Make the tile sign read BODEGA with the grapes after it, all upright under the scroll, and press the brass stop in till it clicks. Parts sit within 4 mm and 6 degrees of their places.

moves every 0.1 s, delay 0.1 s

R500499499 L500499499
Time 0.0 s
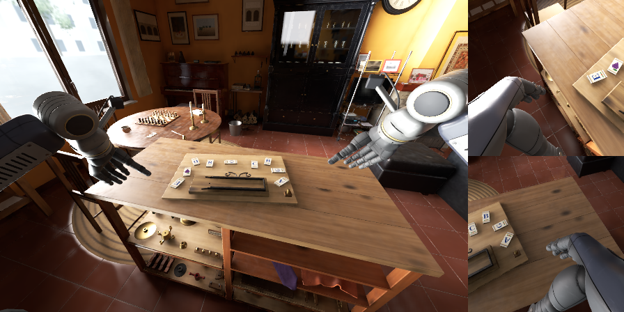C532 R576567351447582522574532559096t515488623i521606624m504606625r487607622l472604602e621560270 L427580352545586522585465462096t515512623i521394624m504394625r487393622l472396602e381553272 E508532

Rm500498500
Ri498500500m500481499r500489501l500498501
Ri496500500m500456485r500458494l502476507
Ri495500500m502444462r502436467l506446496
Rm502458456r503448447l507438468
Ri498500500m502482468r502476456l504462454
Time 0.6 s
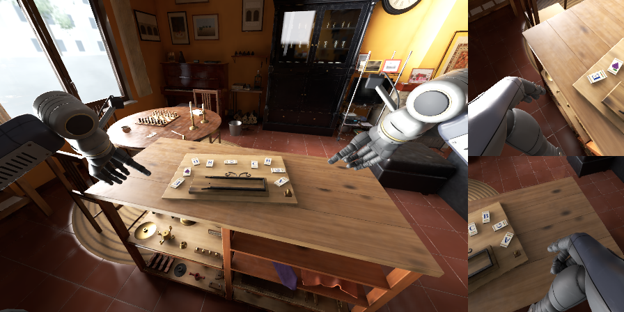C532 R576567352447582522574532559076t515488623i517605624m505553600r488551604l476564606e620560270 L427579352545586522585465462096t515512623i521394624m504394625r487393622l472396602e381553273 E508532

Rm501496486l502488462
Rm500499494l500500484
Rm500500496r500501495l501500494
R500497498m500500497r500500498l500500498 L500497498
R500490498r500500498e500491500 L500490498e500491501
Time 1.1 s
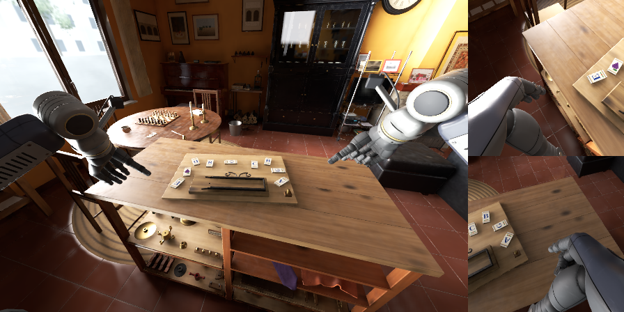C532 R576566351447582522574532559072t515488623i516605624m506544575r490540568l479539560e620560270 L427579352545586522585465462096t515512623i521394624m504394625r487393622l472396602e381553273 E508532

R500482499r500500498e500482500 L500482499e500482501
R500477499r500500498e499478501 L500476499e501477502
R501476498e499479502 L500475498e501478502
R500475498e499478502 L501475499e501478502
R500478499e499479501 L501479499e501480502
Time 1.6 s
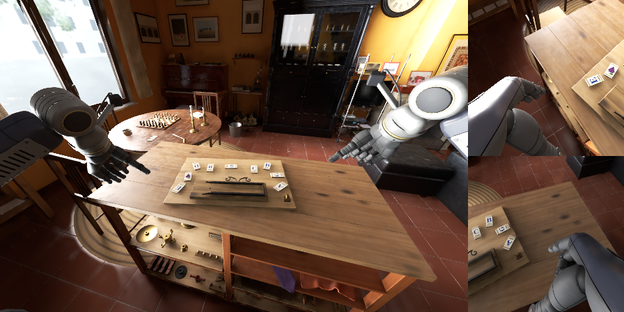C532 R576565351447582522574532559072t515488623i516605624m506544575r490540566l478539560e620561271 L427578352545586523585465462096t515512623i521394624m504394625r487393622l472396602e381554273 E508532

R500485499e500484500 L500485499e500484501
Re501491499 Le499490500
hold
hold
hold
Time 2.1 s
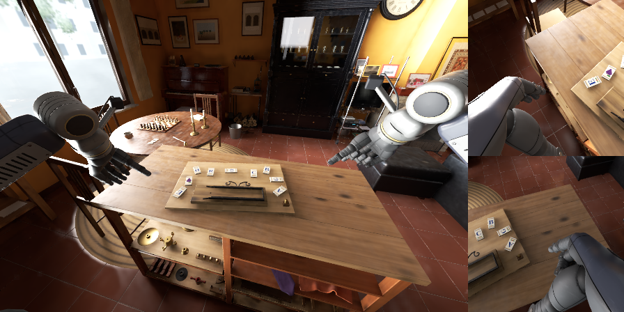C532 R576567351447582521574532559072t515488623i516605624m506544575r490540566l478539560e621560270 L427580352545586522585465462096t515512623i521394624m504394625r487393622l472396602e381553273 E508532

R500498499
hold
Le500509506
Le501518512
Le502519513
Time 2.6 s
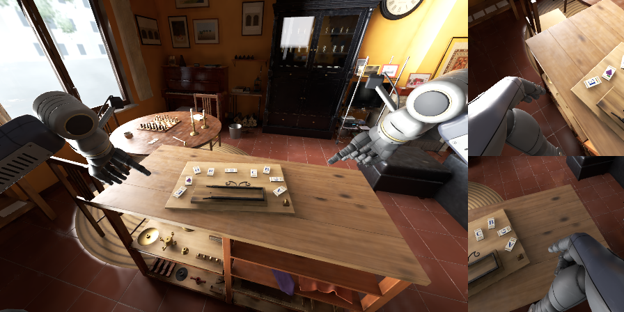C532 R576567351447582522574532559072t515488623i516605624m506544575r490540566l478539560e621560270 L427580352545586523585465462096t515512623i521394624m504394625r487393622l472396602e381555273 E508532

hold
hold
hold
hold
B503503501
B509508504
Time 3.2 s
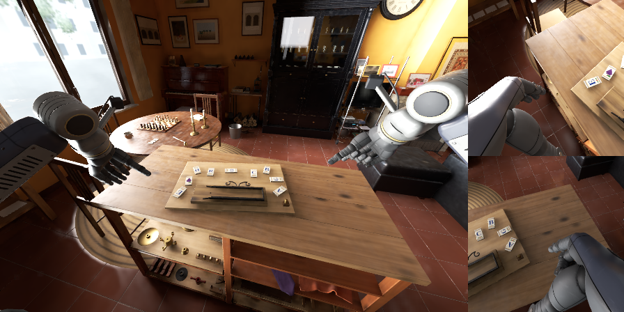C532 R576567351447582522574532559072t515488623i516605624m506544575r490540566l478539560e621560270 L427580352545586522585465462096t515512623i521394624m504394625r487393622l472396602e381560276 E508532

L499500500 B516515508
B523522512
B529529515
B535534517
B539538519
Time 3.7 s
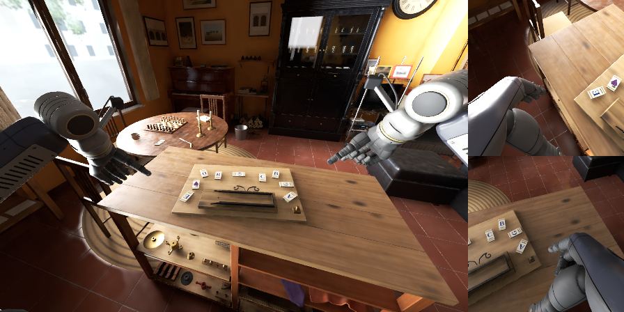C532 R576567352447582522574532559072t515488623i516605624m506544575r490540566l478539560e619560271 L427579352545586523586465462096t515512623i521394624m504394625r487393622l472396602e380560277 E508532

B543542521
B545545523
B547546524
B548547524
B547546523
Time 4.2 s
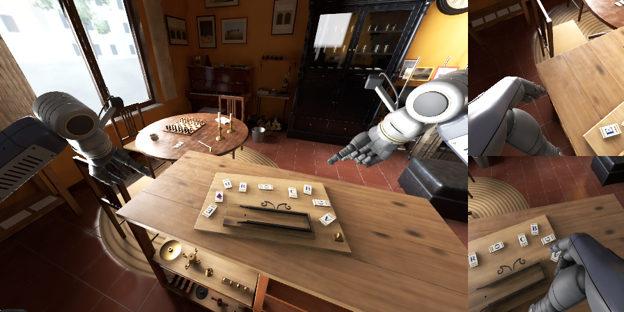C532 R576567352447582522574532559072t515488623i516605624m506544575r490540566l478539560e620560270 L427580352545586522586465462096t515512623i521394624m504394625r487393622l472396602e381560276 E508532

B545545522
B543542521
B539538520
B534533518
B529528515
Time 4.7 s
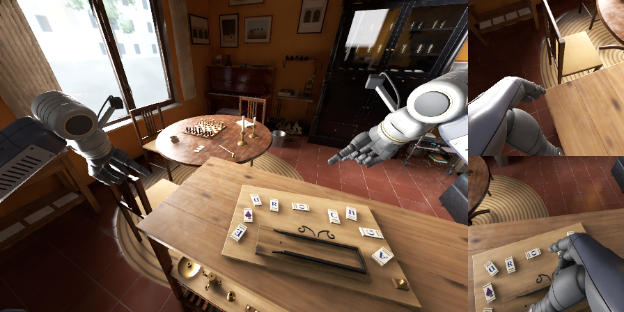C532 R576567351447582521574532559072t515488623i516605624m506544575r490540566l478539560e621560269 L428580351546586522585465462096t515512623i521394624m504394625r487393622l472396602e381560275 E508532

B524523511
B517516508
B509509505
hold
hold
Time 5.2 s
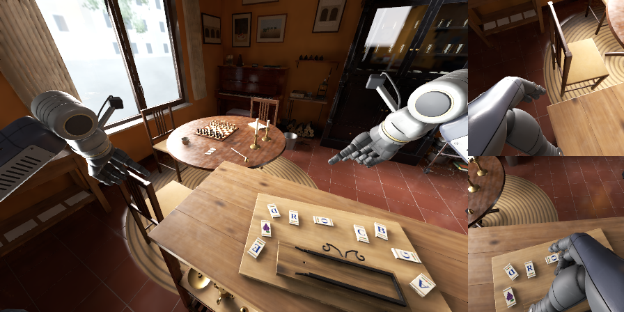C532 R576567351447582521574532559072t515488623i516605624m506544575r490540566l478539560e622560268 L428580351546586522585465462096t515512623i521394624m504394625r487393622l472396602e382560274 E508532

hold
hold
hold
hold
hold
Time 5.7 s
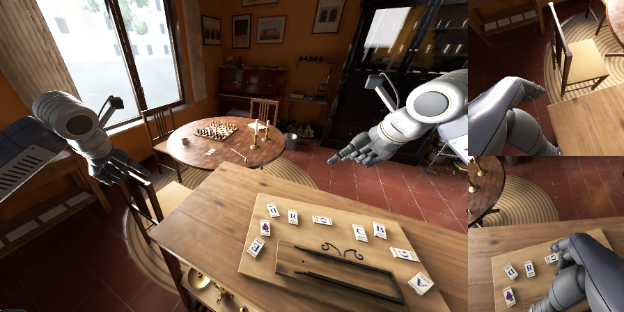C532 R576567352447582522574532559072t515488623i516605624m506544575r490540566l478539560e620560271 L427579352545586522586465462096t515512623i521394624m504394625r487393622l472396602e381560276 E508532

hold
hold
hold
E497505
E486523
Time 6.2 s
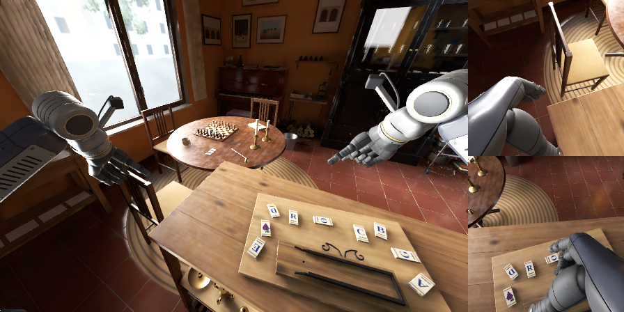C532 R576567351447582522574532559072t515488623i516605624m506544575r490540566l478539560e621560270 L427579352545586522585465462096t515512623i521394624m504394625r487393622l472396602e381560276 E508532

E473544
E466555
E472545
hold
hold
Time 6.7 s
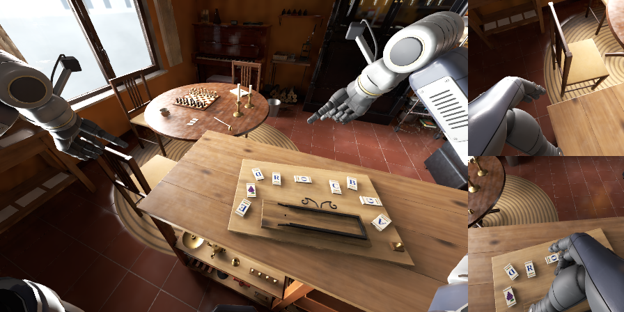C544 R559563362445582514565532568072t515488623i516605624m506544575r490540566l478539560e614556287 L412576342542586528590465473096t515512623i521394624m504394625r487393622l472396602e376556261 E501545

hold
hold
hold
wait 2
R499501500
R496506504499501502500e496508506
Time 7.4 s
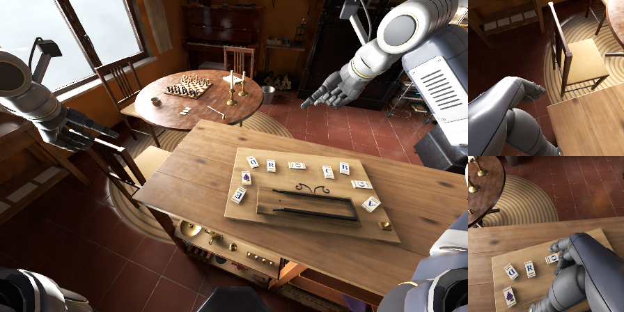C546 R558562363445582514564532569072t515488623i516605624m506544575r490540566l478539560e614556289 L411575341542586529590465475096t515512623i521394624m504394625r487393622l472396602e376555260 E500546

R491515510497503505500e491518513
R484526516495505507500e483528521 Le500500501
R477537519493507508500e476537525
R471548518490509508500e470542525
R466557514488509507500e466543522
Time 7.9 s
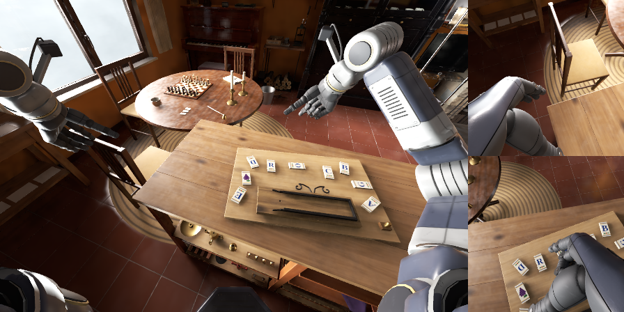C546 R547579372436576511566548557072t515488623i516605624m506544575r490540566l478539560e603572300 L411575341542586529590465475096t515512623i521394624m504394625r487393622l472396602e376555260 E500546

R463562509487508505500e462544518
R464561502487508502500e462540513
R468556497489507500500e467534507
R474545494491505500500e474527503
R484530493494503500500e482518501
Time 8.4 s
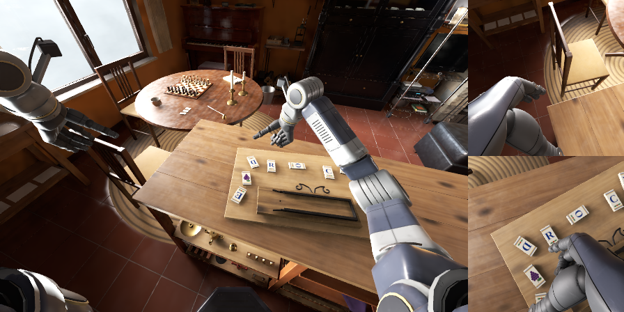C546 R529610373433574503570562536072t515488623i516605624m506544575r490540566l478539560e585592305 L411575341542586529590465475096t515512623i521394624m504394625r487393622l472396602e376555259 E500546

R493514495497502499500
R499504498
hold
hold
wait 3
R502498498
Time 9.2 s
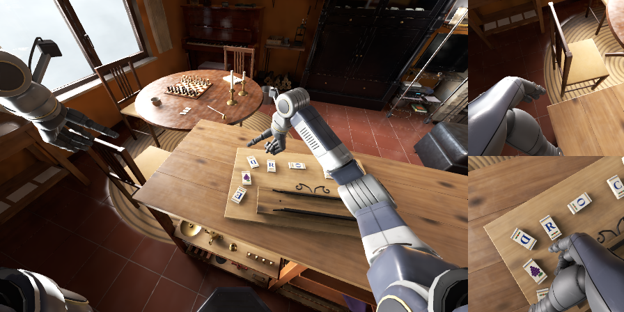C546 R526615372434575502571562533072t515488623i516605624m506544575r490540566l478539560e583594306 L411575341542586529590465475096t515512623i521394624m504394625r487393622l472396602e376555260 E500546

hold
hold
hold
B500503501
B501512505
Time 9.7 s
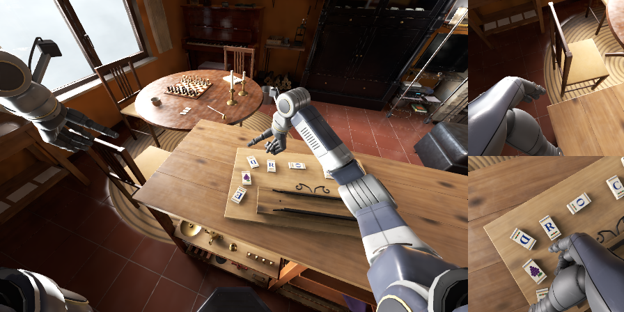C546 R527614372434575502571562533072t515488623i516605624m506544575r490540566l478539560e583594306 L411575341542586529590465475096t515512623i521394624m504394625r487393622l472396602e376555260 E500546

B501524511
B502535516
B502545520
B502552523
B502555525
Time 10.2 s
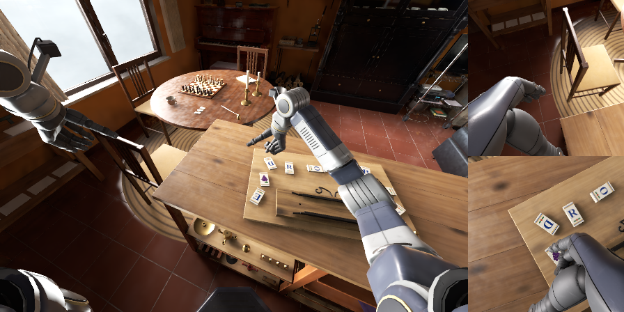C546 R526614372433575502571562533072t515488623i516605624m506544575r490540566l478539560e586594305 L410575341541586529590465475096t515512623i521394624m504394625r487393622l472396602e378555260 E500546

B502555525
B502552523
R503499498 B501547521
B501538518
B501528513
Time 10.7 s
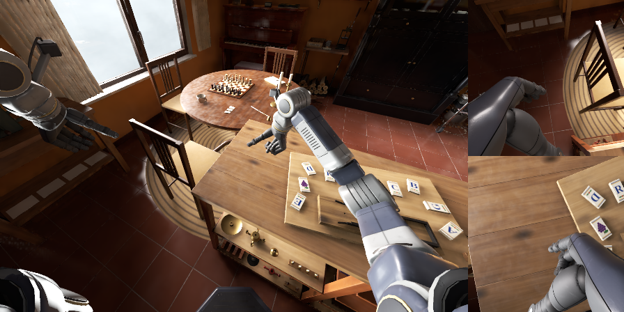C546 R527614372434575502571562533072t515488623i516605624m506544575r490540566l478539560e587594305 L411575341542586529590465475096t515512623i521394624m504394625r487393622l472396602e379555260 E500546

B501516507
hold
hold
hold
hold
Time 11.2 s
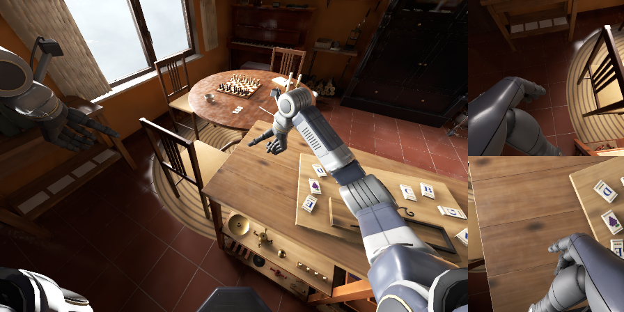C546 R527614372433575502571562533072t515488623i516605624m506544575r490540566l478539560e583594305 L411575341542586529590465474096t515512623i521394624m504394625r487393622l472396602e376555260 E500546

hold
hold
hold
hold
hold
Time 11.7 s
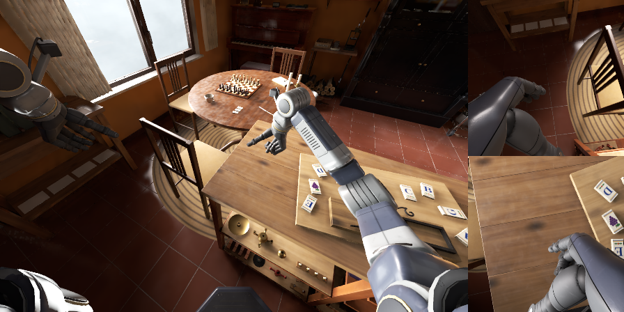C546 R527614372434575502571562533072t515488623i516605624m506544575r490540566l478539560e584594306 L411575341542586529590465475096t515512623i521394624m504394625r487393622l472396602e376555260 E500546

E495500
E475500
E450500
E434500
E440500
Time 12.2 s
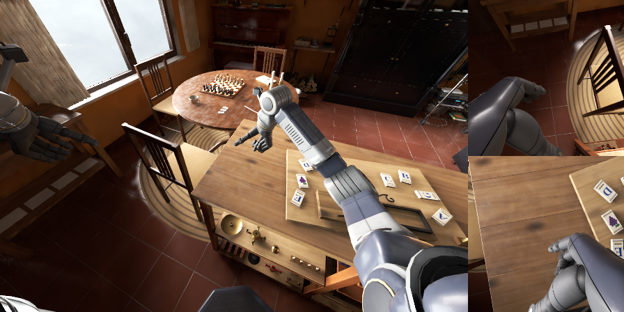C546 R509614374434575493566562542072t515488623i516605624m506544575r490540566l478539560e573594315 L398575329538586534593465486096t515512623i521394624m504394625r487393622l472396602e373555244 E493546

hold
hold
hold
hold
hold
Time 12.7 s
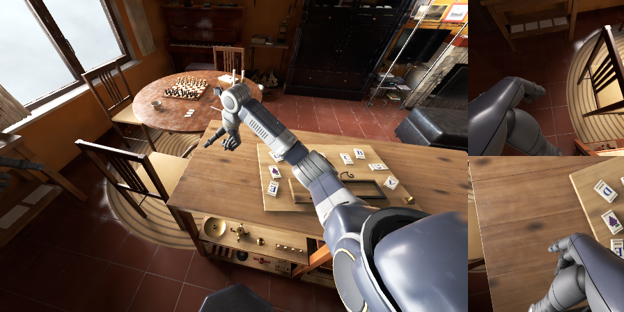C546 R485614373436575482558562552072t515488623i516605624m506544575r490540566l478539560e558594326 L383575310531586540594465502096t515512623i521394624m504394625r487393622l472396602e373555222 E483546

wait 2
R506501499506496500500t500506502i500494502
R512502500514491499500t500512501i500489501
R521504500523485497500i500488501
R528506500530480496500t500511499i500489496
R531508500533476494500t500509495i500488489e546523467
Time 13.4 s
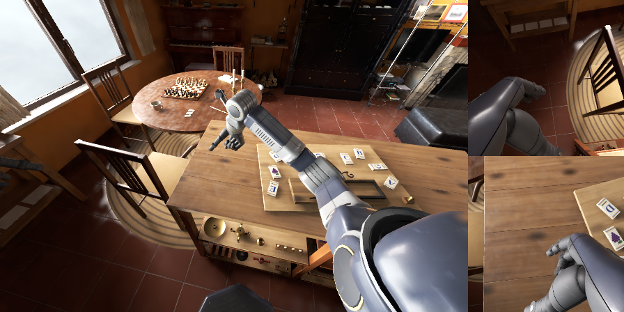C546 R490616374440579490551548571056t515498625i516594626m506544575r490540566l478539560e566599322 L383575310531586540594465502096t515512623i521394624m504394625r487393622l472396602e374555221 E483546

R532508500533473492500t500511489i500487483e547521461
R532509500531471490500t501512487i500493491e543519457
R532510501529470488500t500513497i500492500m500500498r500501499l501501499e539514456
R532510501526469487500t499500496i500499497m500500499r500501500l501500500e537503460
R531511501522468486500t500504497i501495498e537489468
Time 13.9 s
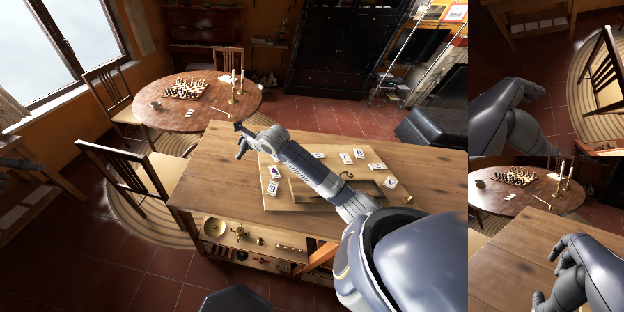C546 R507621376453588512507490599031t516515613i516579612m506544574r490540566l478539560e589609301 L383575310531586540594465502096t515512623i521394624m504394625r487393622l472396602e373555222 E483546

R530512501517469485500t501516491i502485493m500500498r500500498l500500498
R529512501514470485500t500499496i500503498m500500501r500499500l500501500
R528512502510471486500t500496497i499504498l500500501
R527512502506472487500t500490499i499511500r500500501l500500501
R525513502504471487500
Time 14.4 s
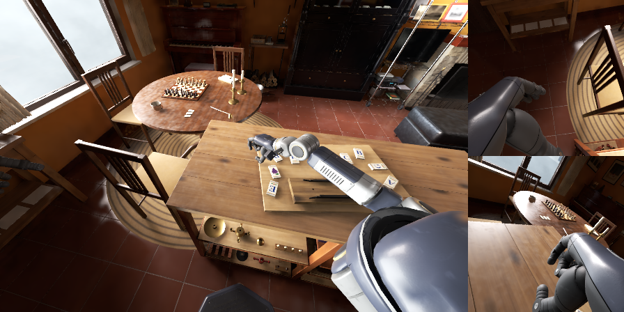C546 R523628376470594517447468578025t516520608i516574608m506544574r490540566l479539559e607596291 L383575310531586540594465502096t515512623i521394624m504394625r487393622l472396602e373555222 E483546

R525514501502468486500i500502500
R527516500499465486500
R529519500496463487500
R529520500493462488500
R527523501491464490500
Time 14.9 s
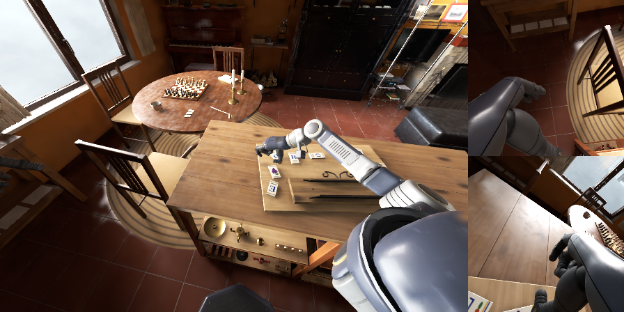C546 R541639377489599502404489524031t516516607i516578608m506544574r490540566l478539559e601589305 L383575310531586540594465502096t515512623i521394624m504394625r487393622l472396602e373555222 E483546

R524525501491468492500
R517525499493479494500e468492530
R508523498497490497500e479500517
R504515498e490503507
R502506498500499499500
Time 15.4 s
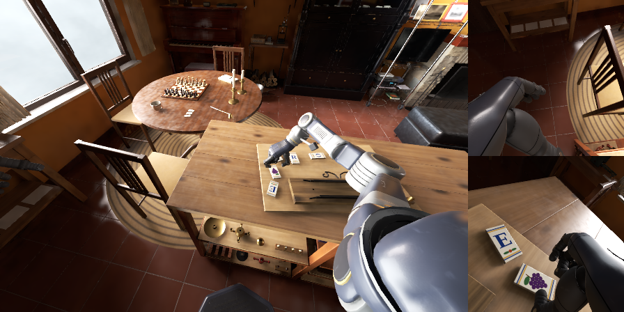C546 R550651377501599488401499485031t516516607i516578608m506544574r490540566l478539559e589587317 L383575310531586540594465502096t515512623i521394624m504394625r487393622l472396602e373555221 E483546

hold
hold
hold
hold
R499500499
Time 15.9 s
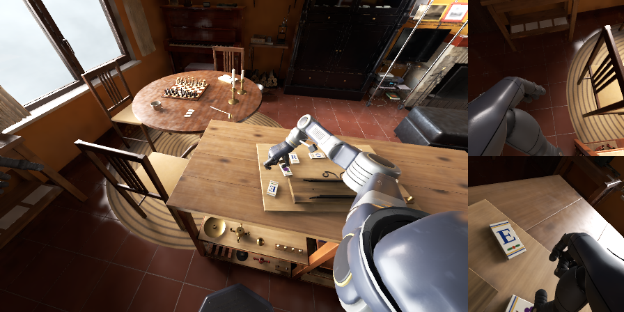C546 R550652377502599488401500484031t516516607i516578608m506544574r490540566l478539559e588587318 L383575310531586540594465502096t515512623i521394624m504394625r487393622l472396602e373555222 E483546

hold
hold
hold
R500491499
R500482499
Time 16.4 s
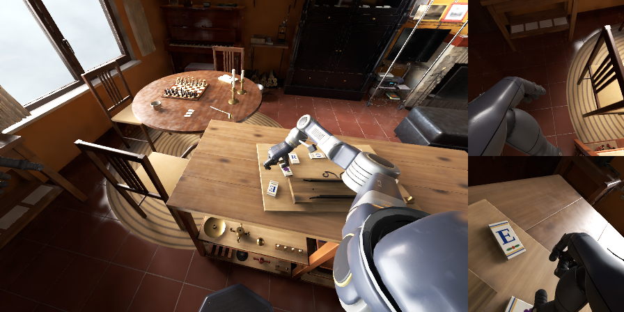C546 R550652377502599488401500484031t516516607i516578608m506544574r490540566l478539559e588587318 L383575310531586540594465502096t515512623i521394624m504394625r487393622l472396602e373555222 E483546

R500479499
R500481498
R501488498
hold
R500499499
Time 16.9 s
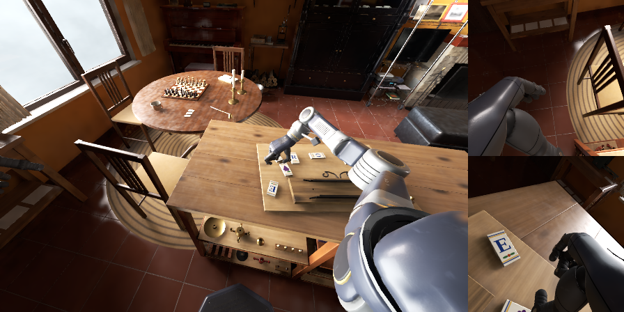C546 R550644377502599488401500484031t516516607i516578608m506544574r490540566l478539559e590584317 L383575310531586540594465502096t515512623i521394624m504394625r487393622l472396602e373555222 E483546

hold
hold
B499494498
B497482493
B495470488
B494459484
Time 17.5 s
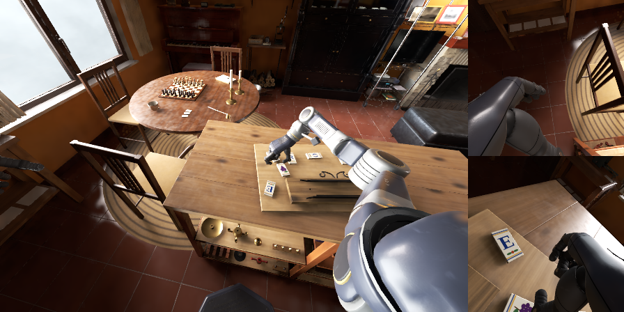C546 R551643377503599488401501484031t516516607i516578608m506544574r490540566l478539559e591584318 L383576310532586540593464502096t515512623i521394624m504394625r487393622l472396602e374555221 E483546

B493450480
B491444478
B490442477
B490441477
B491443477
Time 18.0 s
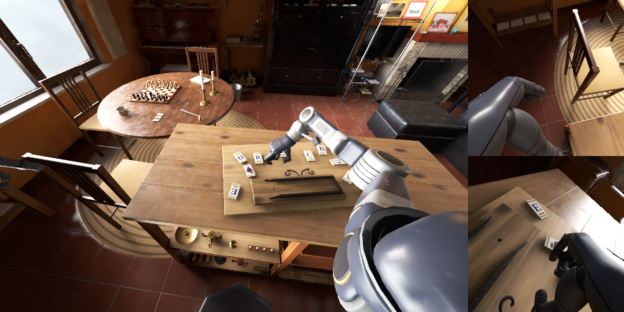C546 R550644376502599488401500484031t516516607i516578608m506544574r490540566l478539559e586584317 L383575310531586540594465502096t515512623i521394624m504394625r487393622l472396602e369555219 E483546

B492448479
B493456482
B494465485
B496475490
B498487495
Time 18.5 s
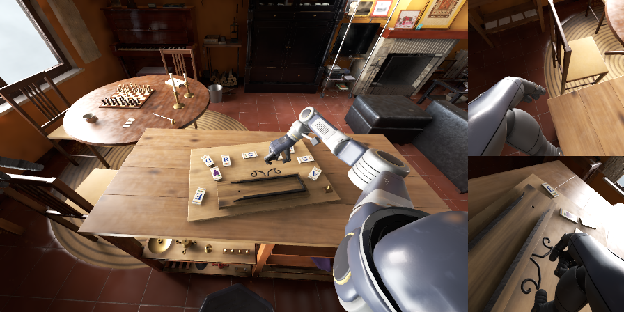C546 R549644376502599488401500484031t516516607i516578608m506544574r490540566l478539559e589584317 L382575310531586540594465502096t515512623i521394624m504394625r487393622l472396602e371555221 E483546

hold
hold
hold
hold
hold
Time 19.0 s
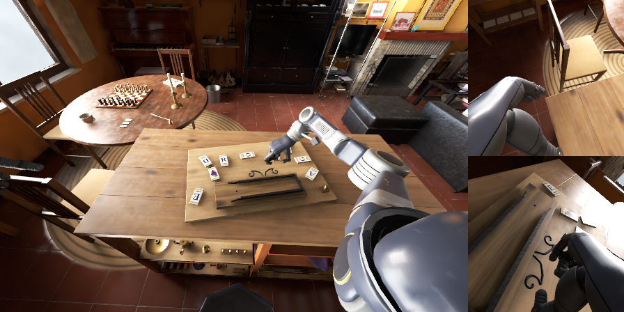C546 R550643377502599488401500484031t516516607i516578608m506544574r490540566l478539559e591584317 L383575310532586540594465502096t515512623i521394624m504394625r487393622l472396602e374555222 E483546

hold
hold
hold
R498499499501501500500
R495499499503506500500
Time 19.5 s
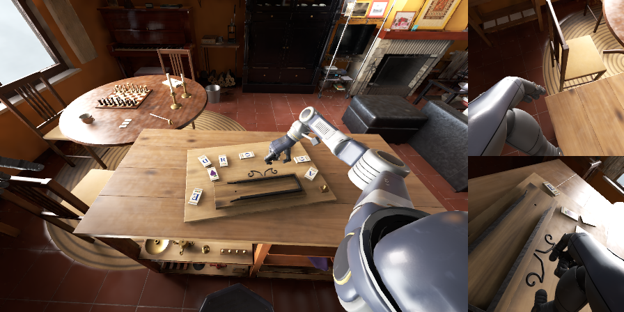C546 R550644377502599488401500484031t516516607i516578608m506544574r490540566l478539559e590584317 L383575310531586540594465502096t515512623i521394624m504394625r487393622l472396602e373555222 E483546

R491499498506512501500
R484499497510521502500
R477498498513529503500e528516464
R473497497514534506500e524516464
R471498497514535508500
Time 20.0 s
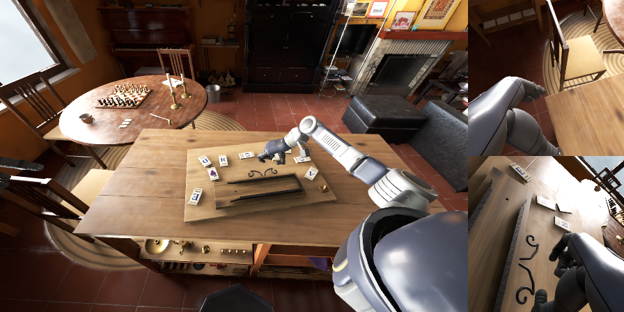C546 R541643377498600505402497521031t516516607i516578608m506544574r490540566l478539559e600589305 L383575310531586540594465502096t515512623i521394624m504394625r487393622l472396602e373555222 E483546

R473498498512531509500
R476498498509526509500
R478500498507524508500
R479500497506524509500
R479500497505524510500
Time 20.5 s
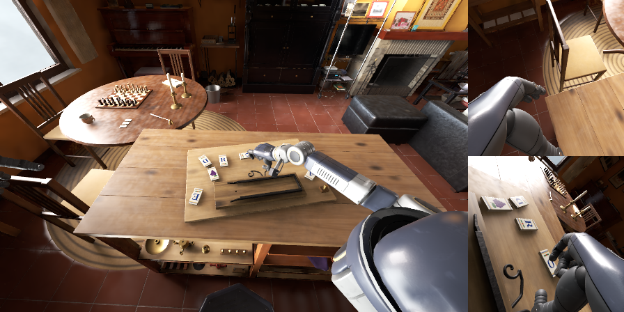C546 R527643377491596526428476565031t516516607i516578608m506544574r490540566l478539559e606597292 L383575310531586540594465502096t515512623i521394624m504394625r487393622l472396602e373555222 E483546

R478500499505525511500
R476501499504528512500
R474502499503531513500
R473504498501533514500
R472506497499534514500e443523494
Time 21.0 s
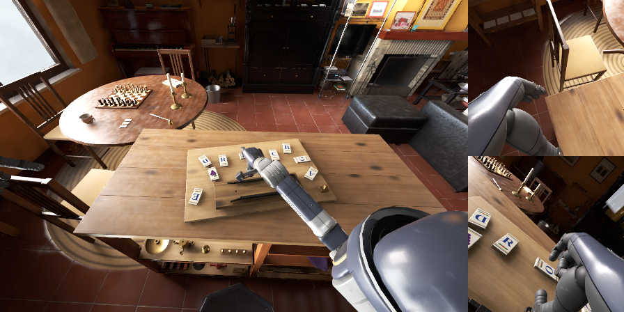C546 R513643377485591539478459589031t516516607i516578608m506544574r490540566l478539559e581628279 L383575310531586540594465502096t515512623i521394624m504394625r487393622l472396602e373555222 E483546

R472508497497533514500e463506516
R472507498496533514500e472496533
R471507499495533514500e470489544
R469506499494533514500e463484547
R468506498493533514500e455480544
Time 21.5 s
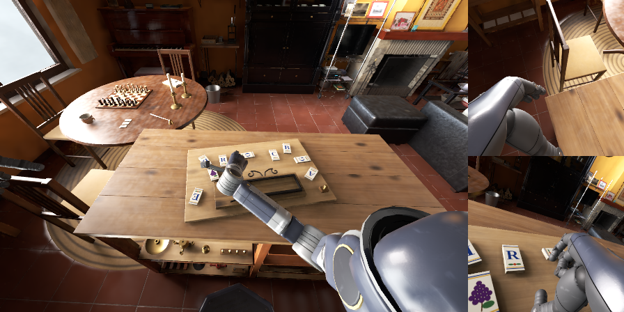C546 R497647376486590541545469584031t516516607i516578608m506544574r490540566l478539559e558631288 L383575310531586540594465502096t515512623i521394624m504394625r487393622l472396602e373555222 E483546

R468507497491534514500
R470507497491532512500
R471506497491530510500
R478505497492524508500
R485503498495516506500
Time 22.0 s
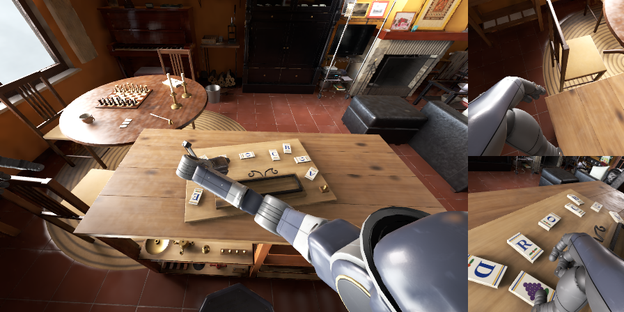C546 R480651375488593534589495545031t516516607i516578608m506544574r490540566l478539559e531619306 L383575310531586540594465502096t515512623i521394624m504394625r487393622l472396602e374555222 E483546

R494502499497508503500
R499500499
hold
hold
hold
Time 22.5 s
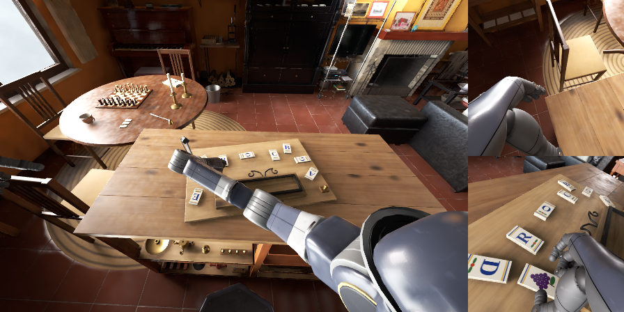C546 R477652375488594532594500535031t516516607i516578608m506544574r490540566l478539559e523614308 L383575310531586540594465502096t515512623i521394624m504394625r487393622l472396602e373555222 E483546

hold
R502500499
R503499499
hold
hold
R502500500
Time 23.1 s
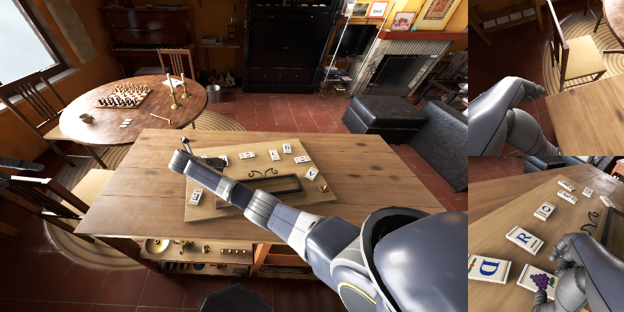C546 R478652375488594532594500535031t516516607i516578608m506544574r490540566l478539559e524614308 L383575310531586540594465502096t515512623i521394624m504394625r487393622l472396602e374555222 E483546

hold
R502500499
R501502499
R501504499
R501505499
R501505499501500501500
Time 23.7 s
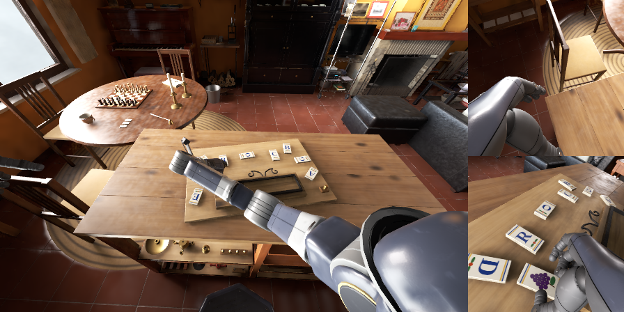C546 R478654375488594532594500535031t516516607i516578608m506544574r490540566l478539559e524615307 L383575310531586540594465502096t515512623i521394624m504394625r487393622l472396602e374555222 E483546

R501504499
R501504499
R501505499
R501505499
R501505499
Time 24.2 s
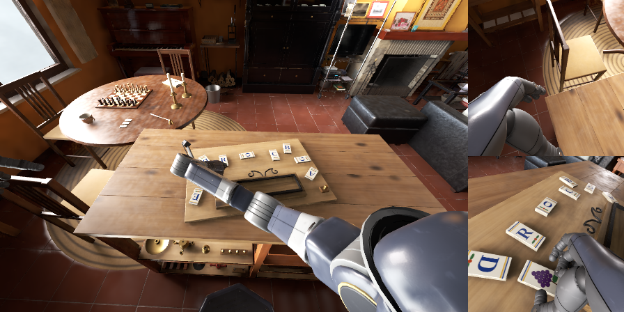C546 R478656375488594532594500535031t516516607i516578608m506544574r490540566l478539559e524615307 L383575310531586540594465502096t515512623i521394624m504394625r487393622l472396602e374555222 E483546

R501505499
R501505500
R501504500
R501504499
R501505499
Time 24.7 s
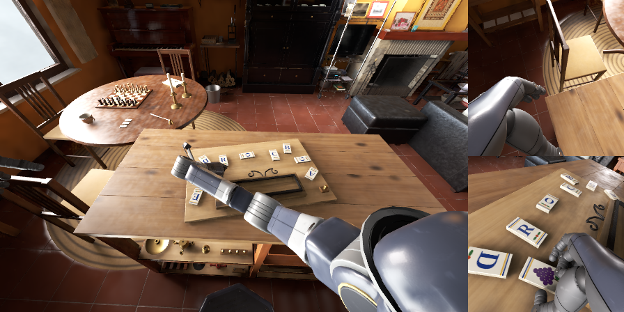C546 R478660375488594532594500535031t516516607i516578608m506544574r490540566l478539559e524616306 L383575310531586540594465502096t515512623i521394624m504394625r487393622l472396602e374555222 E483546

R502505499
R502504499
R501499500
R502499500
hold
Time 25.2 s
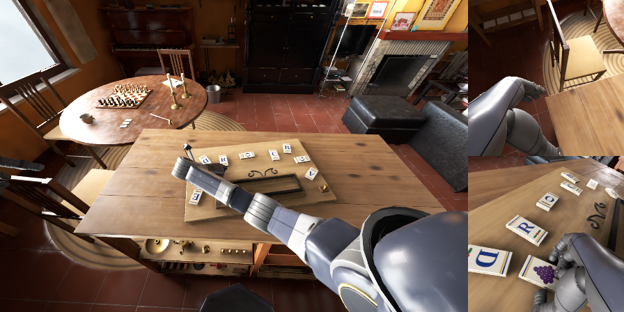C546 R477660375487594532594500535031t516516607i516578608m506544574r490540566l478539559e523616306 L383575310531586540594465502096t515512623i521394624m504394625r487393622l472396602e373555222 E483546

hold
hold
R501500499
R501500499t500502500i500498500
R501501499t500505499i500495500
R501502499
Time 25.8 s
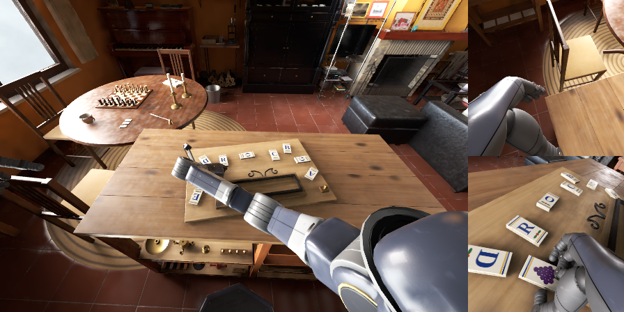C546 R478660375488594532594500535030t516516607i516578608m506544574r490540566l478539559e523616306 L383575310531586540594465502096t515512623i521394624m504394625r487393622l472396602e374555222 E483546

R502503499t501506500i501495500
Ri500495500
Rt500503500
Ri501495500
Rt499499500i500499500
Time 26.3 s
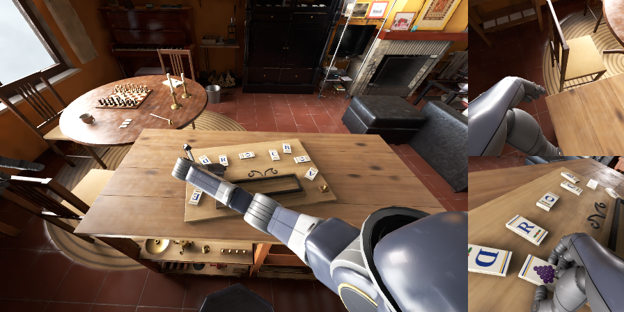C546 R478661375488594533594500535022t517521606i517571607m506544574r490540566l479539559e523616306 L383575310531586540594465502096t515512623i521394624m504394625r487393622l472396602e374555222 E483546

Rt500503499i501495498m500500498r500500499l500500499
Rt500508498i501492497m500500497r500500497l501500497
Rt500511497i502490496m500500497
R502495500t500510498m500500497r500500497
R503485500t500512497i502489496m500500497r500500497l501500498
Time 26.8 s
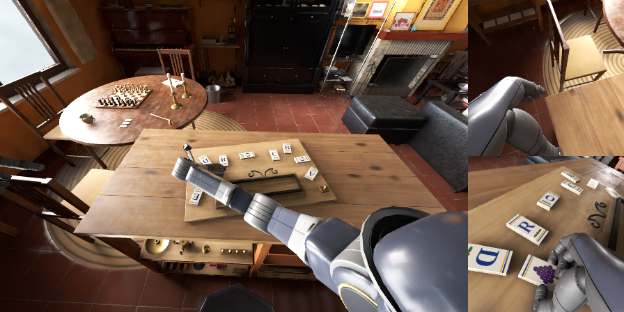C546 R477661375487594532594501535020t517522606i517569607m506544572r490540564l479539557e524616306 L383575310531586540594465502096t515512623i521394624m504394625r487393622l472396602e374555222 E483546

R502468499501498500500t500509498i501491498m500500497l500500498
R502455497502493499500t500505499i500494499m500500497r500500497l500500498
R505461493506483496500m500500497r500500497l500500498
R508476490509472494500t501507498i501492497m500500497l500501498
R509488488510466493500t501508497i502491496m500500497r500501498l500501498e544524484
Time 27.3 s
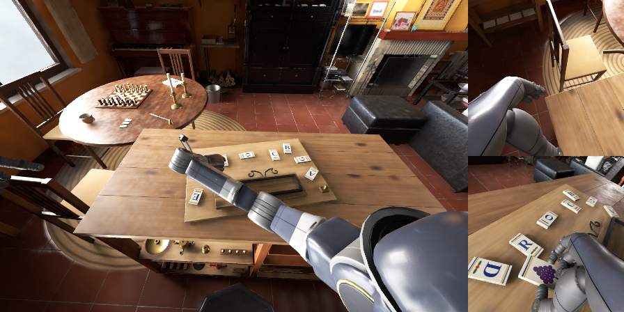C546 R479644373485592535585494552020t517522607i517570608m506544567r490540559l479540554e533620305 L383575310531586540594465502096t515512623i521394624m504394625r487393622l472396602e374555222 E483546

R508493487511465492500t501509497i502490496m500500497r500501498l500501498e545522479
R507495487511465491500t501511496i502489495m500501498e542521474
R507495487510466490500i502488495m500501498r500501499l500501499e538519469
R507496487508466488500e533515466
R507497487507466487500r499501499e529512466
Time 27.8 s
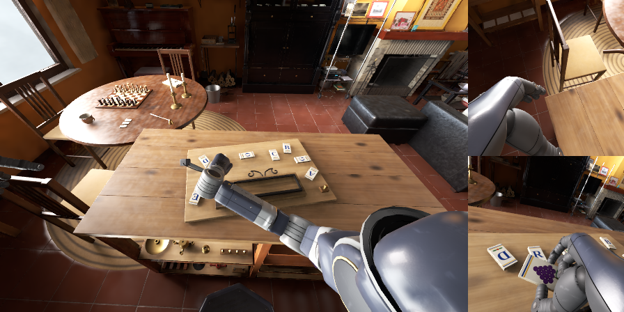C546 R482640368476589539539472588020t517523607i517569607m506545563r490541557l478541551e551629293 L383575310531586540594465502096t515512623i521394624m504394625r487393622l472396602e373555222 E483546

R507498488506466487500e525508471
R507498488504466487500e524502481
R508499489501465487500r500502499e529494498
R508501489499464486500e536484518
R508502489496464486500e541471535
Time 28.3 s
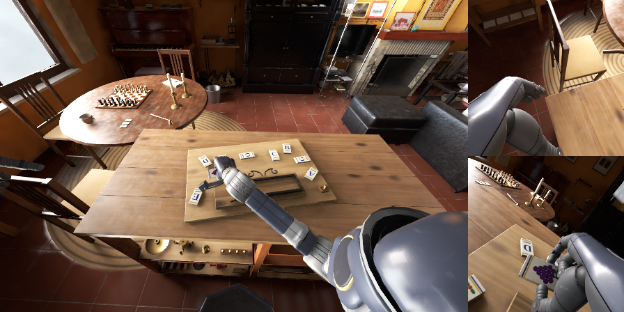C546 R485640361476592530471463588020t517523607i517569608m506545562r490542556l478541551e566632282 L383575310531586540594465502096t515512623i521394624m504394625r487393622l472396602e373555222 E483546

R508504489493463486500e540460544
R508506489490463487500e526463541
R508506489488462488500e512466539
R506505488485461490500e501467540
R506505488482461492500e489469539
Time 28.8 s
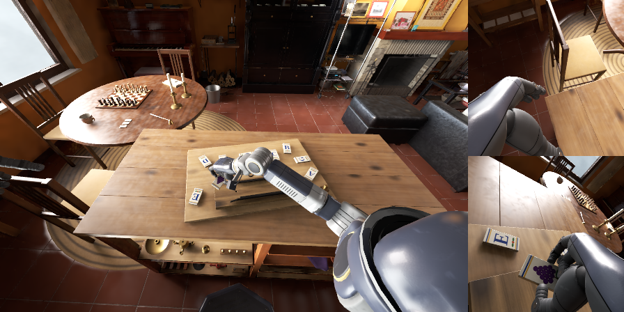C546 R488643353487599503414487549020t517523607i517569608m506545562r490543556l478542551e582615301 L383575310531586540594465502096t515512623i521394624m504394625r487393622l472396602e373555222 E483546

R505505489481464496500e479476534
R505505491482468498500e473482529
R503507492486476500500e475490520
R502510494492486501500
R502508497496494500500i501489496
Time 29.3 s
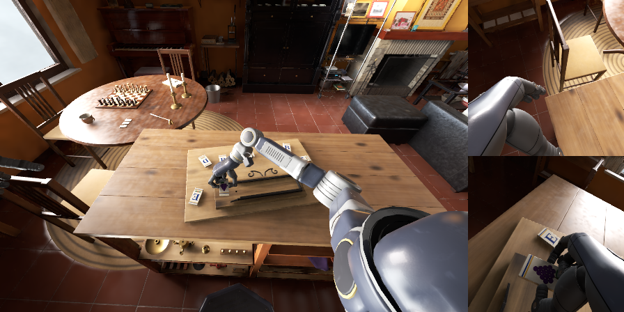C546 R492647346504595468401500488020t517523607i517569608m506545562r490543556l478542551e572604317 L383575310531586540594465502096t515512623i521394624m504394625r487393622l472396602e373555221 E483546

Rt501506498i501493498
R501500499t501504498i500495498
hold
hold
hold
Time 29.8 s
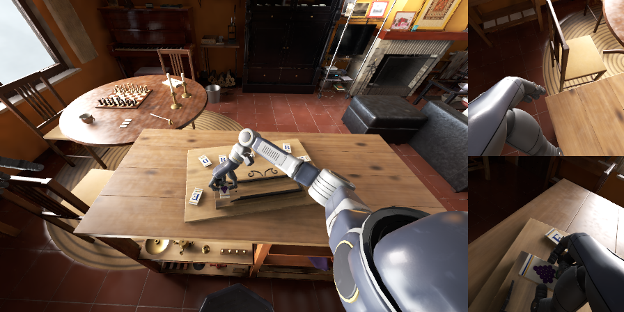C546 R492649346505594466401500485020t518523607i517570608m506545562r490543556l478542551e570604318 L383575310531586540594465502096t515512623i521394624m504394625r487393622l472396602e373555222 E483546

R501508500
R501515501501499500500
R501516500
R501512500t500503499i501495499
R501505499500500498500t500501500i500498500
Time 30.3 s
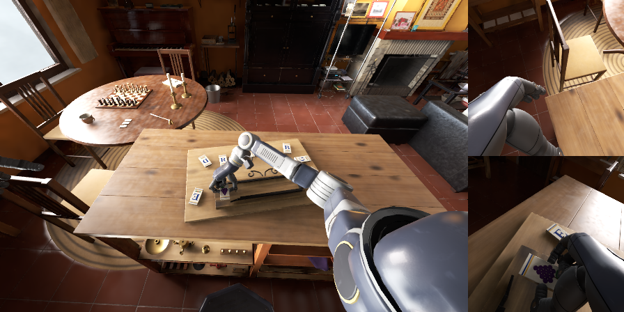C546 R492654346506594467401500484020t518523607i517570608m506545562r490543556l478542551e569606317 L383575310531586540594465502096t515512623i521394624m504394625r487393622l472396602e373555222 E483546

R503499499501500497500t500499500i500501500
R505497499503500496500t500498500i500502500
R507496500505500495500t500496500i500503500
R509495501508499492500t499496500i499504500
R513495501510499490500t498495500i499506499m500499505r500498504l500499501e509487505
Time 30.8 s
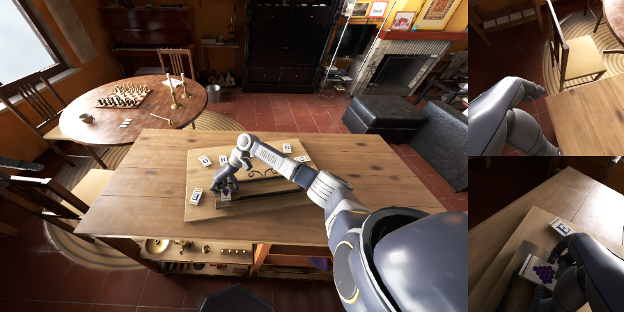C546 R494655347513595472402509484025t518520607i517573608m506545562r490543556l478542551e571604318 L383575310531586540594465502096t515512623i521394624m504394625r487393622l472396602e373555222 E483546

R519495502509499492500m500499506l501498505
R524497503506499495500m500500506r500498507l500499504
R528498503504499498500i500501500m500500506r500500504l500499503
R529499503503499500500m500500505r500500502l500500502
R525500503m500499504r500500502
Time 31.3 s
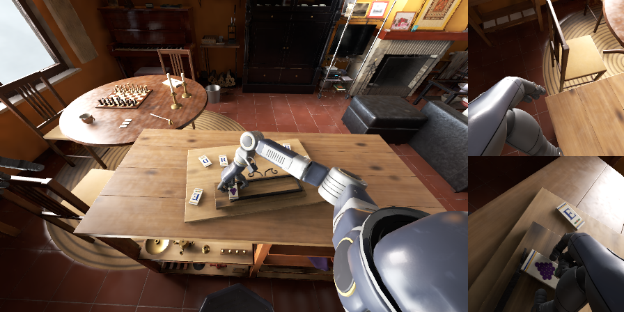C546 R505653349524596484403521485031t516516607i516579607m506544569r490541562l478540555e578601316 L383575310531586540594465502096t515512623i521394624m504394625r487393622l472396602e373555222 E483546

R519500502501500500500m500500503r500500502l501500502
R511500501501500500500r500500502
Ri500499500r500500502l500500502
Rl500500502
Ri500499501r500499501
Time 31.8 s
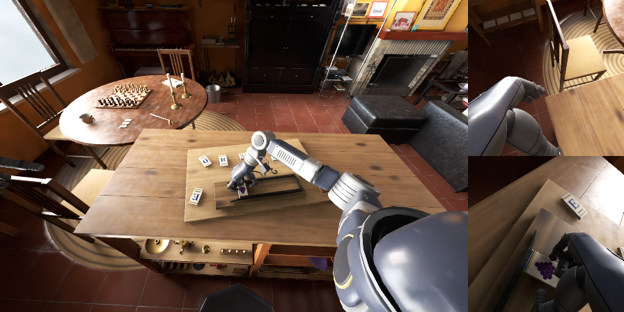C546 R513653350523596486403521485031t516516607i516579607m506544574r490541565l479540558e583602313 L383575310531586540594465502096t515512623i521394624m504394625r487393622l472396602e373555222 E483546

Ri500499501
hold
R500494499500501500500e502495503
R500484499501502500500i500499500e503491504
R505479501505509499500
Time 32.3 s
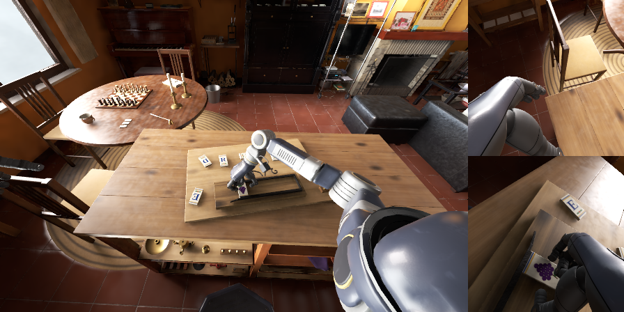C546 R513651350523596486403521485030t516516607i516578608m506544574r490540566l478539559e583601313 L383575310531586540594465502096t515512623i521394624m504394625r487393622l472396602e373555222 E483546

R514481504511521498500i500500499
R523487505516531497500
R528493506519535498500i500501500
R529497507519537499500e524513463
R529499507518537501500e516517463
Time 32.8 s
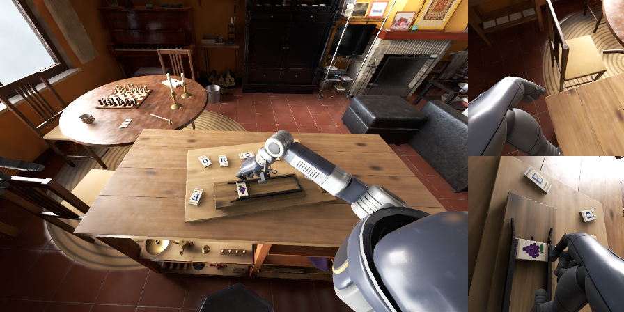C546 R524644354524597502413520546031t516516607i516578608m506544574r490540566l478539559e597604299 L383575310531586540594465502096t515512623i521394624m504394625r487393622l472396602e373556222 E483546

R528499508518537502500
R528499508518537503500
R529499508518537505500
R530500507517537506500
R530500507516537506500
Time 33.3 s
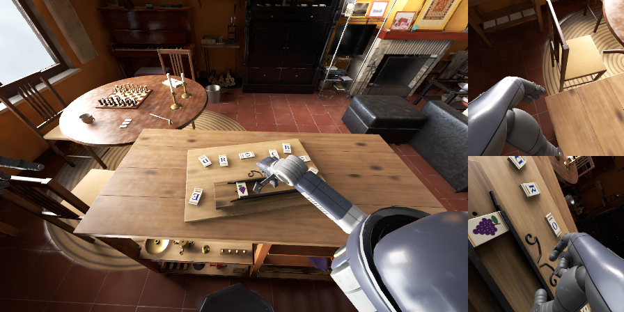C546 R538644359522596517458494591031t516516607i516578608m506544574r490540566l478539559e597615281 L383575310531586540594465502096t515512623i521394624m504394625r487393622l472396602e373555222 E483546

R529501507515537507500e472527473
R529503507514537508500e469523479
R530503507513537509500e466521485
R529503507512537510500e465518492
R529504507512537510500e469513502
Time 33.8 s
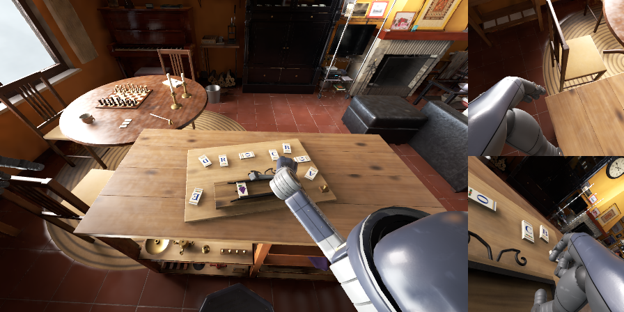C546 R554644364522594527529467590031t516516607i516578608m506544574r490540566l478539559e582630266 L383575310531586540594465502096t515512623i521394624m504394625r487393622l472396602e373555222 E483546

R529505507511537510500e479507512
R529505507510536511500e490501522
R529504507510536511500e498495529
R529504507509537512500e501492534
R528504508509537512500e501490536
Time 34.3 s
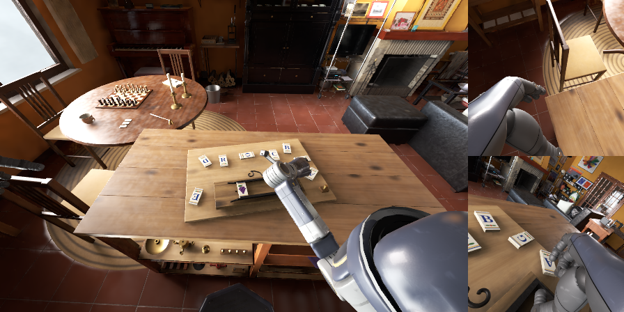C546 R571647368522593530588467535031t516516607i516578608m506544574r490540566l478539559e572632277 L383575310531586540594465502096t515512623i521394624m504394625r487393622l472396602e373555222 E483546

R528504508508536512500e500488536
R528503508508536512500e499486535
R528503507507537512500e497485535
R527504507506536511500e496484534
R526504507506534510500e496482532
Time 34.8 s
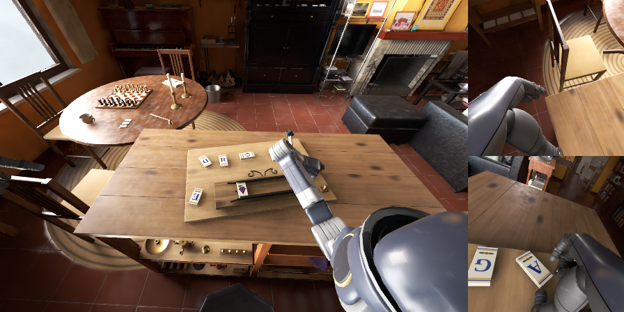C546 R585649372522593528595486472031t516516607i516578608m506544574r490540566l478539559e571626292 L383575310531586540594465502096t515512623i521394624m504394625r487393622l472396602e373555222 E483546

R522503506505529508500e497483526
R516502504504521506500
R509501502502512504500
R504499500501505502500
R501499499
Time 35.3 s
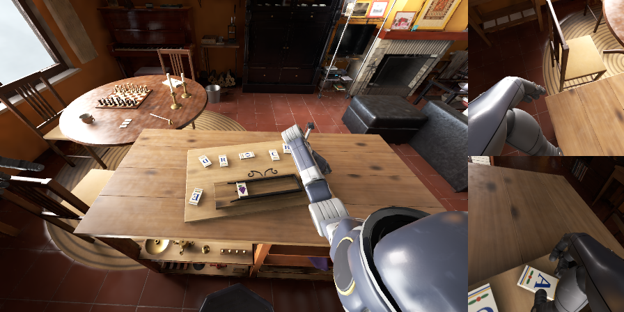C546 R593650375522594526576500435031t516516607i516578608m506544574r490540566l478539559e570619304 L383575310531586540594465502096t515512623i521394624m504394625r487393622l472396602e373555222 E483546

hold
hold
R501508499
R500517499500499499500
R500521499
R500520499t500503500i500496500
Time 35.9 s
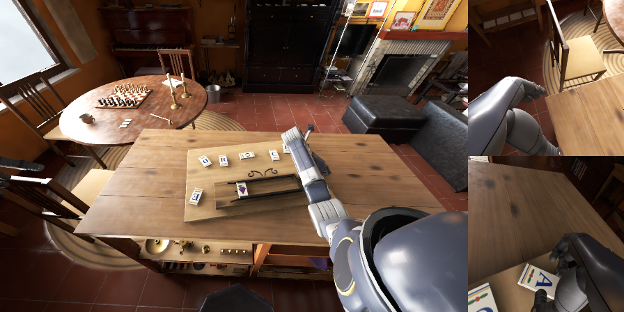C546 R593654375522594526576500436031t516516607i516578608m506544574r490540566l478539559e569619303 L383575310531586540594465502096t515512623i521394624m504394625r487393622l472396602e373555222 E483546

R500515498t500505500i500495500
R500510498i500495500
R501505499501500500500t501505500i501495500
Ri501495500
Rt500503500i500495500
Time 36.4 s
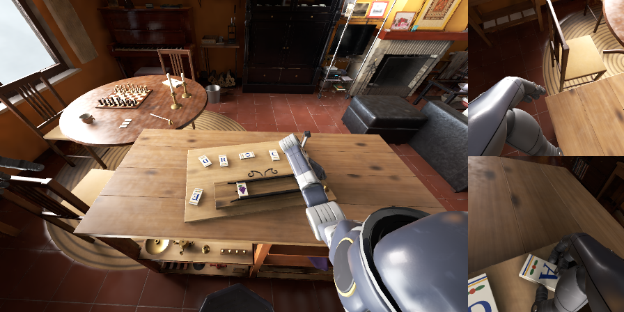C546 R593661375522594527577500436024t517520607i516573608m506544574r490540566l478539559e568621302 L383575310531586540594465502096t515512623i521394624m504394625r487393622l472396602e373555222 E483546

Ri500498500
Rt499501499i500498499m500500499
Rt500506498i501494497m500500497r500501498l501500498
Rt500510498i502490496r500500497
R502501499t500510498i502490496m500500497l501500497
R502493498t501512497i502488496m500500497r500500497
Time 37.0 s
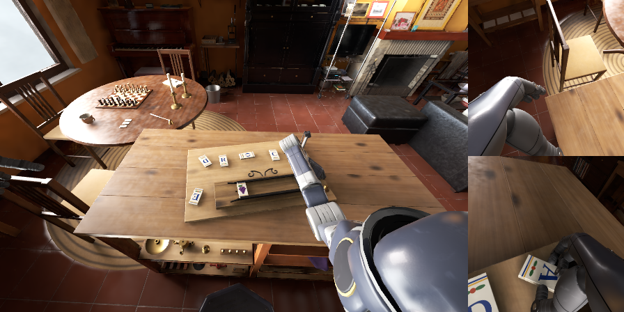C546 R593661375522594527577500436020t517522606i517569607m506544572r490541564l479540558e568621302 L383575310531586540594465502096t515512623i521394624m504394625r487393622l472396602e373555222 E483546

R501481498m500500497r500500497l500500498
R497464498499496499500t501510497i502490497m500500497r500500497l500500498
R491456496498489498500t500506498i501493498m500500497r500500497l500500498e509496501
R481467493496478495500t500507498i501491497m500500497l500501498
R472483491493468492500t500508497i501490496m500500497r500501497l500501498
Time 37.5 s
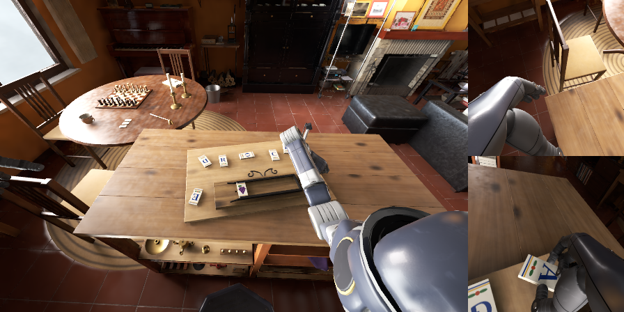C546 R591648374522594527581498442019t517523607i518569608m506544568r490540560l479540555e570620302 L383575310531586540594465502096t515512623i521394624m504394625r487393622l472396602e373555222 E483546

R467493490492464491500t501509497i502489496m500500497l500501498
R467497490493463492500t501511496i502488495l500501498
R467498489493463492500i502487495m500501498r499501499e505513472
R467498489493463491500l500501499e506510474
R467498490492463492500r500501499
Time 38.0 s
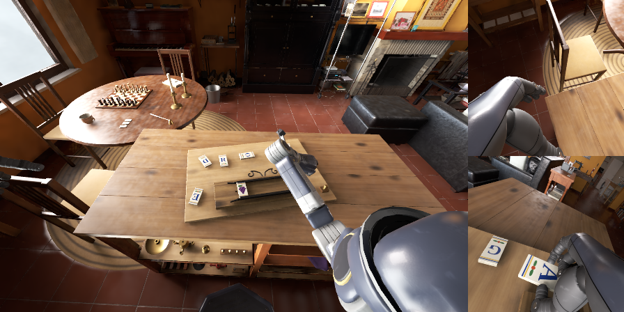C546 R572642369518594528597478513020t517523607i517569608m506545563r490541557l478541552e573629286 L383575310531586540594465502096t515512623i521394624m504394625r487393622l472396602e373555222 E483546

R467499491492463492500
R467499491492462492500t500507498i501491497r500501499e503506476
R467499490491462493500t500504498i501494498e505503479
R468499490491463493500r499501499e507501484
R467499491491463494500t500506498i501493498e511497491
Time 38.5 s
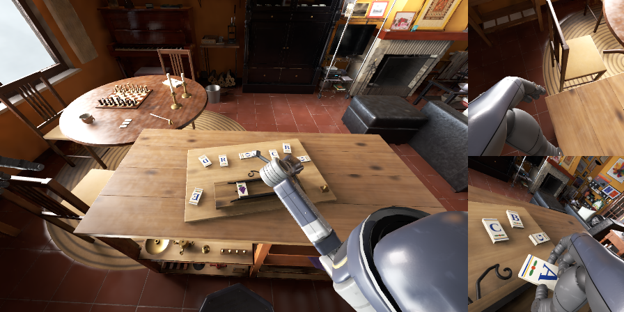C546 R555642364514596524565473571020t517522607i517569608m506545563r490542556l478542551e574631275 L383575310531586540594465502096t515512623i521394624m504394625r487393622l472396602e373555222 E483546

R467500491490462494500t500507498i501491497r500501500e516493500
R467500491489462495500t500508497i501490496e520489508
R468501491488462496500t501509497i502489496e521486516
R467501491488461497500t501511496i502488495e521482522
R467501491488461498500i502487495e519480527
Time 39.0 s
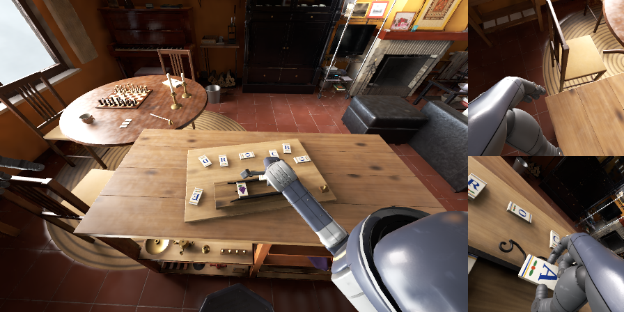C546 R536643359511598513498487599020t517522607i517569608m506545563r490543556l478542551e583627276 L383575310531586540594465502096t515512623i521394624m504394625r487393622l472396602e373555222 E483546

R467501491487462499500e515478532
R466502491486462501500e509477535
R465502491486462503500e503477536
R466502491485462504500
R466502491485462506500
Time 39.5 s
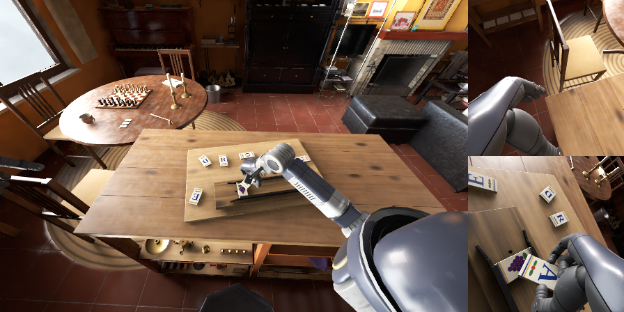C546 R517644353509600496431509572020t517522607i517569608m506545563r490543556l478542551e590615293 L383575310531586540594465502096t515512623i521394624m504394625r487393622l472396602e373555222 E483546

R465502491485462508500
R466502491485462509500
R468502491486465510500
R471502492488470510500
R480507494492479508500
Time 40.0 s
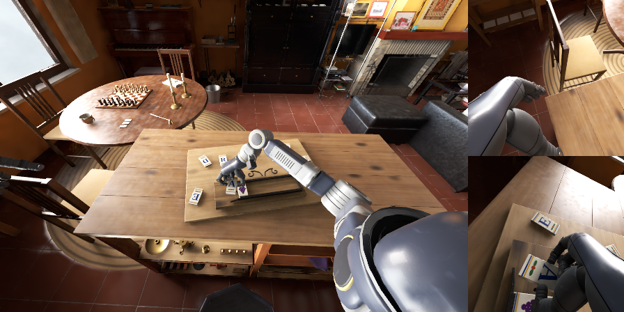C546 R498646348507596473401509506020t517522607i517569608m506545563r490543556l478542551e577607312 L383575310531586540594465502096t515512623i521394624m504394625r487393622l472396602e373555222 E483546

R490511496495488505500
R497508497498495503500
Rt500509497i502489496
Rt500506498i501493498
Rt500504498i501494498
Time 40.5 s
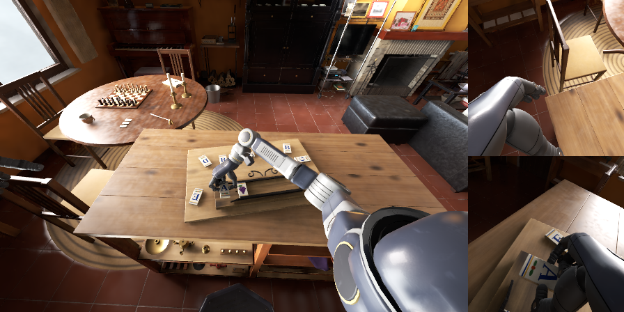C546 R492649346505594466401499484020t517522607i517569608m506545563r490543556l478542551e568607316 L383575310531586540594465502096t515512623i521394624m504394625r487393622l472396602e373555222 E483546

R501501500
R501507500500500499500
R501514500
R501515499
R501511499t500503498i501495498e499500500
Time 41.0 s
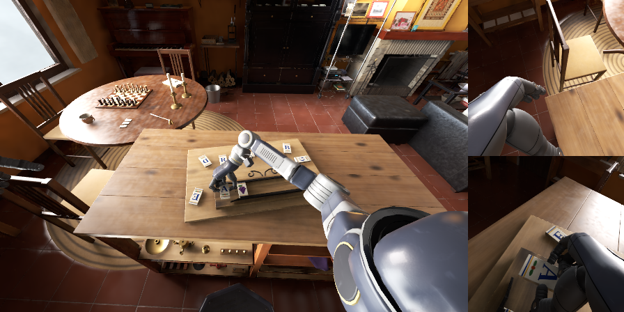C546 R492652346506594466401500484020t517522607i517569608m506545563r490543556l478542551e568608316 L383575310531586540594465502096t515512623i521394624m504394625r487393622l472396602e373555222 E483546

R501505499501501498500t500501500i500498500
R503499500502501496500t500499500i500501500
R505497500503500496500t500497500i500502500
R507497500505499495500t500496500i500503500
R509495500508499492500t498496500i499504500
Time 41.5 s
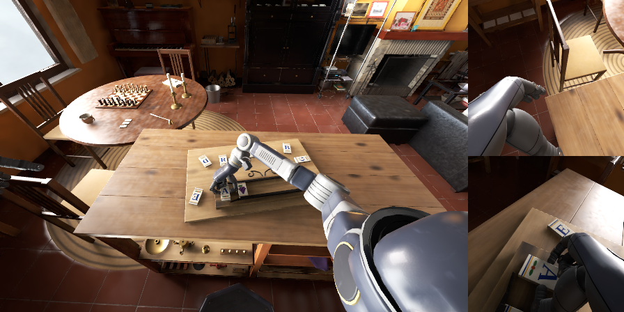C546 R493655346511594469401506485023t517520607i517572608m506545563r490543556l478542551e569607316 L383575310531586540594465502096t515512623i521394624m504394625r487393622l472396602e373555222 E483546

R513494500510499490500t499495500i499507499m500499505r500498503l501498502
R519495501509499492500t499497500i499505499m500500506r500499503l500499503
R525497503506499495500m500500506r500498506l501498505
R528498504504499498500m500500506r500499504l500499503
R529499504m500499505l501498503e518499492
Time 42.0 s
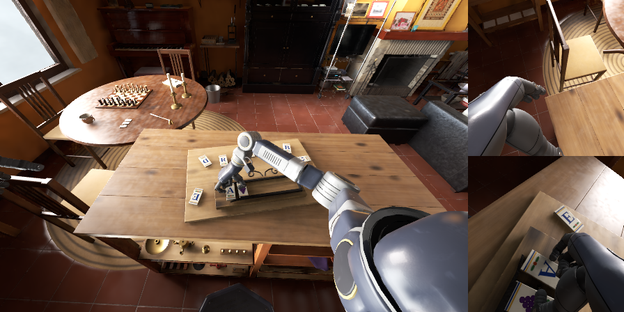C546 R502653348523596483403521485032t516515607i516579608m506545568r490542559l478540554e574605316 L383575310531586540594465502096t515512623i521394624m504394625r487393622l472396602e373555222 E483546

R525500503502500501500m500499504r500500502l501499503e516498493
R519500502i500499500r500500502
R511500500r500500502
Rr500500502l500500501
Rr500500502
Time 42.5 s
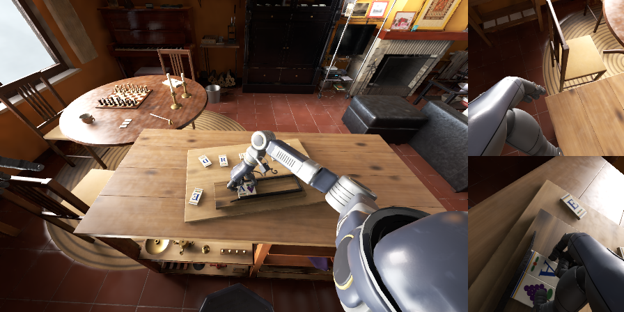C546 R513653350523596486403521485031t516515607i516579608m506543574r490541564l479539558e581605312 L383575310531586540594465502096t515512623i521394624m504394625r487393622l472396602e373555222 E483546

Ri500499500
R501498499
R500490500501500500500i500499500
R503482502503502500500
R516479510509509502500
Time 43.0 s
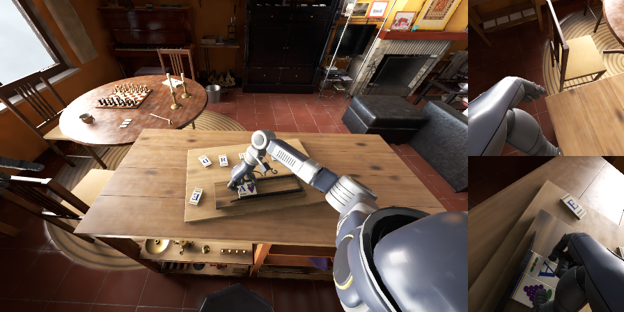C546 R513651350523596486403521486031t516515607i516578608m506543574r490541566l479539559e582604312 L383575310531586540594465502096t515512623i521394624m504394625r487393622l472396602e373555222 E483546

R531480519515517505500i500501500
R543486525518523507500
R550494528518526509500e527517455
R551498529516526511500e519519454
R551499530513526511500e508519459
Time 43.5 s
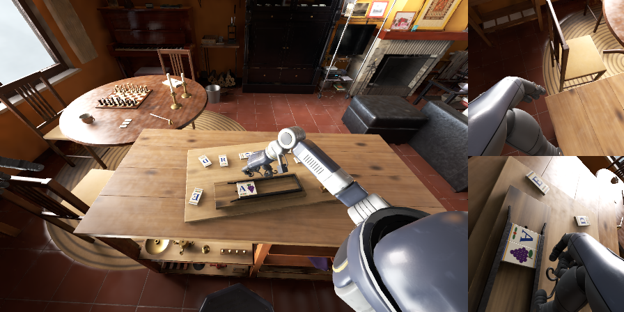C546 R530643362512599506403510523031t516515607i516579608m506543574r490541566l479539559e595608297 L383575310531586540594465502096t515512623i521394624m504394625r487393622l472396602e373555222 E483546

R550500530509527512500e501516469
R550503530505527513500e499512479
R551505530500527513500
R551505530496527513500
R551507530491526512500
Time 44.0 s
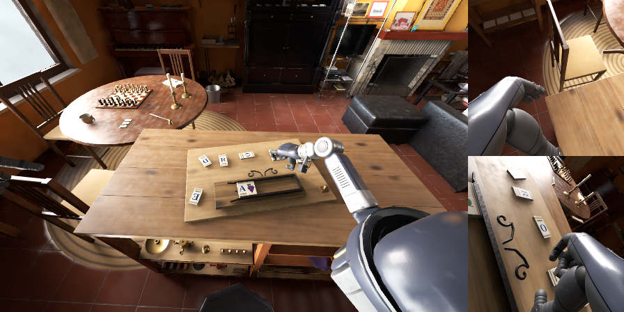C546 R557644379496598517428485568031t516515607i516579608m506543574r490541566l479539559e596616282 L383575310531586540594465502096t515512623i521394624m504394625r487393622l472396602e373555222 E483546

R550508529488526511500e505484521
R546508528486525510500e506478527
R542508526486522508500e503476531
R532506519488517506500
R521503512491511503500
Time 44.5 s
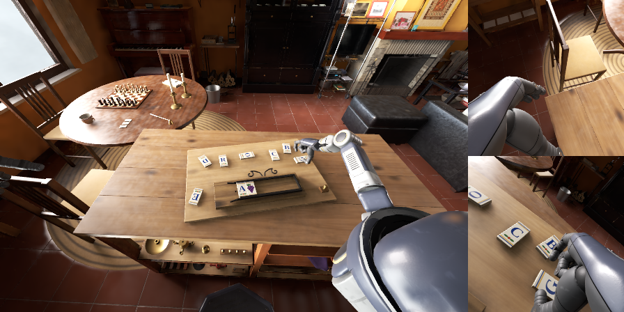C546 R583649395479598501471493595031t516515607i516579608m506543574r490541566l479539559e598607293 L382575310531586540594465502096t515512623i521394624m504394625r487393622l472396602e373555222 E483546

R509500505496505501500
R502499501
hold
hold
hold
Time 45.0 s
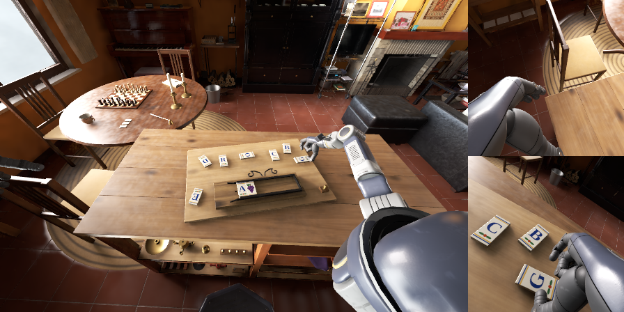C546 R588650398476597495481500598031t516515607i516579608m506543574r490541566l479539559e597603299 L383575310531586540594465502096t515512623i521394624m504394625r487393622l472396602e373555222 E483546

hold
hold
R499500498
hold
R499499499
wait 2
R501507499
R501516499
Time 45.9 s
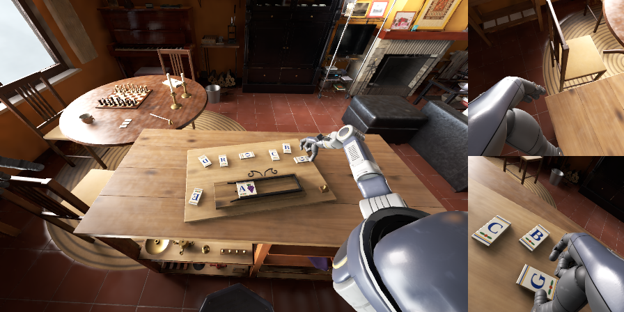C546 R588650398476597495481500598031t516515607i516579608m506543574r490541566l479539559e597603298 L383575310531586540594465502096t515512623i521394624m504394625r487393622l472396602e373555222 E483546

R501520499500501500500
R501519500t500503499i500496500
R500515499t500505499i500495500
R500510499
R500505499t501505500i501495500
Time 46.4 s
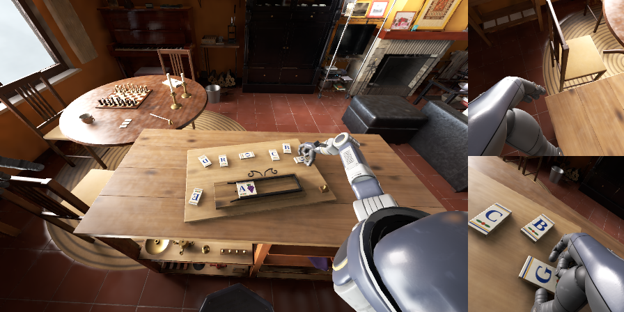C546 R588660398476597495482500598027t516518606i516576608m506543574r490541566l479539559e594606299 L383575310531586540594465502096t515512623i521394624m504394625r487393622l472396602e373555222 E483546

Ri501495500
Ri501495500
R500501499i500498500
Rt500501500i500498499
Rt500505499i501494498m500500498r500500498l500501498
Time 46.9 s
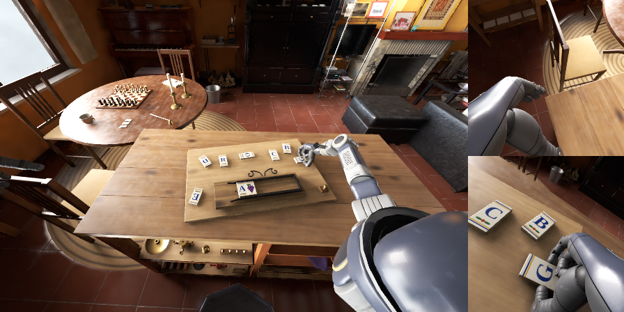C546 R589661398476597495482500598021t517521606i517570608m506543574r490541566l479539559e594606300 L383575310531586540594465502096t515512623i521394624m504394625r487393622l472396602e373555222 E483546

Rt500510497i501490496m500500497r500500497l501500497
R500500499t500510497i502490496m500500497l501501497
R500493499t500512497i502488496m500500497r500500497l501501497
R500483499m500500497r500500497
R500471499t500508498i501491498m500500497l500500498e510490499
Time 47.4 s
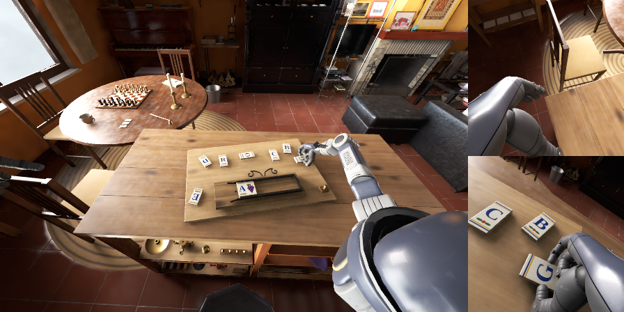C546 R588659398476597495482500598019t516522606i517569607m506544570r490541562l479540555e594606299 L383575310531586540594465502096t515512623i521394624m504394625r487393622l472396602e373555222 E483546

R500463499t501505498i501494498m500500497r500500497l500500498
R500467499m500500497l500500498
R500477499m500500497r500501497l500501498
R500488499m500500497
R500496499
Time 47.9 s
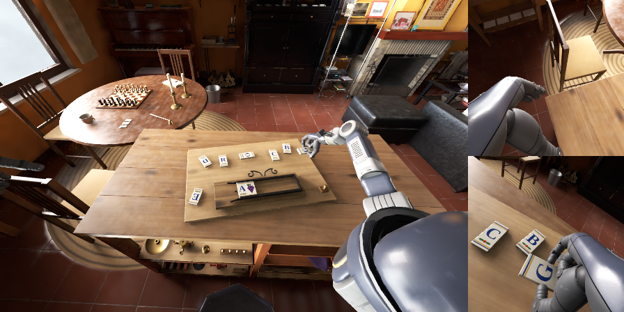C546 R589644398476597495482500598019t517522607i517570608m506544565r490541558l479540552e599602299 L383575310531586540594465502096t515512623i521394624m504394625r487393622l472396602e373555222 E483546

Rm500501498r499501498l500501499
hold
B500501500
B499508500
B499521500
B498536501
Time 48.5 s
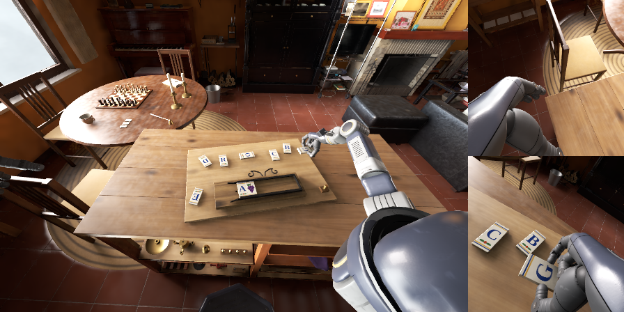C546 R588645398476597495482500598020t517522607i517570608m506545563r490542556l478542551e598601298 L382575310531586540594465502096t515512623i521394624m504394625r487393622l472396602e372555221 E483546

R494495497 B497547502
B496554502
R498497497500500499500 B496555501
R502500499 B496552501
B497545501
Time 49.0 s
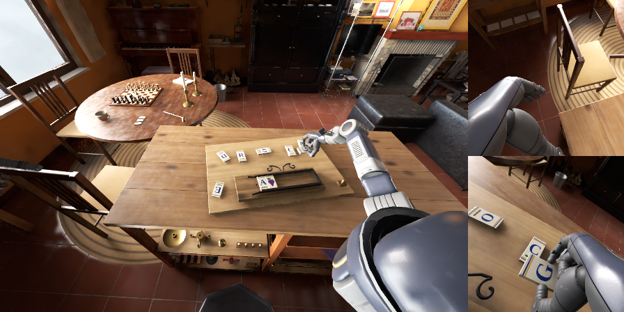C546 R589643398477597495481500598020t517522607i517570608m506545563r490542556l478542551e600601299 L382576310532586540593465502096t515512623i521394624m504394625r487393622l472396602e374556222 E483546

B498533501
B499519500
hold
hold
hold
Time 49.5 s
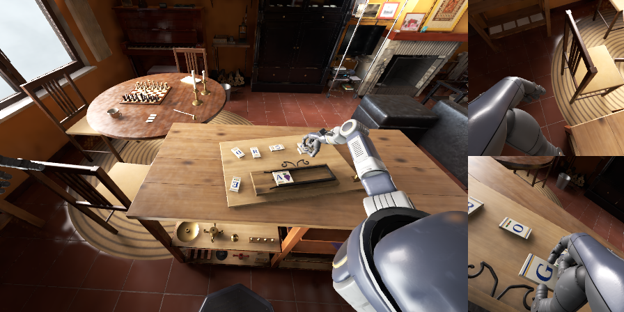C546 R590644398477597495482501598020t517522607i517570608m506545563r490542556l478542551e601601299 L383576310532586540593465502096t515512623i521394624m504394625r487393622l472396602e375555223 E483546

hold
hold
hold
hold
hold
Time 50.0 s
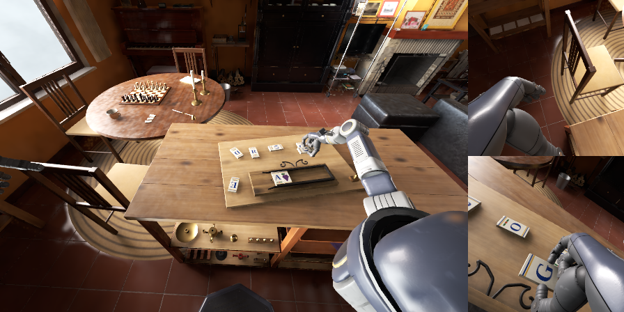C546 R589644398477597495481501598020t517522607i517570608m506545563r490542556l478542551e599601299 L383575310531586540594465502096t515512623i521394624m504394625r487393622l472396602e373555222 E483546

hold
hold
R493499494502507499500
R484497487504514497500
R475497481507520497500t499505498r500501500
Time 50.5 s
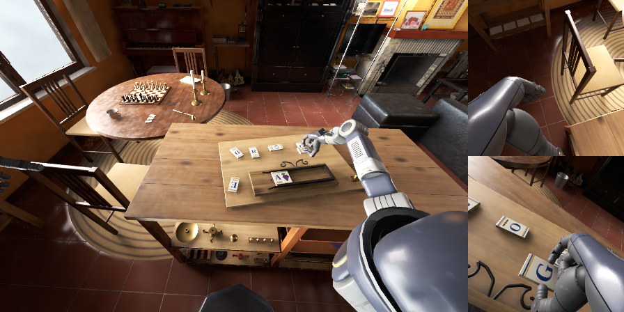C546 R587644397477597497486500599020t517522607i517570608m506545563r490542556l478542551e599603296 L382575310531586540594465502096t515512623i521394624m504394625r487393622l472396602e373555221 E483546

R469496478508525498500t499506498i501492497
R464496476509528499500t499508497i501490496
R461496475508531501500t500509497i502489496
R458497473507534503500t501511496i502488495
R455499471505537504500i502487495
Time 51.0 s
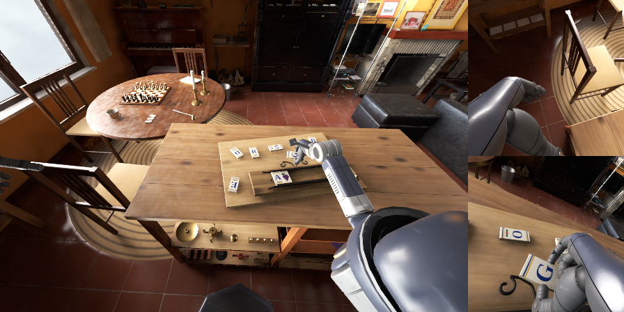C546 R570643387484597520533486593020t516523607i517569608m506545563r490543556l478542551e591621279 L382575310531586540594465502096t515512623i521394624m504394625r487393622l472396602e373555222 E483546

R453501469502538505500e460518507
R454504468498538506500e470506522
R454506468495537507500e473498535
R456507470493536507500e470493542
R460507474492533506500e464493536
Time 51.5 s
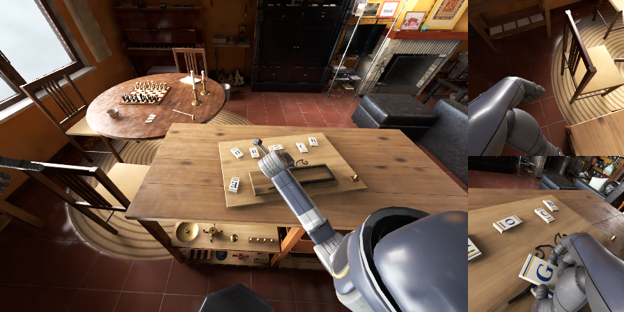C546 R546644371493595531586491550020t516523607i517569608m506545563r490543556l478542551e570630284 L383575310531586540594465502096t515512623i521394624m504394625r487393622l472396602e373555222 E483546

R471511481493523504500e460501515
R483513487495513503500e466507497
R494509493e481505495
R499503497499501500500t500508497i501491496
Rt500504498i501494498
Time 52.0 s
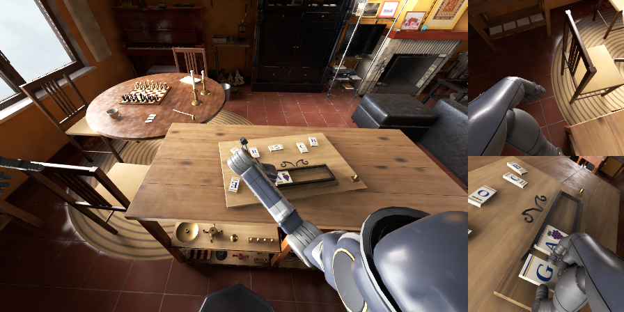C546 R533649362496597525599500515020t516523607i517569608m506545563r490543556l478542551e554631290 L383575310531586540594465502096t515512623i521394624m504394625r487393622l472396602e374555222 E483546

hold
R501499500
hold
hold
R502499500
R502499500
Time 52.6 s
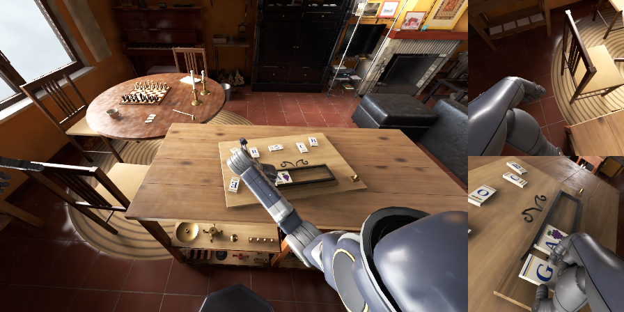C546 R532649362497597524599500515020t517523607i517570608m506545563r490543556l478542551e554631291 L383575310531586540594465502096t515512623i521394624m504394625r487393622l472396602e373555222 E483546

hold
hold
R499507498
R498515498
R498516498
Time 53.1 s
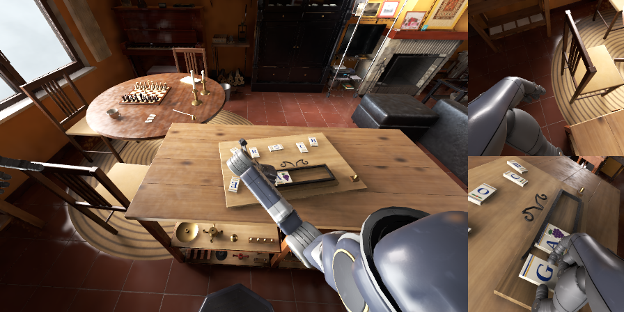C546 R532651362497597524599500515020t517523607i517570608m506545563r490543556l478542551e554631290 L383575310531586540594465502096t515512623i521394624m504394625r487393622l472396602e373555222 E483546

R500513499t500503499i501495499
R502506499500500499500t500501500i500498500
R503500500500500497500t500499500i500501500
R505497500500500495500t500498500i500502500
R507496501499500493500t500496500i500503499
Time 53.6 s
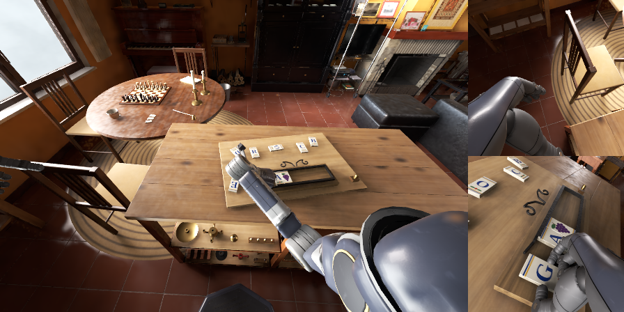C546 R532655362500597524599497515021t517522607i517571609m506545563r490543556l478542551e553632288 L383575310531586540594465502096t515512623i521394624m504394625r487393622l472396602e373555222 E483546

R510495501498501490500t498496500i499504499
R514494501498501488500t499494501i499507499m500499505r500498503l500498504
R520496502499500491500t498496501i499505500m500498507r500497504l500499503
R526498503499500495500t500497501m500499509r500498506l501498506
R528499503t499499500m500500506l501499504
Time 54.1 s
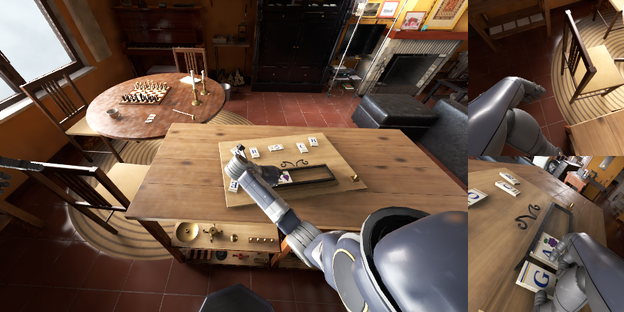C546 R541653363516596521597480515031t515515608i516578608m506543568r490540559l478540554e554631291 L383575310531586540594465502096t515512623i521394624m504394625r487393622l472396602e374555222 E483546

R528500503t500499500m500501504l500500503
R524500503499500500500r500500502l500500502
R518500502r500500502
R511500501t500501500m500500501r500500502
Rr500500502l501500501
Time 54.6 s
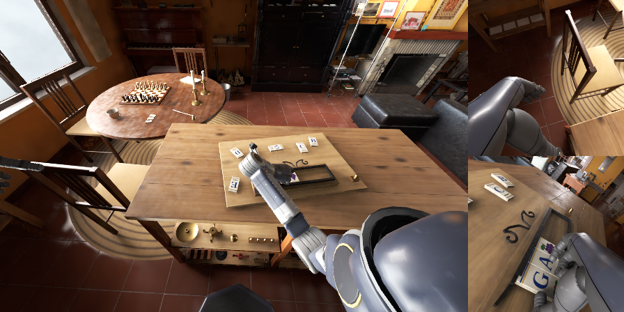C546 R552653364517597520597480515033t515513608i516578608m506544574r490540564l478539558e558632287 L383575310531586540594465502096t515512623i521394624m504394625r487393622l472396602e373555222 E483546

hold
Rt501501500
hold
hold
Rt500501500
R501500499
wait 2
R498490499500499500500
R495480498500496500500
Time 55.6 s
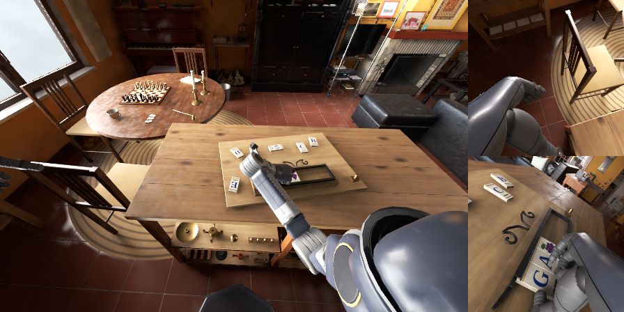C546 R553653364517596520597480515031t516515608i516578608m506544574r490540566l479539559e558632287 L383575310531586540594465502096t515512623i521394624m504394625r487393622l472396602e373555222 E483546

R488478498500484499500t500500499
R481481498500472498500
R478488497501465497500
R478494497501463496500
R478497497500462495500
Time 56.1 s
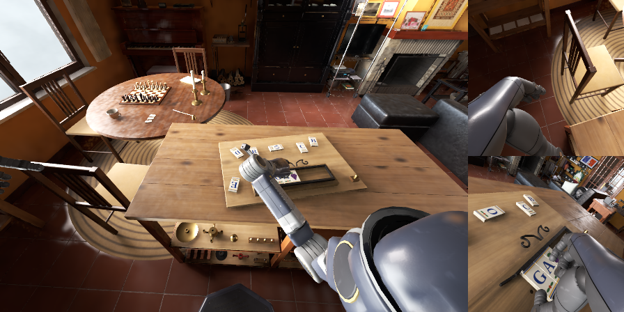C546 R545644364512596525584477549031t516516607i516578608m506544574r490540566l479539559e559634280 L383575310531586540594465502096t515512623i521394624m504394625r487393622l472396602e373555222 E483546

R478498498500461495500
R477499498499462495500
R477500498498462494500
R477501498496462494500
R478502498494462494500e509499506
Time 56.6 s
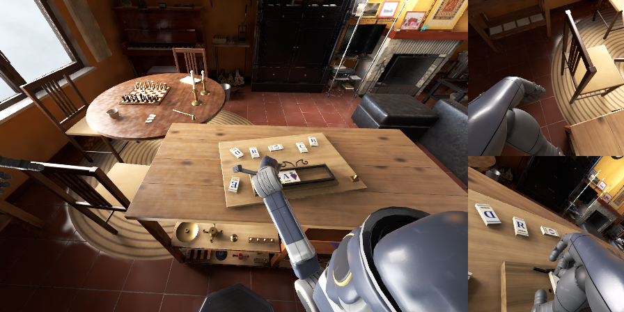C546 R531643363501596528527473592031t516515607i516578608m506544574r490540566l479539559e555638262 L383575310531586540594465502096t515512623i521394624m504394625r487393622l472396602e373555222 E483546

R478503498492461495500e520496521
R478505498490461496500e528492533
R477506498488460497500
R477507498486460498500
R477507498485460501500
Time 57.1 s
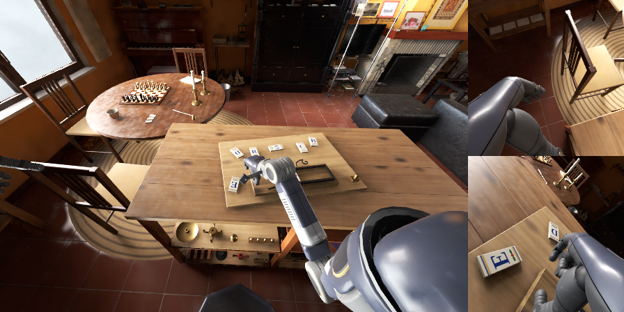C546 R517645362496599510455489589031t516515607i516578608m506544574r490540566l479539559e566634274 L383575310531586540594465502096t515512623i521394624m504394625r487393622l472396602e373555222 E483546

R477508498483460503500
R478508498482462506500
R480507498483466508500
R484505498487474507500
R489502498491482505500
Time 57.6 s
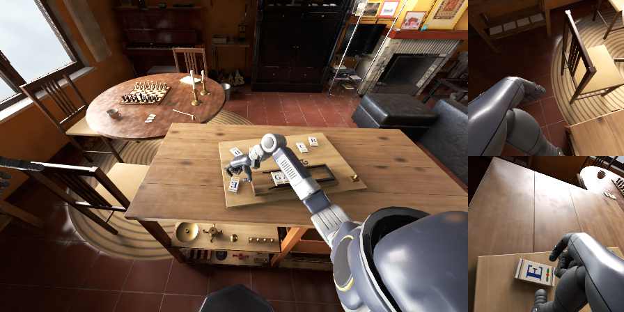C546 R505650360493597476407503537031t516515607i516578608m506544574r490540566l479539559e572620301 L383575310531586540594465502096t515512623i521394624m504394625r487393622l472396602e373555222 E483546

R495500498495491503500
hold
hold
hold
R502508500
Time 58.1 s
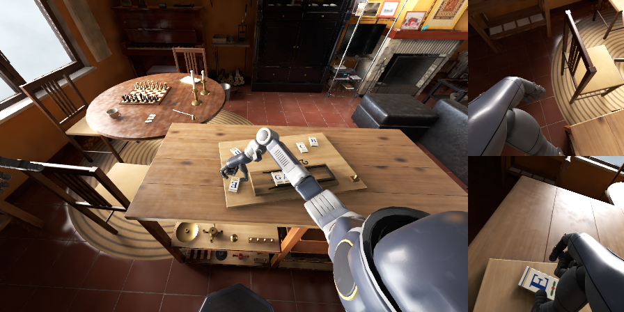C546 R502650359493594466402501521031t516515607i516578608m506544574r490540566l479539559e568616308 L383575310531586540594465502096t515512623i521394624m504394625r487393622l472396602e373555222 E483546

R502517501501500501500
R501521500
R501520500t500503500i500496500
R501515500500501500500t500505500
R501510499i501496500
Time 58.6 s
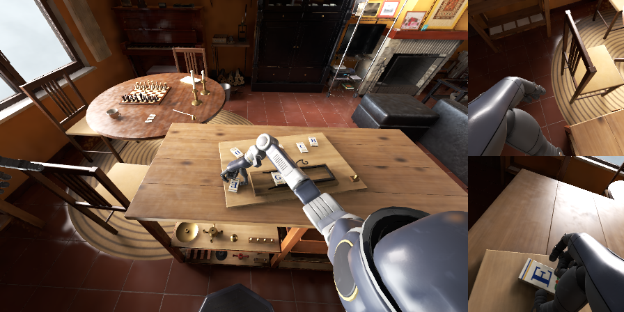C546 R502659360493594467402500521030t516516607i516578608m506544574r490540566l479539559e567618306 L383575310531586540594465502096t515512623i521394624m504394625r487393622l472396602e373555222 E483546

R501505499t501504500i501495500
Rt501504500i501495500
Ri500495500
Rt500503500i500495500
Rt499499500i500499500
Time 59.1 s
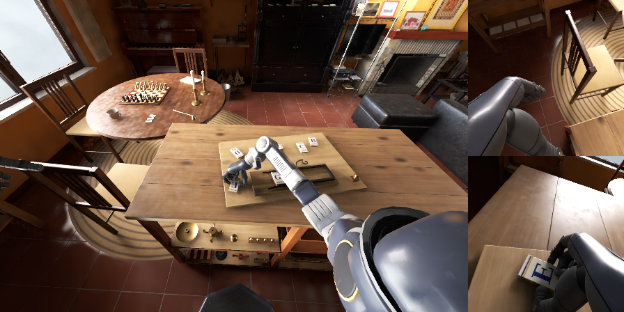C546 R502661360492594467402500522022t517520607i517571608m506544574r490540566l479539559e567619306 L383575310531586540594465502096t515512623i521394624m504394625r487393622l472396602e373556222 E483546

Rt499504499i501496498m500500499r500500499l500500499
Rt499509498i501492497m500500497r500500497l500500497
R500501498t500512497i502490496
R500493498m500500497r500500497
R500481499t500512497i502488496m500500497r500500497l501501498e506495503
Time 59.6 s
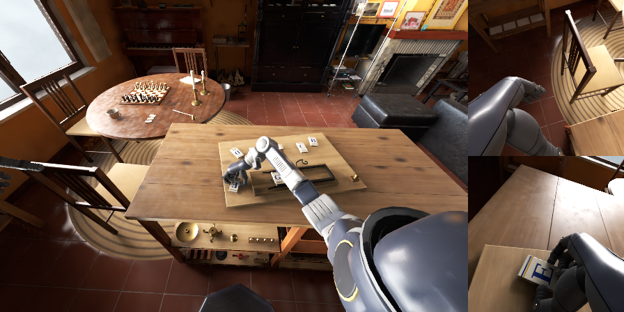C546 R502661360493594467402500522020t517522606i517569607m506544572r490540563l479539557e567619306 L383575310531586540594465502096t515512623i521394624m504394625r487393622l472396602e373555222 E483546

R502464500503505499500t500508498i501491497m500500497l501501498
R506455499505511498500t500505498i500494498m500500497r500500497l501501498
R511466498509523496500i501493498m500500497r500501497l500500498
R514483498513533495500t500506498i501492497m500500497l500500498
R515492498514538496500t501507497i502490496m500500497r500501497l500500498
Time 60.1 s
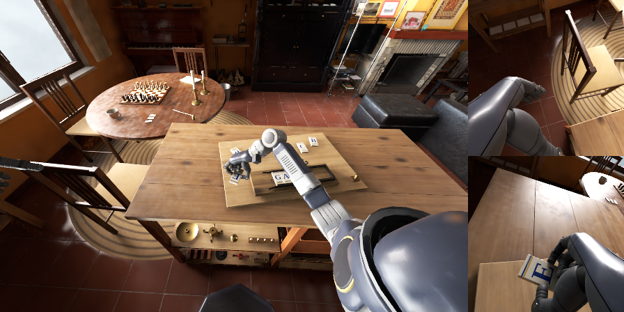C546 R505644360490597480411501546019t517522607i517569608m506544567r490541559l479540554e572620302 L383575310531586540594465502096t515512623i521394624m504394625r487393622l472396602e373555222 E483546

R515494499513539498500t501509497i502489496m500500497l500501498
R515496500512539501500t500510496i502488495m500501498r500501498
R515498500511539503500t500511496i502487495m500501498
R515499499509540504500r499502499l500501499
R515499498508539505500
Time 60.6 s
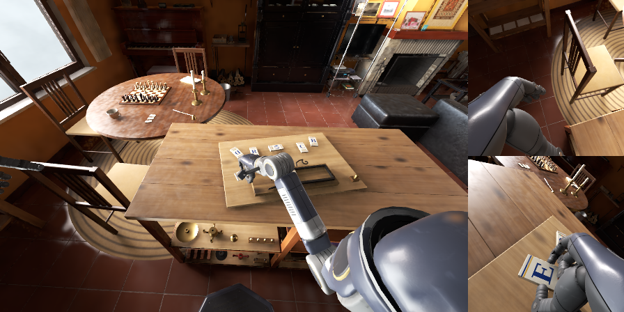C546 R513642361486598511467485593020t517522607i517569608m506545563r490542556l478541551e565634276 L383575310531586540594465502096t515512623i521394624m504394625r487393622l472396602e373555222 E483546

R515501498506538506500
R515503499504538507500
R514503500502538508500
R515504500501537509500e505498516
R515504500500537510500e508496526
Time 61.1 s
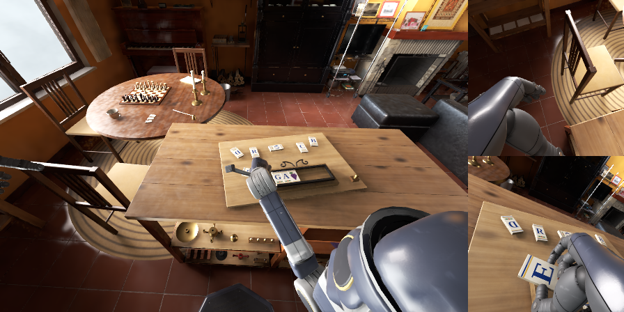C546 R521642362488595529539477589020t517522607i517569608m506545563r489543556l478542551e555637264 L383575310531586540594465502096t515512623i521394624m504394625r487393622l472396602e373555222 E483546

R515505500499538510500
R515505500498538510500
R514505499497536510500
R513504499497534509500
R512504500497530508500
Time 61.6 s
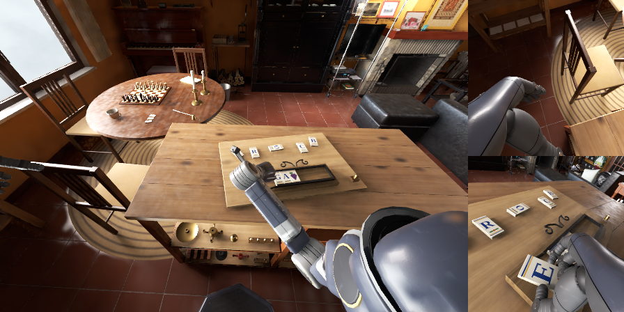C546 R529645362493594534590492542020t517522607i517569608m506545563r489543556l478542551e557635280 L383575310531586540594465502096t515512623i521394624m504394625r487393622l472396602e373555222 E483546

R509508500498521506500
R505512499499512503500t501509497i502489496
R503508499499506501500t500505498i501492498
Rt500504498i501494498
hold
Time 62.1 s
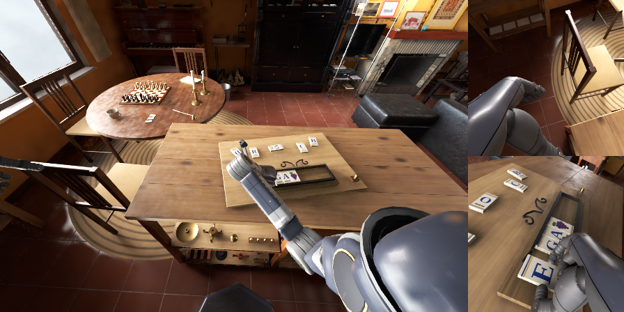C546 R532649362496594533599499514020t517522607i517569608m506545563r489543556l478542551e554632287 L383575310531586540594465502096t515512623i521394624m504394625r487393622l472396602e373555222 E483546

R501500499
R501501499
R501508498501499501500
R501515498
R501515498
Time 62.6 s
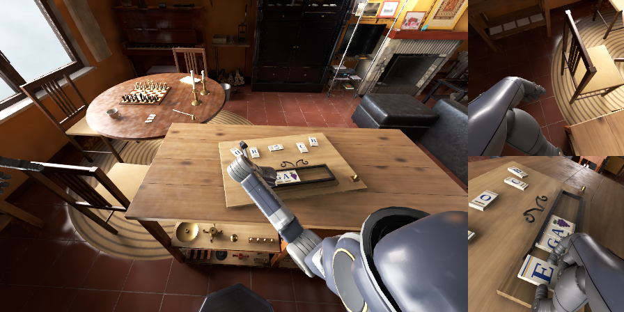C546 R532652362495594534599500515020t517522607i517570608m506545563r489543556l478542551e554633285 L383575310531586540594465502096t515512623i521394624m504394625r487393622l472396602e373555222 E483546

R501511498501500500500t500503499i501495498
R501505499501500498500t500501500i500498500
R502500500501500497500t500499500i500501500
R504498500499500495500t500498500i500502500
R507497501497500493500t500496500i500503500e503496512
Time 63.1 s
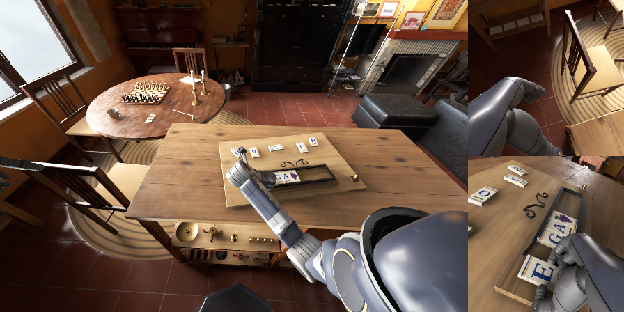C546 R532655362498594535599497515022t517522607i517571609m506545563r489543556l478542551e554634283 L383575310531586540594465502096t515512623i521394624m504394625r487393622l472396602e373555222 E483546

R510495502495501490500t498496500i499504500
R514494503494502488500t499494501i499507499m500499505r500498504l500498503
R519496503494501490500t498495501m500499506r500499504l500499503
R524498503495500494500t500497501i500503499m500500506r500498507l501498506
R528498503496501497500t499499501m500500506r500500504l501499503
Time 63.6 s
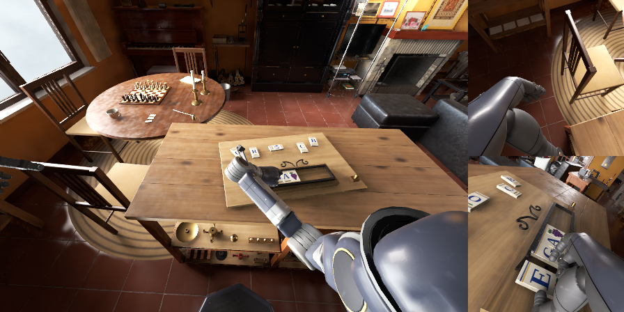C546 R540653363515596525597480515032t516514608i516578608m506544568r490542559l478541553e555631289 L383575310531586540594465502096t515512623i521394624m504394625r487393622l472396602e373555222 E483546

R529499503m500500505r500500504
R525500503498500500500m500500504r500500502l500500502
R519500502t500501500r500500502
R511500501m500500501r500500502
R505500500l501500502
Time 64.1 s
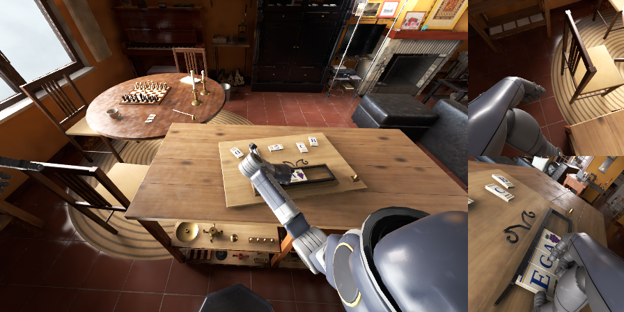C546 R552653365517596521597480515033t515514609i516578608m506544574r490541564l478540558e558632287 L383575310531586540594465502096t515512623i521394624m504394625r487393622l472396602e373555222 E483546

Rr500499501
hold
R500499499
R498491500t501501499
R495483503
R484480513503496502500t501501498
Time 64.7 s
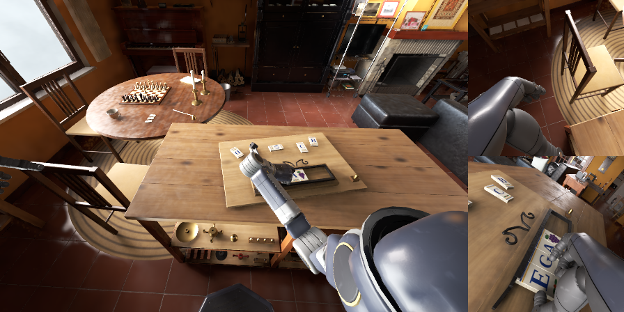C546 R552652365517596521597479515032t515515609i516578608m506544574r490540566l479540559e558632287 L383575310531586540594465502096t515512623i521394624m504394625r487393622l472396602e373555222 E483546

R473482524507492505500e497490521
R466490533508489506500e495488522
R462498538507488506500t499500500e491488522
R460502541505487506500e488486524
R460503541503487505500e486484526
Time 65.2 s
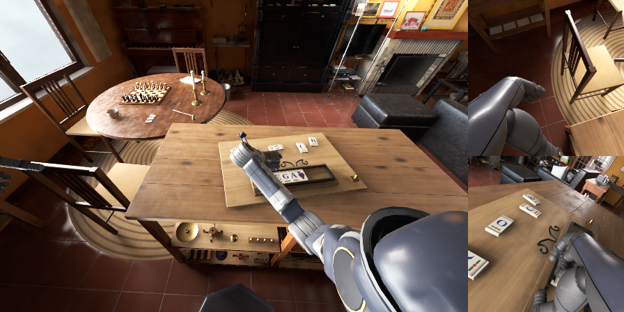C546 R537645380506594532595484528031t516516607i516578608m506544574r490540566l479540559e556626298 L383575310531586540594465502096t515512623i521394624m504394625r487393622l472396602e373555222 E483546

R461505541499488505500e483479528
R461507541496488505500e478475530
R463507539494488504500e475471529
R466507534493489503500
R475505526494492503500
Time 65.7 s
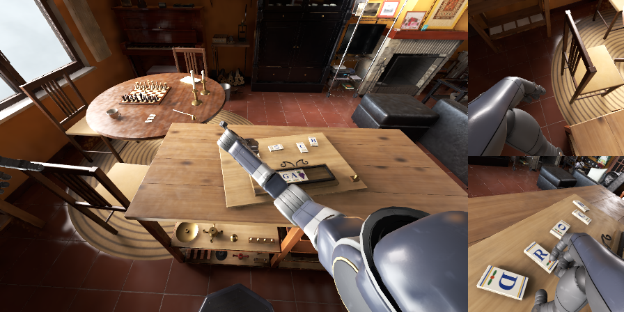C546 R514648402491596528587494549031t516516607i516578608m506544574r490540566l479540559e545614314 L383575310531586540594465502096t515512623i521394624m504394625r487393622l472396602e373555222 E483546

R484504517496494503500
R493502507
hold
R501499499500500500500
hold
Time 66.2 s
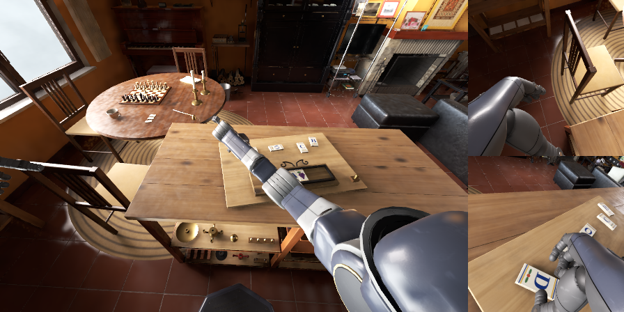C546 R506650410486597521582500557031t516516607i516578608m506544574r490540566l479540559e537606320 L383575310531586540594465502096t515512623i521394624m504394625r487393622l472396602e373555221 E483546

hold
R502509500
R503517500499500500500
R502520499
R502519499t500503499i500496500
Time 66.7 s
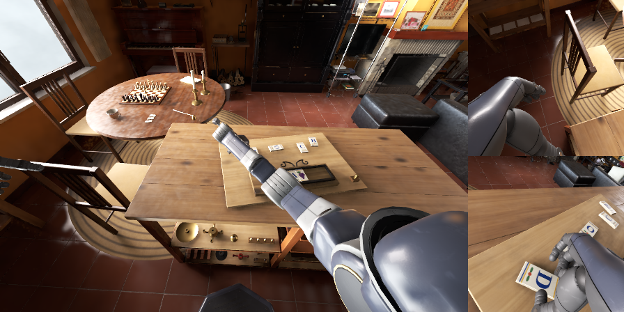C546 R506654410486597520582500557031t516516607i516578608m506544574r490540566l479540559e536605319 L383575310531586540594465502096t515512623i521394624m504394625r487393622l472396602e373555222 E483546

R502516499t501505499i501495500
R501511499
R501505499t501504500i501495500
Ri500495500
Rt501503500
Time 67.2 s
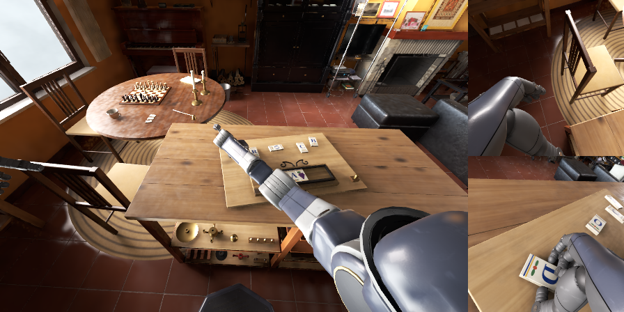C546 R506661411486597520582500557024t516520606i517573607m506544574r490540566l479540559e535606319 L383575310531586540594465502096t515512623i521394624m504394625r487393622l472396602e373556222 E483546

Ri500495500
Rt500501500i500498500
Rt500505499i501495498m500500498r500500498l500500498
R502503499t500509498i501491496m500500497r500500497
R502501499t501511498i502490496m500500497l501500497
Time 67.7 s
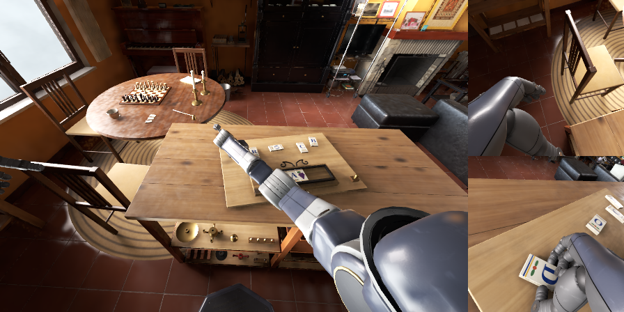C546 R506661411486597520582501557020t517521606i517569607m506544573r490540565l479540558e535606319 L383575310531586540594465502096t515512623i521394624m504394625r487393622l472396602e373556222 E483546

R503493499t501511498i502488496m500500497r500500497
R503483499500499499500t501511497m500500497r500500497l501501498
R503466497502496499500t500508498i501492498m500500497l500500498
R505455493504492499500t500505498i501495498m500500497r500500497l500500498
R509464488508483497500t500506498i501493498m500500497l500500498e533520488
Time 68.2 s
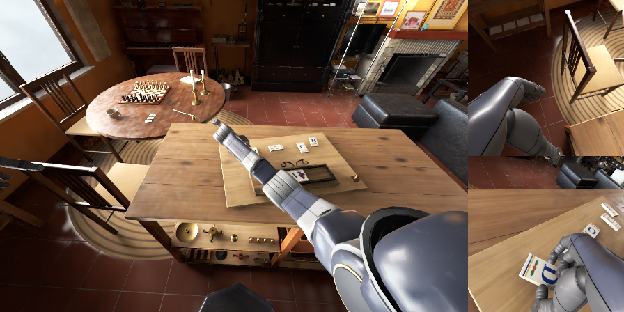C546 R506651409486597521580499560019t517522607i517569608m506544568r490540561l479540555e538607318 L383575310531586540594465502096t515512623i521394624m504394625r487393622l472396602e374555221 E483546

R511479483512475494500t500507497i501492497m500500497r500501497l500501498e542529477
R512489479514471492500t501508497i502490496m500500497l500501498
R513492478515468491500t501509497i502489496r500501498l500501498
R512494476514466489500t501510496i502488495m500501498r500501498
R512494475513465487500t501511496l500501499e534520456
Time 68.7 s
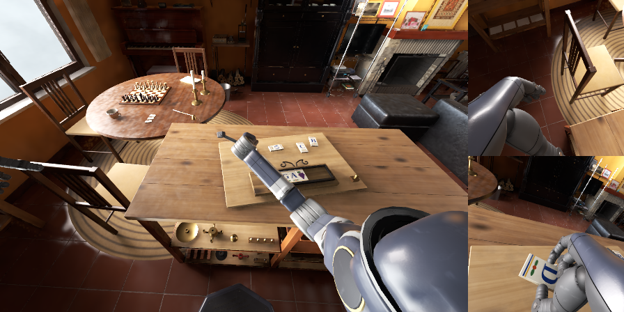C546 R512641400485592536538472588019t517523607i517569608m506544564r490541557l478541552e558622304 L383575310531586540594465502096t515512623i521394624m504394625r487393622l472396602e373555222 E483546

R512495476510465486500i502488495r500502499e533511463
R513496476507466485500e534502472
R513498477504466484500e541490485
R514499478501465483500e551475500
R514502478497465484500e556460511
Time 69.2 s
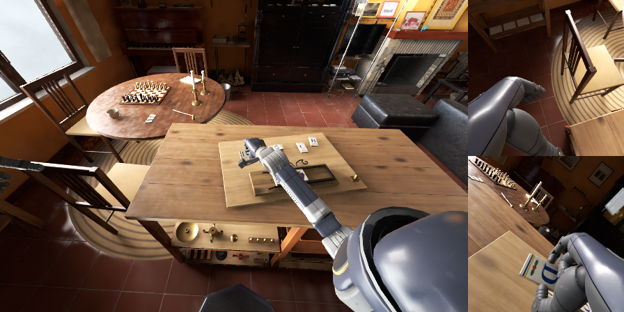C546 R518639388486591539468458585020t517523607i517569608m506545563r490543556l478542551e578627286 L383575310531586540594465502096t515512623i521394624m504394625r487393622l472396602e373555222 E483546

R514504477493466485500e548455517
R515505478490467485500e533459519
R514506478487465486500e520463524
R513506477484462488500
R512506477481461490500
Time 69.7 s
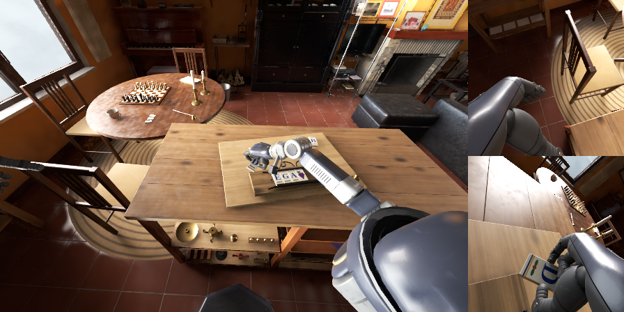C546 R525643375493598517414486549020t517523607i517569608m506545563r490543556l478542551e599606293 L383575310531586540594465502096t515512623i521394624m504394625r487393622l472396602e373555222 E483546

R511506478479462493500
R510505479478465496500
R509505482481471499500
R506509488487481500500
R503510493493490500500t500510497i501489496
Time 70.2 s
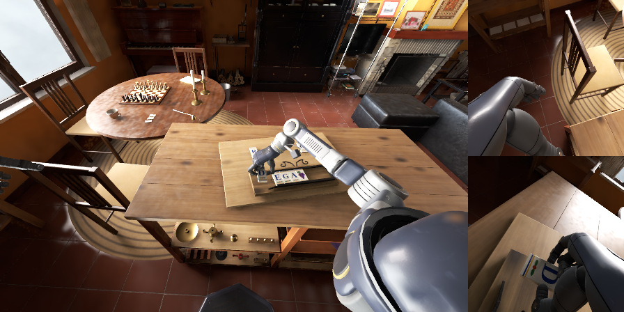C546 R531647362502598481400500491020t517523607i517569608m506545563r490543556l478542551e593596309 L383575310531586540594465502096t515512623i521394624m504394625r487393622l472396602e373555222 E483546

R501505496497496499500t500506498i501492498
Rt500504498i501494498
R501499500
hold
hold
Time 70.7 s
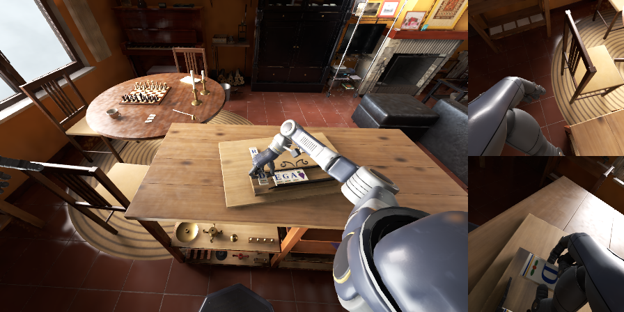C546 R532649361504597477401501485020t517523607i517570608m506545563r490543556l478542551e589596313 L383575310531586540594465502096t515512623i521394624m504394625r487393622l472396602e373555222 E483546

R500499499
hold
R500499499
R500499499
hold
R500499499
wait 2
R500505498500500501500e498500502
R501513498499500501500e496502501
R501515498
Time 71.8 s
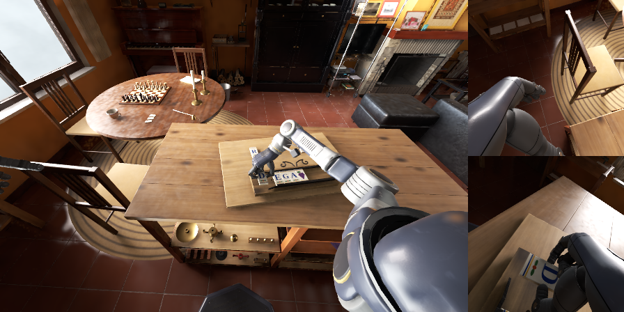C546 R531650361504597476401500485020t517523607i517570608m506545563r490543556l478542551e589596313 L383575310531586540594465502096t515512623i521394624m504394625r487393622l472396602e373555222 E483546

R500513498i500495498
R501506499501500499500t500501499i500498499
R502500500501500497500t500499500i500501500
R504497500502500495500t500498500i501501500
R506496499503499494500t499496500i500502500
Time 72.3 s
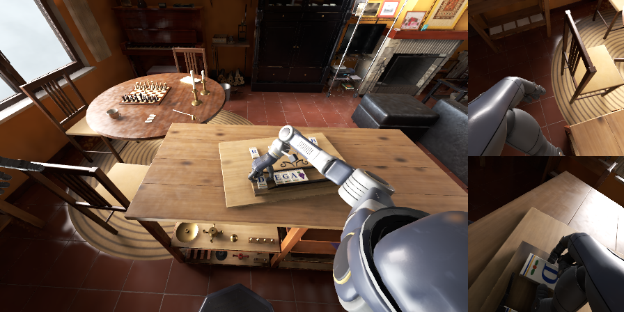C546 R532656361505597476401502485021t517522607i517571608m506545563r490543556l478542551e588597312 L383576310531586540594465502096t515512623i521394624m504394625r487393622l472396602e373556222 E483546

R509495500504499492500t498496500i500504500
R513494501505500489500t499494501i499507500m500499504r500499504l501498502
R519495502504500491500t500496501m500499506l500499503
R524497502503500495500i499504499m500500506r500498507l501498506e509491499
R527499502502500498500i499501500m500500506l500500504
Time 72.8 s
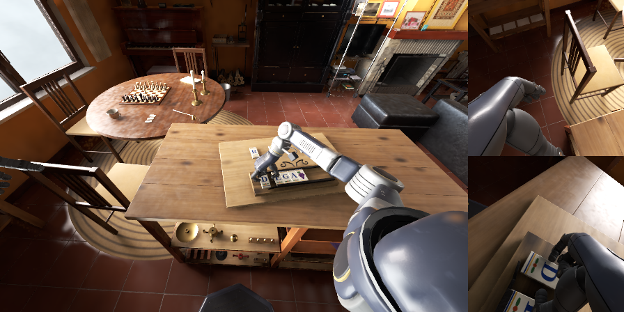C546 R538653362521596483403518485031t516516607i517578608m506544566r490542559l478541553e591593312 L383576310531586540594465502096t515512623i521394624m504394625r487393622l472396602e373556222 E483546

R528499503i499500500m500500505r500501503l500500502
R525500503i500499500m500499504r500500502l500500502
R519500503501500500500r500500502
R512500501i500497499m500500501r500499502
Rm500500501l500500501
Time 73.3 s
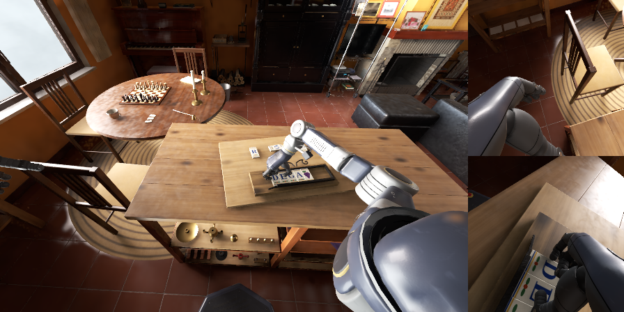C546 R551653364522596485403520486032t516515608i516580608m506543573r490541564l478540558e596591310 L383575310531586540594465502096t515512623i521394624m504394625r487393622l472396602e373555222 E483546

Rr500499501
Ri500498500
R500499499l501499501
R499492500i500498500
R498482502502502499500
R499479514510511497500i500499500e509489497
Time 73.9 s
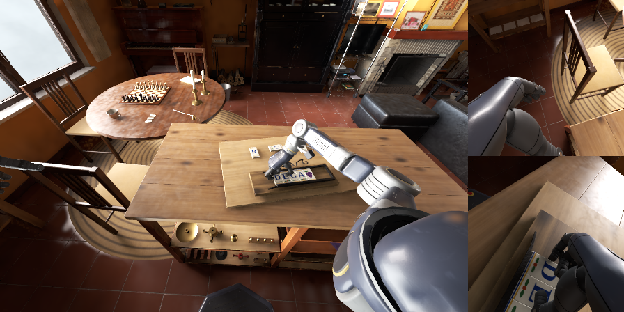C546 R552652364522596486403520486031t516515608i516578607m506543574r490540566l479539559e596591309 L383575310531586540594465502096t515512623i521394624m504394625r487393622l472396602e373555222 E483546

R502481529518522495500i500501500e513489493
R505488539523529495500
R507495545525532496500
R508501548524533497500
R508503548522534499500
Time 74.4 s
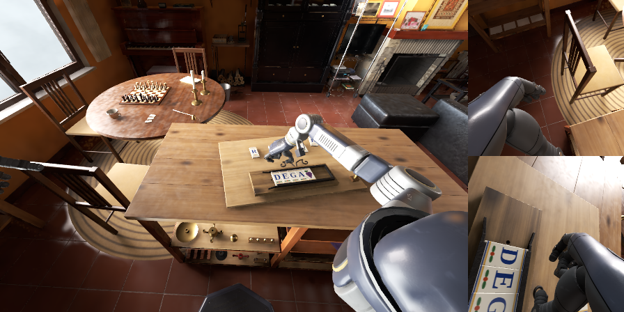C546 R555644385530595509412524540031t516515608i516578607m506543574r490540566l479539560e601588306 L383575310531586540594465502096t515512623i521394624m504394625r487393622l472396602e373555222 E483546

R507505548519535500500e488505510
R506507547515535501500e479504518
R506508546512534501500e471504524
R507509543510532500500
R506508533507525499500
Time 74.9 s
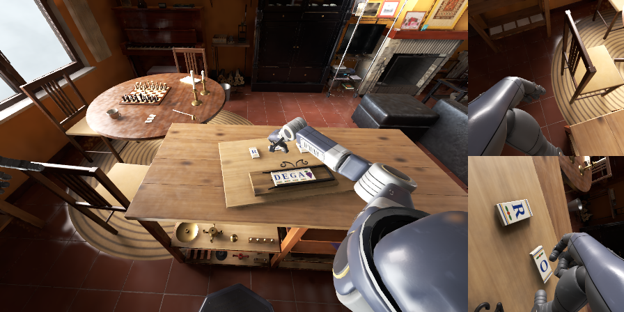C546 R558647409537592514450507587031t516515608i516578607m506543574r490540566l479539560e593590313 L383575310531586540594465502096t515512623i521394624m504394625r487393622l472396602e373556222 E483546

R503505522505518499500
R502503511503510500500
hold
hold
hold
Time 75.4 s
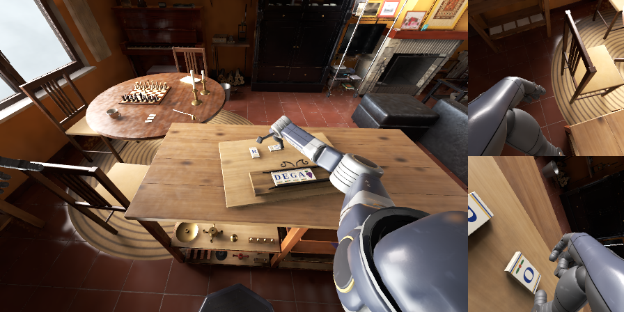C546 R560649420540591510477500597031t516515608i516578607m506543574r490540566l479539560e582591320 L383575310531586540594465502096t515512623i521394624m504394625r487393622l472396602e373555221 E483546

hold
hold
hold
R501500500
hold
hold
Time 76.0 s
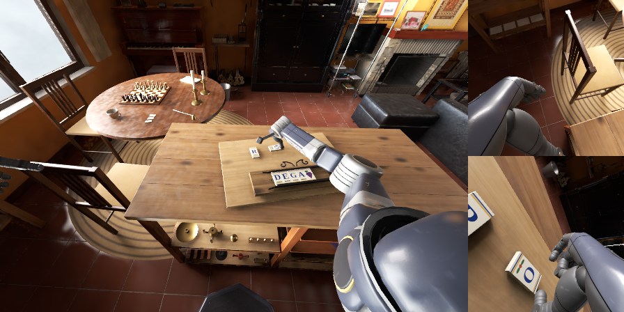C546 R560650420541591510477500597031t516515608i516578607m506543574r490540566l479539560e582591320 L383575310531586540594465502096t515512623i521394624m504394625r487393622l472396602e373555222 E483546

R500507499500501499500
R500516499
R500520499
R501519499t500503499i500496500
R500515499501500500500t500505499i500495500
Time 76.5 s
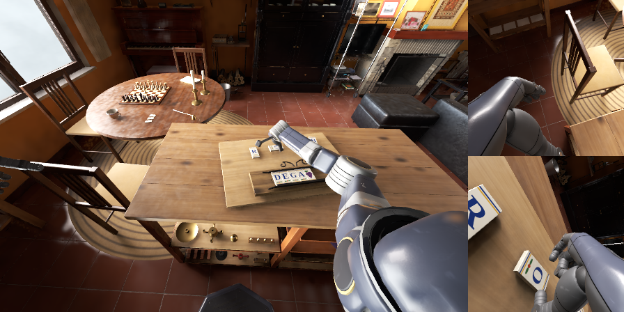C546 R561656420541591509478500597031t516515608i516578607m506543574r490540566l479539560e579593320 L383575310531586540594465502096t515512623i521394624m504394625r487393622l472396602e373555222 E483546

R501510499
R501504498t501505499i501495500
R500501498t501504500i501495501
hold
Rt500499500i501495500
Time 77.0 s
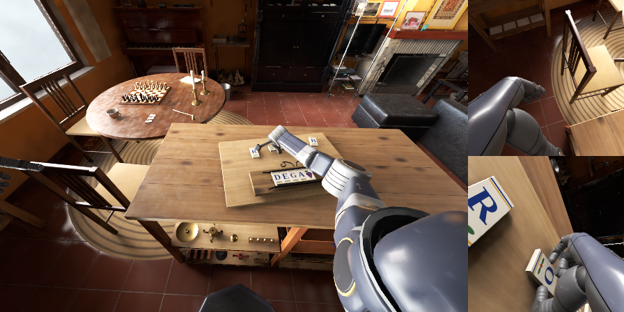C546 R560660420542590510478499597022t517521606i517572607m506543574r490540566l479539560e578595320 L383575310531586540594465502096t515512623i521394624m504394625r487393622l472396602e373555222 E483546

R501502498t500501499i501496498m500500499r500500499l500500499
Rt500506498i501492497m500500497r500500497l500500498
R501502498t501511497i502490496l501500497
R501500498m500500497r500500497
R501492498t501512497i502488497m500500497r500500497l501501497
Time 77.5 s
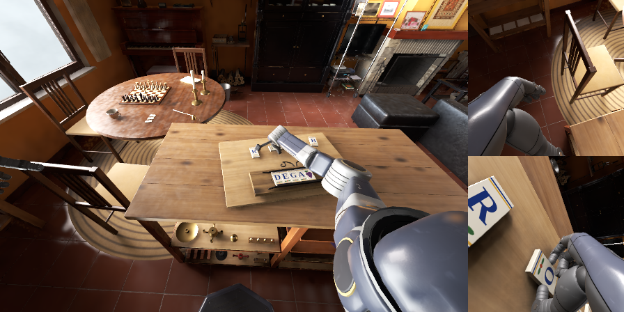C546 R560660420541590510478499597020t516522606i517570607m506543572r490540564l479539558e578595320 L383575310531586540594465502096t515512623i521394624m504394625r487393622l472396602e373555222 E483546

R500481498m500500497r500500497e506490502
R498465494500496501500t501508498i501492498m500500497r500500497l500500498e517485498
R494456486501490502500t500505498i500495498m500500497r500500497l500500498e528487490
R488466470502479503500t500506498i500494498m500500497l500500498e539498475
R481482456503468504500t500507497i501493497m500500497r500501498l500501498e543506463
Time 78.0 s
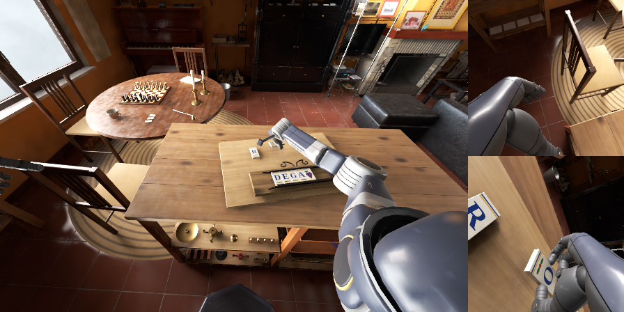C546 R559648417539591513471499596020t517522607i517569608m506543567r491540560l479540554e586591317 L383575310531586540594465502096t515512623i521394624m504394625r487393622l472396602e373555221 E483546

R478492449503463503500t500508497i501491497m500500497r499501498l500501498e539506460
R477497448503462501500t501509497i502490496m500501498e532501463
R476500449502462500500t501510496i502489495m500501498r499501499l500501499e526496469
R476502450501463499500t500512496i502488495m500501499e520494476
R476503450500463498500r500502499
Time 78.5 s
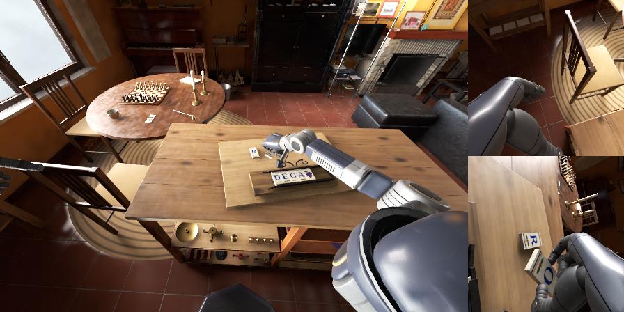C546 R546643393519590538418493557020t517522607i517570608m506544563r490541557l479541551e605592298 L383575310531586540594465502096t515512623i521394624m504394625r487393622l472396602e373556222 E483546

R476503450499463497500
R478504452499466497500
R480506458499470497500
R486509471499479498500
R492512483499488499500e497504501
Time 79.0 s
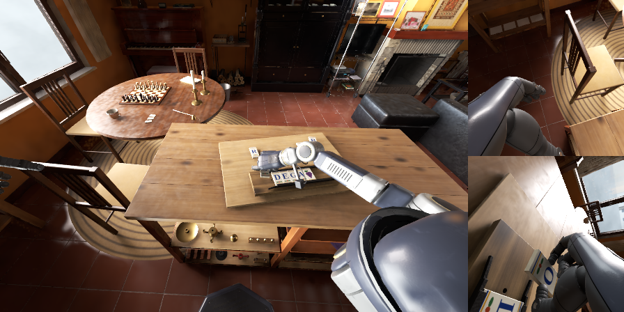C546 R533645367498590543400499497020t517522607i517570608m506545563r490542556l478541551e610593290 L383575310531586540594465502096t515512623i521394624m504394625r487393622l472396602e373555222 E483546

R497509492499494500500t501510496i502490496r500501499
Rt500506498i501493498
Rt500505498i501494498
hold
R501500499
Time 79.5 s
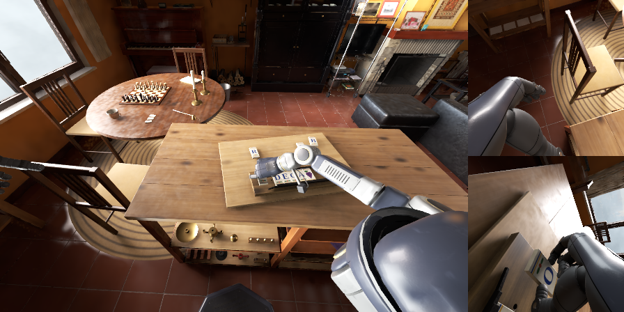C546 R531649363493590542401499485020t517522607i517570608m506545563r490543556l478541551e609594290 L383575310531586540594465502096t515512623i521394624m504394625r487393622l472396602e373555222 E483546

R501507497500500499500
R501515496
R501515497
R501511498500499500500t500504499i501496499
R502506498500499498500t500501500i500498500
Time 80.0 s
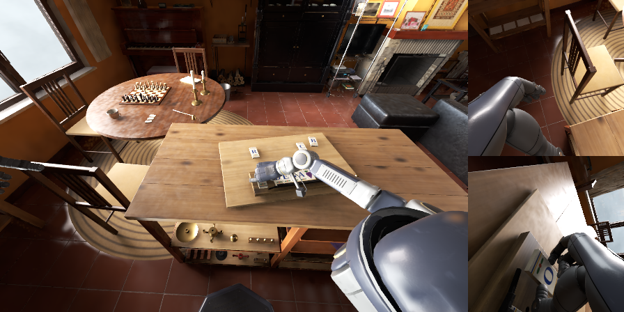C546 R531654362494591542401500485020t517522607i517570608m506545563r490543556l478541551e608597289 L383575310531586540594465502096t515512623i521394624m504394625r487393622l472396602e373555222 E483546

R503500499500500496500t500499500i500501500
R506496500501500493500t500498500i500502500
R509495502502500491500t500496500i500503500e504482511
R515494504502500489500t499495500i499504500
R523495504502500488500t499495500i499506499m500499505r500498504l500500503
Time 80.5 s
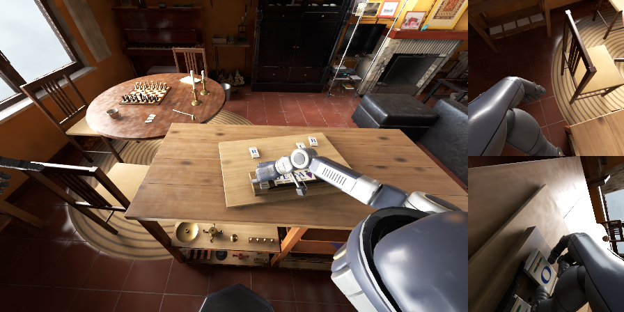C546 R535654363504590543402512485025t517519607i517573608m506545563r490543556l478541551e609592291 L383575310531586540594465502096t515512623i521394624m504394625r487393622l472396602e373555222 E483546

R529497504501500493500i499505499m500498507l500499503
R532498504i500504499m500499509r500498507l501498506
R529499504m500500506r500500504e506498489
R524500503m500501504r500500502l500500503
R514500501i500498500r500500502l500500502
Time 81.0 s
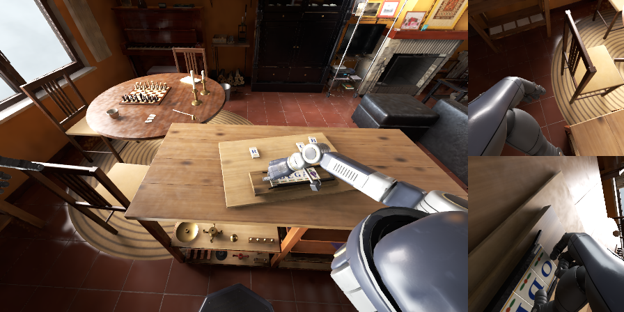C546 R550652366512589545403521485032t516515607i516581607m506543572r490541563l479539557e612588289 L383575310531586540594465502096t515512623i521394624m504394625r487393622l472396602e373555222 E483546

Ri500497500l500500502
Rm500500501r500500502
R500500500i500497500r500500502
R500498500i500497500
R499491499i500497500r500499501
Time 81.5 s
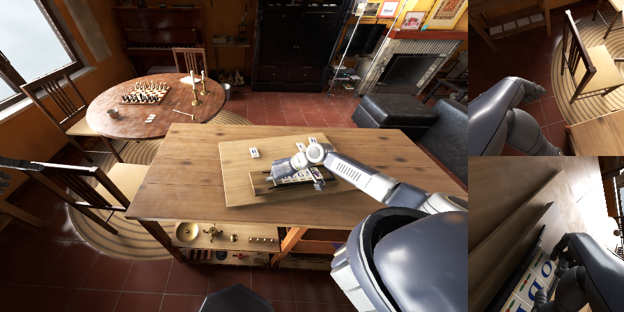C546 R552653366512589544403521485032t516515607i516580607m506544574r490541565l479540559e613588288 L383575310531586540594465502096t515512623i521394624m504394625r487393622l472396602e373555222 E483546

R498484499i500497500
R497481499i500499500
R497481498i500501500
R498488498
hold
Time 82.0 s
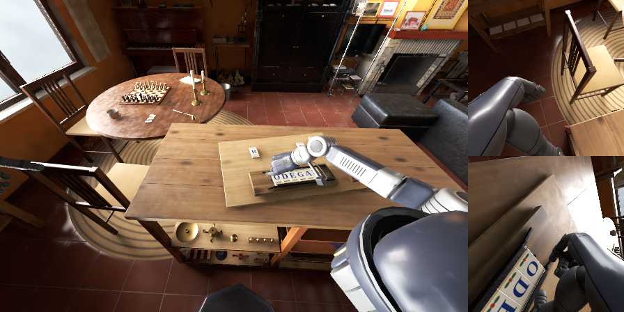C546 R551644366512589545403521485031t516515607i516578608m506544574r490540566l479540559e614584288 L383575310531586540594465502096t515512623i521394624m504394625r487393622l472396602e373555222 E483546

hold
hold
B499495501
B496486504
B494476507
R505500499500500500500 B492466509
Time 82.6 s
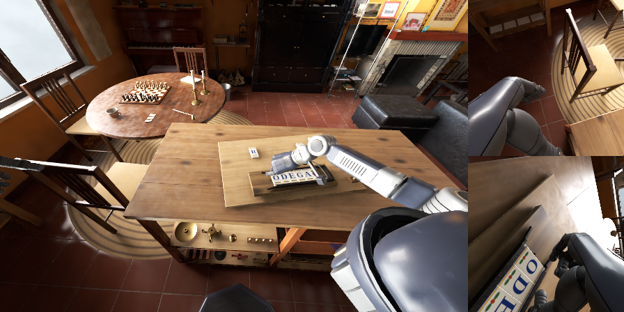C546 R552644365513589544403521485031t516515607i516578607m506544574r490540566l479540559e615584288 L383576310532586540593464502096t515512623i521394624m504394625r487393622l472396602e374555222 E483546

B490458510
B488451512
R501500500 B487445514
B486440516
B485438516
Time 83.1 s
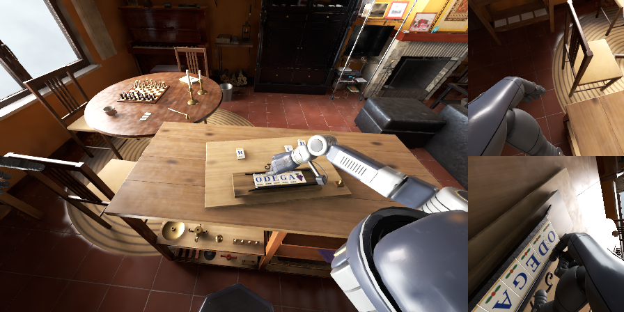C546 R551644366513589544403521485031t516515607i516578607m506544574r490540566l479540559e614584289 L383575310531586540594465502096t515512623i521394624m504394625r487393622l472396602e373555222 E483546

B485437516
B485437516
B485438516
B486442515
B488447514
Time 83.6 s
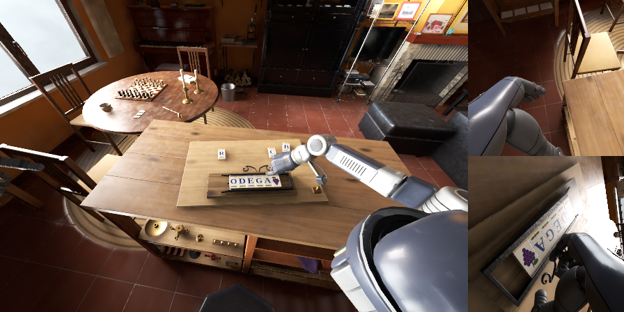C546 R551644366513589544403521485031t516515607i516578607m506544574r490540566l479540559e610584288 L382575310531586540594465502096t515512623i521394624m504394625r487393622l472396602e369555223 E483546

B489453512
B490460510
B492469508
B495479506
B497488503
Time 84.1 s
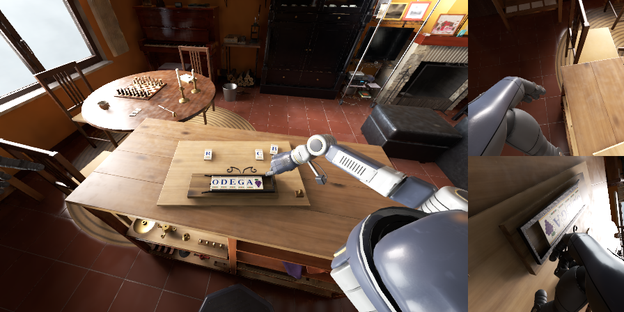C546 R550644366512589544403521485031t516515607i516578607m506544574r490540566l479540559e611584288 L382575310531586540594465502096t515512623i521394624m504394625r487393622l472396602e370556222 E483546

hold
hold
hold
hold
hold
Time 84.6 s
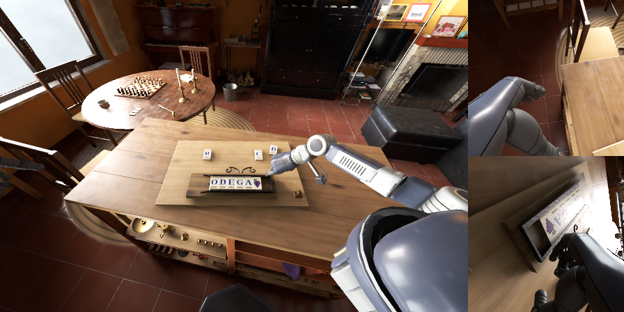C546 R551644366513589544403521485031t516515607i516578607m506544574r490540566l479540559e615584289 L383576310531586540594465502096t515512623i521394624m504394625r487393622l472396602e374555222 E483546

R503501510500502502500
R503502523500505503500
R502504538501509505500
R503505551501513506500e481508528
R505506559501514507500e476506533
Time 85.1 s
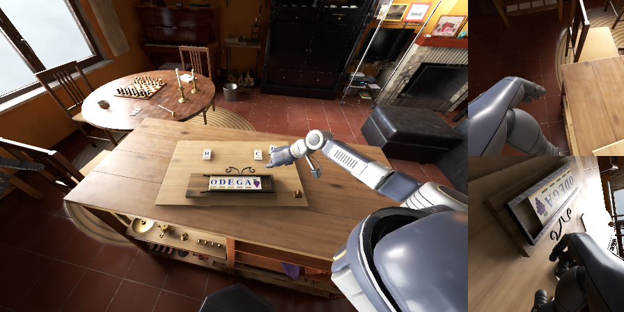C546 R552646379512589543401515495031t516515607i516578607m506544574r490540566l479540559e610586293 L382575310531586540594465502096t515512623i521394624m504394625r487393622l472396602e373555222 E483546

R506506562501515508500e471507535
R506506560501515508500e467507535
R505506555501514507500e464504534
R503504543502511505500
R502502528502507503500
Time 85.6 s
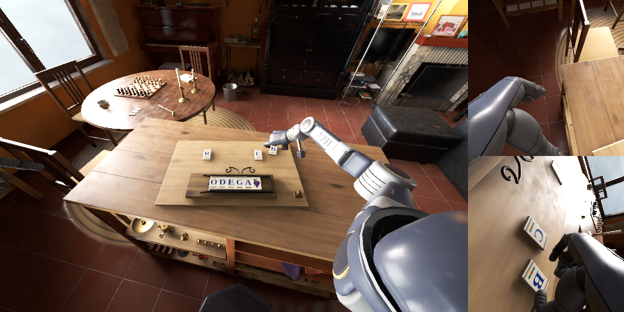C546 R555649410511591540402502522031t516515607i516578607m506544574r490540566l479540559e594589312 L383575310531586540594465502096t515512623i521394624m504394625r487393622l472396602e373555222 E483546

R502500513501504501500
hold
hold
R500499499
hold
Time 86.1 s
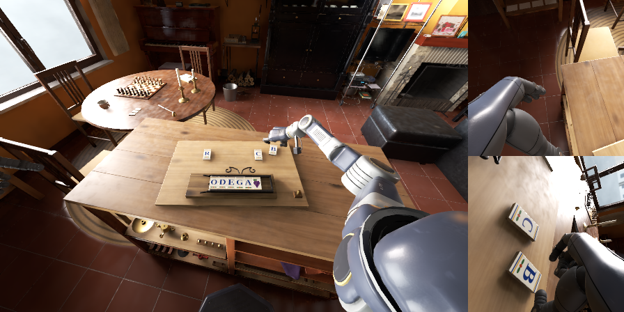C546 R555650416511591541404500527031t516515607i516578607m506544574r490540566l479540559e588589317 L383575310531586540594465502096t515512623i521394624m504394625r487393622l472396602e373555222 E483546

R500501499
R500508499
R499515500
R499519500
R499520499t500503499i500496500
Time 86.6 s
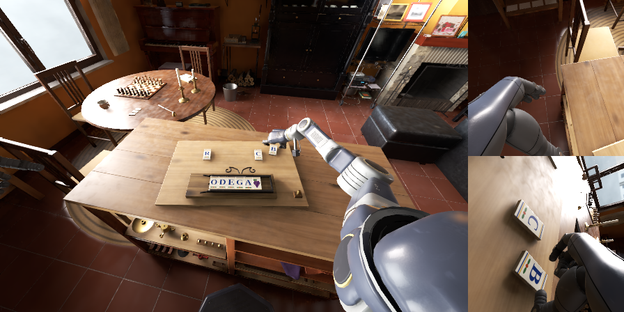C546 R555654416511591541404500527031t516515607i516578607m506544574r490540566l479540559e586591317 L383575310531586540594465502096t515512623i521394624m504394625r487393622l472396602e373555222 E483546

R499516499t500505499i500495500
R500510499
Rt501505500i501495500
R501502498i501495500
hold
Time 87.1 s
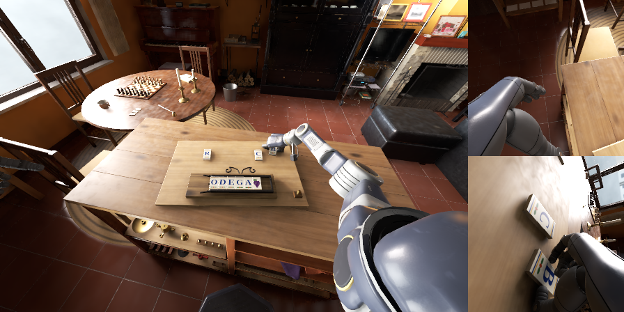C546 R555660417511591541404500527023t516521606i517573607m506544574r490540566l479540559e582594318 L383575310531586540594465502096t515512623i521394624m504394625r487393622l472396602e373555222 E483546

Rt500502500i500495500
Rt500499500i500498500
R502503498t500504498i501494498m500500498r500501498l500500498
Rt501509497i502490496m500500497r500500497
R502501498t501510497i502489496m500500497l501500497
R502493498t501511498i502488497m500500497r500500497
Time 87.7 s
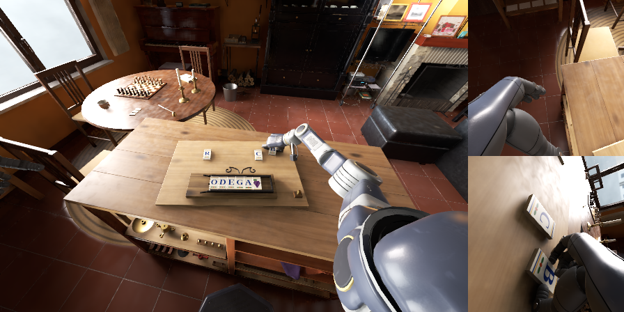C546 R554661417511591541404500527020t516523606i517571606m506544572r490540564l478540557e582594318 L383575310531586540594465502096t515512623i521394624m504394625r487393622l472396602e373555222 E483546

R502483497m500500497r500500497l501501498
R497467496501499500500t500507498i501492498m500500497r500500497l500500498e516485498
R490459492t500505498i500495498m500500497r500500497l500500498e520480497
R474467483500498500500m500500497l500500498e518486493
R458482473500496500500m500500497r500501497l500501498e513494493
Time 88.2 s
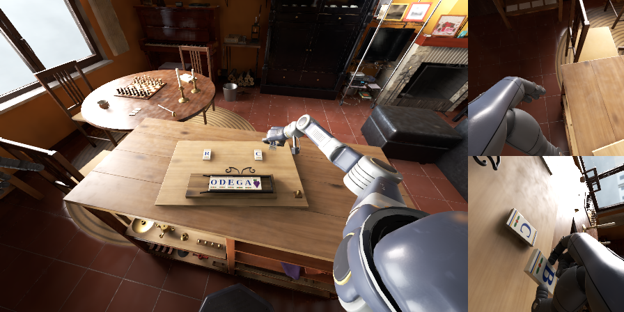C546 R551647414511590542403500526020t517522607i517570607m506544567r490540559l479540554e589589316 L383575310531586540594465502096t515512623i521394624m504394625r487393622l472396602e373555221 E483546

R450493469500496500500t500506498i501493498m500500497l500501498e508497495
R449498468500496500500t500507497i501492497m500500497l500501498e503497499
R448500467500496501500t500504498i501495498m500501498r499501499e499497502
R449500467500496501500l500501499e496495505
R449500467500495501500m500501499r499501499e491496509
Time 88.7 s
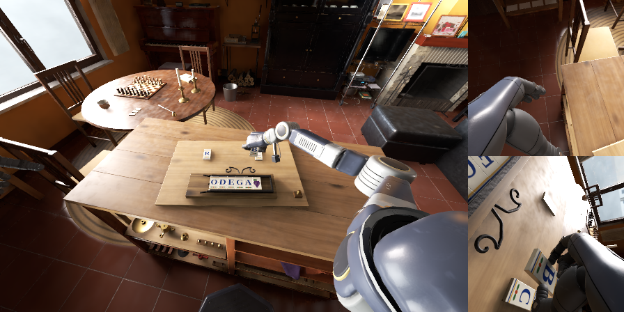C546 R524644398508590542402500518020t517523606i517570607m506544563r490541557l478541551e594586314 L383575310531586540594465502096t515512623i521394624m504394625r487393622l472396602e373555222 E483546

R448500467500495500500t500504499r500502499e487495512
R448500467500496500500e483495514
R449501467499496501500e480498514
R450501467499496501500e476500515
R449500467500496500500e472502515
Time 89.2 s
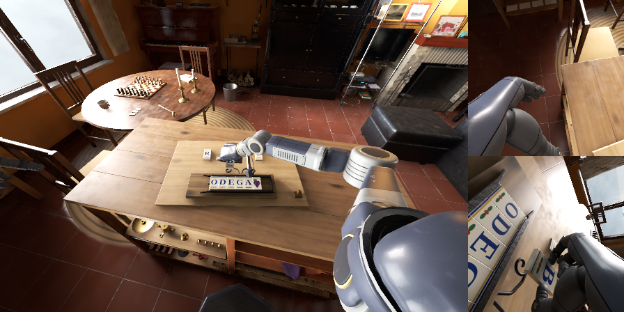C546 R495645380504591542400500510020t517523607i517570607m506545563r490543556l478542551e587583320 L383575310531586540594465502096t515512623i521394624m504394625r487393622l472396602e373555222 E483546

R449500467500496500500e468505514
R450501467500496500500e466507512
R454500470500496501500e466507510
R460501474500497501500e468506508
R474506482500498500500e477508504
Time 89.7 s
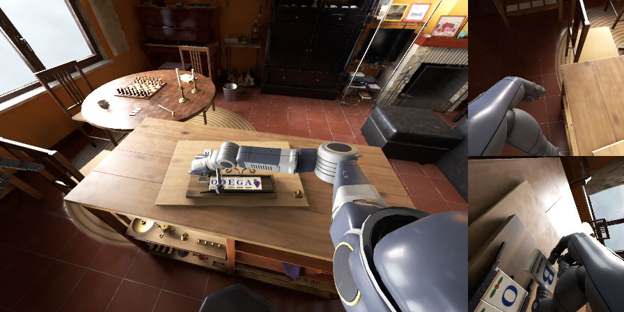C546 R467646363501591543400500502020t517523607i517570607m506545562r490543556l478542551e570586327 L383575310531586540594465502096t515512623i521394624m504394625r487393622l472396602e373555222 E483546

R487510490e486508501
R496507496
hold
hold
hold
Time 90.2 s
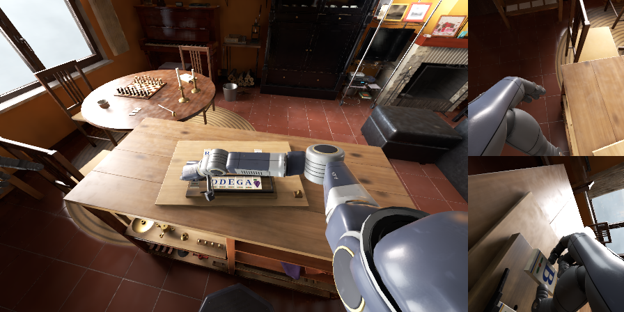C546 R461649360500590543400500501020t517523607i517570607m506545562r490543556l478542551e563588328 L383575310531586540594465502096t515512623i521394624m504394625r487393622l472396602e373555222 E483546

hold
hold
hold
R502498499
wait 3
R501508498
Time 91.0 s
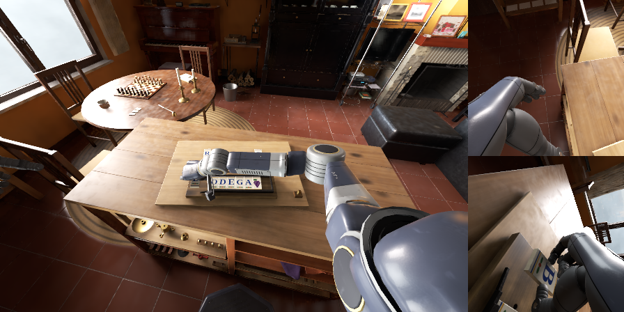C546 R462648360500590543400500501020t517523607i517570607m506545562r490543556l478542551e564588328 L383575310531586540594465502096t515512623i521394624m504394625r487393622l472396602e373555222 E483546

R501516497
R501516497
R502512498t500503499i500496499
R503505499500500498500t500501500i500499500
R504499499499500496500t500499500i500501500
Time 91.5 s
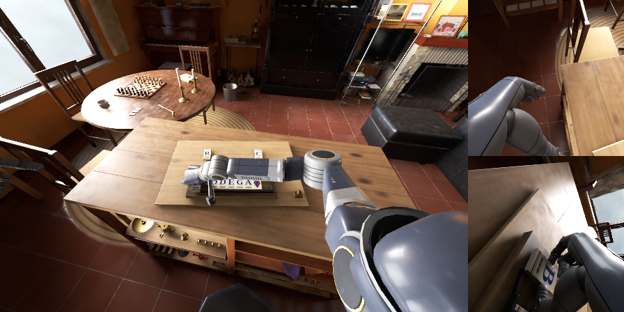C546 R462655359501590543400500501020t517523607i517570607m506545562r490543556l478542551e563592326 L383575310531586540594465502096t515512623i521394624m504394625r487393622l472396602e373555222 E483546

R506497500500500494500t500497500i500502500
R508496500500500492500t500496500i500503500
R513494500500500489500t499495500i499504500
R520494500500500488500t499495501i499505500m500499505r500498504l501498502
R526496500500500492500t499497500m500498507r500499503l500499503e510487502
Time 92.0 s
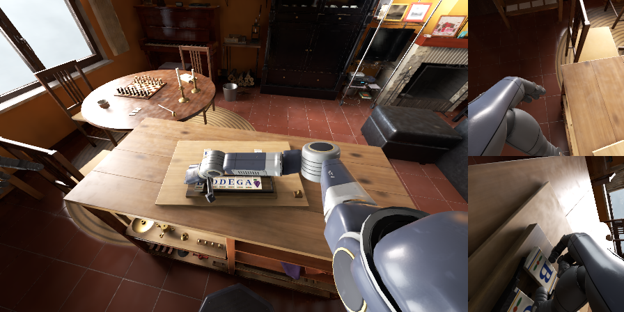C546 R467653359515589542401516501028t516518607i516575608m506545563r490543556l478542551e561587329 L383575310531586540594465502096t515512623i521394624m504394625r487393622l472396602e373555222 E483546

R530498500i500503500m500498508r500498507l501498506e521492498
R531499499m500500506r500500504l500499504
R529500499m500501505r500500504
R521500500r500500502l500500502
R514501500i500498499m500500502r500500502
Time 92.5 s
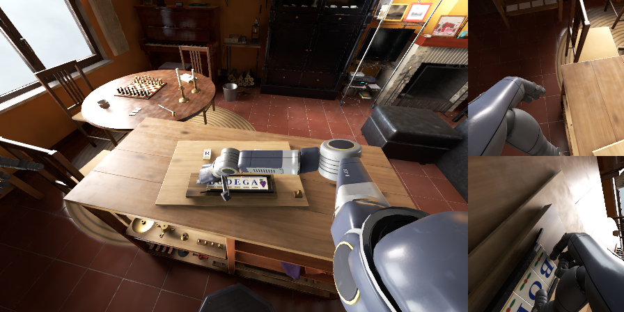C546 R482652359519589542402520501032t516516607i516581608m506544573r490541563l478540557e571583327 L383575310531586540594465502096t515512623i521394624m504394625r487393622l472396602e373555222 E483546

Ri500497499r500500502
R503500499r500500502l500500501
R502500499i500496500r500499501
Rr500499501l501500501
hold
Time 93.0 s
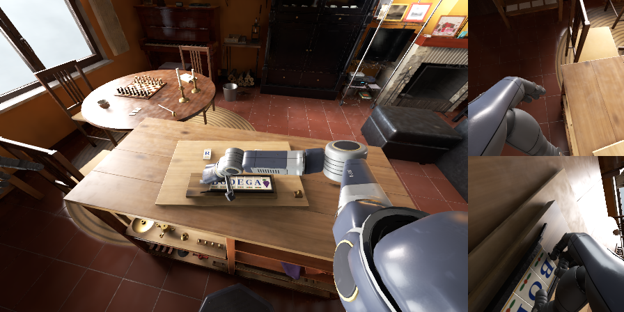C546 R484652359519589542402520501031t516516607i516580607m506544574r490541566l478539559e574583326 L383575310531586540594465502096t515512623i521394624m504394625r487393622l472396602e374555222 E483546

Ri500497500
Ri500496500
R504500499
R506500499
R505500500
hold
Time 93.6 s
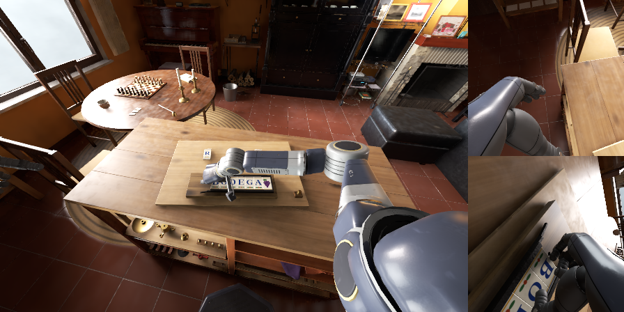C546 R485652359519589542402520501031t516516607i516580608m506544574r490540566l479540559e576583326 L383575310531586540594465502096t515512623i521394624m504394625r487393622l472396602e374555222 E483546

hold
R503490500500501500500i501495499
R506481499500504502500i501494499
R519479498500514507500e523499490
R533484495500525513500t500503499i500496500
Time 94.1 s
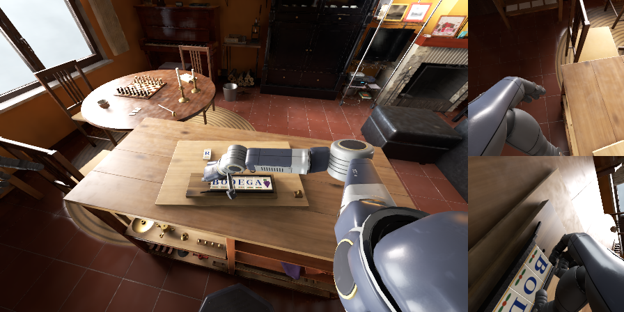C546 R487647359519589541402518506029t516516607i516575607m506544574r490540566l479540559e577582326 L383575310531586540594465502096t515512623i521394624m504394625r487393622l472396602e374555222 E483546

R543491494500531516500t501505500i501495501
R547497493500534517500t501505500
R548499493499536516500t501504500i500497500
R548500494498537515500t501503500
R548501494498537513500e514533445
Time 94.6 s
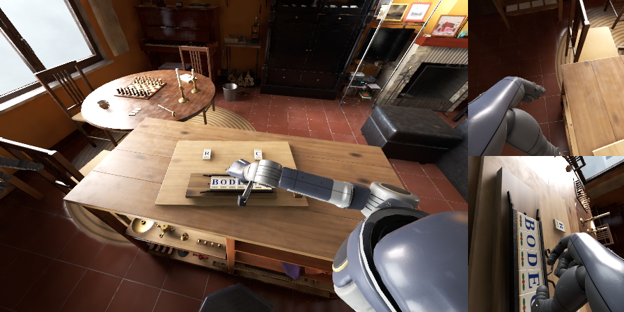C546 R510644355513595530423491563020t517521607i517570608m506544574r490540566l479540559e597598303 L383575310531586540594465502096t515512623i521394624m504394625r487393622l472396602e373555222 E483546

R548501493498537512500t500502500e507528448
R548501493497537511500t500502499i501497499m500500499r500500499
R549501493496537511500i500500501m499500500r499500500
R549501493495538509500i500501501m499500500r499500500
R548502492495538508500m500500501r500500501
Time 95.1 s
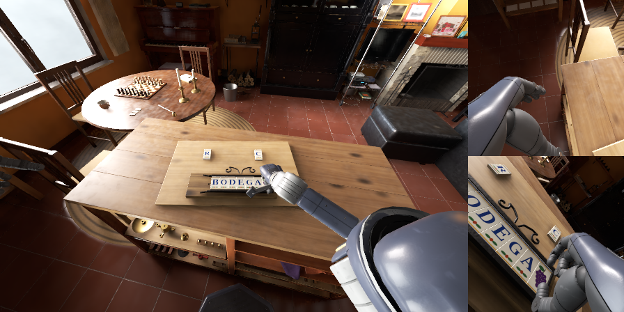C546 R539645351506598516494484599017t517525606i517569608m506543574r490540566l479540559e599617271 L383575310531586540594465502096t515512623i521394624m504394625r487393622l472396602e373555222 E483546

R548502492495538507500t500500501e486515483
R548502493494538506500
R546502493493537505500
R542502493493534504500
R532502494495526502500r500500499
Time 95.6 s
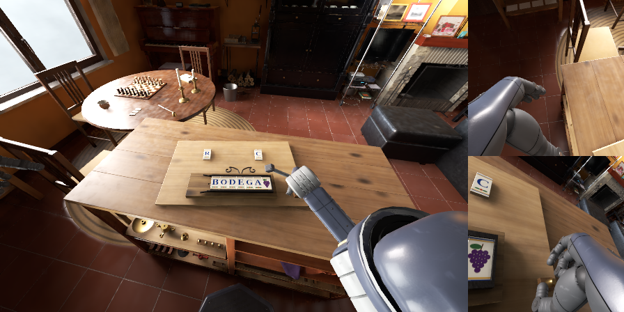C546 R562645348501600505556495583017t517525607i517570608m506543575r490540567l479540559e592623264 L383575310531586540594465502096t515512623i521394624m504394625r487393622l472396602e373555222 E483546

R522501496496517501500e497501507
R511500498498508500500e501498506
hold
R500500499500500500500
hold
hold
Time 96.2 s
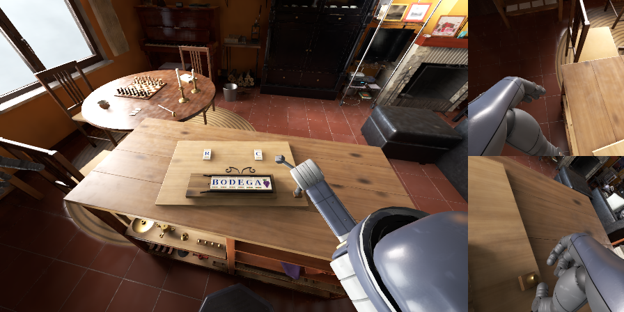C546 R570646346500600501573500569017t517525607i517570608m506543575r490540566l479540559e590625266 L383575310531586540594465502096t515512623i521394624m504394625r487393622l472396602e373556222 E483546

hold
hold
R500501499
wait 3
R501506499
R502512499499500500500
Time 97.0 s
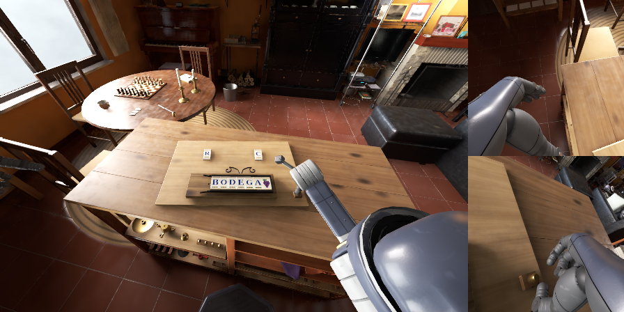C546 R569646346500600501572500569017t517525607i517570608m506543575r490540566l479540559e590625266 L383575310531586540594465502096t515512623i521394624m504394625r487393622l472396602e373556222 E483546

R502517499
R501518499t500504500i500495500
R501516499t500505500
R500512499i500494500
R501506499i501494500
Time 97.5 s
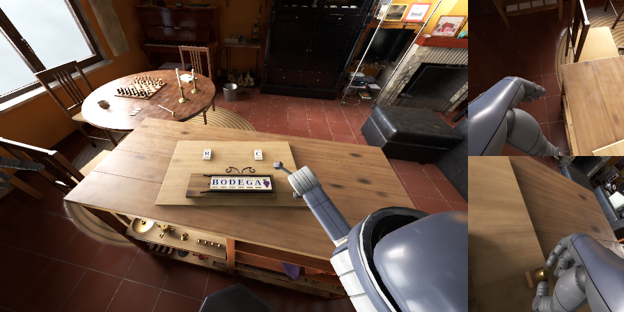C546 R570655346500600499572500569013t517527607i517566608m506543575r490540566l479540559e588627262 L383575310531586540594465502096t515512623i521394624m504394625r487393622l472396602e373556222 E483546

Ri501494500
Rt501501499i501494499
Rt501503499i501494499
R500500499t500504500i500494500
Rt500503499i500496498m500500499
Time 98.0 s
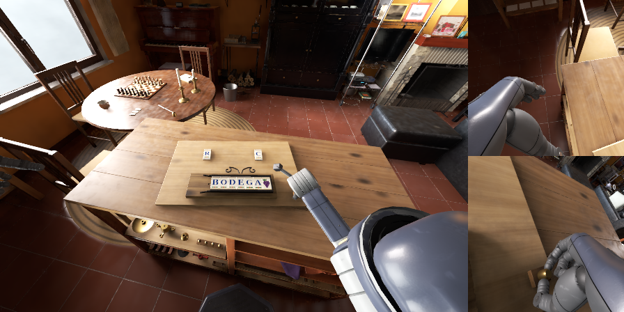C546 R570656346500600500572500569006t518530606i518559608m506543575r490540566l479540559e587627261 L383575310531586540594465502096t515512623i521394624m504394625r487393622l472396602e373556222 E483546

Rt501511494i502489492m500500497r500500498l500500498
R500499499t502519489i504482486r500500497
R500491499t502520488i505479484m500500497r500500497l500500497
R499480499t502521488i505477484m500500497r500500497e505496510
R493468500500498500500m500500497r500500497l501501498e507494520
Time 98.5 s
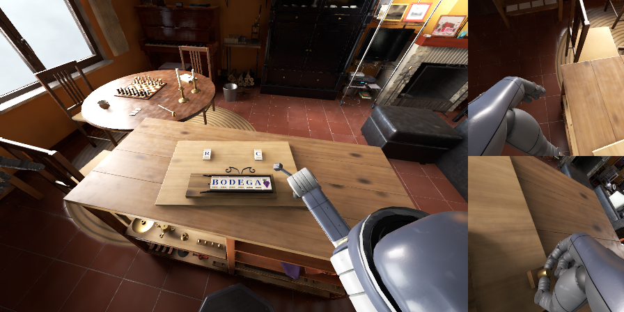C546 R570655346500600499572500569003t518533606i518559608m506544572r490540563l479540557e587627262 L382575310531586540594465502096t515512623i521394624m504394625r487393622l472396602e373555222 E483546

R484461501501496500500i505477483m500500497r500500497l501501498e506493529
R466471504501492500500m500500497r500500497l501501498e500495533
R449486506501488500500e492497535
R441495506501486500500m500500497r500501497l500500498e487498535
R439499506501485500500e484498535
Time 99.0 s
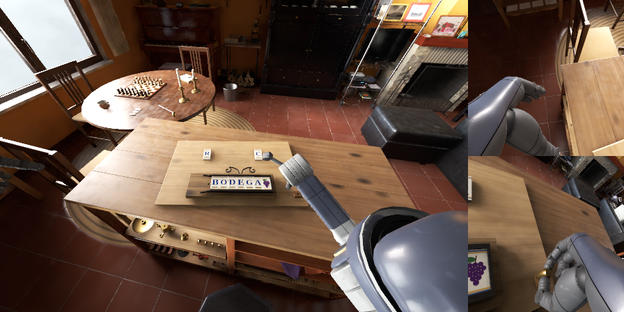C546 R555640348500600501564499577003t518533606i518558609m506544567r490540559l479541554e588624277 L382575310531586540594465502096t515512623i521394624m504394625r487393622l472396602e373555222 E483546

R439500507501485501500m500500497l500500498e481496535
R439500507501485501500e478494536
R440500506501484500500i505477482m500501498r499501499l500501499e475493536
R439501506500484500500e472491535
R439501506500485500500e469489533
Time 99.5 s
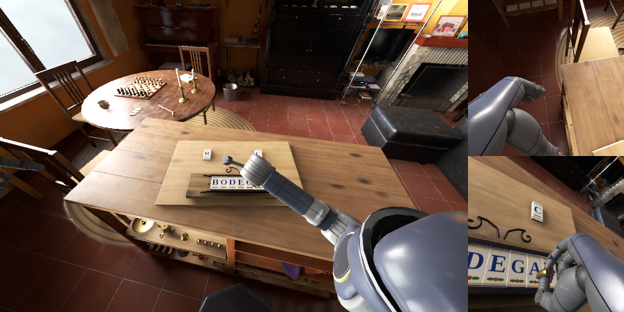C546 R521640352500600502539498592003t518533606i518558609m506544563r490541557l479541552e577621297 L383575310531586540594465502096t515512623i521394624m504394625r487393622l472396602e373555222 E483546

R439500507500485500500r500502499e467487530
R440500507499485500500e465486528
R441501506499485501500e465486524
R447506506500487501500e468488517
R457512505500489501500e474491510
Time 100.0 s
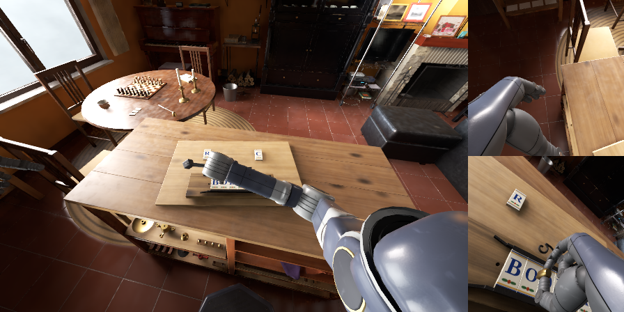C546 R488641356501600500512500599003t518533606i518558609m506545563r490543556l478542551e558614313 L383575310531586540594465502096t515512623i521394624m504394625r487393622l472396602e373555222 E483546

R475516503500493501500
R492518500
R501512499
R503504500500500500500
hold
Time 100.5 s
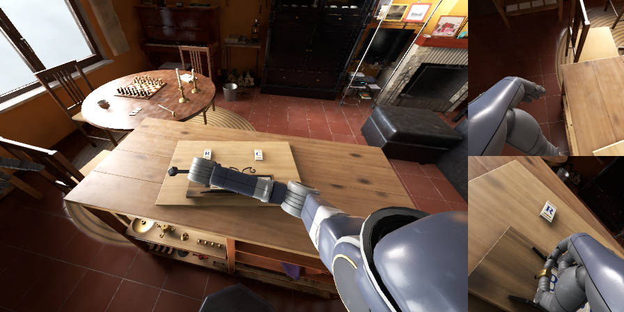C546 R475649357500600500501500600003t518533606i518558609m506545563r490543556l478542551e551613315 L383575310531586540594465502096t515512623i521394624m504394625r487393622l472396602e374556222 E483546

hold
R502502500501500501500
R504504501
R504505501
R502505500
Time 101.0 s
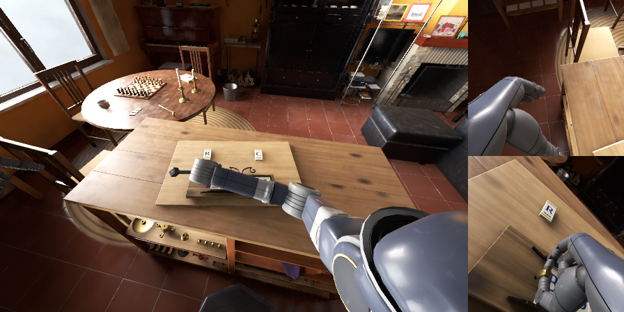C546 R475650358500600500501500600003t518533606i518558609m506545563r490543556l478542551e552614314 L383576310531586540594465502096t515512623i521394624m504394625r487393622l472396602e374556222 E483546

R501504499
R501504499
hold
hold
hold
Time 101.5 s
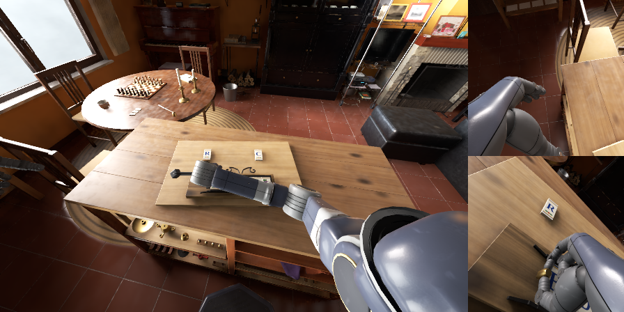C546 R476652358500600501501499600003t518533606i518558609m506545563r490543556l478542551e552614313 L383575310531586540594465502096t515512623i521394624m504394625r487393622l472396602e373556222 E483546

R502506499t502521488i505477481
R502510499
R502512499
R501513499
R501515499
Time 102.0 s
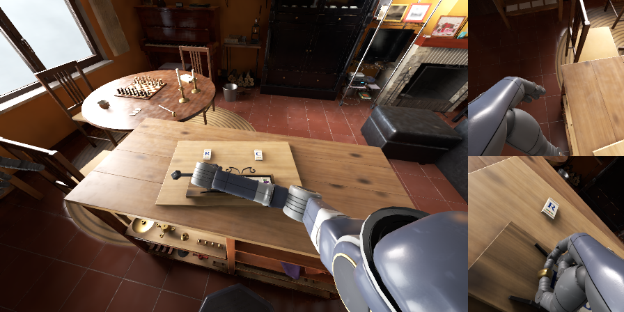C546 R475654359499600501501499600003t517533606i519559609m506545563r490543556l478542551e552615313 L383575310531586540594465502096t515512623i521394624m504394625r487393622l472396602e373556222 E483546

R502515499t504521487i505477484
hold
hold
R502507499500500500500t502512494i503487493
R501502499t501500500i500499500
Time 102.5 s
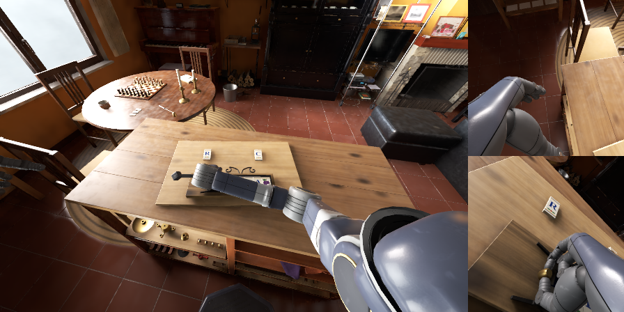C546 R475655359499600502501498600004t517533606i518558608m506545563r490543556l478542551e552616313 L382576311531586540594465502096t515512623i521394624m504394625r487393622l472396602e373556223 E483546

R501501499t499498500i499501500
R500500500t499496501i497503500
R501499500t499495500i499504499
R501498499t500492501i499509500m500499503r500499502l500499501
R502491498t499488501i498511500m500500506r500497503l500498504e501496505
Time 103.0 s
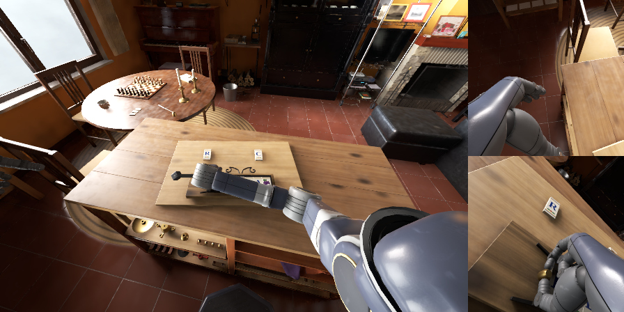C546 R475655359499600501501499600008t517530606i518561608m506545563r490543556l478542551e552616312 L383576310531586540594465502096t515512623i521394624m504394625r487393622l472396602e374555222 E483546

R502482499501500501500t500493500i499505500m500500506r500498506l500499503e501493507
R502469499502500501500t499491499i498509499m500500506r500499503l501498503e500491508
R502459497503500502500t498489508i498514508m500499505r500500502l501499504e500490509
R505457493508500506500t498491508m500499504r500500502l501499504e508495504
R509458490513500510500t499494506m500500503e516501497
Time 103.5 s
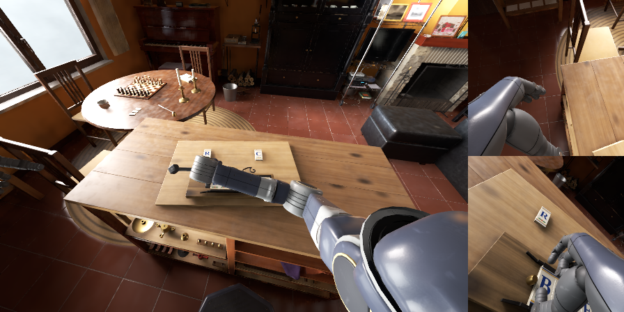C546 R475642358497600504501496600029t516516608i516576610m506544571r490541561l479539556e552612315 L383575310531586540594465502096t515512623i521394624m504394625r487393622l472396602e373555222 E483546

R510462488514500511500t500497502r500500502l500500502
R509467489513500510500t500499501r500500502
R507476492511500508500r500500502
R505485494507500505500r500500502
R503492497504500503500
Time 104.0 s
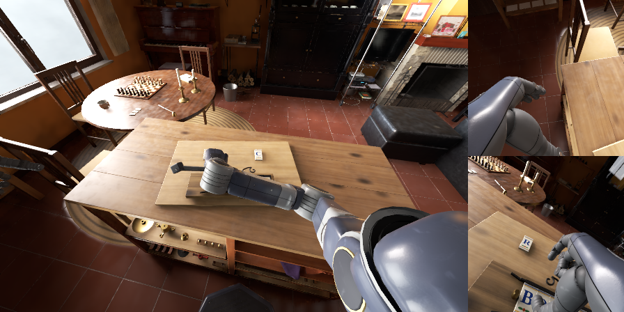C546 R479623354480594527503473596040t515509615i515584616m506544574r490541564l478539559e560614312 L383575310531586540594465502096t515512623i521394624m504394625r487393622l472396602e373555222 E483546

hold
hold
hold
hold
hold
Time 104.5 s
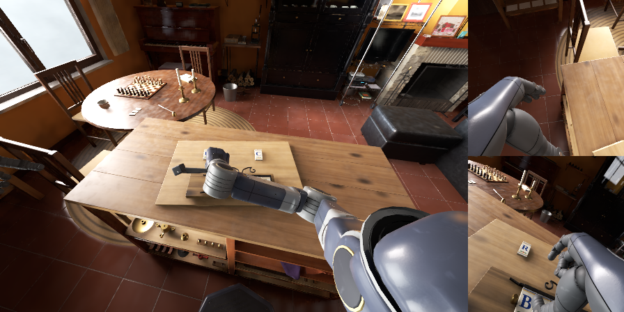C546 R479621353477592531504469595039t515510615i515584616m506544574r490541565l478539559e561615311 L383575310531586540594465502096t515512623i521394624m504394625r487393622l472396602e373555222 E483546

R502500499
hold
hold
hold
hold
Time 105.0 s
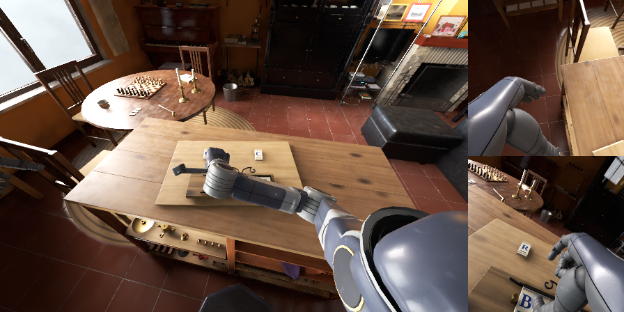C546 R479621353477592531504470595039t515510615i515584616m506544574r490541565l478539559e562615311 L383575310531586540594465502096t515512623i521394624m504394625r487393622l472396602e373555222 E483546

done
